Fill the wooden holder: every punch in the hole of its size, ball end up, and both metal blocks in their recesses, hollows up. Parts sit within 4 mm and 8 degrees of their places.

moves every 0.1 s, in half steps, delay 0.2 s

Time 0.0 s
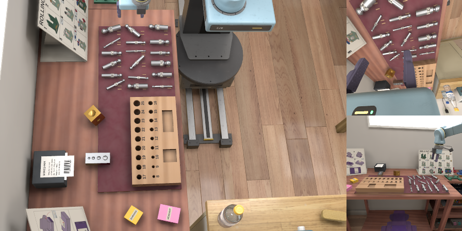C567 R497836492501600500600499505072e557771545

hold
E490507
E465524
E436544
E416557
E417557
E440541
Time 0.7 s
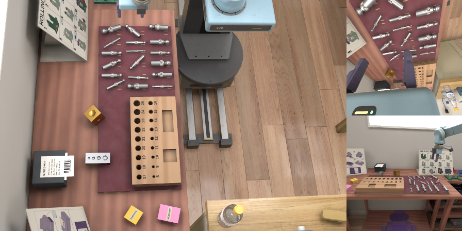C567 R497836492501600500600499505072e557771545

hold
hold
hold
hold
hold
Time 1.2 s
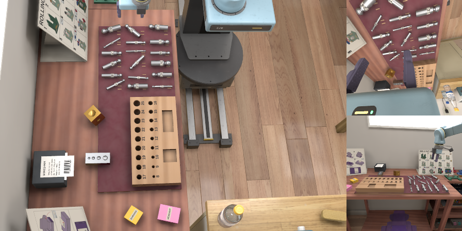C567 R497836492501600500600499505072e557771545

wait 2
B504500500
B512500500
B523500500
B533500500
B543500500
B550500500
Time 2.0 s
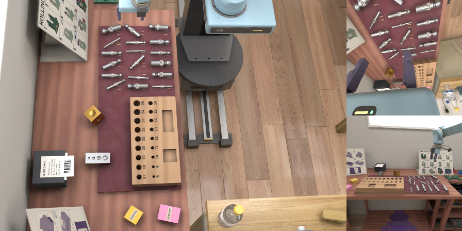C567 R497836488501600500600499505072e558771540

B556500500
B561501500
B564501500
B563500500
B562500500
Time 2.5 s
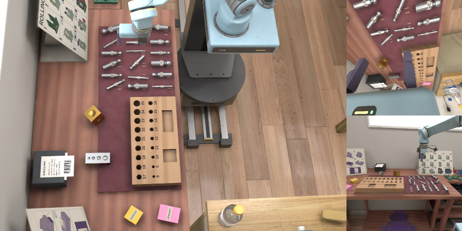C567 R499836459501600500600499505072e559771512

B558500500
B554500500
B546500500
B538500500
B529500500
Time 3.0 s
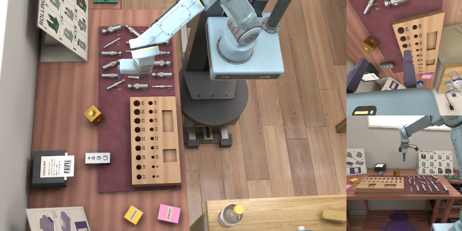C567 R501836425501600500600499505072e561771479

B516500500
hold
hold
hold
hold
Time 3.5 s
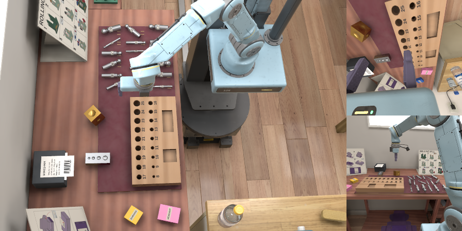C567 R501836413501600500600499505072e562771465

hold
R500512523497512500460
R500524546497526500460
R500534568494538501460
R500540576494544501460
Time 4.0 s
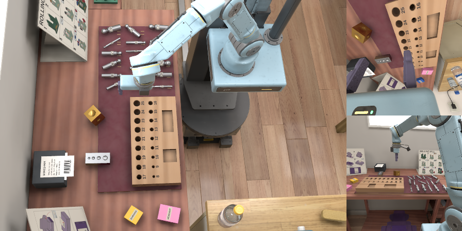C567 R501837415500600500600500502069e562770467

R500542586493550502469
R500544586493552502500
R501542587493550502500
R498542584495550504500
R498540584495550504500
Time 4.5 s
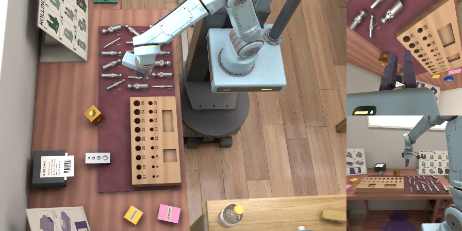C567 R501848436498600494591500459013e569766475

R499538583495550504500
R499536583495550506500
R499536580497550508500
R499534577498550506500
R499534577498552506500
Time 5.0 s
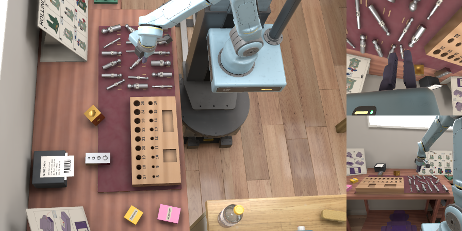C567 R501859459490599491562499421013e573764481

R499534573498548506500
R498536562498544506500
R497536546499534504500
R500532533500524503500
R499518517502512501500
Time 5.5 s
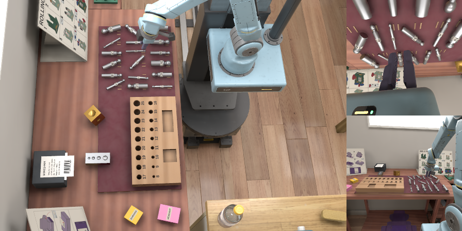C567 R501869479481598496520499402013e571764484

R501506506502504501500
hold
R500500497500500500500
R498502499
R496510499499500504500
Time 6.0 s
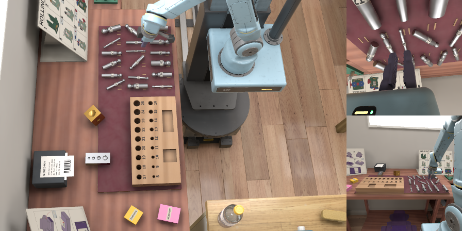C567 R501873484479598498508500400013e569765484

R493518500498500509500
R491526498500500510500
R490530497500502510500
R490530497500502510500
R491530498500500510500
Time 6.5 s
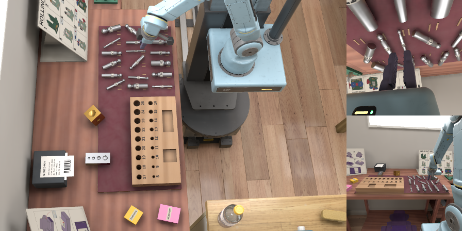C567 R499877483474597498508500400013e566766484

R496528499500500507500
R496526499499500504500
R497522500499500504500
R498518499
R499510502
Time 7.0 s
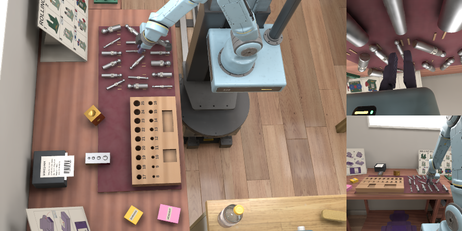C567 R497885483467594498507500400013e560769485

R499504502500500500494
R499504502500500500494
R499504502500500500494
hold
hold
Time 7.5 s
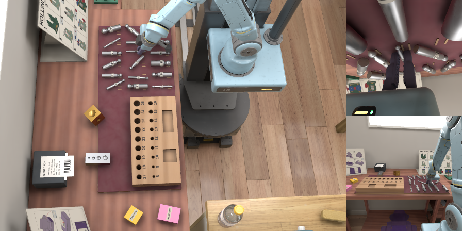C567 R497887483466594497508500400007e558770486

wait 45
R500500500
R499484492501506496500
R501464478500512487500
R505452454499520479500e533488454
R507450435498526473500e524494456
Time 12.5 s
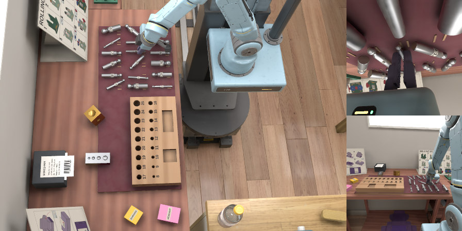C567 R497885482468595498504500400007e559769484

R508452418497532468500e513500454
R512456403495538464500e497508455
R512462396492540461500e485514461
R512464393488540460500
R512468390482540461500
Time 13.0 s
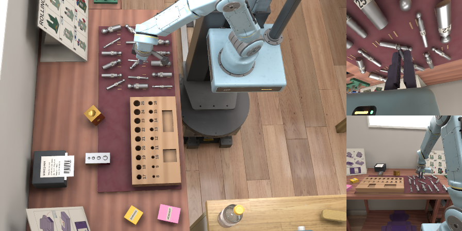C567 R500872461497600501475500403007e564769471

R514470387481540463500
R513472389478540466500
R512476386474540468500
R514480384472538468500
R513482381470540470500
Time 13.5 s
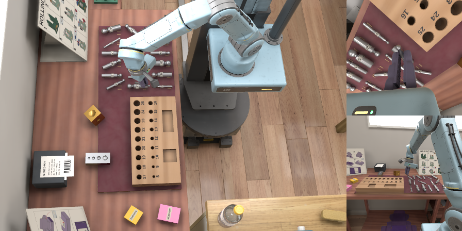C567 R503863431527594480440500420007e558774463

R514486377468542473500
R514488374466540476500
R513492376463540479500
R512496373462542481500
R514498374461540485500
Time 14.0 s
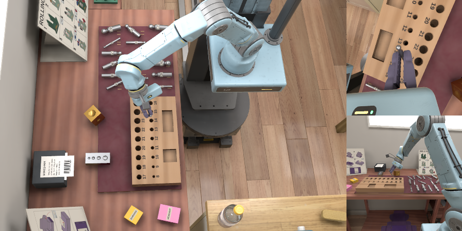C567 R507859397535574443415500448007e554779456

R513502376463538489500
R512504383465536490500
R511508387466534492500
R510510399471530495500
R507514422480522500500
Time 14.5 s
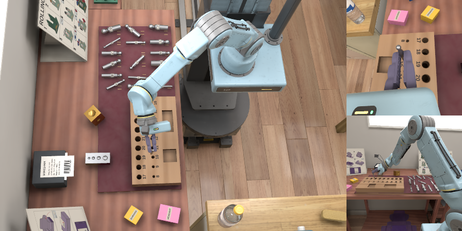C567 R511858364518546413402500480007e554783446

R502514451489514501500
R499508479
R501504496498502499500
R499500502
hold
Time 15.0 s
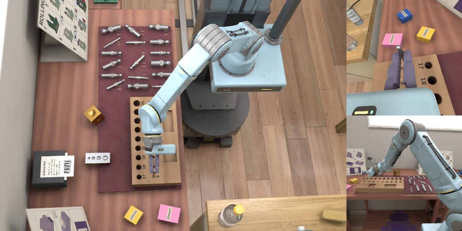C567 R513861348505534406400500494007e554788437

R499502502
R502506504
R502510504
R502510504
R502510504503500500500
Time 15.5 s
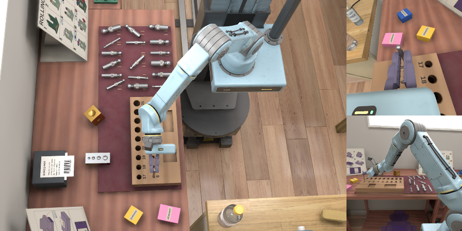C567 R513862349505534406400500495007e554788437

R502510501
R500512500500500500500
R500512500
R500512500e490506503
R500512500
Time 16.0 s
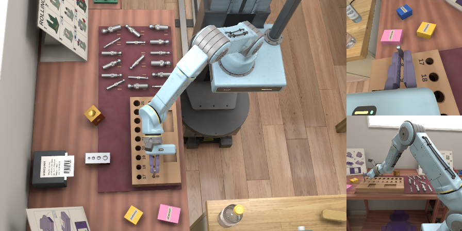C567 R513865350505535406400500494007e553789437

R499512502
R500512500
R500512500
R500510500
R500510500
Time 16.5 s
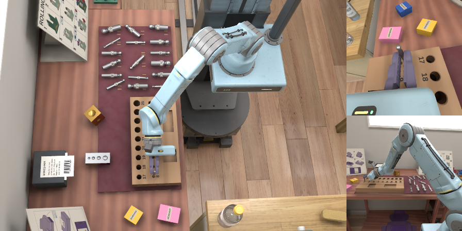C567 R513868350505535406400500495007e552791436

R500512500
R500512500
R500510500
R500508500
R500506500
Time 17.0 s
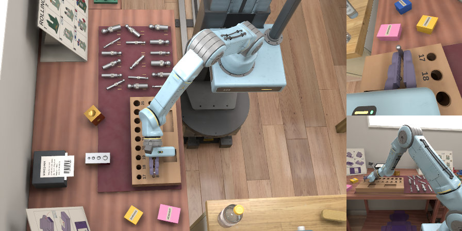C567 R513871350505535406400500494007e550793435

hold
hold
R500502500500500500509
hold
hold
hold
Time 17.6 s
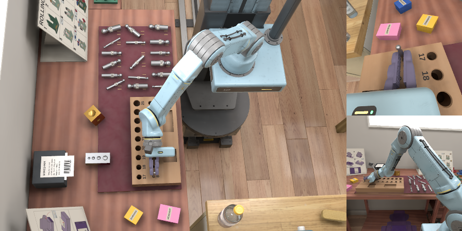C567 R513872350505535406400500495010e550794435

hold
R497498500
R494494508503498500500
R491480531507494500500
R489468557513486503500
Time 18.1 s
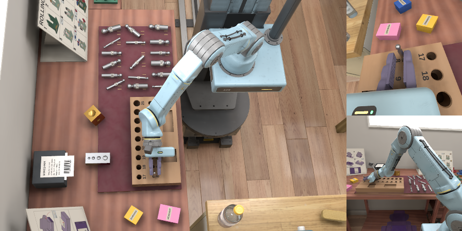C567 R513872350505535406400500494016e550794435

R482470579520478503500e506468538
R474478593528472504506e504474534
R469484605532468507500e498482532
R465490614535466510500e491490531
R462496617536464512500
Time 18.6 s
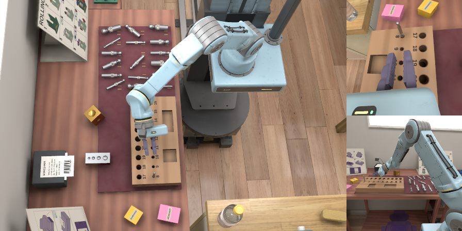C567 R508865369521551417403500476018e551787443

R460502621536462515500
R460504621535460517500
R461506616534460521500
R461508616533460523500
R462510612530460526500
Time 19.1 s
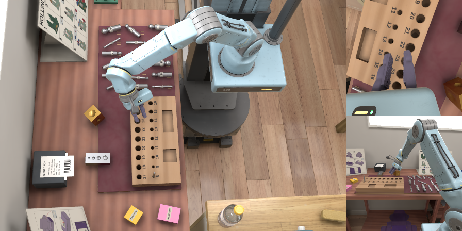C567 R497865402535578448417500444022e547785452

R463512610529460528500
R465512607527460531500
R465514607524460534500
R467516606522460534500
R466518603520460536500
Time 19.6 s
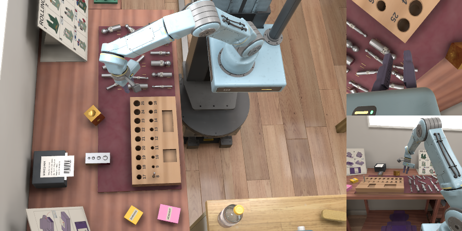C567 R487867432524595483444499417022e546783457

R466518600518460536500
R467520598515460537500
R468522597511462539500
R472522592508464539500
R475524584505464536500
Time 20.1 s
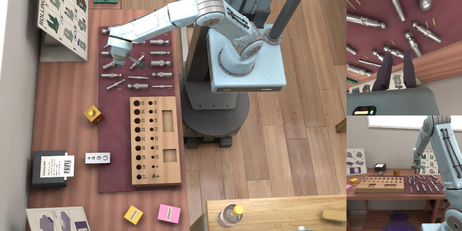C567 R478873460493600501478500402022e550778464

R480526565502470530500
R486526545501478521500
R493518519500490513500
R498506506
hold
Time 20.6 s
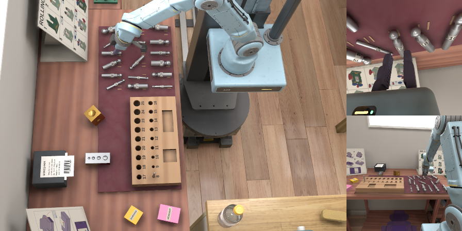C567 R472879478467594498505500400022e550775477

R500500500
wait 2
R500510500500498500500
R501522498
R501528498501498498500
R500526497
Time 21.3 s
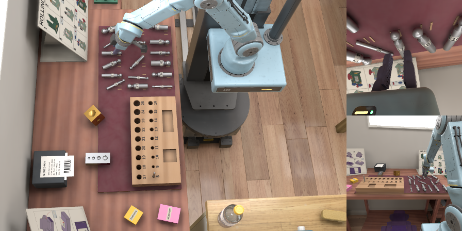C567 R472880478466594498506500400022e549776478

R498520499
R500516500
R502508501
R500502503500500500478
hold
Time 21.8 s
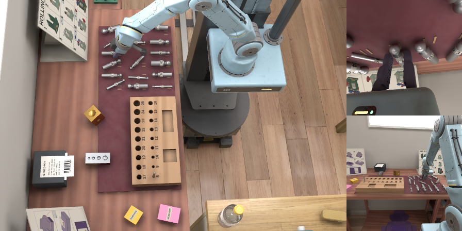C567 R472886477466594498506500400022e545778478

hold
R500500500
R501496498
R502480491501506496500
R504462478501512488500
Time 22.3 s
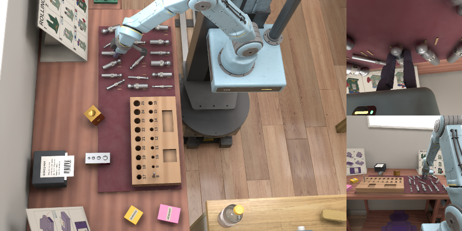C567 R472887478466594498506500400016e545778478

R509450452499520479500
R515448428498530470500
R517452409495536464500e503510447
R519458401492538461500
R520464399489540461500
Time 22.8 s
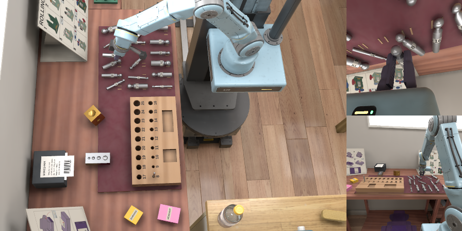C567 R475877468481598502491500400016e550777468

R521468397487540462500
R522472396484538462500
R522474393480540464500
R522476390476540466500
R522478390473540466500
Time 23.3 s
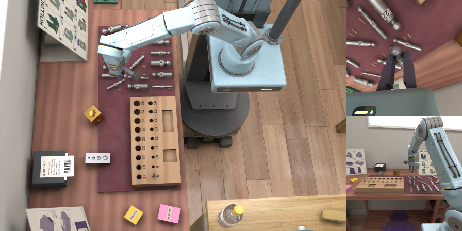C567 R480867440516598492455500411016e546783457

R524482387472540468500
R524484384469540471500
R523486382467540474500
R523490382466540476500
R526494378463540479500
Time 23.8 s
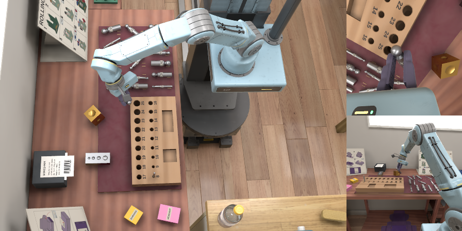C567 R487861410535585460425500434016e542789452

R525496376463540482500
R523498379464540485500
R524500377461540488500
R522504383463536492500
R520508389466534494500
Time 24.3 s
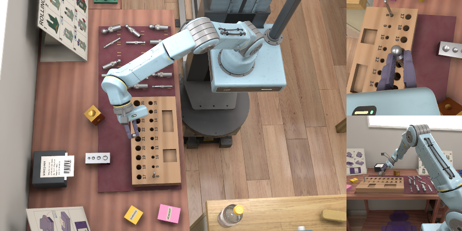C567 R493859376527559424406500466016e546790444

R516512411475526496500
R512514436484518498500
R504510465491510498500
hold
hold
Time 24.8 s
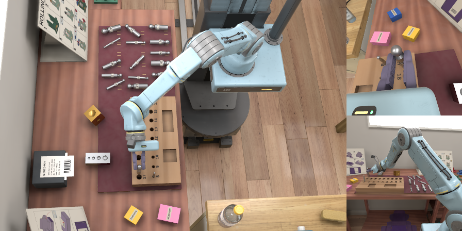C567 R499861350507536407400499492016e550794434

hold
hold
R500504500
R500508500
R497510500
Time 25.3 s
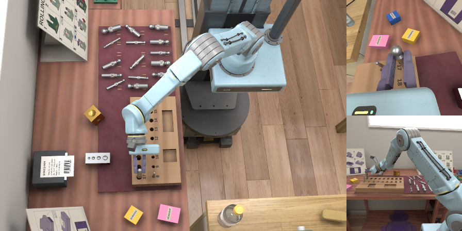C567 R499862348506534406400500494016e550795433

R499510502
R500510500
R500512500
R500512500
R499514502500500500500
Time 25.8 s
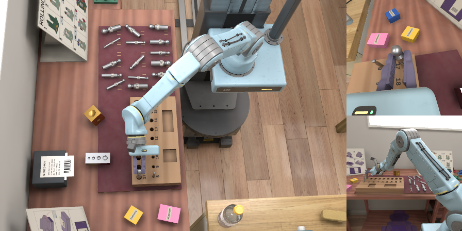C567 R499865348506534406400500494016e549796433

R499512502
R500512503
R500510503
R499510502
R499512502
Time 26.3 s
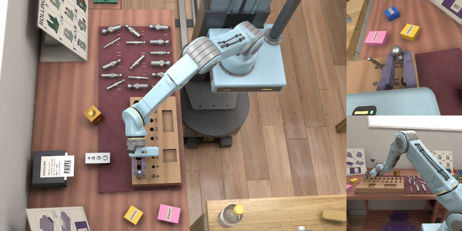C567 R499868348506533406400500494016e547798432

R500512503
R500512503
R499510502
R499508502
hold
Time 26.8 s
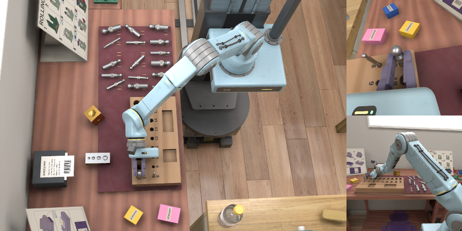C567 R499871348506534406400500494016e546800431

hold
hold
R500500503500500500510
R500500503500500500508
hold
hold
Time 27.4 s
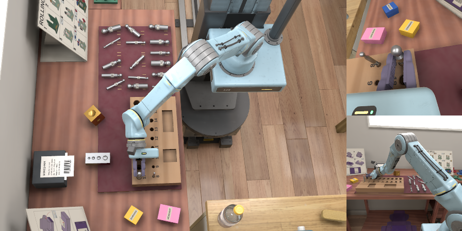C567 R498872348506534406400500494018e546801431

R498500499
R497498498
R495490514504496501500
R495474539510488500500
R490466565516478502500
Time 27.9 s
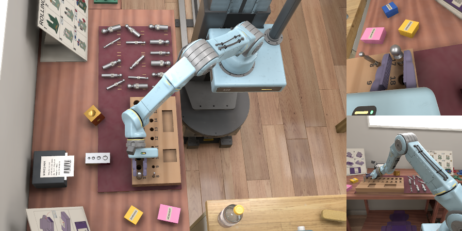C567 R498872348506534406400500493024e546801431

R485472585524468506500
R482480595529460508500
R480488601533458510500
R478494604535456514500
R476498603533454516500
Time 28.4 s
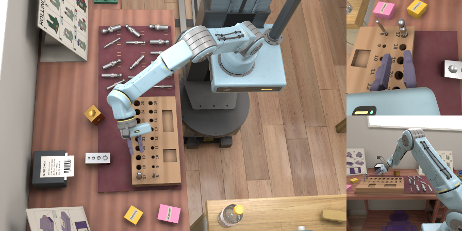C567 R495865369528553420406499467024e544795440

R477502598532454517500
R478504597530454520500
R479504595527456524500
R481506594525456527500
R481508594524454528500
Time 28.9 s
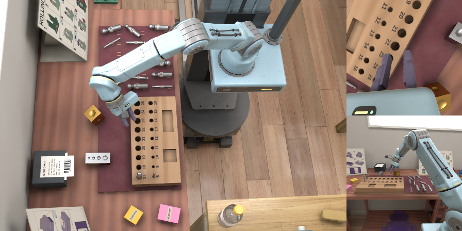C567 R488865397543578454428499431024e538796447

R482510589521454529500
R481512587517454531500
R483512588516454532500
R482512585513454533500
R484512583509454535500
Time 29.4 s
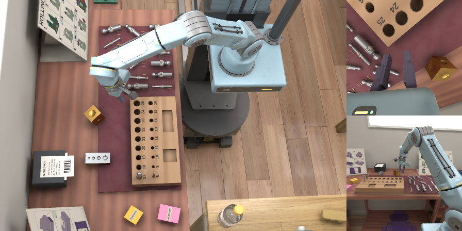C567 R483867422531594487464499407024e540791452

R484514583506456535500
R484516583503456535500
R482516582500456536500
R484516583498454536500
R486518577494456534500
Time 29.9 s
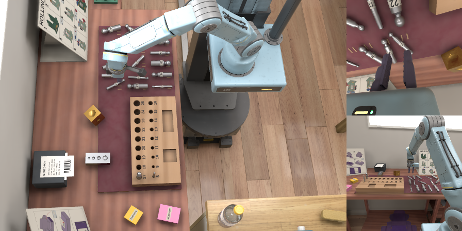C567 R478871445501600499506499400024e547782459

R485522572493458532500
R487524563491464528500
R492524547490472523500
R494520531493480515500
R497510513497490508500
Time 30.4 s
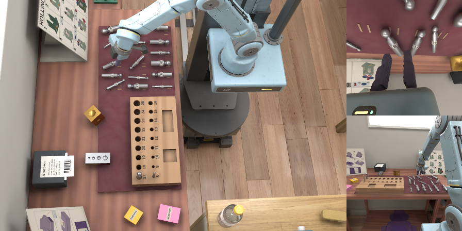C567 R475877464474596487544499410024e550775477

hold
hold
hold
R500510500
R501522498
R500528497501500498500
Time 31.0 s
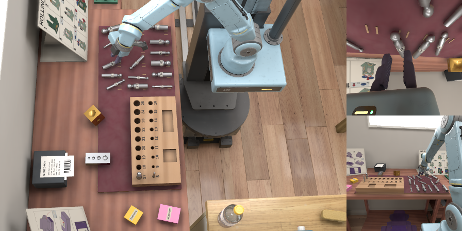C567 R474879467470594482550500413024e549775485

R501524498
R500520500
R500516500
R497510500
R499502502500500500476
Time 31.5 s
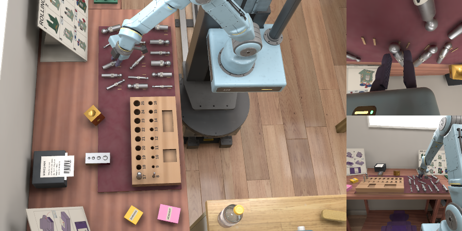C567 R474885466471594483550500413024e545778484

hold
hold
hold
R500498500
R500482493502506497500
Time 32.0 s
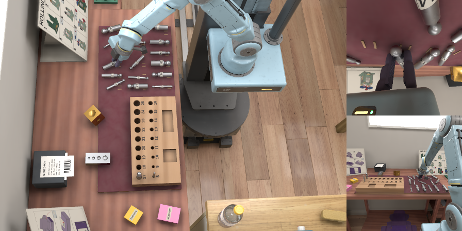C567 R474887467471594483550500413017e544779485

R503464482505514491500
R507454465508522483500e526488444
R509454452510532477500e520496437
R512456441511538473500
R515460431509542469500
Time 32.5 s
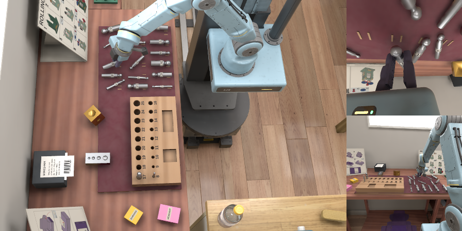C567 R475880463476597489541499409017e548777477

R515466428506542466500
R515472428503542467500
R515474428500542467500
R516476427497542468500
R516478427493542467500
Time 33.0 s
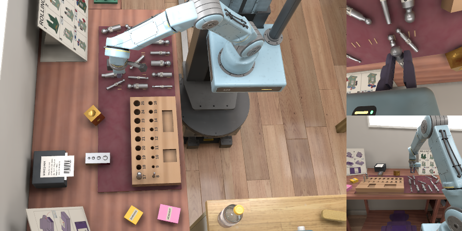C567 R479870445503600500503500400017e548781461

R516478427490542467500
R516480427489542469500
R517482422486542469500
R515486421483542469500
R517488422482542471500
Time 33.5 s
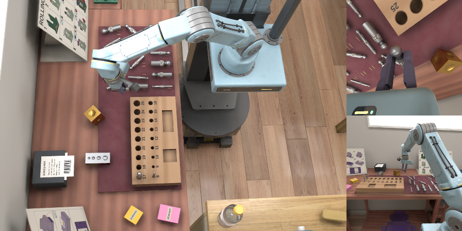C567 R483863425531594488463500407017e541789453

R518486421478544473500
R518488418476544476500
R517492419474542478500
R516494417473544479500
R518496415471544482500
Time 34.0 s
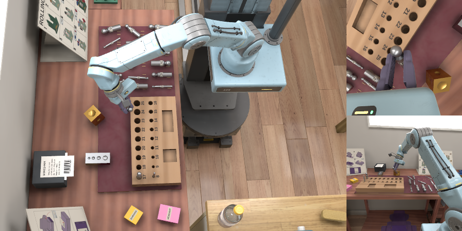C567 R488860403544579457429500429017e539793450

R519498416469542484500
R520500412468544486500
R517502412469544488500
R518504415469542491500
R517508419471538495500
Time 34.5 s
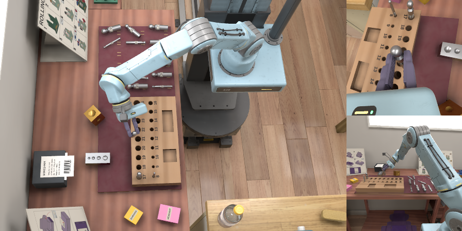C567 R494859379531556423407500463017e544791445

R511512433478530499500
R510514447486522499500
R505510471493512500500
hold
hold
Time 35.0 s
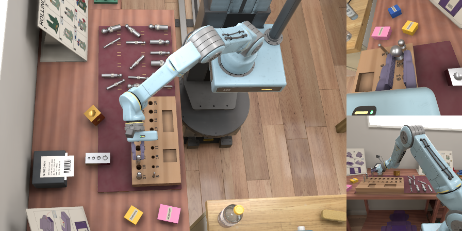C567 R498861359507535407400500492017e550792437

hold
hold
R500504500
R501510498
R501512498501500498500
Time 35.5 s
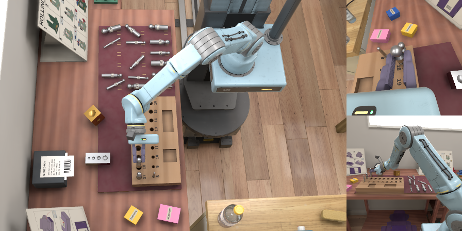C567 R498862358505534406400500494017e550792437

R501510498
R500508500
R500510500
R500510500
R500512500
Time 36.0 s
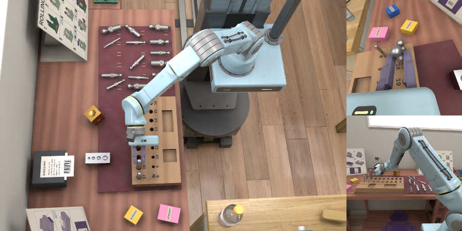C567 R498865357506535406400501494017e549793436

R499512502
R499512502
R499512502
R499510502
R499510502
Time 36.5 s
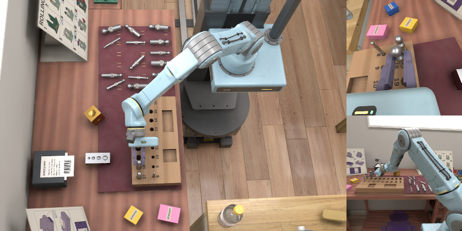C567 R498868357506535406400501494017e548795435

R499510502
R499510502
R499510502
R499512502
R499510502
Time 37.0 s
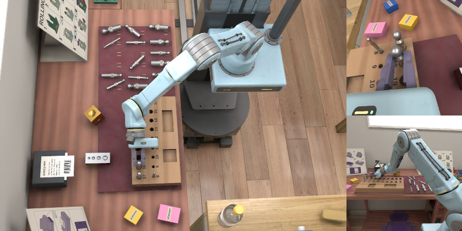C567 R498871357506534406400501494017e547797434

hold
hold
R500500500500500500500
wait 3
R500500500500500500510
R500500500500500500508
hold
hold
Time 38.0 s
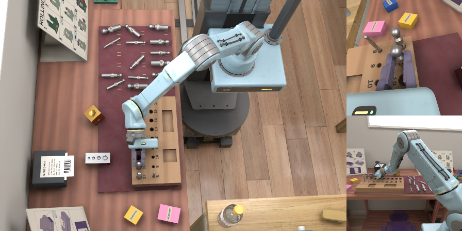C567 R498872357506534406400501494017e546798434

R500500500
R497500500
R495496509502500501500
R493482532507504500500
R489470560513510500500
R482468589520514500500
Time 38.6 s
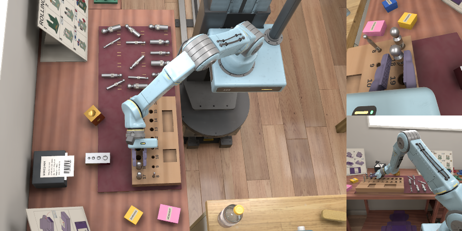C567 R497872358506535406400501494025e546797434

R474474609526518500489
R470482621528522499500
R468490624530524498500
R466498623532522494500
R466502626533524493500
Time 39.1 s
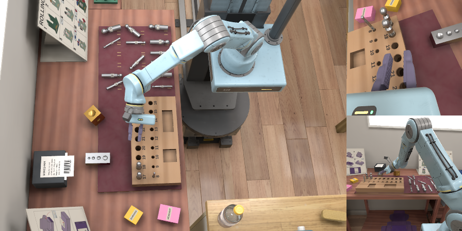C567 R492865383493552415400501509017e554784445

R465506627533526493500
R465506627535526491500
R464510629535526487500
R465512624534526486500
R463516626535528484500
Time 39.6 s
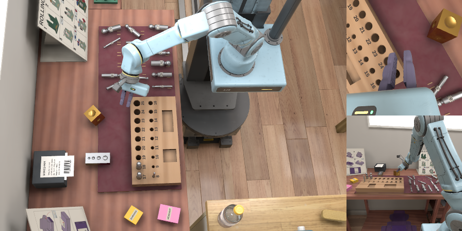C567 R482865417480576438405500532014e558777453

R465518624533528483500
R466522626535528481500
R467522624534530478500
R467524621532530474500
R467528621531530473500
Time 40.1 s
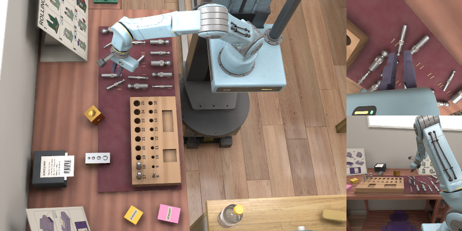C567 R473869452481594471417501555014e552781452

R469530615530528475500
R474530599526524477500
R479532573519520479500
R488530549512514484500
R496516522506508492500
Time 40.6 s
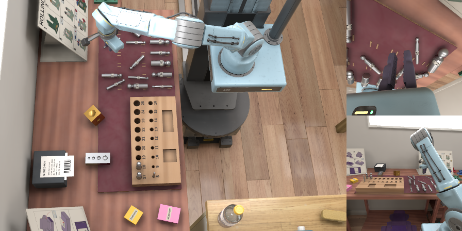C567 R465877484501600501434500576014e534797451

hold
hold
R500510500500498503500
R502520501
R502526501
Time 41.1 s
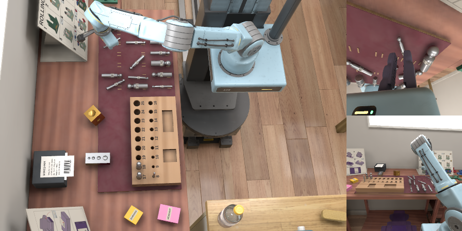C567 R463881490509599506440500580014e528804453

R500528500
R500522500
R500516500
R500508500
R501504498500500500486
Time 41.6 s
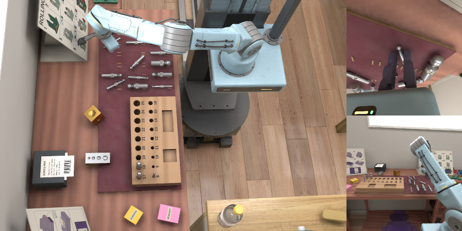C567 R463887491508599506440500580014e526806452

hold
hold
R500502500
hold
hold
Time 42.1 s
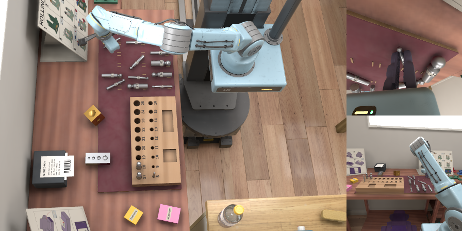C567 R464888490508599506440500580008e526806452

R498500499499500502500
R502484491496498505500
R509464479493494510500
R519446452487486517500
R526442427480480523500
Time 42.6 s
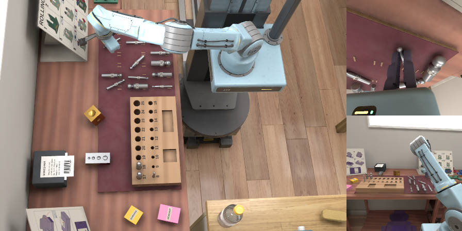C567 R464886489506600504439500579007e527805452

R535444406475476526500
R539448397471474528500
R543452389468474528500
R543458389466474527500
R542462386464472523500
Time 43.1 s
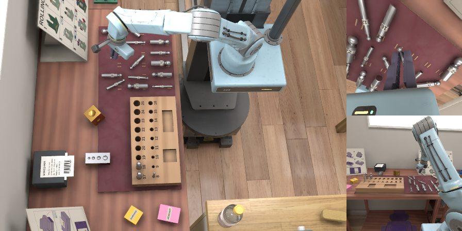C567 R473871466483597481424499565007e547785451

R545464383463472522500
R543470382463474522500
R543474382463474519500
R543478379462472516500
R543482382462474513500
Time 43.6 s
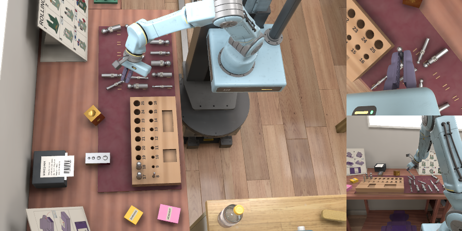C567 R485861433473579445410499544007e564772459

R544486380460474512500
R544490380461474511500
R543494379461476508500
R543498379461476508500
R542502381462476506500
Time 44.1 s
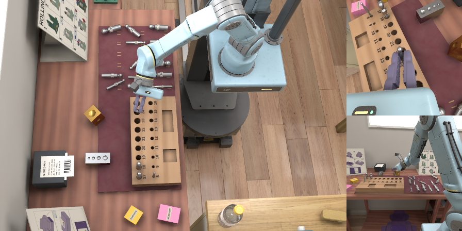C567 R497857401482551416402499521007e564773457

R542504381465478503500
R540506387466478502500
R537508397469480501500
R524512420477486500500
R517514442486492499500
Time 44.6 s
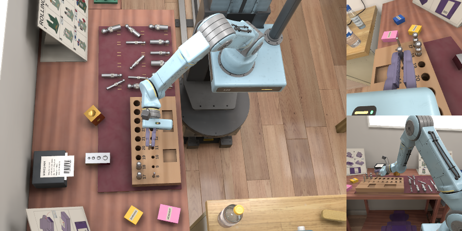C567 R509857369499519402400499501007e557783444

R506510469
R502504491498498499500
hold
hold
R500500500500500500507
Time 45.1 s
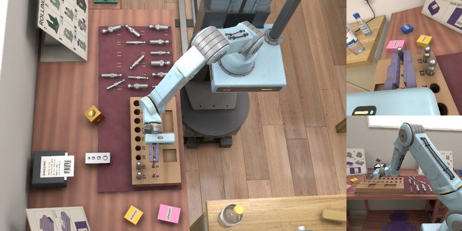C567 R512859358505510401400499495007e553790436

R499504502
R499510502498500499500
R502512501500500497500
R502510501
R500510500
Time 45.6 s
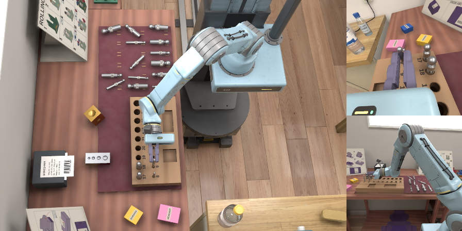C567 R512861358505510401400500495008e552791436

R500512500
R500512500
R500512500
R500512500
R500510500
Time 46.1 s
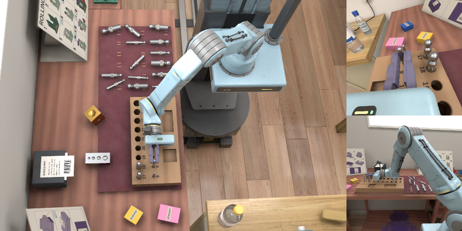C567 R512864358505510401400501495008e551793435

R499512502
R499512502503500500500
R499512502507500500500
R499512502512500501500
R500512503512500501500
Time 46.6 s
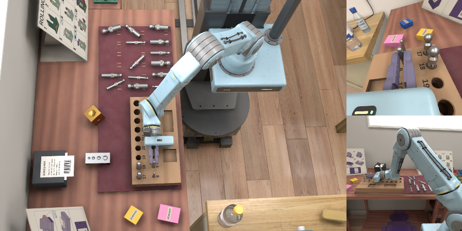C567 R512867358505511401400501495008e550795434

R500512503510500500500
R499512502507500500500
R500508500506500499500
hold
R500502503502500501500
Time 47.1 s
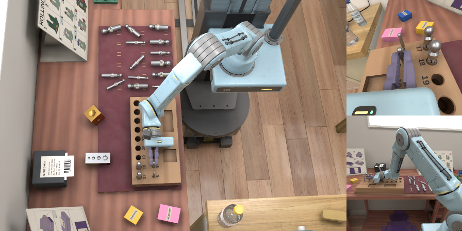C567 R512870358505519402400501495008e551794433

hold
R500500500500500500500
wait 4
R500500500500500500510
R500500500500500500508
hold
hold
hold
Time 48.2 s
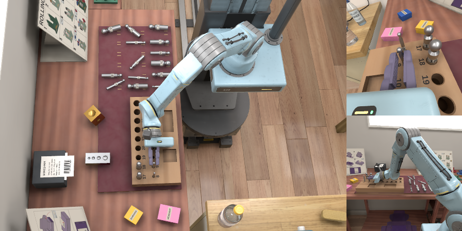C567 R512870358505519402400501495016e551794433

R497500500
R495494514504502501500
R493480538512510501500
R490468568521518499500
R487470596532524497500
R480478614541528496508
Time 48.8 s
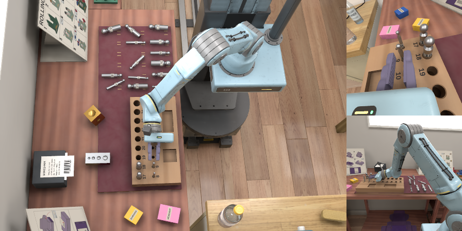C567 R511867364500526403400500500016e553791435

R479484623545530494500
R479492625547530491500
R477498624548530487500
R478500620547530485500
R477502618543532483500
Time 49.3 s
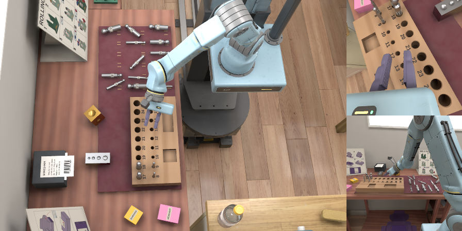C567 R506863396480561424404501526024e569773451

R480504614539534482500e527488508
R479506615539538479500
R480506614536540477500
R480508614533542477500
R484512609528544476500
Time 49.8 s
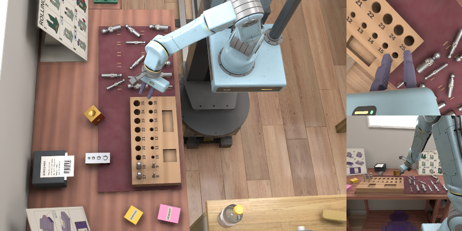C567 R500863428474588460417501556024e577768457

R485512605524548476500
R485512602520548475500
R487512599517550475500
R487514596514552475500
R489514590510550477500
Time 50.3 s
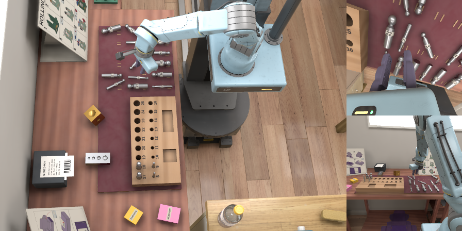C567 R496866457486599490449501586024e573772449

R489516590507550478500
R490516588504552478500
R489516583503552480500
R490516581500552480500
R490518581497552480500
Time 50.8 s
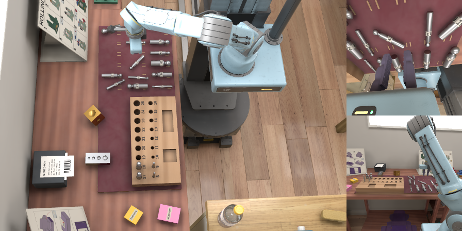C567 R493870482506600500497501600024e556783445

R489518580495552481500
R490520578495550481500
R491522571493548482500
R494522561491542485500
R496522545491534488500
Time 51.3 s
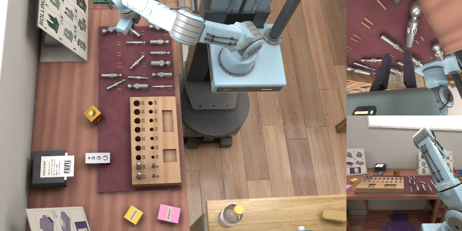C567 R490875504523597489545500590024e535794455

R496520528493524492500
hold
R499502502498502499500
hold
hold
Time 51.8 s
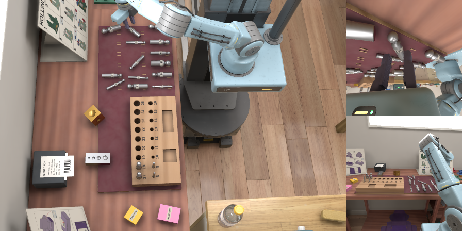C567 R489880513526594478564500577024e524802466

R500510500502500501500
R498520499502502501500
R497524498
R498524499
R500522500
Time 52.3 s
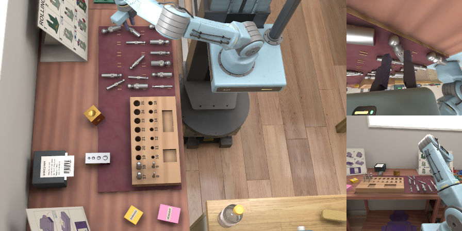C567 R489882512526594478565500576024e524803465

R500516500
R498508499
R498502499502500501476
R500500497
R501500498500500500500
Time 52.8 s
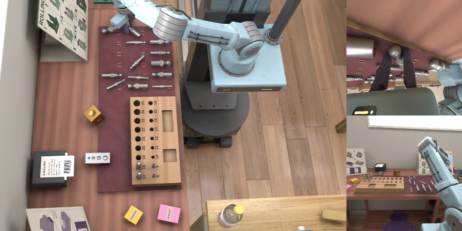C567 R488887512526594478565500576024e522806465

hold
hold
hold
R500498500
R499482492503494502500e515482494
R500464480507484508500
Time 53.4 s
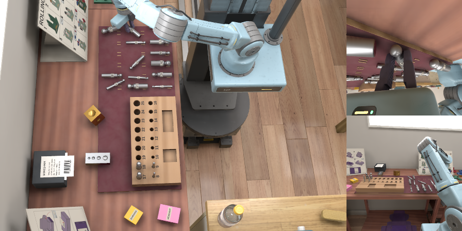C567 R488886512526594478565500576018e522806464

R503456460509474515500
R501456443513466520500
R502458428514460524500
R504462422512456527500
R504468420509456527500
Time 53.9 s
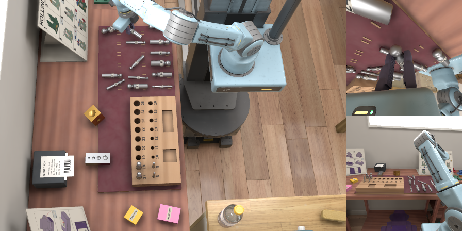C567 R489878504519598489550500587018e532797455

R504472417506456528500
R502474416504456528500
R503474414502456530500
R503478411500456530500e582454498
R503480411497456530500
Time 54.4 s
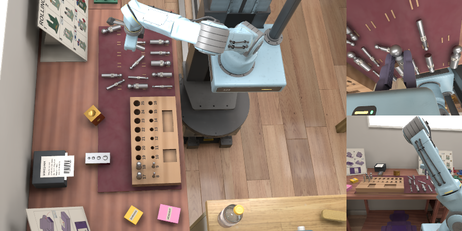C567 R490870481493600500509500600018e556785440

R504480410494454531500
R505480408492454529500
R505482405488456529500
R506484404486456527500
R505486402485456526500
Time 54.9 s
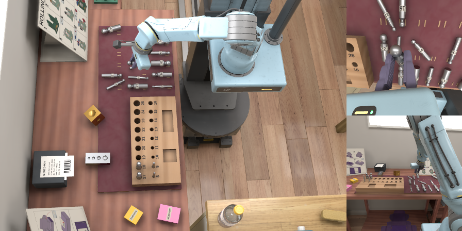C567 R491864456467594488466500594018e575774444

R504488400482454524500
R505490398480454523500
R507490396479454521500
R506492394475454519500
R505496392474454518500
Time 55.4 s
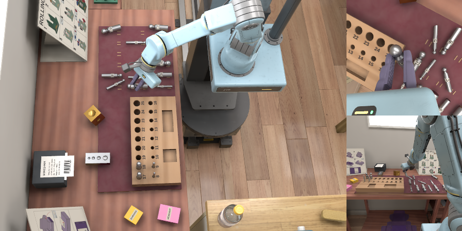C567 R492861429457580458430500572018e578768455

R506498391472454516500
R508498388470454512500
R507500386470454510500
R508502388468454508500
R508504388468456506500
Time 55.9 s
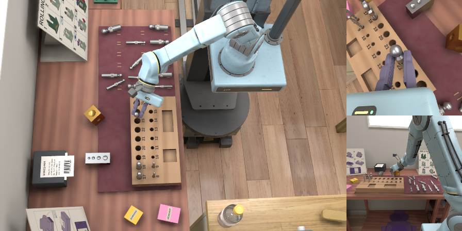C567 R495860399471559425407500536018e569774448

R507508396473460502500
R506512416480468500500
R504514440486480499500
R502508471491490498500
hold
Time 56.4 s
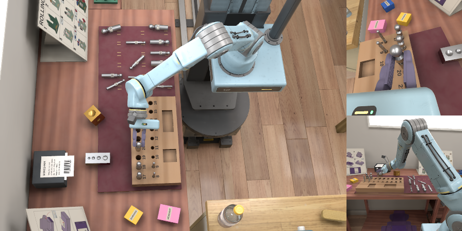C567 R497861370501537407400500499018e554788438

R499498502
hold
hold
R500504500
R500510500
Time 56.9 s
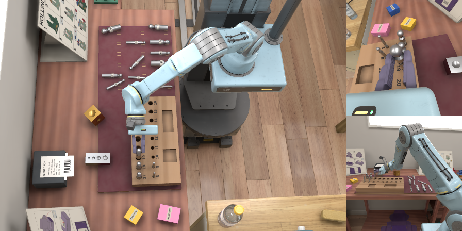C567 R497862366505534406400500494018e552791436

R500512500
R500510500
R500510500
R500512500
R500512500
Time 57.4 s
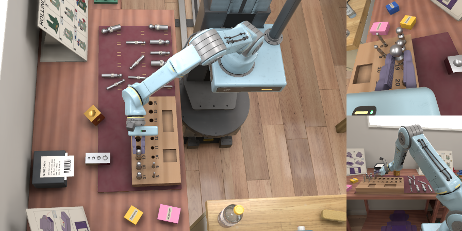C567 R497865366505534406400500494018e551792436

R499510502
R499510502
R499512502
R500510500
R500510500
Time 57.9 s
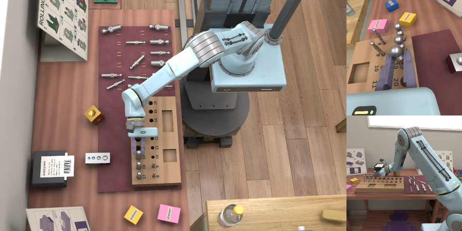C567 R497868366506533406400500494018e550794435

R499510502
R499510502
R499510502
R500510500
R500508500
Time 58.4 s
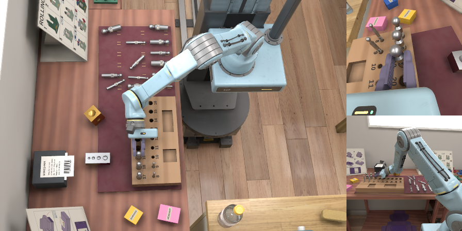C567 R497871366505533406400500494018e548795434

hold
hold
R499502502500500500510
R499502502500500500508
hold
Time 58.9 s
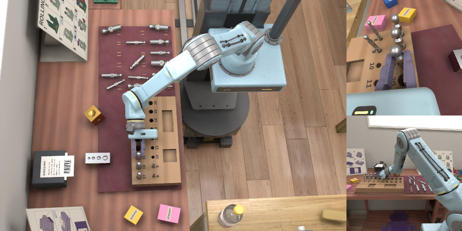C567 R497872366505533406400500494018e548796433

hold
hold
R498498499
R496494505502502501500
R499480524507508500500
R503468548513514500500
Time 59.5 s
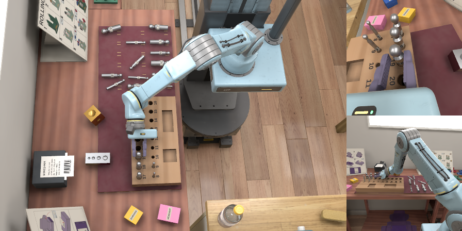C567 R497872366505533406400500495026e548796433

R507466569524524498500
R510474579532534497489
R516482581536538495500
R517492579537538491500
R517498573537538488500
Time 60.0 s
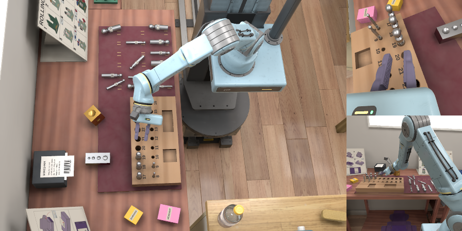C567 R499865383486552416401500516018e560783440

R519500573538540487500
R519504567534538486500e557476511
R517506563531536483500e555492487
R516510561530536480500e553502470
R516510561530538478500e545510461
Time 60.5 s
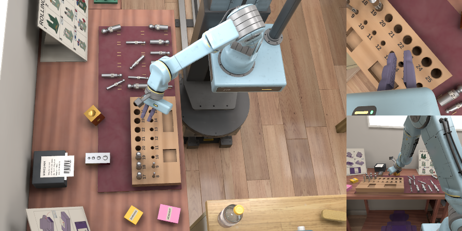C567 R504865403470578446413501550015e578772446

R515512562530538475500
R516514561528538474500
R518514559526538472500
R518516559526540470500
R516520558523540467500
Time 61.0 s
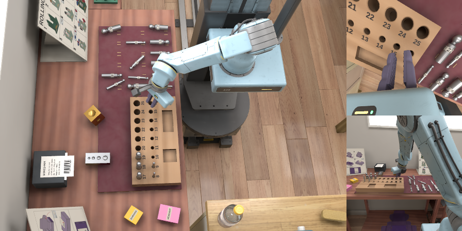C567 R508868420476595479436501577015e589775436

R517520556518540466500
R517520556515538464500
R516522555514538463500
R514526551511536466500
R515526547507532468500
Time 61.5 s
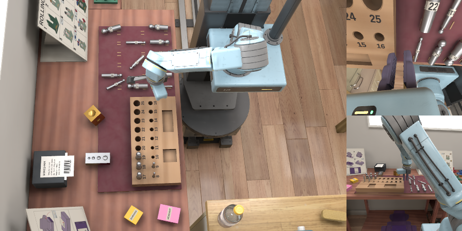C567 R513873436505600501469500595015e584783426

R510526536505526474500
R507526523503520480500
R505516509500512490500
R502506504
hold
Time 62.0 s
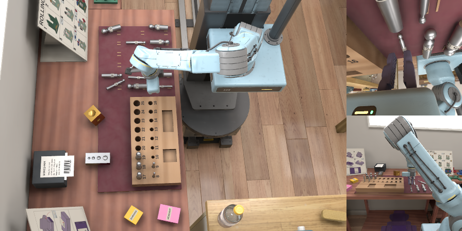C567 R516880445530595502494499600015e569791424

hold
R499510502501498498500
R500520503
R499526502
R500524503498500499500
R499522502
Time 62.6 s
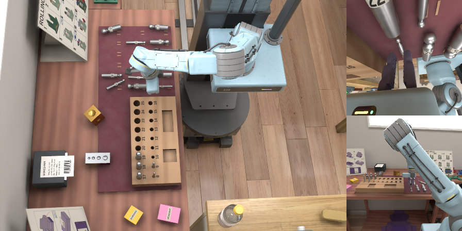C567 R516882446531595503494499600015e567792423

R498516499
R500508497
R501502498500500500485
hold
R501502498
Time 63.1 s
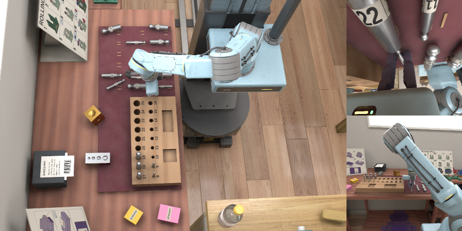C567 R516887446532595502494500600015e565795421

hold
R500498497500498503500
R500482493500494507500
R500462487499488512500
R498448473497480520500
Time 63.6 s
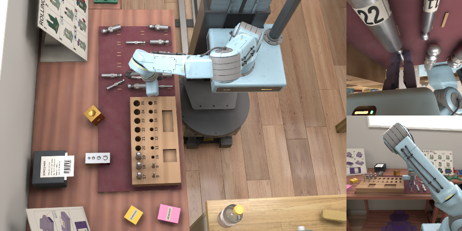C567 R516887446531595502494500600009e566795421

R495444461495470529500
R497448452492464534500
R496456446490462535500e575456527
R496460444488462536500e566458533
R494462442483462535500
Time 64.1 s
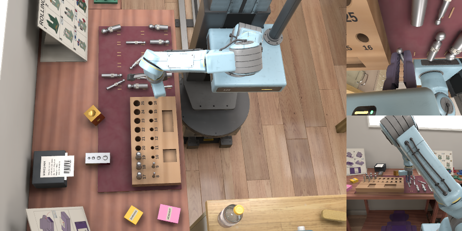C567 R515874437509600502471500596008e582785424

R494468442480462533500
R495468441477462533500
R496472439476462532500
R495476438474462530500
R495480441473462525500
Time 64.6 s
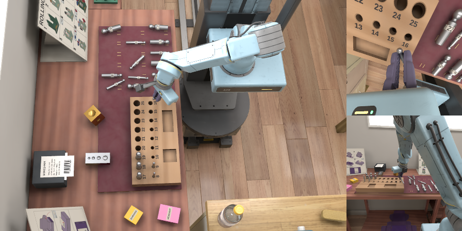C567 R514864421478596483439500579008e595774436

R496480444473464522500
R497484442473466519500
R498488443472468516500e460494529
R497492445472468514500e457502513
R495494441469466514500
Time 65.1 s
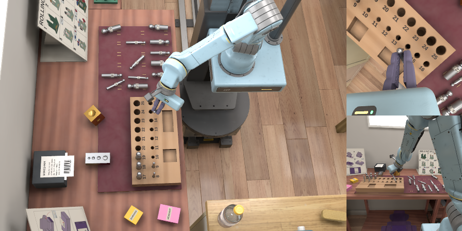C567 R513859404468581451415499553008e590767451

R496496434466466514500
R495498428464464510500
R496500424461460508500
R497504425462462506500
R498508428465464503500
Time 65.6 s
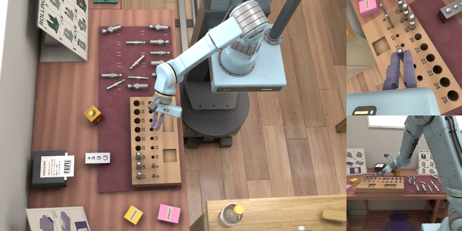C567 R512857387480558421403500524008e578772447

R499512436472472501500
R499516449480482500500
R502510471490490500500
hold
hold
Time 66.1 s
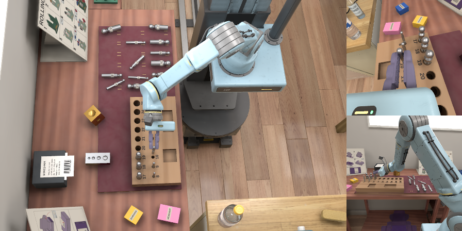C567 R512860368503532405400499496008e563784436

hold
R500502500
R500506500
R501510498
R501512498
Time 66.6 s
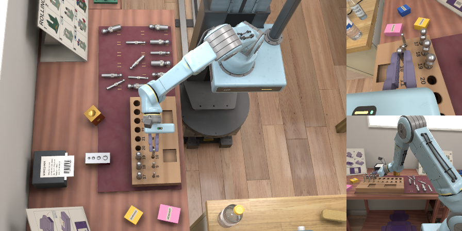C567 R512860368505531405400499495008e562785436

R502510501
R500510500
R500510500
R500512500
R500512500
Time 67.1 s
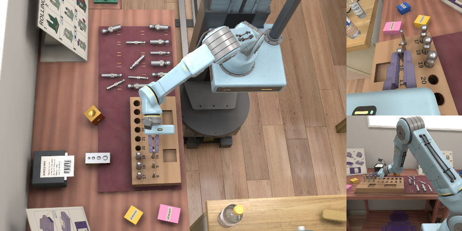C567 R512863367505531405400499495008e561786434

R500512500
R500510500
R500510500
R500510500
R500510500
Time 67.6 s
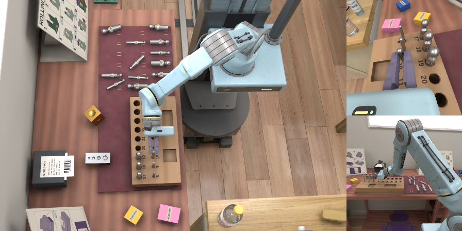C567 R512866367505531405400499495008e559788433

R499512502
R500512500
R500512500
R502510501
hold
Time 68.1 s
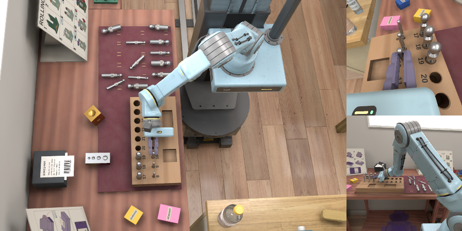C567 R512870367505531405400500495008e558790432

hold
R500500500500500500500
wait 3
R500500500500500500510
R500500500500500500508
hold
hold
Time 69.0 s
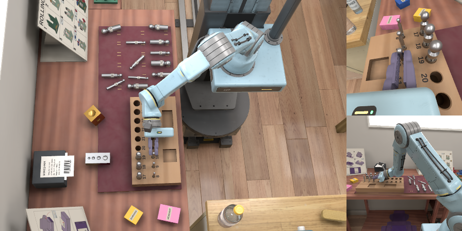C567 R512870367505531405400499495010e558790432

hold
R497500500
R496498505503500500500
R496482528508506499500
R500468553516516499500
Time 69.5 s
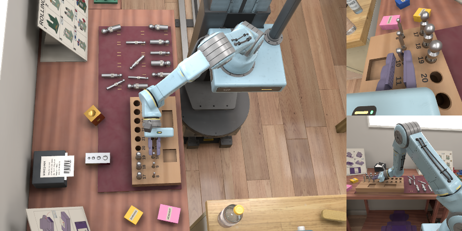C567 R512870367505531405400499495017e557790432

R501466577527526498500
R502474590535534497508
R502484592538538494500
R502492592540538491500
R504498586540538488500
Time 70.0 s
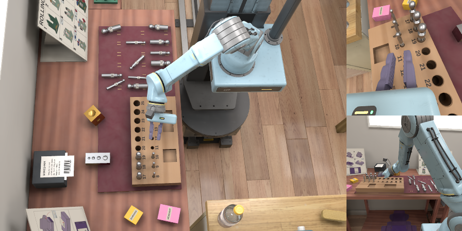C567 R511864383489548413401500513017e569778441

R505504579537538485500
R504506574535534484500e545482517
R503506571532532484500e547494491
R504508566532534482500e546504470
R506510568531536479500e537512458
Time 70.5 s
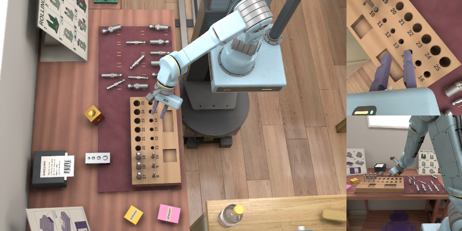C567 R512863406472577443411501546025e584768452

R505512569530536475500e529518449
R506514570529536472500
R507516573529538469500
R508518572527538468500
R507520569526538467500
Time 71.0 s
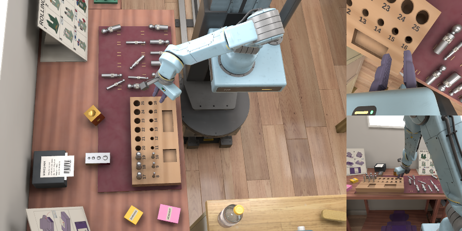C567 R514866426477594476431501572025e593771441

R506520568522540464500
R507520566518538463500
R509522567515538461500
R507524563513536460500
R507526556511534463500
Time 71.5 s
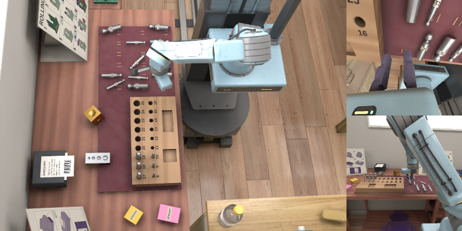C567 R516871445505600501462501592025e584781429

R507528550507532468500
R506528535502524474500
R503522520501516483500
R501510508
hold
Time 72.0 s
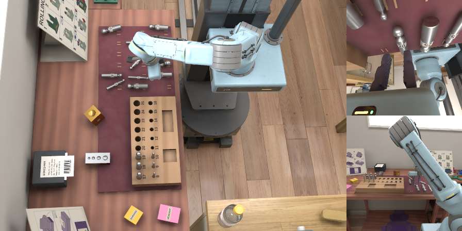C567 R518878459538593502492501600025e563790428

hold
hold
R500510500
R500522500
R499526502501498498500
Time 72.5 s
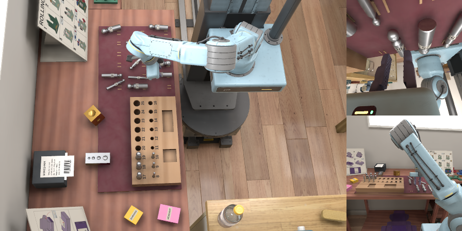C567 R518879460541591502495500600025e561791428

R500526500
R500522500
R500516500
R500508497
R500502497499500502475
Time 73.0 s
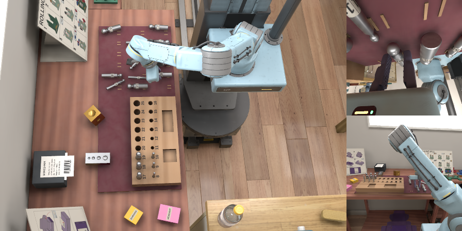C567 R518886460541591502494500600025e558796426

hold
hold
hold
hold
hold
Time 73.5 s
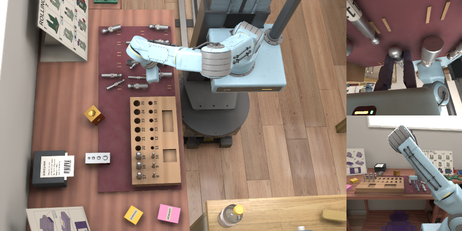C567 R518886460541591502494501600019e558796425

R500496497502500501500
R498480493501494506500
R495462486499488512500
R491452473497478520500
R487450457495470529500
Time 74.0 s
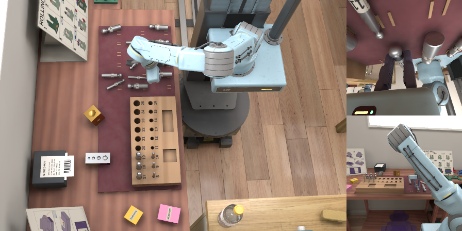C567 R518883459537593503491500600019e560795425

R483452447492466534500
R481458443489462537500e573458516
R481466440488462536500e563460523
R482468435483462535500
R479472436479462534500
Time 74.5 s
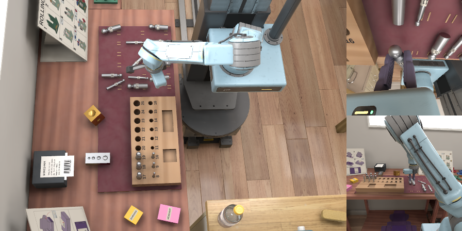C567 R513871446507600503461500592019e578784427

R480474437478460531500
R482476435477462530500
R483478431472462529500
R481482433472462526500
R479482429470460525500
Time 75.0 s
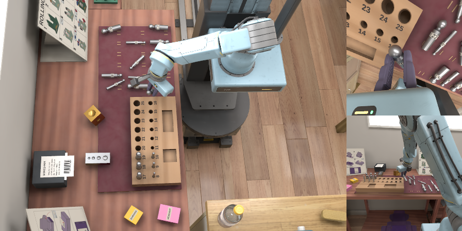C567 R508864427479596480431500572019e589774437

R479486426467460523500
R481488427465460519500
R480492424464460518500
R483494421462460513500
R481498420461460511500
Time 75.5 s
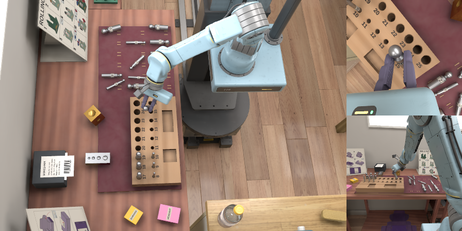C567 R503861407474579444409500541019e581770448

R480500419461460508500
R481504417461462505500
R484508422465466503500
R489512433472474501500
R493514447480482500500
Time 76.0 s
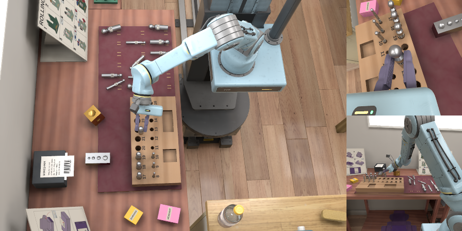C567 R498861385495552415400500506019e563780442

R498510470490490500500
R499502492496496499500
hold
hold
hold
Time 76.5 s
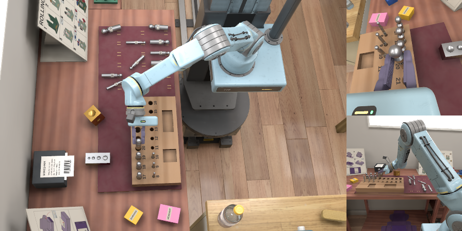C567 R497863375505541409400500495019e554788438

R500504500
R500510500497500500500
R500512500
R500512500
R501510498
R500510500
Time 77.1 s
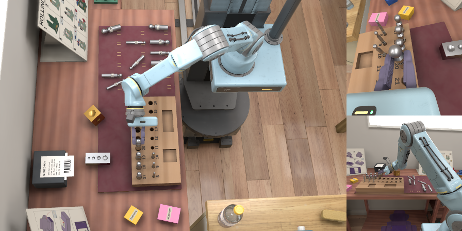C567 R496865375505540408400500494019e552789438

R502510501
R500510500
R500512500
R499512502
R502510501
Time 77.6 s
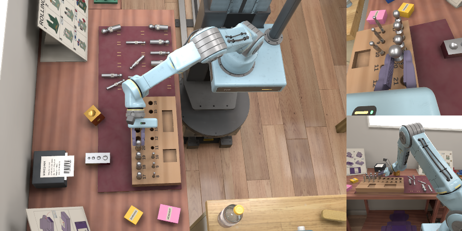C567 R497868375505539408400500495019e551791437

R500510500
R500510500
R500510500
R500510500
R500510500
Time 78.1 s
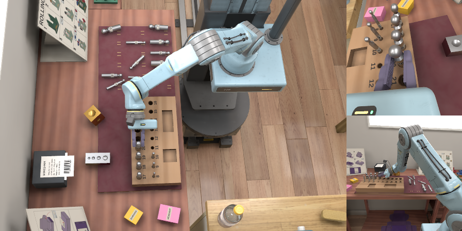C567 R497871375505540408400500494019e550792436

R500508500
hold
hold
R500502500501500498510
R500502500500500500508
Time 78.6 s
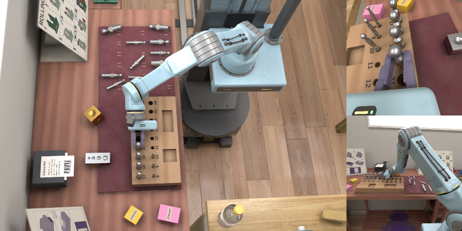C567 R497873375505539408400500495019e549794435

R500502500500500500500
hold
R499500502
R497498500
R497490510503496500500
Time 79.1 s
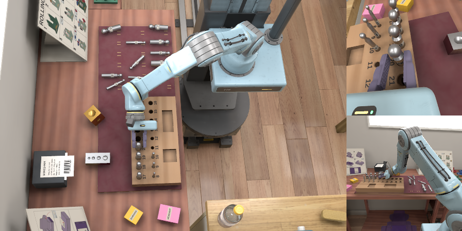C567 R497873375505540408400500495027e549794435

R497474533509490502500
R500464558518482503500
R503468575528472504500
R505480582534464506489
R505488582535462510500
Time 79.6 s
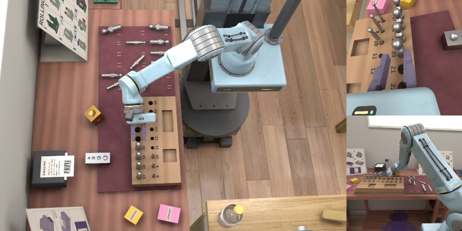C567 R496868382511546412401499487027e550790440

R506494580537460514500
R507502576536458515500
R508504575534458518500
R508506572533460520500
R506508570533460523500
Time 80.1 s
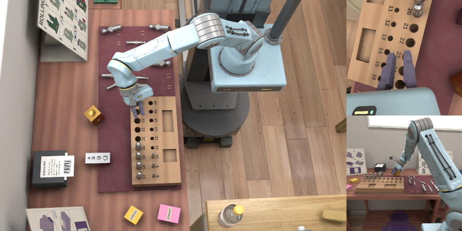C567 R498866404532573440412500452016e550785447

R506512568530460526500
R507514566526460528500
R507516566525458530500
R506516565524458531500
R508518562522460534500
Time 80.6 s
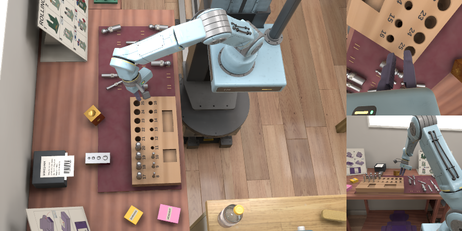C567 R500868423529592475436499423016e555781448

R506518560518460536500
R505520559515460537500
R506522558513460535500
R507524553509462535500
R505526546507468530500
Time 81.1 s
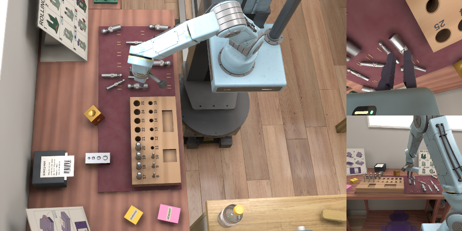C567 R501873441502600499470499405016e565774452

R504526534504476524500
R504522518502484517500
R501510508501492508500
hold
R500500500
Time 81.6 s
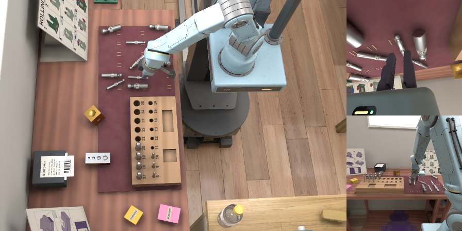C567 R502880452476597501497500400016e569770457

hold
R496504499501500506500
R487512497501500518500
R483520499500500526500
R484524501499500524500
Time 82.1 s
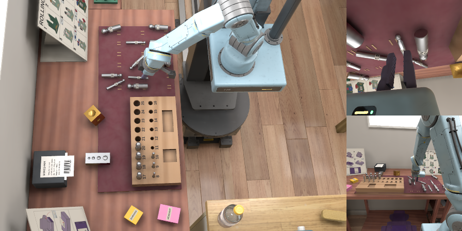C567 R501881452472596501498500400016e569770457

R487526500498500519500
R493524500500500510500
R497516500
hold
R502504501500500500484
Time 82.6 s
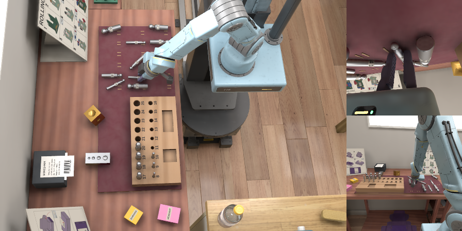C567 R498887452457590501498500400016e565772455

hold
hold
hold
R500504497500498500500
hold
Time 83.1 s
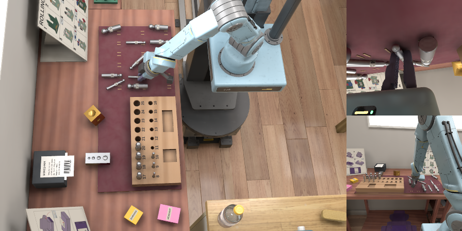C567 R498887452456590501498500400010e565773455

R499496494500502497500
R501478488499508492500
R503460482498514483500
R506452469496522476500
R506452459495528471500e524504473
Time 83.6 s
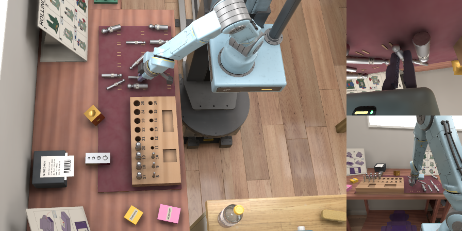C567 R498884451460592502494500400009e567772453

R508458451494532465500e506510476
R509462446491536463500
R510468445487538462500
R511470443484538462500
R508474443481536465500
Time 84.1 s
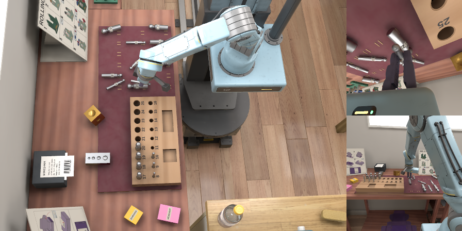C567 R501872438491600503464500407009e572774446

R510476442478536466500
R511480440474536468500
R509482439473538469500
R510484437472538471500
R509488436468538473500
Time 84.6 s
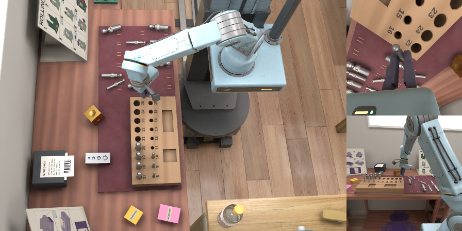C567 R504865422520596482434500425009e565778444

R510488435466536476500
R511490433466538479500
R513494431465538480500
R513500431462536483500
R511502427461538485500
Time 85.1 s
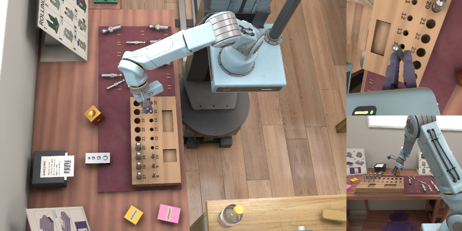C567 R507861404529580447412500453009e561780444

R513502424461538488500
R512506429463536492500
R509510436468532496500
R507516445477524497500
R505516458484516498500
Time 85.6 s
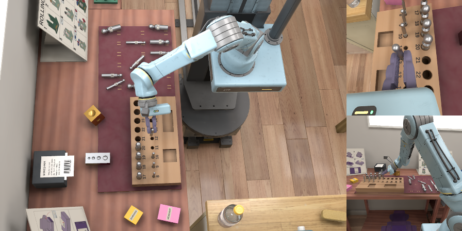C567 R510862384513552416401500485009e563781441

R503510480
hold
hold
hold
R500502500
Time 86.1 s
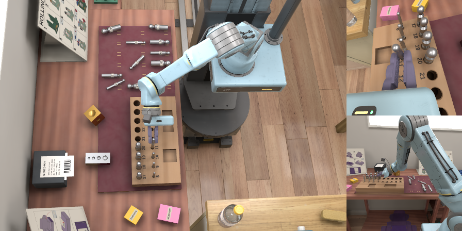C567 R511864377505544410400501495009e563783437

R501506498503500500500
R501510498504500501500
R501512498
R500512500
R500512500
R500510500
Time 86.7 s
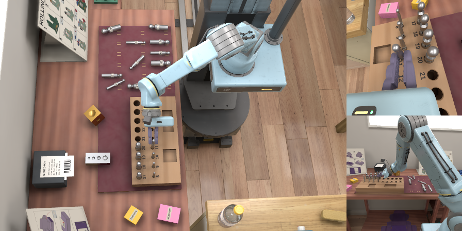C567 R511866376505546411400500495009e563784436

R500512500
R500512500
R500510500
R500510500
R500512500
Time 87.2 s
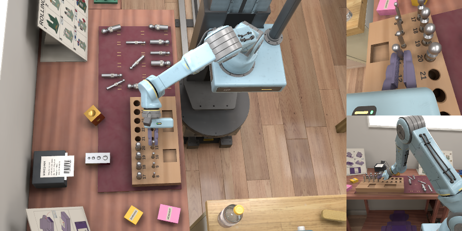C567 R511870376505546411400500495009e562785435

R500512500
R500510500
R500510500
R500512500
R500512500
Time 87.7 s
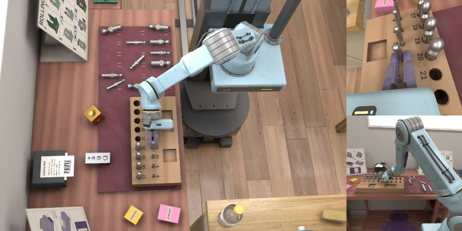C567 R511872376505546411400500495009e561787433

R500508500
hold
hold
R500502500501500498510
R500502500501500498508
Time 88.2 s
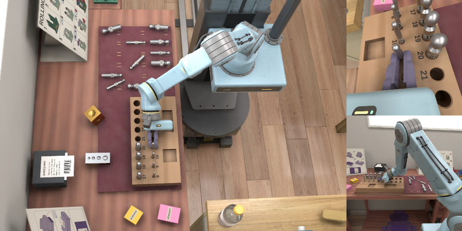C567 R511875376505545411400500495009e560788433

hold
hold
hold
R498498499
R497492508502498501500
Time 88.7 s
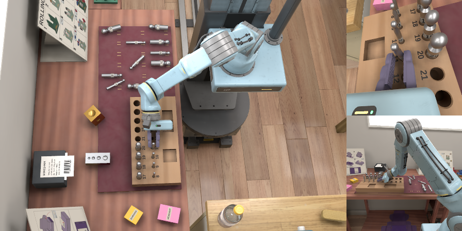C567 R511875376505546411400501495017e560788432

R497480530506492502500
R500468558513484503500
R504468586520474503500
R507474609526466505508
R506484623532460507500
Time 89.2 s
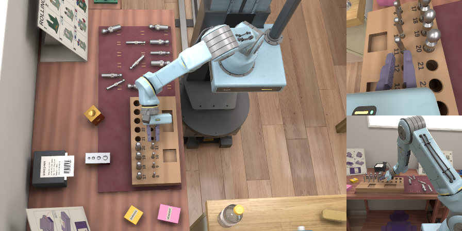C567 R511871383510550414401500488017e560785437

R510494624534458511500
R512500623533458513500
R512502618532458514500
R512504615531456519500
R512506613529456522500
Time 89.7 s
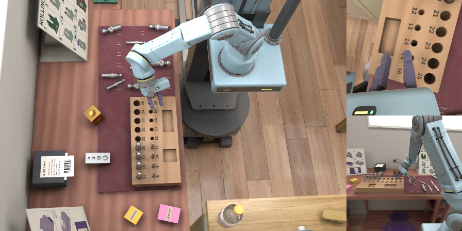C567 R513867415531573440411500454025e560777451

R512508613527456524500
R511510610526456525500
R512512605525458527500
R511514604521456529500
R510514601517456531500
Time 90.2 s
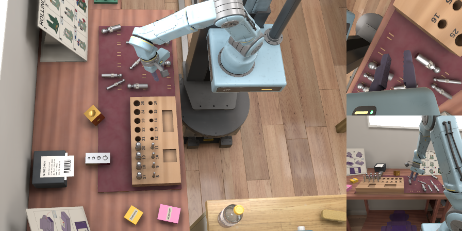C567 R516869446531592474437500422025e565771459

R511514600516458532500
R511516600514458534500
R510518599512456534500
R510520591507458533500
R510522579504464531500
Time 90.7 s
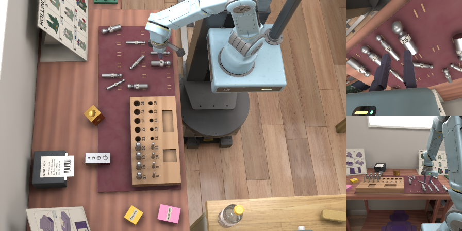C567 R519872474508600497473500404025e574765470

R508526559503472525500
R505524536502480517500
R502514517501490508500
hold
R500500500
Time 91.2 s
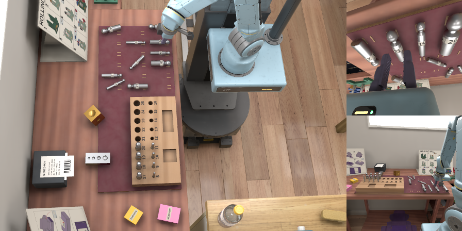C567 R521879492483599499504500400025e577763481

hold
R500502500
R501512498501500498500
R501520498
R498524499
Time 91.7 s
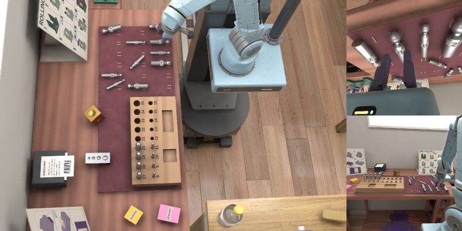C567 R521880493482598499505500400025e577763481

R500524500
R500522500
R500514500
R502506501
R500502503500498500475
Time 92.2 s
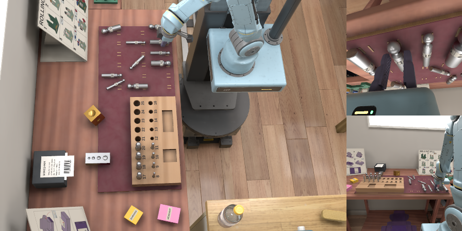C567 R521886493483598499506500400025e570765481

hold
hold
hold
hold
hold
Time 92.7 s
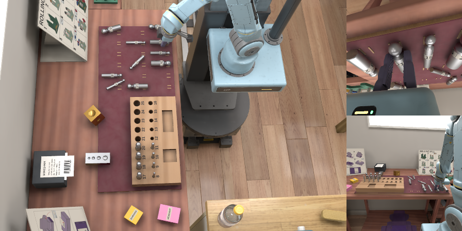C567 R521886493483598499506500400020e570765482

R498494496500502497500
R497476488500506493500
R496460476500514487500
R491450460499524479500e520496470
R484450442498530470500e503504467
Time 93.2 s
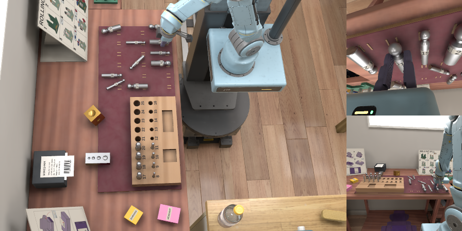C567 R521883491486599500503500400020e571765479

R481456427495534464500e483512459
R481462420492536461500
R478466417489540461500
R478470414485540463500
R477474412481538465500
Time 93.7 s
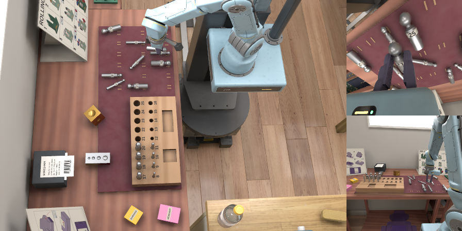C567 R517871473517598496472501404020e571766469

R477476412478538466500
R477478412477538467500
R477480409474540468500
R477482409472540471500
R476484406468540473500
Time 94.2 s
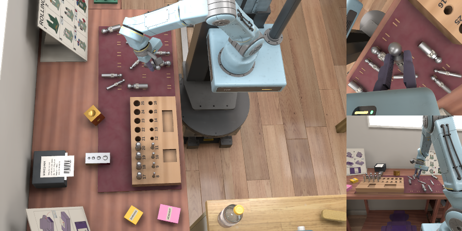C567 R510864449541586469439501421020e558774461

R475486405467540474500
R475488405466540476500
R476492400465540480500
R475496398462540483500
R474498396461540485500
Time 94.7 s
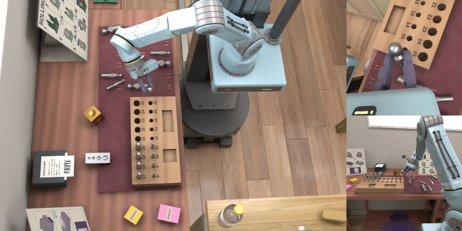C567 R504860423541560431414501449020e550780457

R474500396461540488500
R475502398462540491500
R478506404464536495500
R483512421474528498500
R488514443483518499500
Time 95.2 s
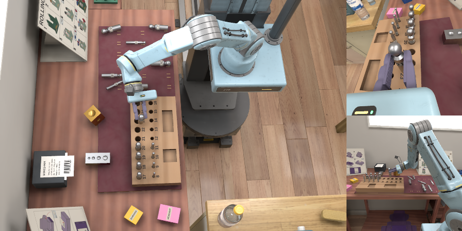C567 R498860395517528405401501483020e547787446

R495508471490510500500
hold
hold
hold
R499500502500500500506
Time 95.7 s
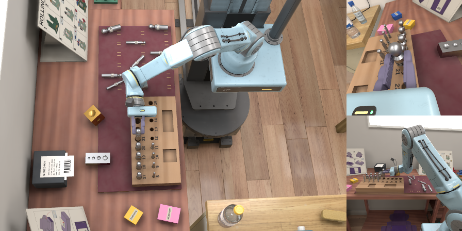C567 R496862384506517402400500494020e547792439

R500504500
R500510500502500501500
R500512500
R500510500
R500510500
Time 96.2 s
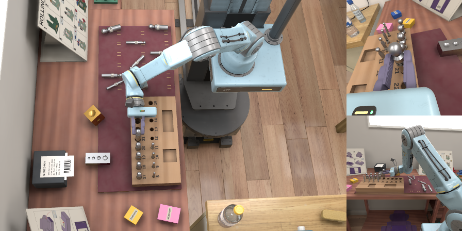C567 R496864384506518402400500494020e547793439

R500510500
R499512502501500498500
R499512502
R500510503
R500510503
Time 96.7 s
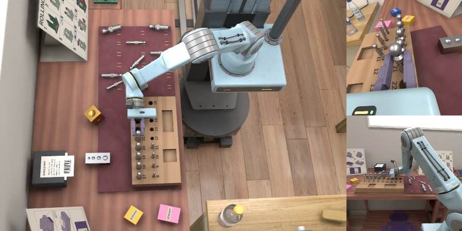C567 R496867384506518402400500494020e545794438

R499512502507500500500
R499512502517500501500
R500510503520500500500
R500510503519500502500
R500510503516500502500
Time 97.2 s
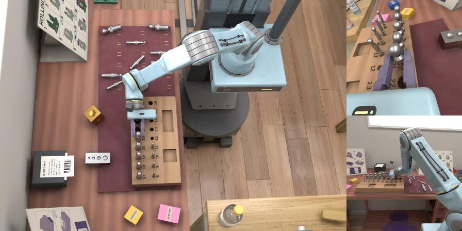C567 R496870384506526404400500494020e546795437

R500510503513500500500
R499508502508500499500
R500502503504500501500
R500500503
hold
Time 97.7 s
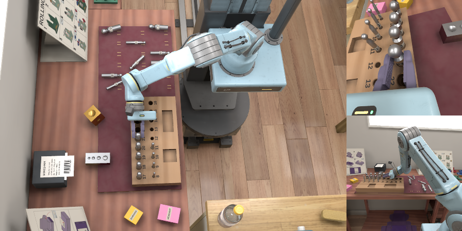C567 R496873384506536407400501494020e549795434

R499502502500500500510
R499502502500500500508
hold
hold
hold
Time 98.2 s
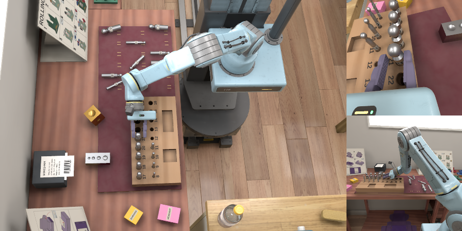C567 R496873385505536407400500494028e549795434

R500498500
R497498500
R496486515504494501500
R493472535512484501500e501484518
R492468549520474503500
R490474553526466505489
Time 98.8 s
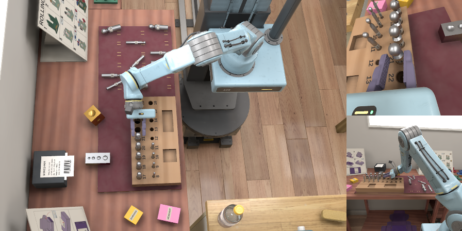C567 R495871387508539408400500491028e549794435

R487480553529462508500
R485488552530458510500
R486496547529458512500
R485500546530458513500
R487500543529458518500
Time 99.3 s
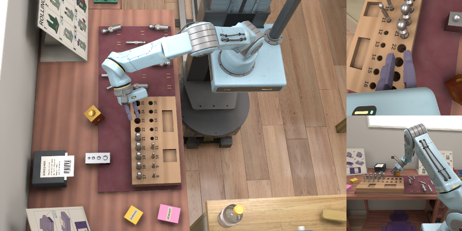C567 R492865401533562429410499457017e546791442

R487502540527458521500
R487504540524458521500
R485508542523458523500
R487508540520458526500
R489508537518458526500
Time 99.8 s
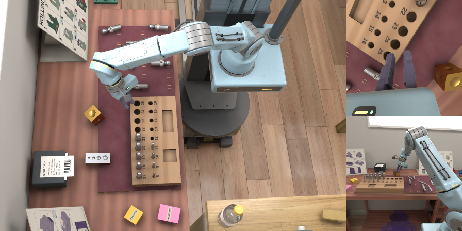C567 R488866413542583463434500425017e542793444

R489508537516458528500
R488510539515458529500
R489510537511460531500
R489510537508460532500
R489510537508458532500
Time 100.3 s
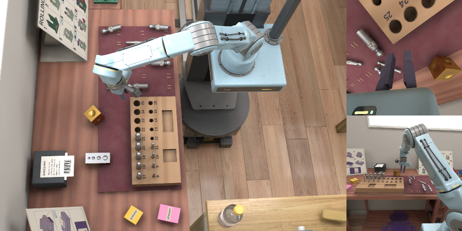C567 R484868424527596491469500405017e545791443

R489512537506458532500
R490514535500460533500
R490516535499458534500
R488516536497458533500
R488516536494458531500
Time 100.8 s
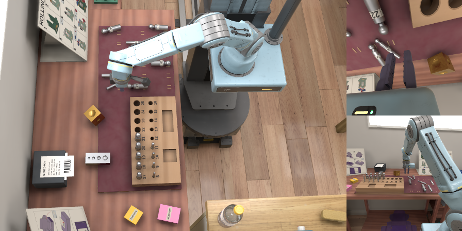C567 R482872434498600499509499400017e553783446

R489518534492460529500
R491520531489464527500
R493522525489470524500
R494522518491476518500
R495516509494486511500
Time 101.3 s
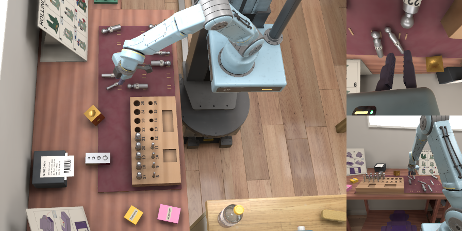C567 R479877443473595486545499411017e555776459

hold
hold
hold
R504510501501500498500
R509520502501498498500
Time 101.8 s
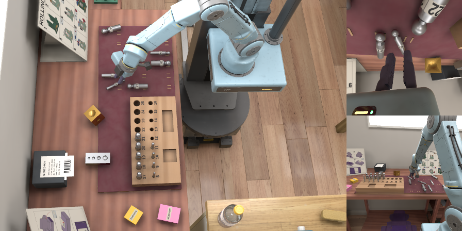C567 R478880445468593480553500415017e552776467

R508526503
R505526504
R503524502
R503518500
R499510502
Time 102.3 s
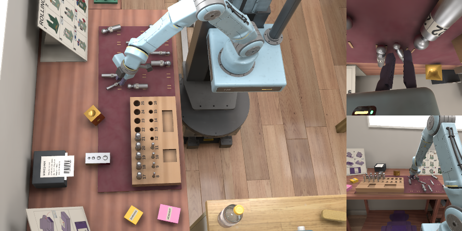C567 R480885445469593480554500416017e549777468

R499504502502500501483
R499502502
R499502502500500500500
hold
hold
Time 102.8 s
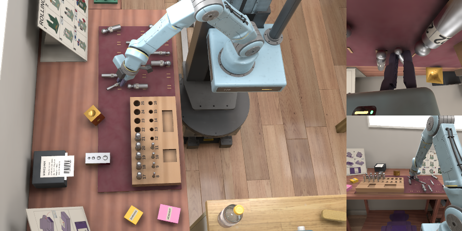C567 R480887445468593480554500416011e548778468

hold
R500500500
R501484496504506495500
R505464491505514491500
R509452479507524485500
R514452475510532477500e536500440
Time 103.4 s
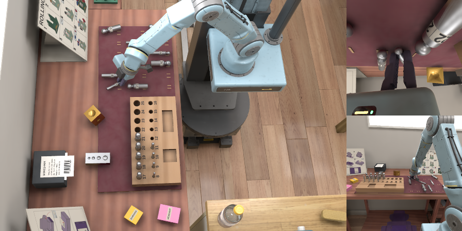C567 R480886445470593482552500415010e549778466

R518454466512540471500e527508442
R518458466509544469500e515514448
R519464462507542468500
R521468460504542465500
R522472461501544466500
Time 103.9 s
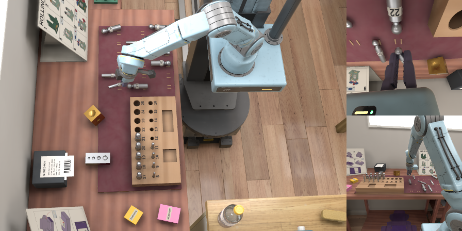C567 R484873438487599497523500403010e558778451

R521474463498544466500
R521476460496544466500
R521478460493542467500
R521478460489542469500
R523480460486544469500
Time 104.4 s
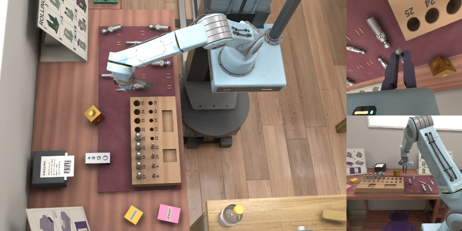C567 R490865428518598497481500402010e554784444

R522482459483544469500
R522484459482542471500
R523486457479542471500
R523490457477542474500
R523492457474544478500
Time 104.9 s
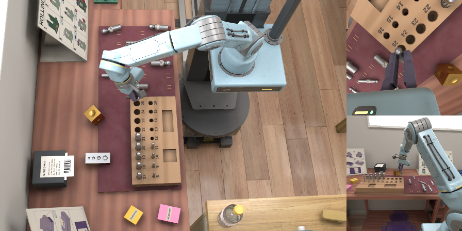C567 R496860416539588473443500418010e551786445

R523494457475544480500
R524494456473542482500
R524498453471542482500
R525500451469544484500
R525502451469542488500
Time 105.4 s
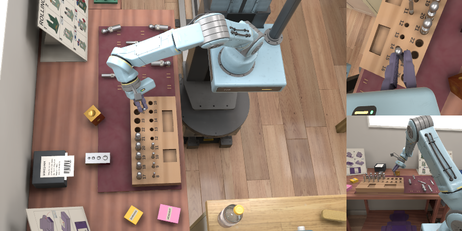C567 R502858404538569438415499447010e554783445

R523504450471540492500
R519506452472538494500
R517510458478528496500
R514512463484520498500
R507508478492510501500
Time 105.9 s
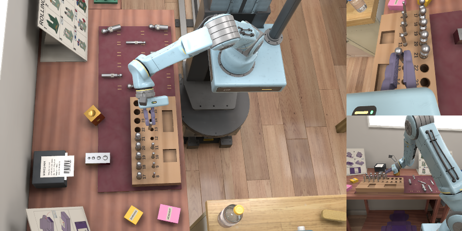C567 R509859391514544411401500485010e561781442

hold
hold
hold
R498504499501500498500
R498510499
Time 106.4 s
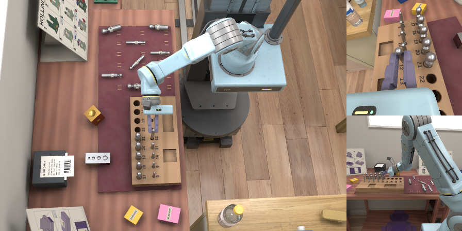C567 R511861385506537407400500494010e563782440

R498512499
R500512500
R500512500
R500510500
R499510502
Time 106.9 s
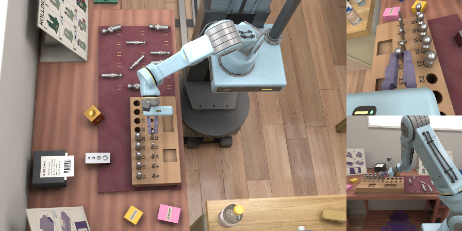C567 R510863385506538408400500494010e562783439

R500512500
R500512500
R498512499
R497512500
R499510502
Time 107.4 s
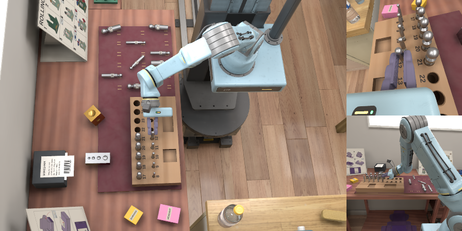C567 R510866385506537407400500494011e560785437

R500510500
R500512500
R500512500
R500510500
R500510500
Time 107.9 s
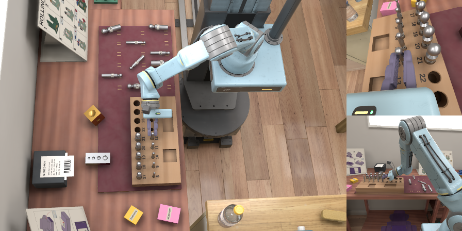C567 R510869385506537407400500494011e558786436

hold
hold
R498502499500500500510
R498502499500500500508
R500502500
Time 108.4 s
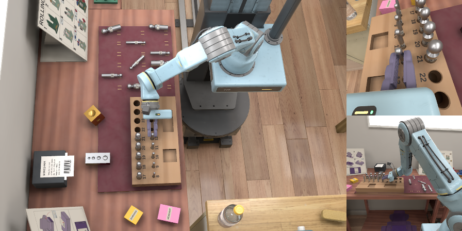C567 R510871385506537407400500494011e557787436

hold
R500500500
R497500500
R495496504503502500500
R493480522508508499500
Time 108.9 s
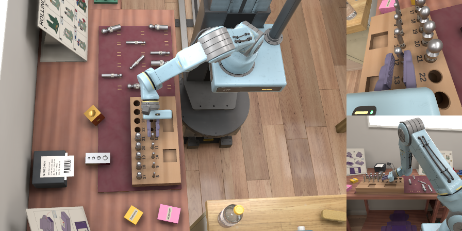C567 R510871385506537407400500494019e557788435

R494466544516516499500
R490466558526524500500e558454522
R484476563534532498508
R481484564536536495500
R481492561539538492500
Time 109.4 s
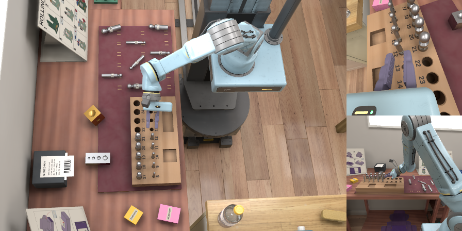C567 R508866394496548413400501505019e565780440

R482498557539540489500
R484502553538540487500
R484504551538538484500
R483506548536538482500
R486510547534538478500e519528446
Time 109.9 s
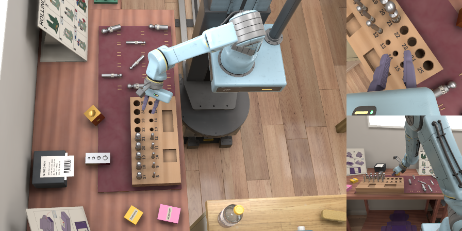C567 R503864410475577441408501540027e580773442

R486512547532540474500e509540433
R486514545531538473500e494548435
R489514544529538472500
R489516544526538470500
R489516544524538468500
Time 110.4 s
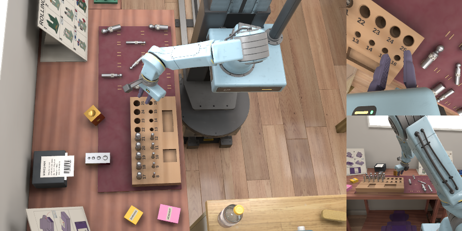C567 R499866424479595478429501570027e583781429

R490518543521538466500
R492520539520538465500
R491522541515538464500
R491522538514538463500
R492522537510536465500
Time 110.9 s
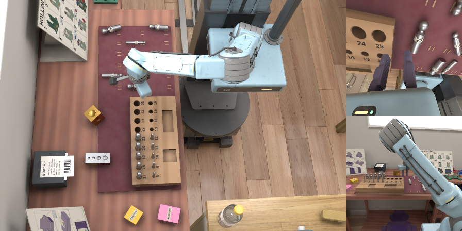C567 R497871435506600503459500591027e570794420

R494526531507534465500
R497526523504526472500
R498526516503518480500
R500516507500510490500
hold
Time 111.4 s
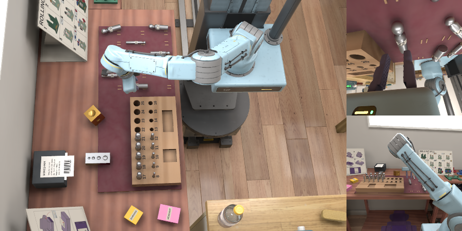C567 R495877445539592504490499600027e550805423

R500498500500500500500
hold
hold
R499510502
R498522503
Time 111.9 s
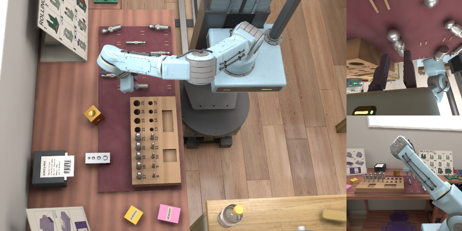C567 R494879446544590503495499600027e547806424

R498526503
R500524503497500500500
R502522501
R500516500
R500510497
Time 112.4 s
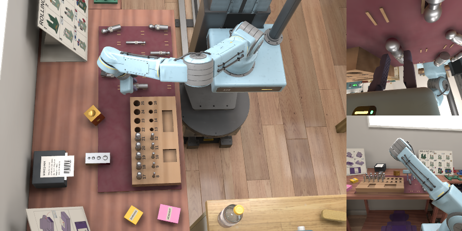C567 R494884446544590502495500600027e545809424

R500504497500500500473
R500500497
hold
hold
R500496500
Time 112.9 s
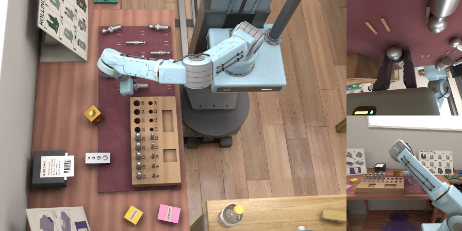C567 R494887446544590502495500600021e545811423

R501478496501494506500
R499460492499488512500
R499450484496478522500
R498450476495470529500
R500454467493464535500
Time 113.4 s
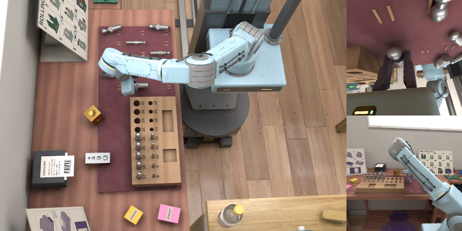C567 R494882445540592504490500600021e548808422

R497460465489462537500
R498466466486462535500
R498468463483462535500
R498472463482462534500
R499474462480460533500
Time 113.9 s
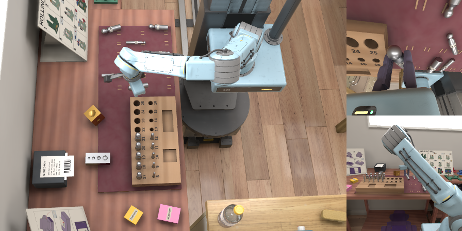C567 R494871437507600503458501591021e566795420

R499478462477462530500
R499478459474462528500
R501480460472462526500
R502484458469462524500
R501486456469460521500
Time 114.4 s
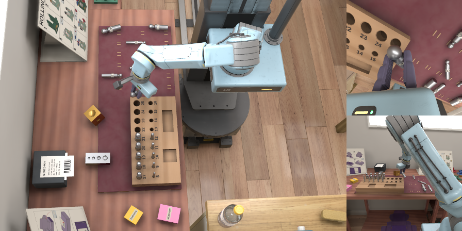C567 R493865426480596479428500569021e578783429

R500490454467460520500
R503492454465462516500
R505494451465462513500
R505496448461460511500
R503500447461460508500
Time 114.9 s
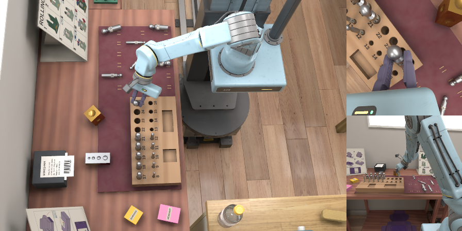C567 R494862413476579443408500538021e573775443

R502504448462462506500
R506506446465464503500
R505510451473472499500
R503514460481480498500
R501512476488490499500
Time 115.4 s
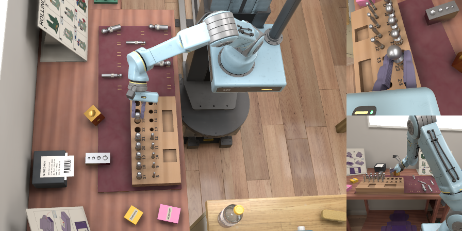C567 R495862398497552415400499503021e558781445

hold
R502498501
hold
hold
R502502501
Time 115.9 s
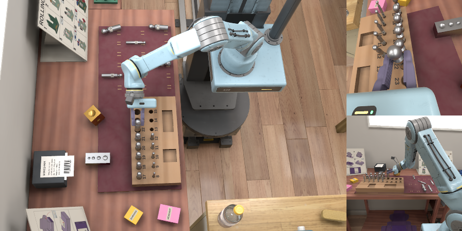C567 R495864393505544410400500495021e552785444

R502506501498498499500
R502510501
R499512502
R500510500
R500510500
R502512501
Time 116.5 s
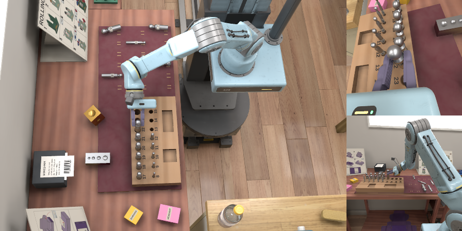C567 R495866393506543410400500494021e551787443

R502512501
R502510501
R502510501
R502510501
R502510501
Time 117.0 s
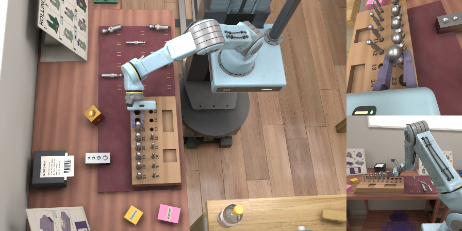C567 R495869393505543410400500494021e550788443

R502510501
R502510501
R502510501
R502510501
R502508501
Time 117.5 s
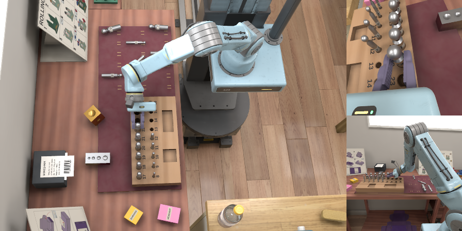C567 R495872393505543410400500494021e548790442

hold
hold
R500500500500500500500
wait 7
R500500500500500500510
R500500500500500500508
hold
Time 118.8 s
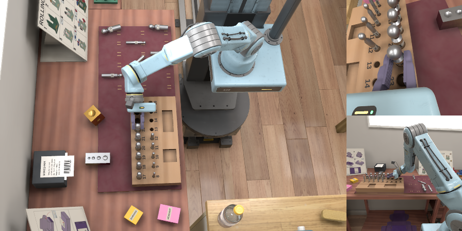C567 R495873393505543410400500494021e547791441

hold
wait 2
R499500502
R497488520506496499500
R496470545512488501500
R499464573520478503500
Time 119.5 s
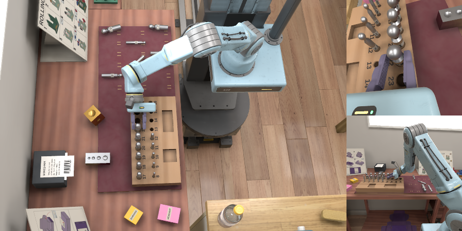C567 R495874393505543410400500494029e547791441

R502472595529466505489
R502480605534460508500
R503490608537458511500
R503498604537458514500
R503502601535458517500
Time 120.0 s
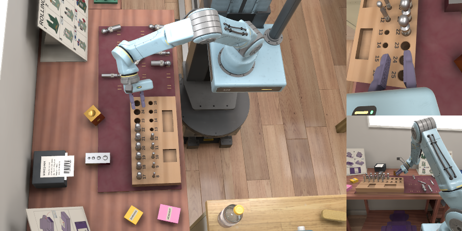C567 R495866414523561425405500470021e548784452

R504504596533458520500
R504508594531458522500
R505510592529458525500
R505512592528456526500
R504514589526456528500
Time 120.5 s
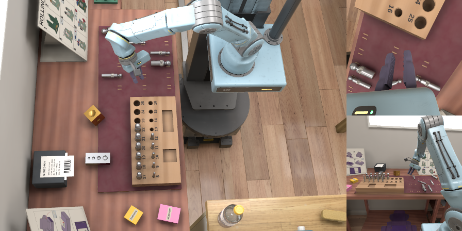C567 R496867441533585460424500436018e549781458

R504514586524458531500
R504516584522458534500
R503518581519458535500
R503518581515456537500
R503520581512456537500
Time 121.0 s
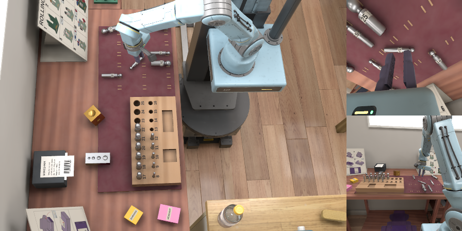C567 R497870466516598491455500411018e556775462

R504522576509460537500
R503526571506462535500
R503526558502466530500
R501526541502474524500
R501518521502486514500
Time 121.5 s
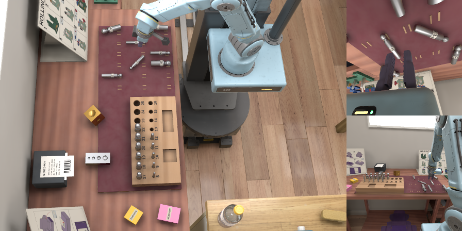C567 R498876487483599500493499400018e563769474

R503508510
hold
hold
R495510496499500504500
R494522495500500510500
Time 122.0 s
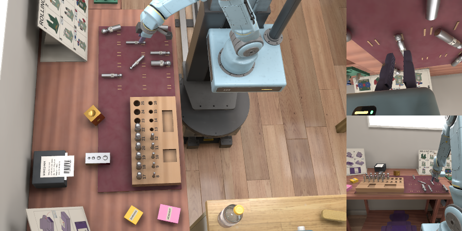C567 R498880493472596498506500400018e563768482

R494526498500500510500
R497524498500500507500
R498522499
R500518500
R499510502
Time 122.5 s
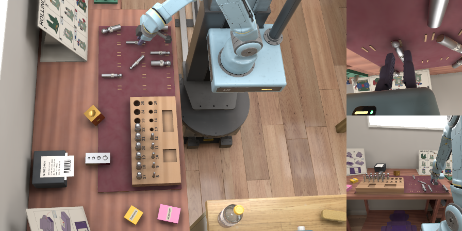C567 R497885492466594498506500400018e559769486

R499504502500500500482
hold
hold
R499504502
hold
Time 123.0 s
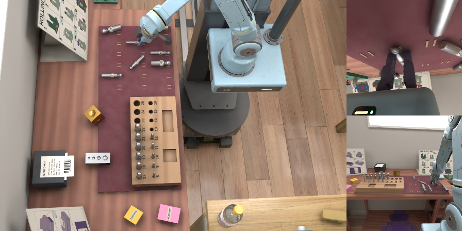C567 R497887492466594498506500400013e558770488

hold
R499502502
R500490497501504496500
R500476490500508493500
R502466481500510490500
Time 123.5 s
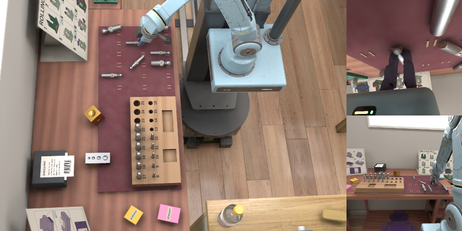C567 R497887492466594498505500400011e558770488

R502464474499514484500e521494450
R504466465497520480500e519498456
R506466459498524476500e514502455
R507462445498530470500e507506452
R509460433494536465500e497510455
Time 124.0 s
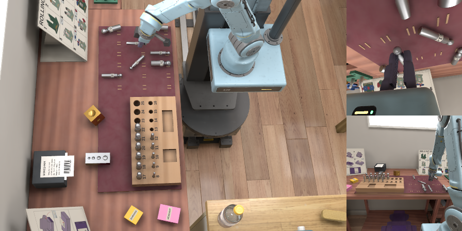C567 R498878485480598501491499400011e563769474

R509464426488538463500
R510468425485538463500
R511470420481538463500
R511474420480538464500
R508476421476538466500
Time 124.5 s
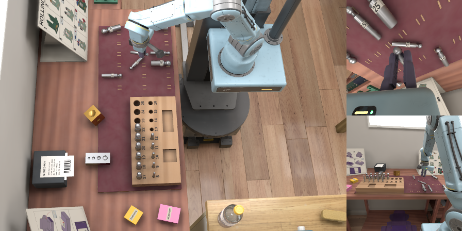C567 R500868467512599494457500410011e562771464

R511478417474538468500
R511482417472540471500
R512484413469540471500
R510486412467540474500
R510488412464538478500
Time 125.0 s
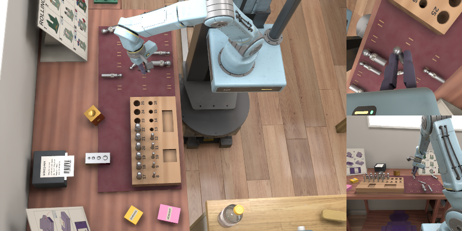C567 R504862444534587465427501432011e557775460

R511492407462540481500
R509496406462540483500
R512498403461540485500
R512502406461540488500
R511504407462538491500
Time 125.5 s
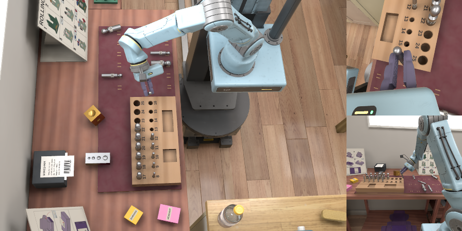C567 R507859419529563428407500463011e556777457

R510506412465534493500
R506512426474526498500
R504514445483518499500
R501510473490510500500
R499504494
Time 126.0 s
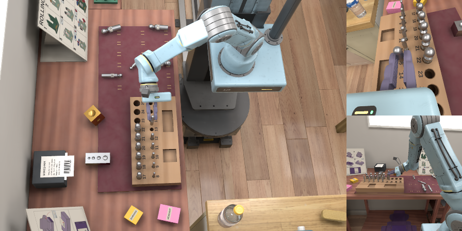C567 R510861396508537407400501491011e558779449

hold
hold
hold
R500506500503500500500
R501510498504500501500
R501510498
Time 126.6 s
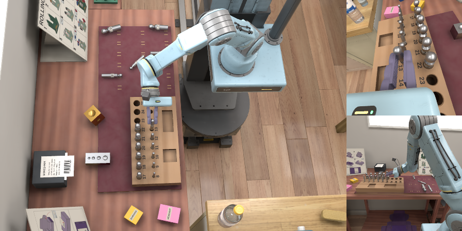C567 R510862394506535406400500494011e557780447

R500510500
R500512500
R500512500
R500510500
R500510500
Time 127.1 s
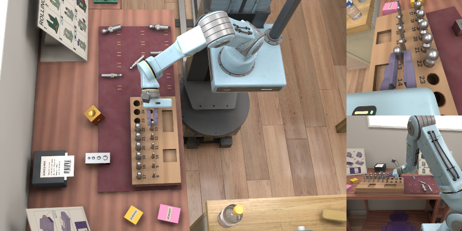C567 R510865394505536407400500494011e557782446

R500512500
R500512500
R500512500
R500510500
R500510500
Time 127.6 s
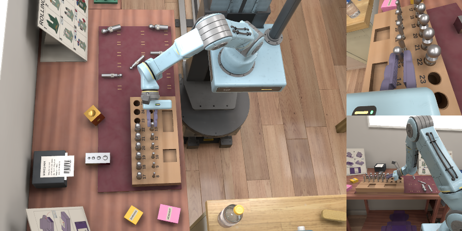C567 R510869394506536407400500494011e555783445

R500510500
R500512500
R500512500
R500508500
hold
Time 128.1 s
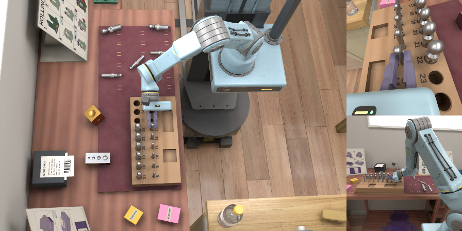C567 R510872394505536407400500494011e553785443

R500502500
hold
R500500500
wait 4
R500500500500500500510
R500500500500500500508
hold
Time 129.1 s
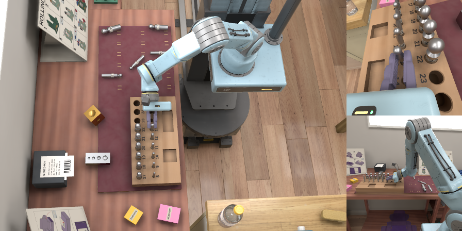C567 R510872394505536407400500494012e553786443

hold
R498500499
R496500499
R496492515504504501500
R497476540510510500500
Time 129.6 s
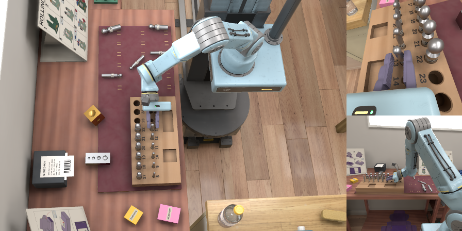C567 R510872394506536407400500494020e552786443

R498466572518520499500
R498470597530530498500
R500478614536536495508
R500488621538540494500
R500496624539542489500
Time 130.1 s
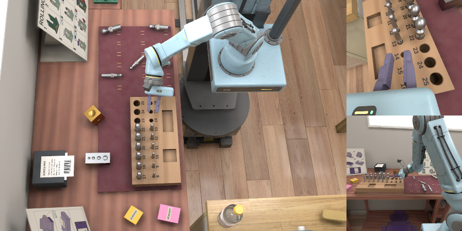C567 R509866411490552415401500512020e562776450

R504500619538542487500
R504502616538540484500
R502506615537542481500
R502508612536542480500
R505510605534540476500
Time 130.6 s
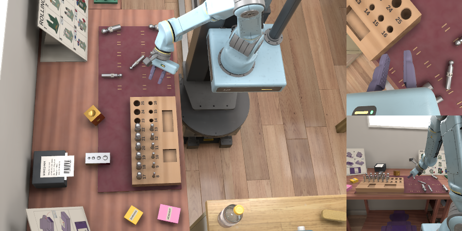C567 R510865444471580447412501548028e579765464

R505510605531542473500
R503512604529542472500
R506514600527542468500
R505516598526542467500
R507516596522542464500
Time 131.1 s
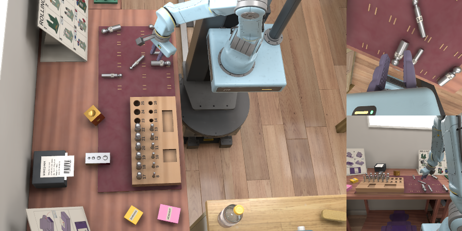C567 R511868473479596482437501578028e581765463

R506518593519540462500
R506518593517540462500
R508520592514540463500
R508522585509540462500
R507524579507538462500
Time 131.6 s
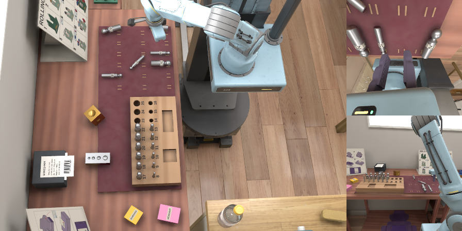C567 R513872499511599502472501596028e561778449

R507524566504532468500
R506526545501524476500
R503520525501516486500
R500510510500506493500
hold
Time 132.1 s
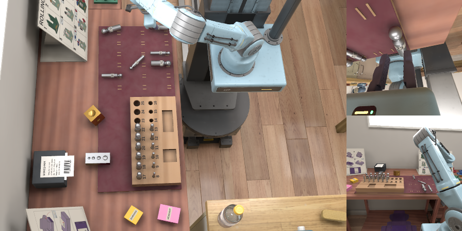C567 R515879516540592499502500600028e535794455

hold
hold
R500508500
R500518500501500498500
R500524500500500497500
R498526499500500497500
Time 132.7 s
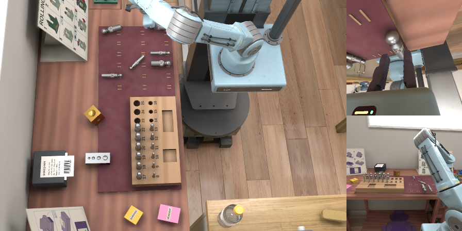C567 R515880517542591498504500600028e532796456

R500522500
R500514500
R501506498
R500502497500500500472
R500500497
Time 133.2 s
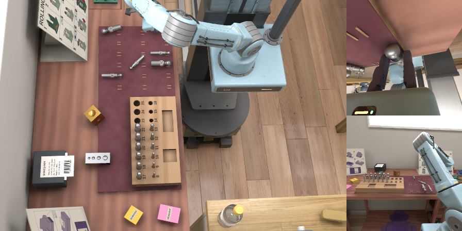C567 R515886517543590499504500600028e529800456

hold
hold
R500498497
R499482492501496506500
R495464484500488510500
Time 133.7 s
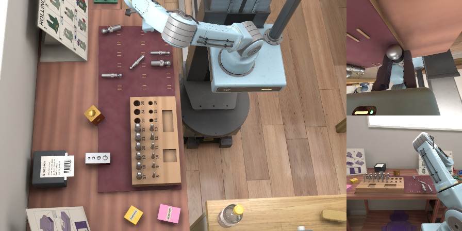C567 R515886517543590499504500600022e529800456

R493454467498478519500
R488452447498472526500
R486454433496466532500
R482460425493464535500
R483468424492464534500
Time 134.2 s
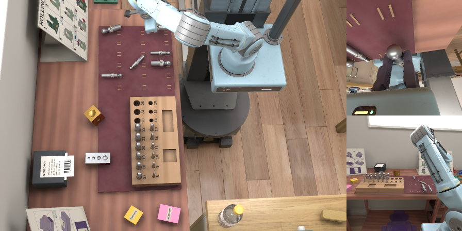C567 R513877509530595503489500599022e541790450

R483470421489462534500
R483474421486462532500
R484474419481462531500
R484476417480462530500
R482478415480462530500
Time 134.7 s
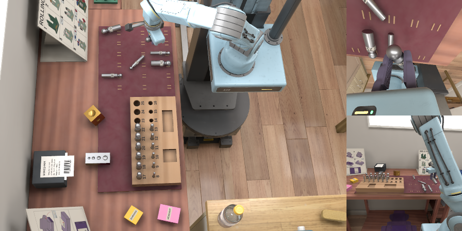C567 R508869488497600499455500589022e567775449

R482482413476462527500
R484482412473462525500
R484484409472462524500
R484486409471462521500
R482488405470462520500
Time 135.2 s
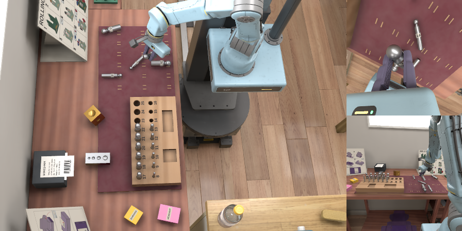C567 R503863464475593472426500567022e579766462

R483492404468462518500
R485496402466460514500
R484496399465460513500
R484498397464462510500
R485502395464462508500
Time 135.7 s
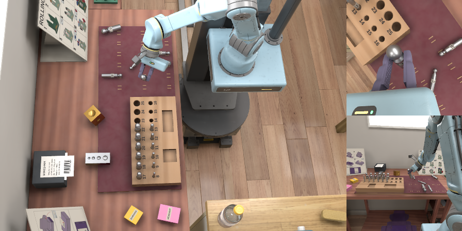C567 R499861438476575439407500536022e572768462

R484506399465464503500
R486508406468466503500
R491510423474474500500
R494512445484484498500
R498510470491492498500
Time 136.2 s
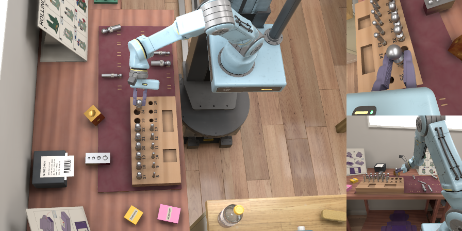C567 R495861410498550414400499502022e555779454

hold
hold
hold
hold
R499504502
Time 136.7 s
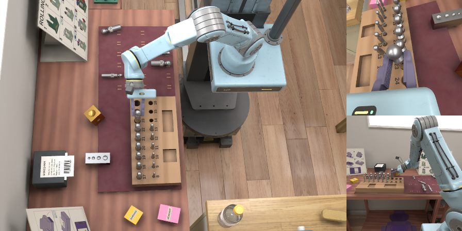C567 R495863402505543410400500495022e550783451

R499508502498500499500
R499510502
R500510503
R502510501
R500510500
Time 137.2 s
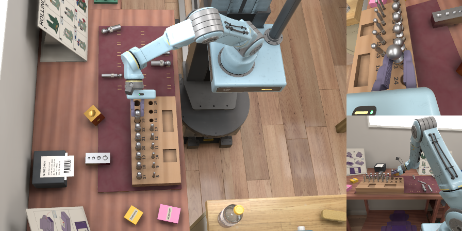C567 R495865402505543410400500495022e549784451

R500512500
R499512502
R499510502
R500510503
R500510503
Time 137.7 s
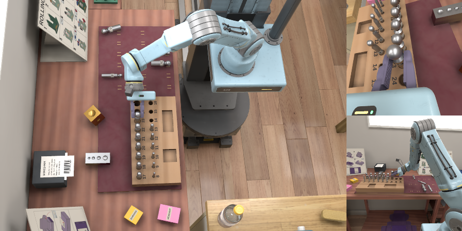C567 R495868402505543410400500495022e547786450

R499510502
R499512502
R500510503
R500510503
R500510503
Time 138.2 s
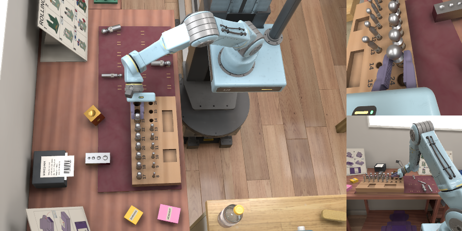C567 R495871402505542410400501495022e545787449

R499510502
hold
hold
R500502503500500500510
R500502503500500500508
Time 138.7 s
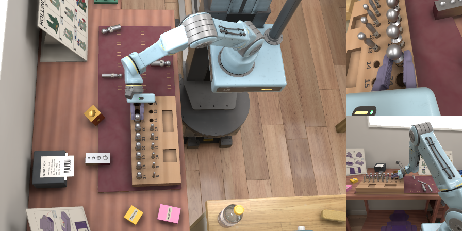C567 R495873402505542410400501495022e544789449

hold
R501500498
hold
R498498499
R495492506502502501500
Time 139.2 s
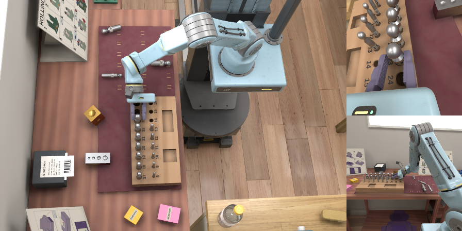C567 R495874402505542410400501495030e544789449

R495478529509504502500
R496466555520508500500
R496464578531516499500
R496474588541522499489
R494486589548526497500
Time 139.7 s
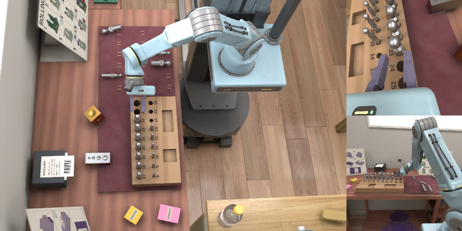C567 R494868411501552414400500499030e548784451

R494496584549526492500
R493504581550526491500
R496508578550526491500
R497512573548526487500
R495516572548528484500
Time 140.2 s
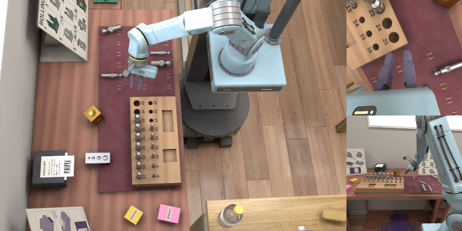C567 R492866434488584447403501523019e563775453

R495520569549526482500
R497522569549526479500
R497524566546526477500
R497524563544526476500
R498528559540524475500
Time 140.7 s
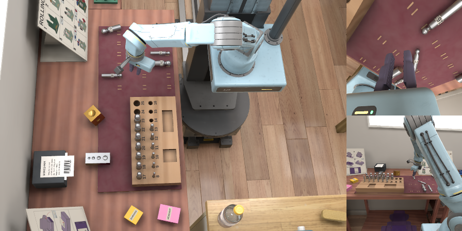C567 R491871454496600491411500546019e564780441

R498530554537522475500
R499532540529518479500
R500528523518512486500
R499516512
R500504503503500500500
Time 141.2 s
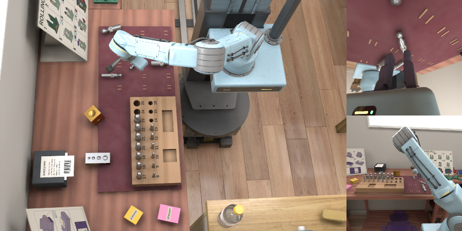C567 R491879468518596522423500563019e552796429

hold
hold
R499510502498500499500
R500522500498502499500
R500528500
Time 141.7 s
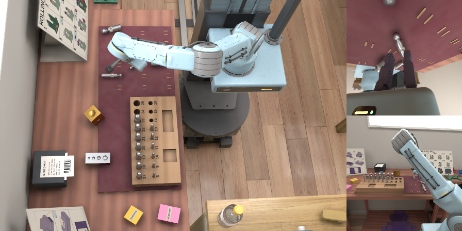C567 R491880469520595524423500564019e551799428

R500526500
R500522500
R500516500
R501508498
R501502498500500500481
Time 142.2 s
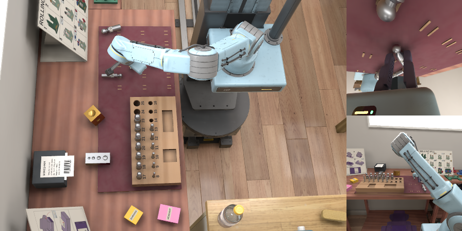C567 R491887469520595523424500565019e548803427

hold
hold
hold
R501496498
R504480495496498502500
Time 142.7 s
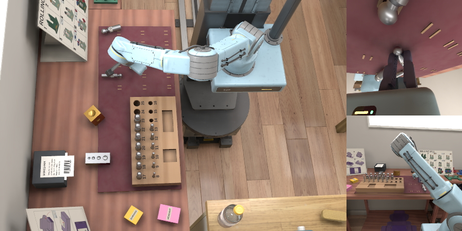C567 R491887468520595523424500565013e548803426

R504460488490494507500
R507446475481488515500
R512440459470482522500
R515442448463478525500
R516448444460478525500
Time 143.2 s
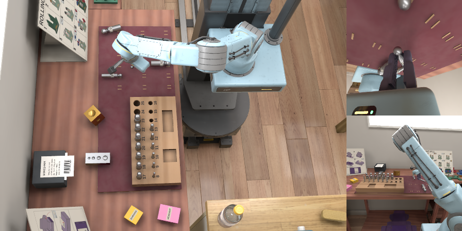C567 R492878464511598514420501559013e554795429

R516456439459476524500
R518460441457476523500
R518466438455476519500
R519470436454476517500
R519474433452476516500
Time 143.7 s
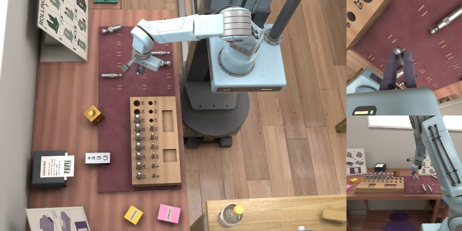C567 R497865448489596474408500540013e570775446

R519478433453476515500
R518484431453476512500
R521488427453476509500
R521494423450476507500
R521498423451476505500
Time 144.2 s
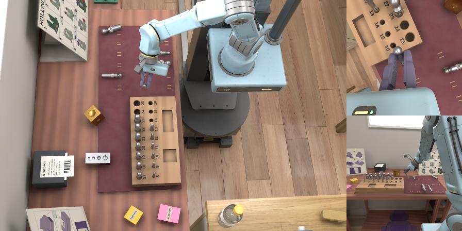C567 R502859429488573433402500518013e571769459

R521504423452478503500
R520508425456480501500
R513512437467484500500
R508516451478488499500
R505512471488494499500
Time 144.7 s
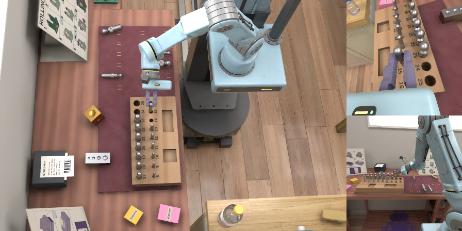C567 R508860408502538408400500498013e560775456

hold
hold
hold
hold
R502504501498500499500
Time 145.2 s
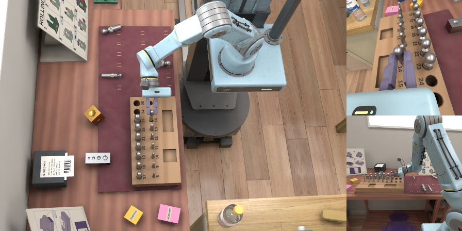C567 R509861403506531405400500494013e554779453

R504508501
R503510500
R500510500
R499512502
R500512500
R502512501
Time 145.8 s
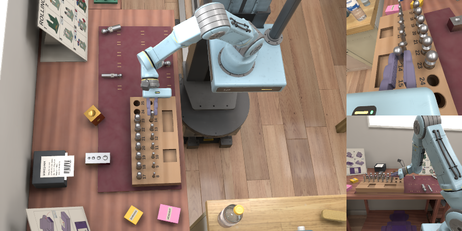C567 R509863403506531405400500494013e553780452

R502512501
R502512501
R500512500
R500510500
R502510501
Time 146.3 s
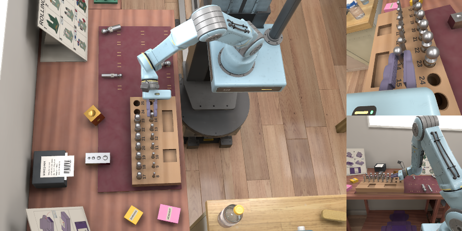C567 R509867403505530405400500494013e551782451

R502512501
R502512501
R502510501
R502510501
R502508501
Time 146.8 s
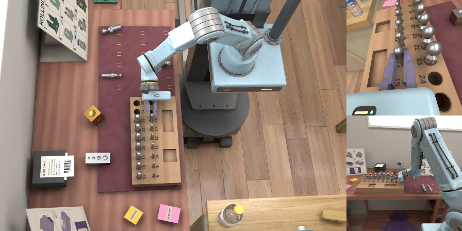C567 R509870403505530405400500494013e549784450

hold
R502502501
hold
R500500500500500500500
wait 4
R500500500500500500510
R500500500500500500508
hold
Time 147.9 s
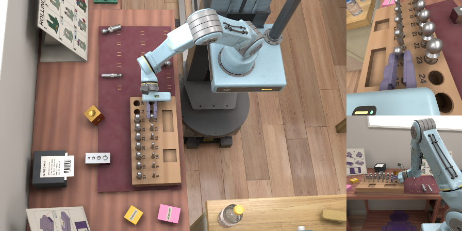C567 R509871403505530405400500494013e548785450

hold
hold
R497500500
R494494511503500500500
R492478534508506499500
R485468559516512499500
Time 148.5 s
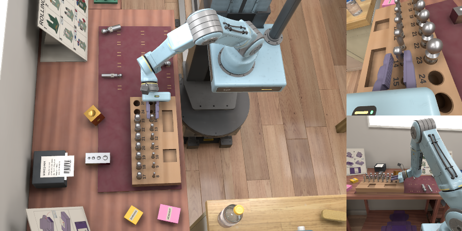C567 R509871403505530405400500494021e548785450

R474468583523520500500
R461476599530526498508
R455484607534530496500
R450494611538532494500
R448498614539534492500
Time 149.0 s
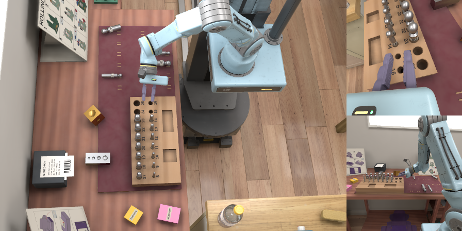C567 R503864421493546412400501509023e556776458

R449502612539536489500
R448506609539536485500
R451510606539536482500
R451512603537536481500
R453514600534536478500
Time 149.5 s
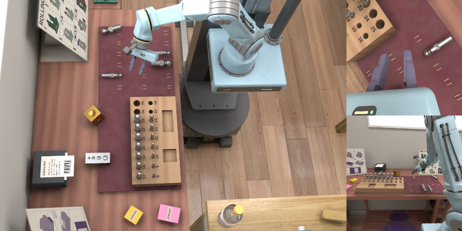C567 R489864452475575439408501540029e561773461

R455518597533536477500
R457518595532534474500
R458520594530534470500
R460522591528534471500
R463522587526534470500
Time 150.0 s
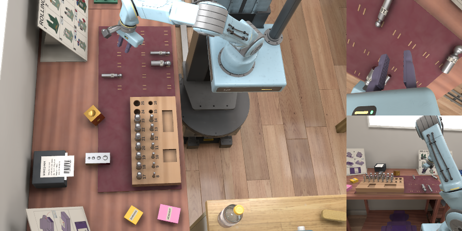C567 R477868479479595475427501568029e550782454

R462524585524534468500
R466528577520532470500
R471530566516528472500
R479530550511522479500
R488524529507514485500
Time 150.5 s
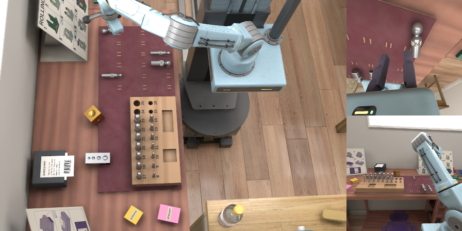C567 R467874503504600501453501588029e528803455

hold
hold
R501500498
hold
R500504500
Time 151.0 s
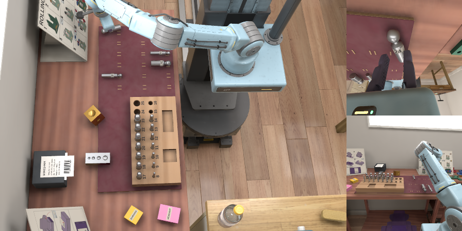C567 R464879510517598506463501593029e519812460

R498512499
R498522499502500501500
R498526499
R501524498
R500520500
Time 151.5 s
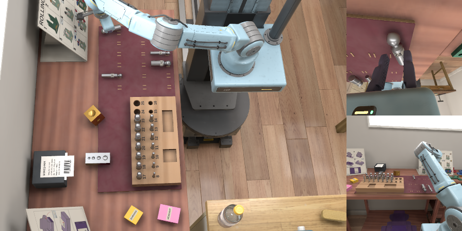C567 R463881510516598506463500593029e519813459

R500514500
R501506498
R501500498499498502471
hold
R500500500500500500500
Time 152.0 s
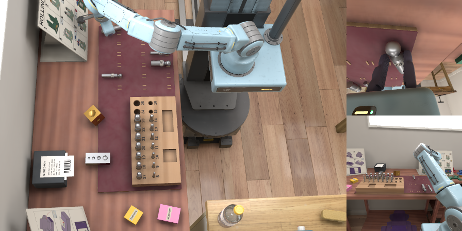C567 R464886510516598506463500593029e518816458

hold
hold
hold
R501492496500498503500
R503472490497494508500
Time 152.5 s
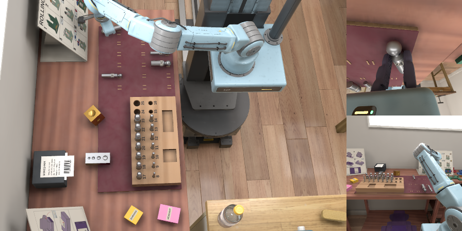C567 R464886510516599506463500593023e518815458

R508452473493486515500
R513444454489478524500
R520448435481472531500
R523454427477468533500e576418483
R524460423476466534500
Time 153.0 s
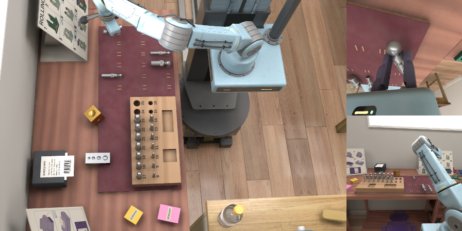C567 R466876502500600501451500587023e526805455

R525466418473466532500
R526468417471466531500
R526470414468466528500
R529474414466466527500
R529478414463466525500
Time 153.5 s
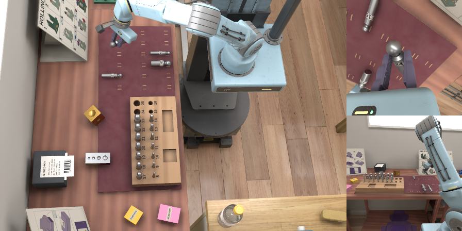C567 R473867479473592471425500566023e547784455

R530480409463466522500
R529484406461466521500
R530488402459464517500
R531492400459464514500
R533496399457464513500
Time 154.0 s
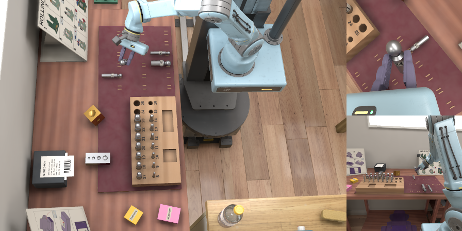C567 R481861454471568433408499540023e555775464

R535498396455464509500
R532502396456466504500
R531504395458466503500
R528510405463472502500
R521514427474480500500
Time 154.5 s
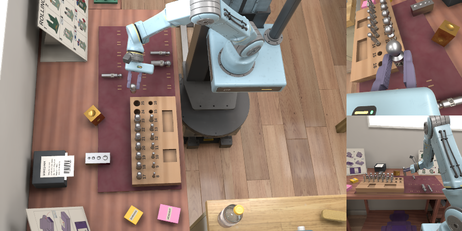C567 R490860426492534406400500508023e547779465

R512512451484488498500
R503508480
R500502497
hold
hold
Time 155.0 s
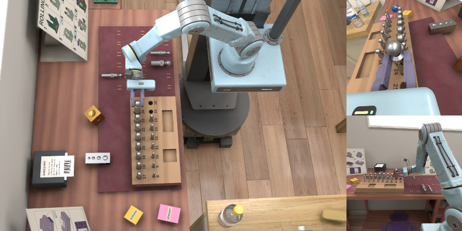C567 R494863411505517402400500495023e539787461

R500502500
R500506500497500500500
R500510500
R499510502
R500510500
R500510500
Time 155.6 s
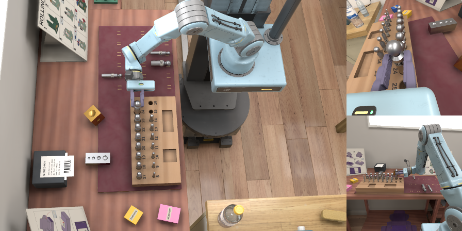C567 R494865412505516401400500495023e538788461

R500510500
R500512500
R500512500
R500510500
R500510500
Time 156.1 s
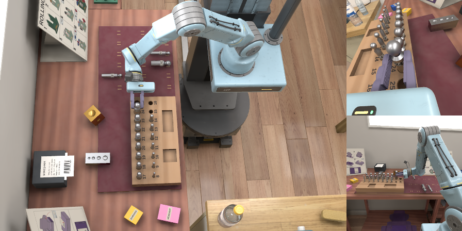C567 R494868412505516401400500495023e536790461

R500510500
R499510502
R500510503
R500510500
R500510500
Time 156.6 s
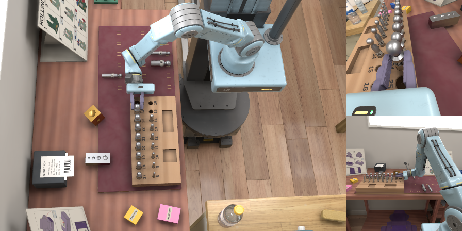C567 R494871412505516401400500495023e534792460

R500510500
R500508500
R499504502
hold
hold
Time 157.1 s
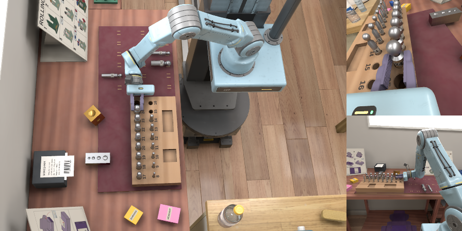C567 R494873412505516401400500495023e533794460

R500500500500500500500
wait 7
R500500500500500500510
R500500500500500500508
hold
hold
hold
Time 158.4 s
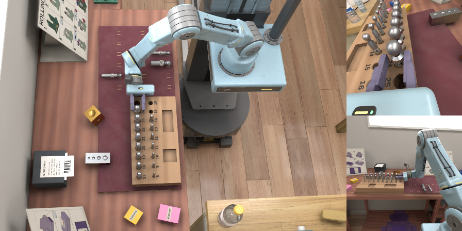C567 R494873412505516401400500495031e532794460

R497500500
R498498503502498501500
R500484523507492500500
R506468545514486501500
R512466563523476503500
R521474567531468506489
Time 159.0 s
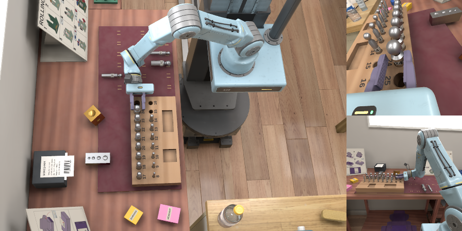C567 R494872413508518402400500492031e533793461

R525484570537462508500
R529490568537460511500
R528498565536462515500
R529502560535462517500
R529504558534460518500
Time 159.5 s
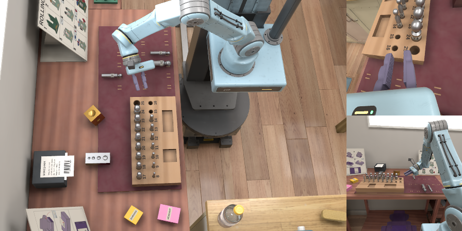C567 R499865432533546417407500463020e540784468

R529506558533460520500
R530508556530462523500
R528510555529462528500
R527512554528460529500
R525512552525460530500
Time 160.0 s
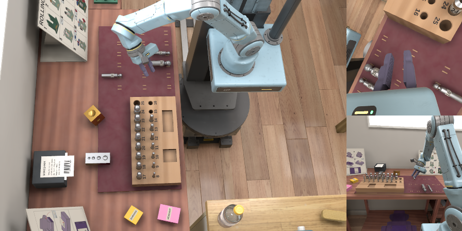C567 R507867448545574450426500433020e548778469

R527514551522460530500
R527514551521462531500
R525514550519462535500
R525516550515462537500
R525518547512462537500
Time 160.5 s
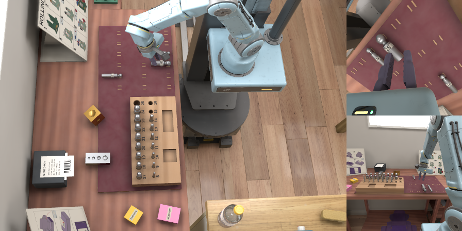C567 R514870463533593484455500411020e561771469

R525518547510462536500
R521520544507464533500
R518524542504466534500
R516524532504474528500
R511522521501482521500
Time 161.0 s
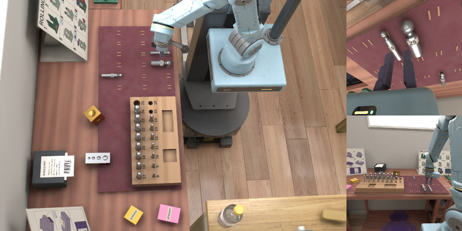C567 R521875476502600500490500401020e575764475

R503514510501490511500
hold
hold
R500500500500500500500
hold
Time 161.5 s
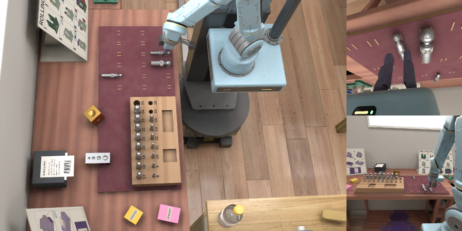C567 R523880481486599500505501400020e578763479

R500506500
R501516498498498499500
R503524500
R502526501
R502522501
R500518500
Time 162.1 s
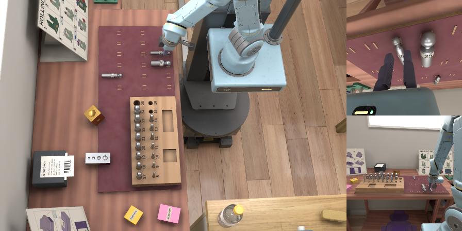C567 R523883481486599499506500400020e575764478

R500512500
R500506503
R500502503499500502480
hold
hold
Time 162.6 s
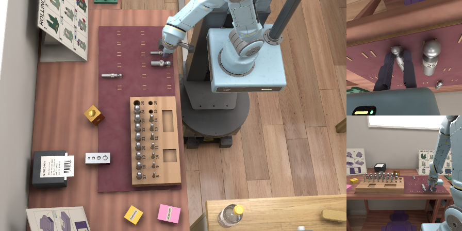C567 R524887481486599499506500400020e571765478

hold
hold
hold
R500488497501502496500
R498470493500508490500
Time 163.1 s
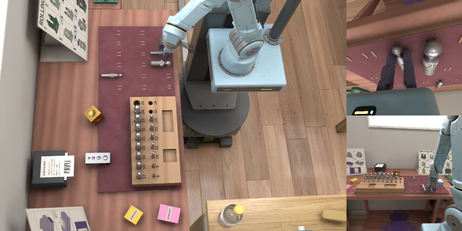C567 R524887481486599499506499400016e571765479

R495448481499516484500
R493444470498526476500
R489450461496534466500
R488454453494536462500
R488460450492538461500
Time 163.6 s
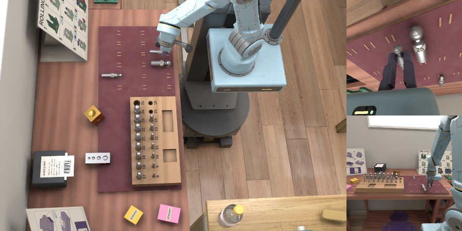C567 R522877476501600499490499400014e575764476

R488466447488538460500
R488468447484538462500
R486472449481538465500
R486474446478540466500
R487476445477540467500
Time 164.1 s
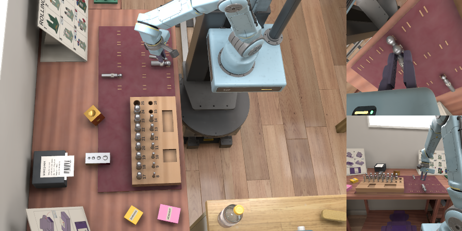C567 R519866462534593483455500411014e567768470

R487478442473540469500
R486482443472538471500
R484484442470540474500
R486488439467540474500
R486490439464540478500
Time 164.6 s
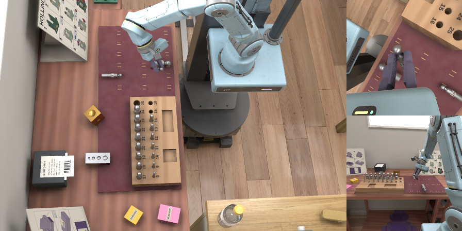C567 R515860447546573449426500433014e557772469

R485494438465540480500
R486496436465540483500
R484500435463540486500
R486504433462538491500
R486506433463538492500
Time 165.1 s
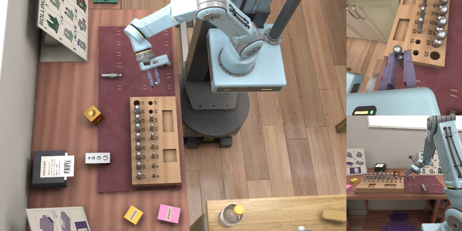C567 R512858430531543415406500465014e552776467

R488510440469532494500
R493516450477524497500
R495516464486516499500
R499508484
hold
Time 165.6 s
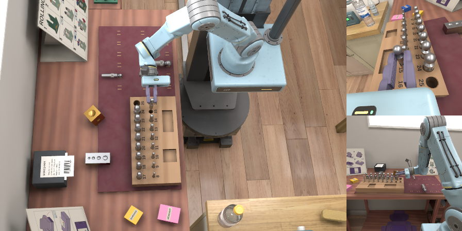C567 R509860413507515401400500493014e547781461

hold
R500502500
hold
hold
R501504498
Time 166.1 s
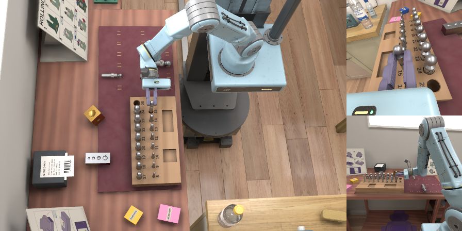C567 R508861412505514401400500495014e546782460

R500508497498500499500
R500512497
R500512500
R500510500
R500510500
R500512500
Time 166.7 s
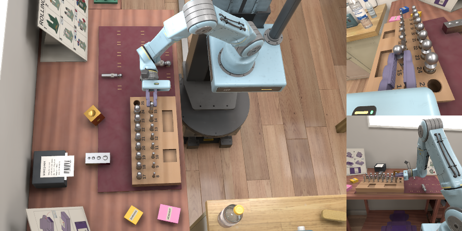C567 R509863412505513401400500495014e544784459

R500512500
R500510500
R500510500
R500510500
R500512500
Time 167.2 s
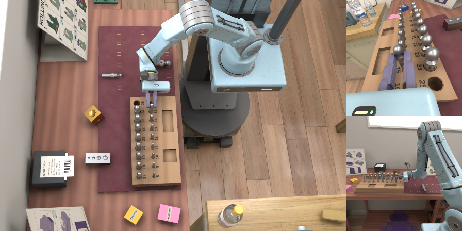C567 R508866412505513401400500495014e542786459

R500512500
R500510500
R500510500
R500510500
R500510500
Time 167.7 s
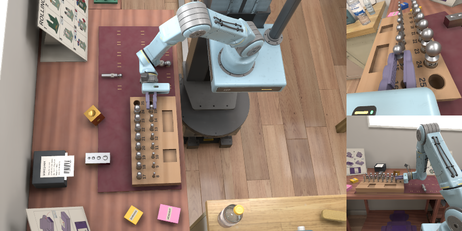C567 R509869412505513401400500495014e540788458

hold
hold
R500500500500500500500
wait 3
R500500500500500500510
R500500500500500500508
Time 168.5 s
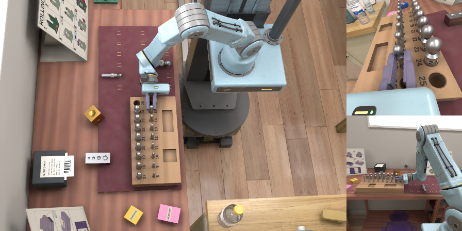C567 R508871412505513401400500495014e538789458

hold
hold
hold
R498500499
R497502500503500500500
R497490513507494500500
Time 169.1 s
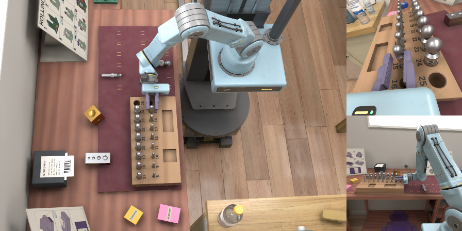C567 R508871412505513401400500495022e538789458

R500472533512488501500
R502466550520480503500
R507470556529470505508
R509480557535464507500
R511490554538462509500
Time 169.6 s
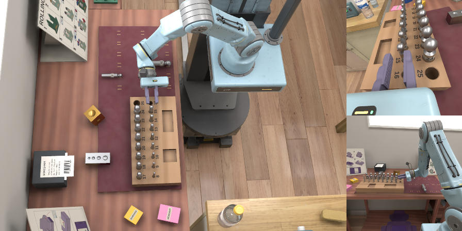C567 R508866418513522403401500486022e542784462

R512496550537462514500
R513500548536460515500
R513502545535460520500
R513506543534462521500
R514508541531462522500
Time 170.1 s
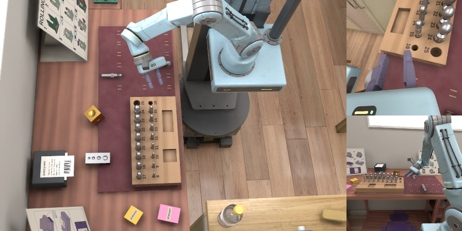C567 R511863433540555426412500453030e549778465

R513510543529462525500
R512510540526462528500
R512512540525460530500
R511514539524462531500
R513514538523462533500
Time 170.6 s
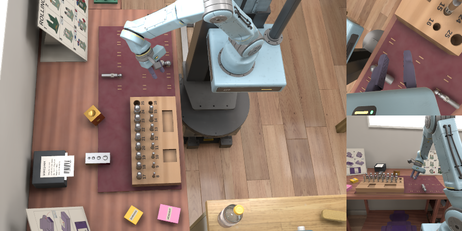C567 R515866445544581462434500424030e557774464

R515514537519462535500
R512518537516462535500
R511518539513462535500
R512520537512462537500
R513522535509464537500
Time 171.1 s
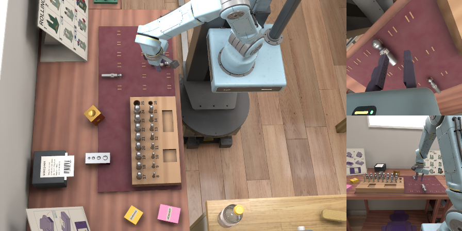C567 R518870456523597491466500406030e569768465

R510522533505466536500
R506524528502472530500
R505524519502478524500
R503518510502486514500
hold
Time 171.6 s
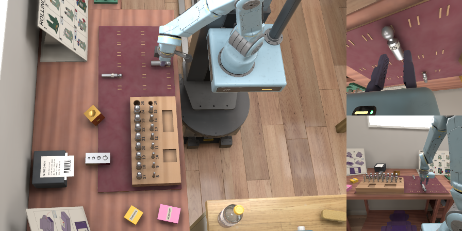C567 R521876465492600500499500400030e579764471

hold
R500500500
hold
R500508500
R500516503497498500500
R500522503
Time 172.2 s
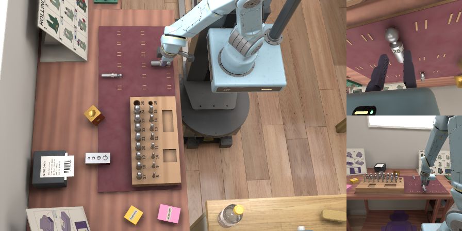C567 R521878466486599500505501400030e579763472

R502526501
R501524498
R500518500
R500512503
R499504502500500500470
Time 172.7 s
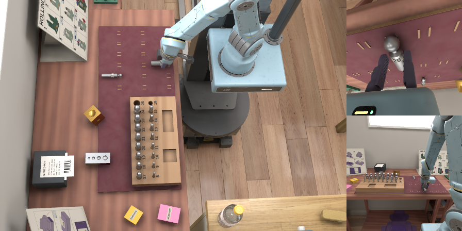C567 R522884466485599498506499400030e574765470

R499500502
hold
hold
hold
R498488499501504496500
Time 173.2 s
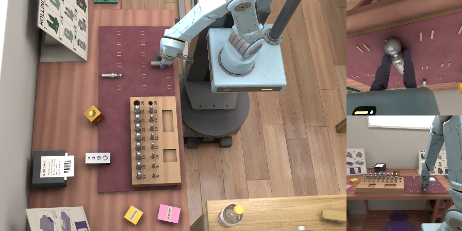C567 R521886467485599499506499400024e572766470

R496468495500508490500
R493454487499518482500
R486450479498526473500
R479454471497532468500
R476460469495536464500
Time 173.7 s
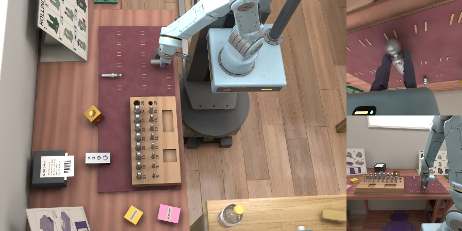C567 R521880466493600499498499400024e575765470

R476468469491538463500
R476472466487540462500
R476474466485538463500
R476476466482538464500
R476480466478540466500
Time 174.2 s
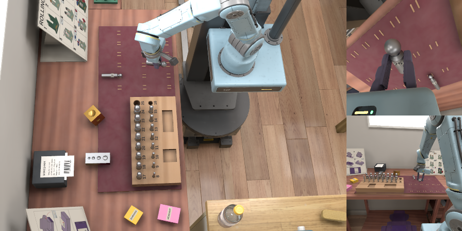C567 R515869457525596490464499407024e566769464

R476482466476540469500
R475484463475538470500
R474484462472538471500
R474486462470540474500
R475490463468540476500
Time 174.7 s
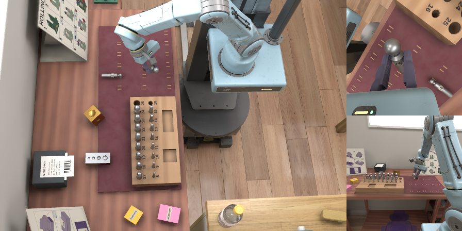C567 R508864447544580459433500426024e552776464

R475494460467538477500
R473496459465540480500
R475498458462540483500
R476498456463540486500
R474502455463538489500
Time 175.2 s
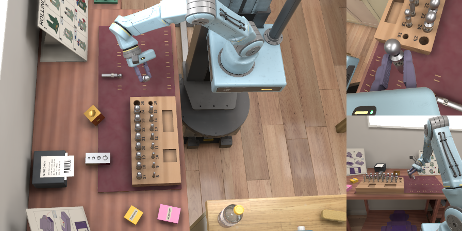C567 R501861437538552423410500456024e543782466

R476504456463536492500
R482510458469532494500
R488516460480524497500
R494514472488514499500
R497506488
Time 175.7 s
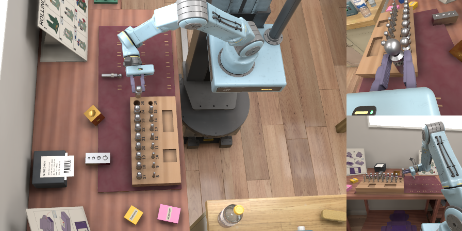C567 R494862424511520403401500489024e538787465

R501500498497502500500
hold
hold
R500502500501500498500
R500506500
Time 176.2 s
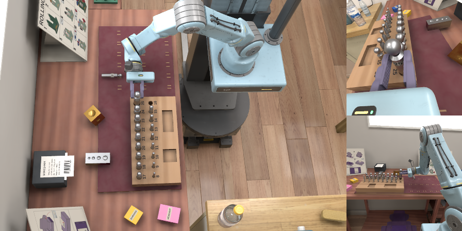C567 R493864421505514401400500495024e536789463

R501510498
R501512498
R500510500
R500508500
R500510500
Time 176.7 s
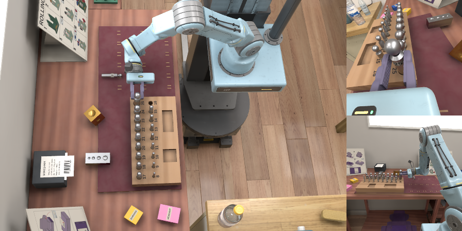C567 R494866420505515401400500495024e535790462

R500512500500500497500
R500510500
R502510501
R502510501
R501510498
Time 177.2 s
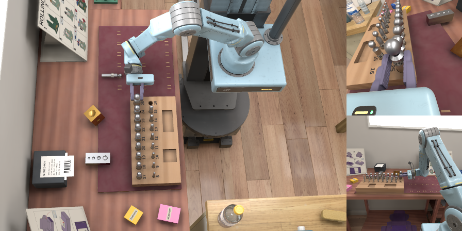C567 R493869420505515401400501495024e534792462

R501510498500498500500
R502510501
R502510501
R500510500
R500510500
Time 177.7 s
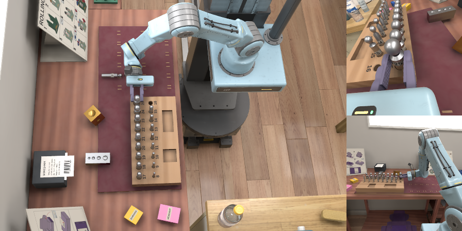C567 R493872420505515401400501495024e532794462

hold
R502502501
hold
hold
R500500500500500500500
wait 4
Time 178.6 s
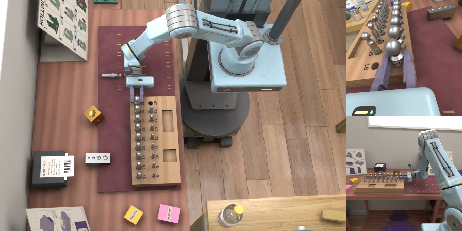C567 R493874420505514401400501495024e530796462

hold
hold
hold
R500500500500500500510
R500500500500500500508
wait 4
R497500500
R495488514507494500500
R493470532516486502500
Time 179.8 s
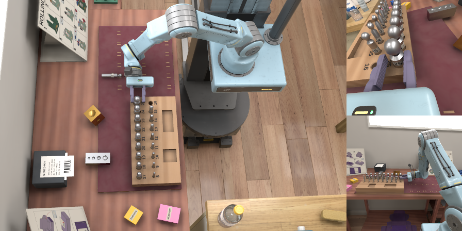C567 R493874420505514401400501495032e531796462

R490464543525478504500
R485472542534470506489
R483482538539464508500
R483490532541464512500
R480496525539462515500
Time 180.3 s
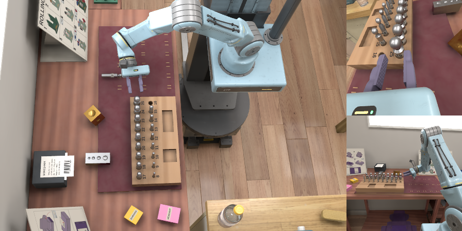C567 R491868429521532408402500478030e534790465

R483500522537462518500
R483504522537462521500
R483504522534464524500
R483506522533462526500
R484508521532462527500
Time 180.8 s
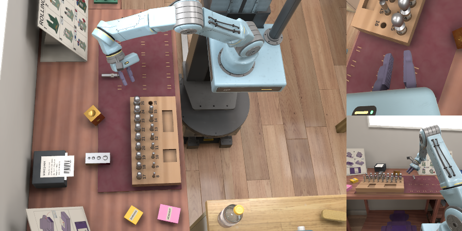C567 R486867436541567438416500445021e535791462

R485510519530462530500
R484510521527462534500
R484510521524464534500
R485510519522462537500
R488512519519462537500
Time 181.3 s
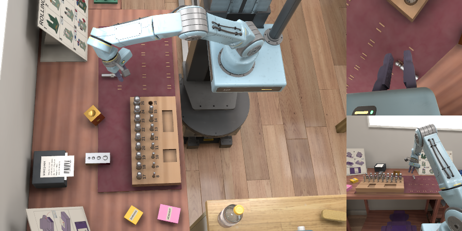C567 R481869442534590475441500419021e539790456

R487514520516464538500
R485516519514464541500
R487516520511464541500
R488518519508464542500
R489520517505466539500
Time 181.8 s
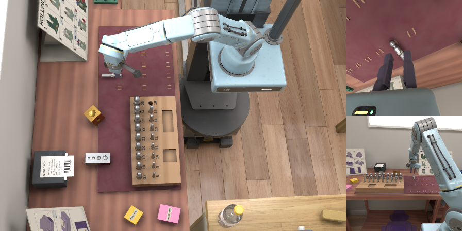C567 R477873448503600499474500403021e548784451

R492522514503472532500
R494524511500478526500
R496518505501488516500
hold
hold
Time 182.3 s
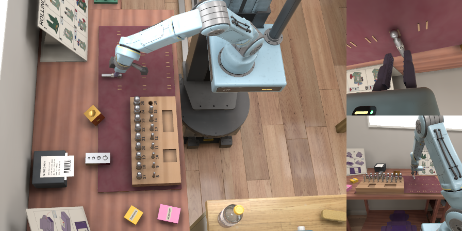C567 R474878452471596499503500400021e553779455

R500500500500500500500
hold
R502508501
R502518501498498499500
R500526500
R500528500
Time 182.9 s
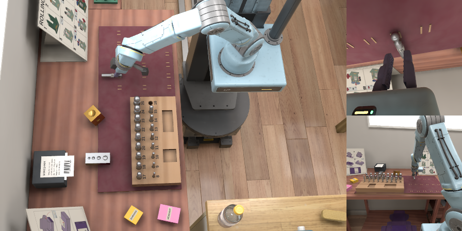C567 R475880452469595498505500400021e553779456

R500524500
R500518500
R499512502
R500504503500500500479
hold
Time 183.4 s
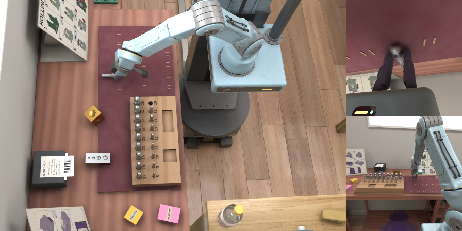C567 R474887452469595498506499400021e549781456

hold
hold
hold
R502484501501504496500
R506464499500510490500
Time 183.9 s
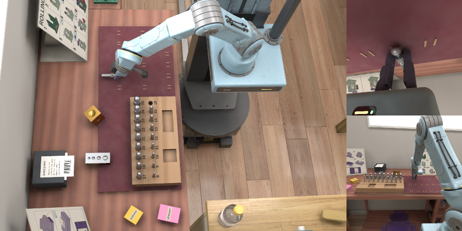C567 R474887452469595497506499400017e549781456

R512442494501520483500
R519440485498528473500
R520454480497532465500
R525456481494536462500
R527462478491538463500
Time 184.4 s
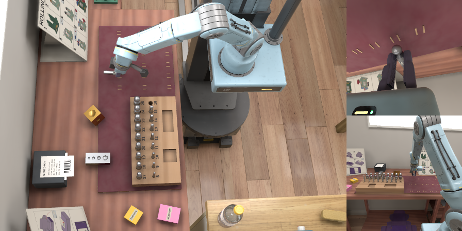C567 R477876450485599501489499401015e553780453

R524466478489538461500
R526470480485538463500
R527472478481540463500
R528474476478540466500
R528476476476540466500
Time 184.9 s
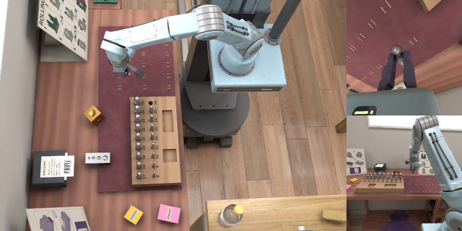C567 R485866445519598490454499411015e550782452

R530480478474538468500
R528482476472538471500
R530486475470540474500
R530488475468540476500
R531490473467538477500
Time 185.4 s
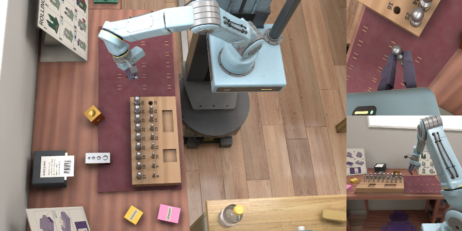C567 R492861438536583457425499434015e547782458

R531494473465538480500
R532498472464538485500
R532500472463538486500
R532502469463536489500
R530506468465536490500
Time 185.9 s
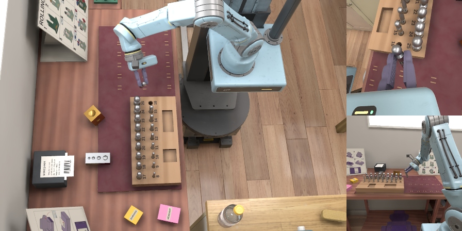C567 R501859431527556422406499467015e550779462

R523508470472528494500
R518514471480520497500
R510512477487512500500
R505504491
hold
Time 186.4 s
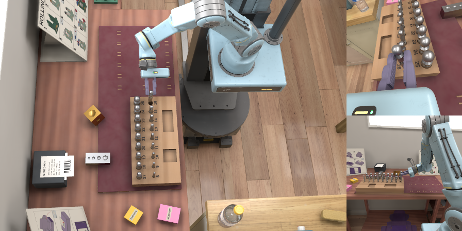C567 R508861422506532405400500494015e551778462

hold
hold
R500504500
R500508500500500497500
R500510500498500496500
R500510500
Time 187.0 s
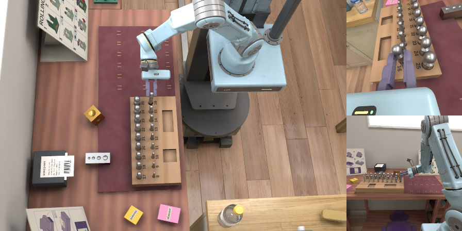C567 R508862422505531405400500495015e551779461

R500510500
R500510500
R500512500
R500512500
R500510500
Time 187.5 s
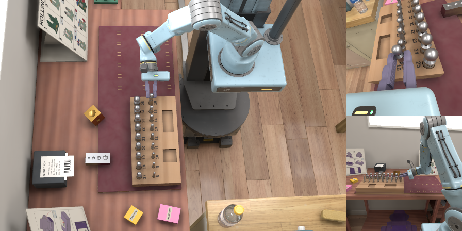C567 R508865421505530405400501495015e548780460

R500510500
R500512500
R500512500
R500510500
R500510500
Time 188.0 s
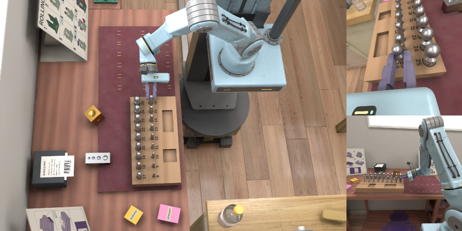C567 R508868421505530405400501495015e546782459

R500510500
R500512500
R500510500
R500506500
hold
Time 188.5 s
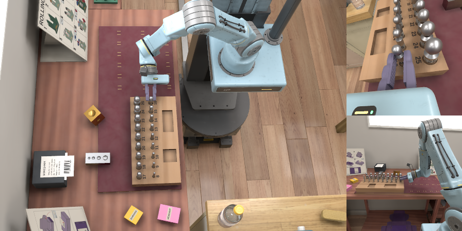C567 R508872421505530405400501495015e543784459

hold
R500500500
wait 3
R500500500500500500510
R500500500500500500508
hold
hold
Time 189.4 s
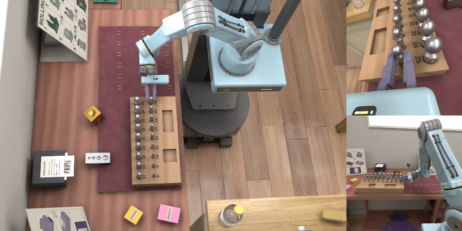C567 R508872421505530405400501495018e543785459

hold
R497500500
R495496504502498501500
R490478520509490502500
R482462529513478503500
R470458522519466507500
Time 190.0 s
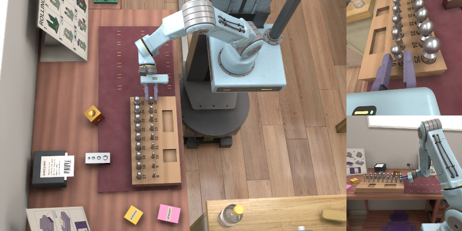C567 R507871422507531405400501493023e543785459

R461468505525458510500
R457476490526454512500
R456484481525454514500
R454490475522454517500
R456494471523454520534
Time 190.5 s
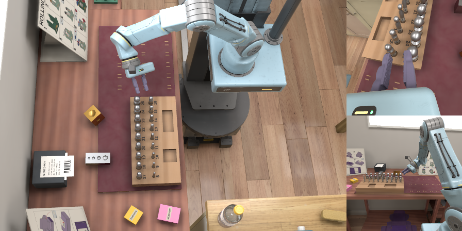C567 R497862425535552422410497457023e544783461

R456496471521454521500
R458498470519452525500
R458500473515454527500
R461500472512454527500
R464502475511454529500
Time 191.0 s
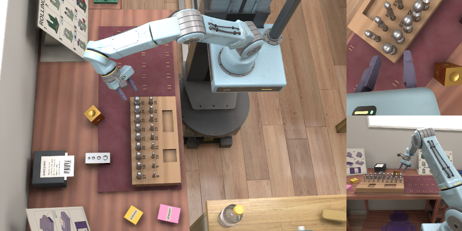C567 R485861417551573454438494422051e536793455

R466504476508454529500
R466504476507454530500
R467506477504456531500
R469508478500454530500
R469510481497454530500
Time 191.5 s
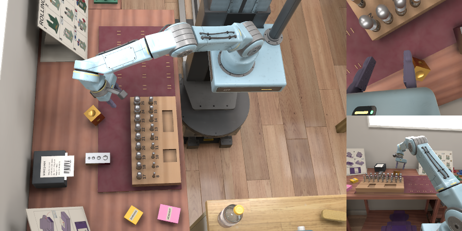C567 R475861411542589482481489402057e530804448

R469510484494454531500
R471510482491454531500
R469512484488454529500
R470514487486456527500
R472518491483458525500
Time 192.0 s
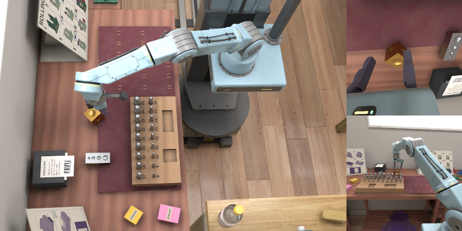C567 R467864405520597491529485405057e530807444

R476522492484462521500
R482526494487470517500
R490524497489480511500
R496514499494490505500
hold
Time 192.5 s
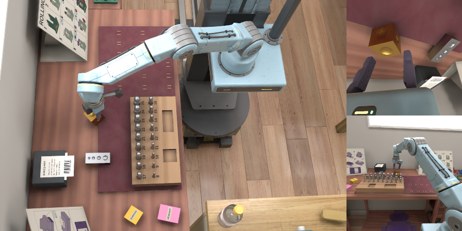C567 R460870403506598482563482424057e530805447

hold
hold
R495512504
R492526504501502498500
R495534504
R500534503501500498500
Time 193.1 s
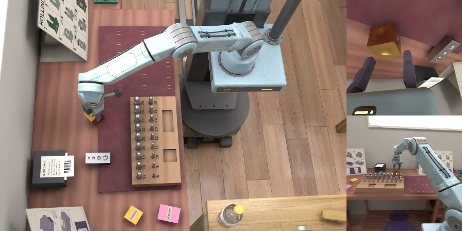C567 R460872403505598480565482426057e529805448

R506528502
R504524501
R502512501
R498504503502500501460
R499500502502500501460
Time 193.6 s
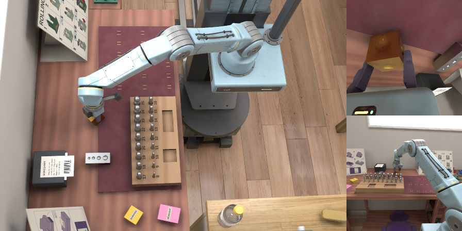C567 R460880404506598481564481426057e528808448

R500500500500500500460
R500500500500500500460
R500500500500500500490
R500500500500500500490
R500496500500500500490
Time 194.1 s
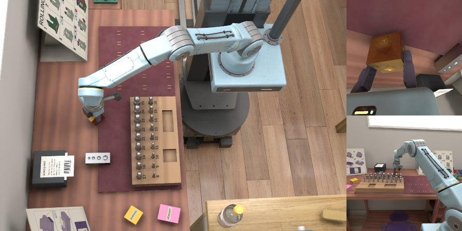C567 R460881404506598482564482425049e527808447

R503478500
R504454498
R510426497500498503500
R518406493499494504500
R538400484500486507500
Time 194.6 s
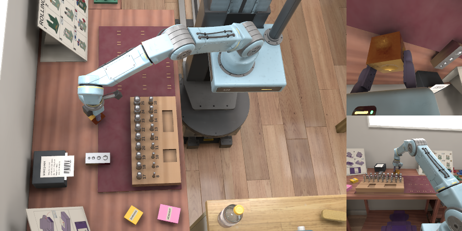C567 R460875404506598481564482426049e528806448

R559408472500480510500
R581434461499474512500
R594460456497470513500
R602480453498468516500
R604490454498466516500
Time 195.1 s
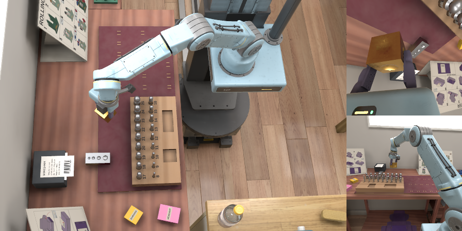C567 R475854397501598480578487438049e541791449

R605496452496464515500
R605496452493464515500
R604498454492466514500
R607500453492464514500
R604506454490464513500
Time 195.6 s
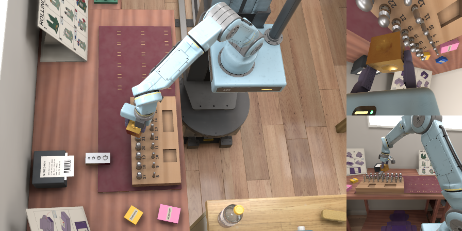C567 R504853383495597475595497468049e560777450

R601516454490464513500
R589534460490468510500
R569550470491476508500
R541556483495484506500
R518546493498494503500
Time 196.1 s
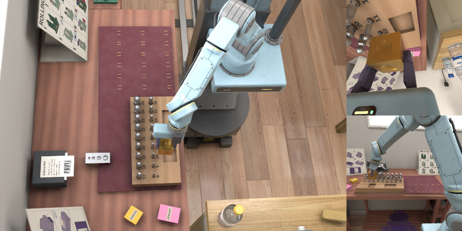C567 R531859371495593464600505500049e571772451

R503524500
R500506503
hold
hold
R500496500
R499500502499498502500
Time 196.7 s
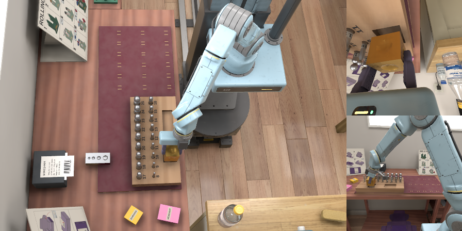C567 R535868370495593462600507504049e569774448

R500506503
R499508504500498503500
R499506502
R499506502
R502504504
R504498505500500500500
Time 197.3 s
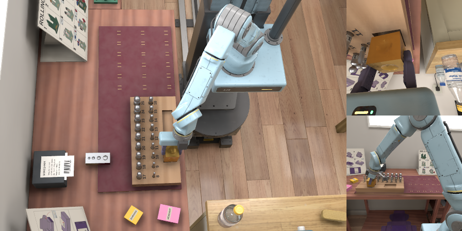C567 R535871370495592462600508506049e568775447

R500496503502500497500
R498498499508500493500
R498502499510500493500
R498502499508500493500
R498502499505500496500
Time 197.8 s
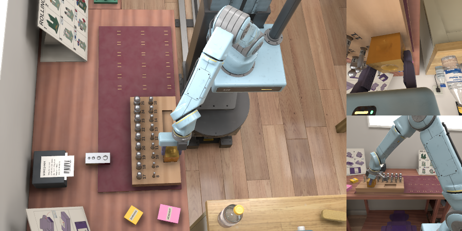C567 R535872370498594465600504506049e567776446

R500506500
R500508500
R500504500
hold
R500500500
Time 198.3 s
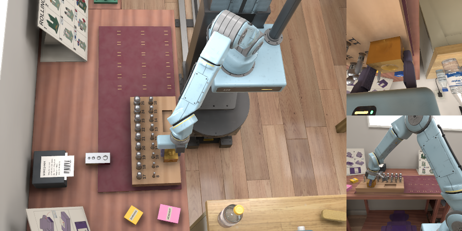C567 R535874370501595470600501506049e566778444

hold
hold
R500496500
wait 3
R500500500500500500510
R500500500500500500507
hold
hold
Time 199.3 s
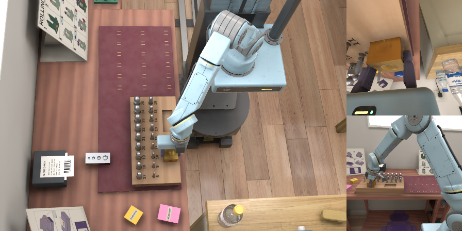C567 R535874370502595470600500506051e566778444

hold
R503500500
R503490500
R502464501501498498500
R495436504503494500500
R485410503504488501500
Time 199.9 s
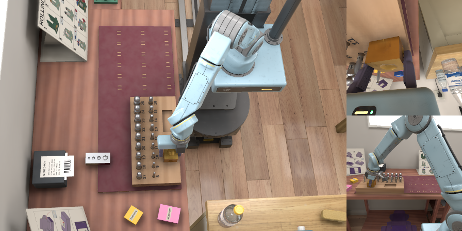C567 R535873370501595470600501506056e566777444

R473396502507480500500
R455396503512472501500
R439404504515464504500
R426422504518458506500
R416440504519456507491
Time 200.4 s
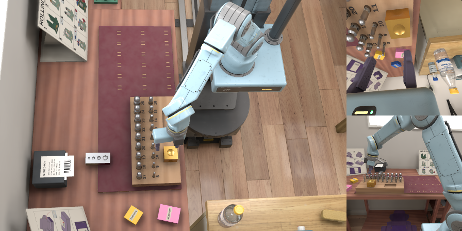C567 R529849370505597476598501521056e567774449

R414462504519454507500
R408476505520450510500
R406496504517450513500
R410514502516450515500
R415530502515450517500
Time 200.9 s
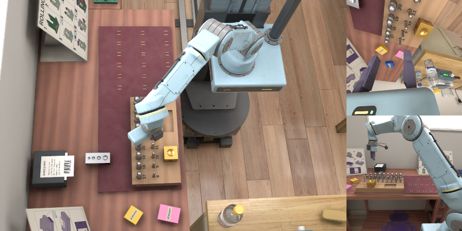C567 R506833372504600495580500560047e554787439

R415544502515448517500
R416556501513448520500
R417566499510450520500
R419576500507450520500
R420588499505452519500
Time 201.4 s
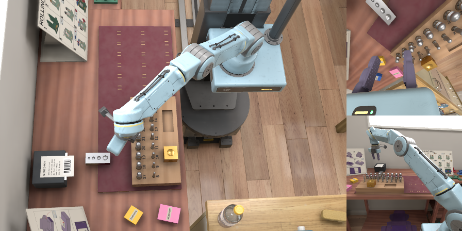C567 R482842372487599506543500590047e543806429

R437592497504458518500
R450592497501464516500
R467582497499476512500
R484562498498488506500
R497532498
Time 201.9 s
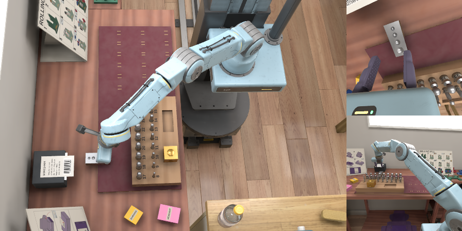C567 R463866372469595502502499600047e535814431

R500510500499498502500
R500500500
hold
R500504500
R502514501
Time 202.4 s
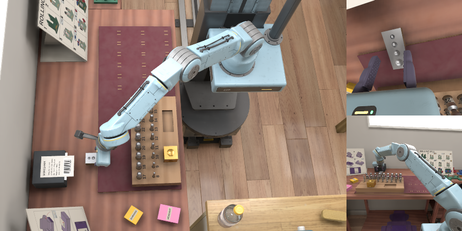C567 R461874372466594499496500600047e534815432

R500524503498498499500
R499532502
R499534502
R500528500
R502522501
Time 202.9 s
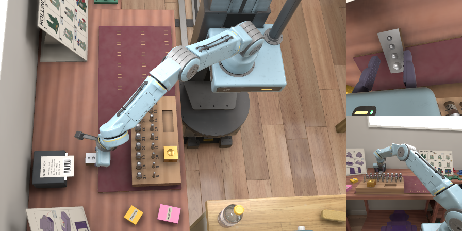C567 R461879372466594498495500600047e533815432

R501510498
R501502496500500500460
R500500497500500500460
R500500500500500500460
R500500500500500500461
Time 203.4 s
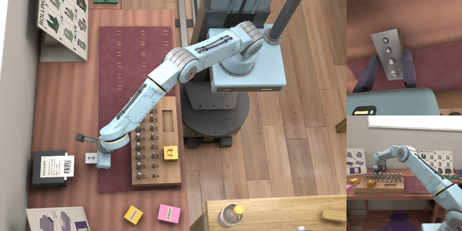C567 R461884372466594498495500600046e532817432

hold
hold
R500496500
R502476501
R503448502500502500500
R514412505499508502500
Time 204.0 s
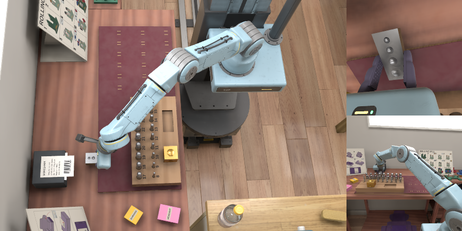C567 R461884372467594498495500600039e532817432

R527394514497516500500
R550392526496530499500e539422525
R572408538494546501500
R585440543496554502500
R591470545496556499500
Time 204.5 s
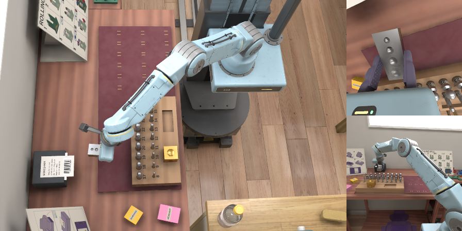C567 R468863375468595502508500600039e538805434

R591486545496558499500
R593490546494558501500
R594492542496558502500
R593494544496558502500
R589496541495556504500
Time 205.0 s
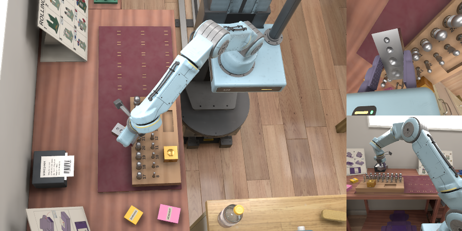C567 R492856387472595515557503582039e555785441

R591500542495558504500
R589504538498558503500
R586512539498558503500
R580530537498554503500
R571548532498546503500
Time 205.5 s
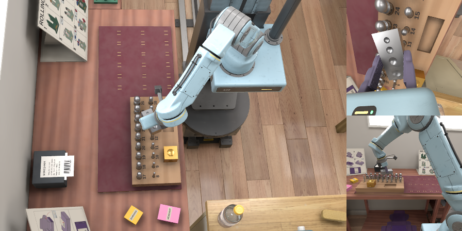C567 R516857398482595526591507540039e569775446

R550556521500532503500
R521548509500516503500e490510487
R506530502
hold
hold
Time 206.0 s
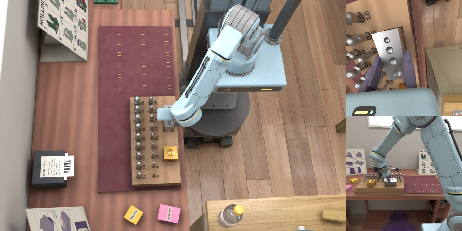C567 R532870405490595530599509506039e573774446

hold
hold
R498498499
R497504498502498501500
R498506499
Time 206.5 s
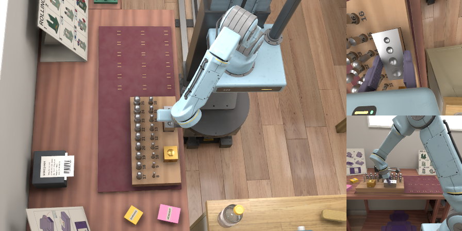C567 R532871405490595529599509505039e573774446

R500504500
R502502501
R503498502
R502496501504500498500
R500496500505500494500
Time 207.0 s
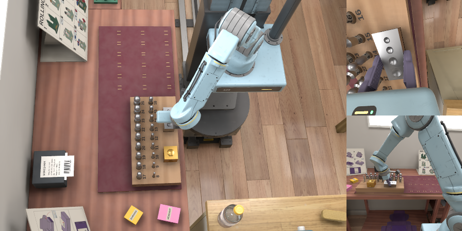C567 R532874405490595530599509506039e572775444

R498498499506500489500
R498500499506500489500
R498502499
R500504500
R500504500502500501500
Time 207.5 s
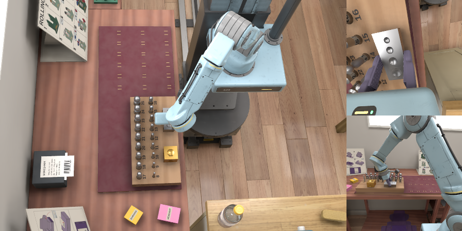C567 R531875405498594534600500506039e569777443

R500504500
R500500500
R500498500
hold
hold
R500494500
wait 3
R500500500500500500510
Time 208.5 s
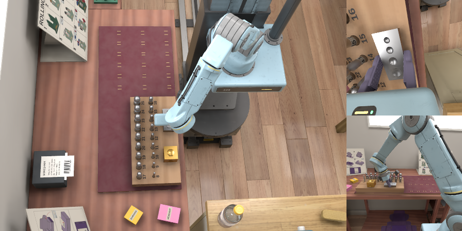C567 R531876405498594535600500506039e568778441

R500500500500500500507
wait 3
R502500501
R503496500
R504474501
R505448504
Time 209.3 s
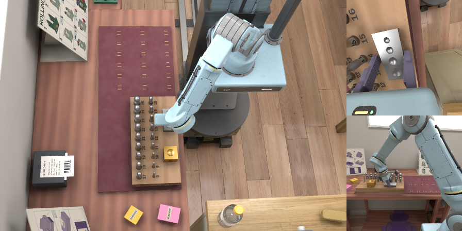C567 R531876405498594535600500506046e568778441

R509422512
R513410520
R521412529
R526424535
R526442535
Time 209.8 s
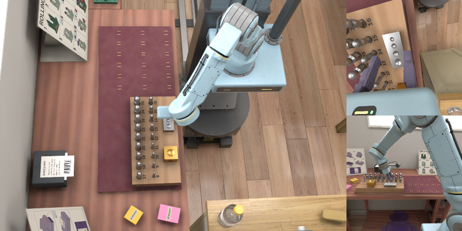C567 R533861408497594535600500506046e574772449

R521460529
R511478516
hold
hold
hold
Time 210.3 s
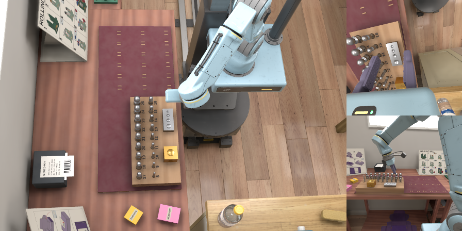C567 R539846415497594535600500506046e582766460

hold
hold
hold
hold
hold
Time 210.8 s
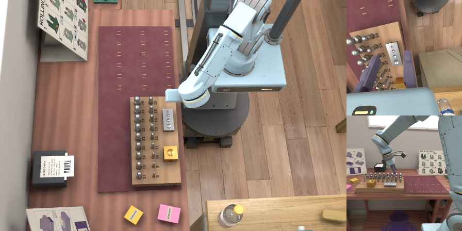C567 R539846415498594535600500506046e582766460

hold
hold
hold
hold
hold
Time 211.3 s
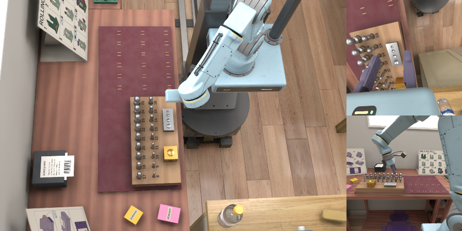C567 R539846415498594535600500506046e582766460

done
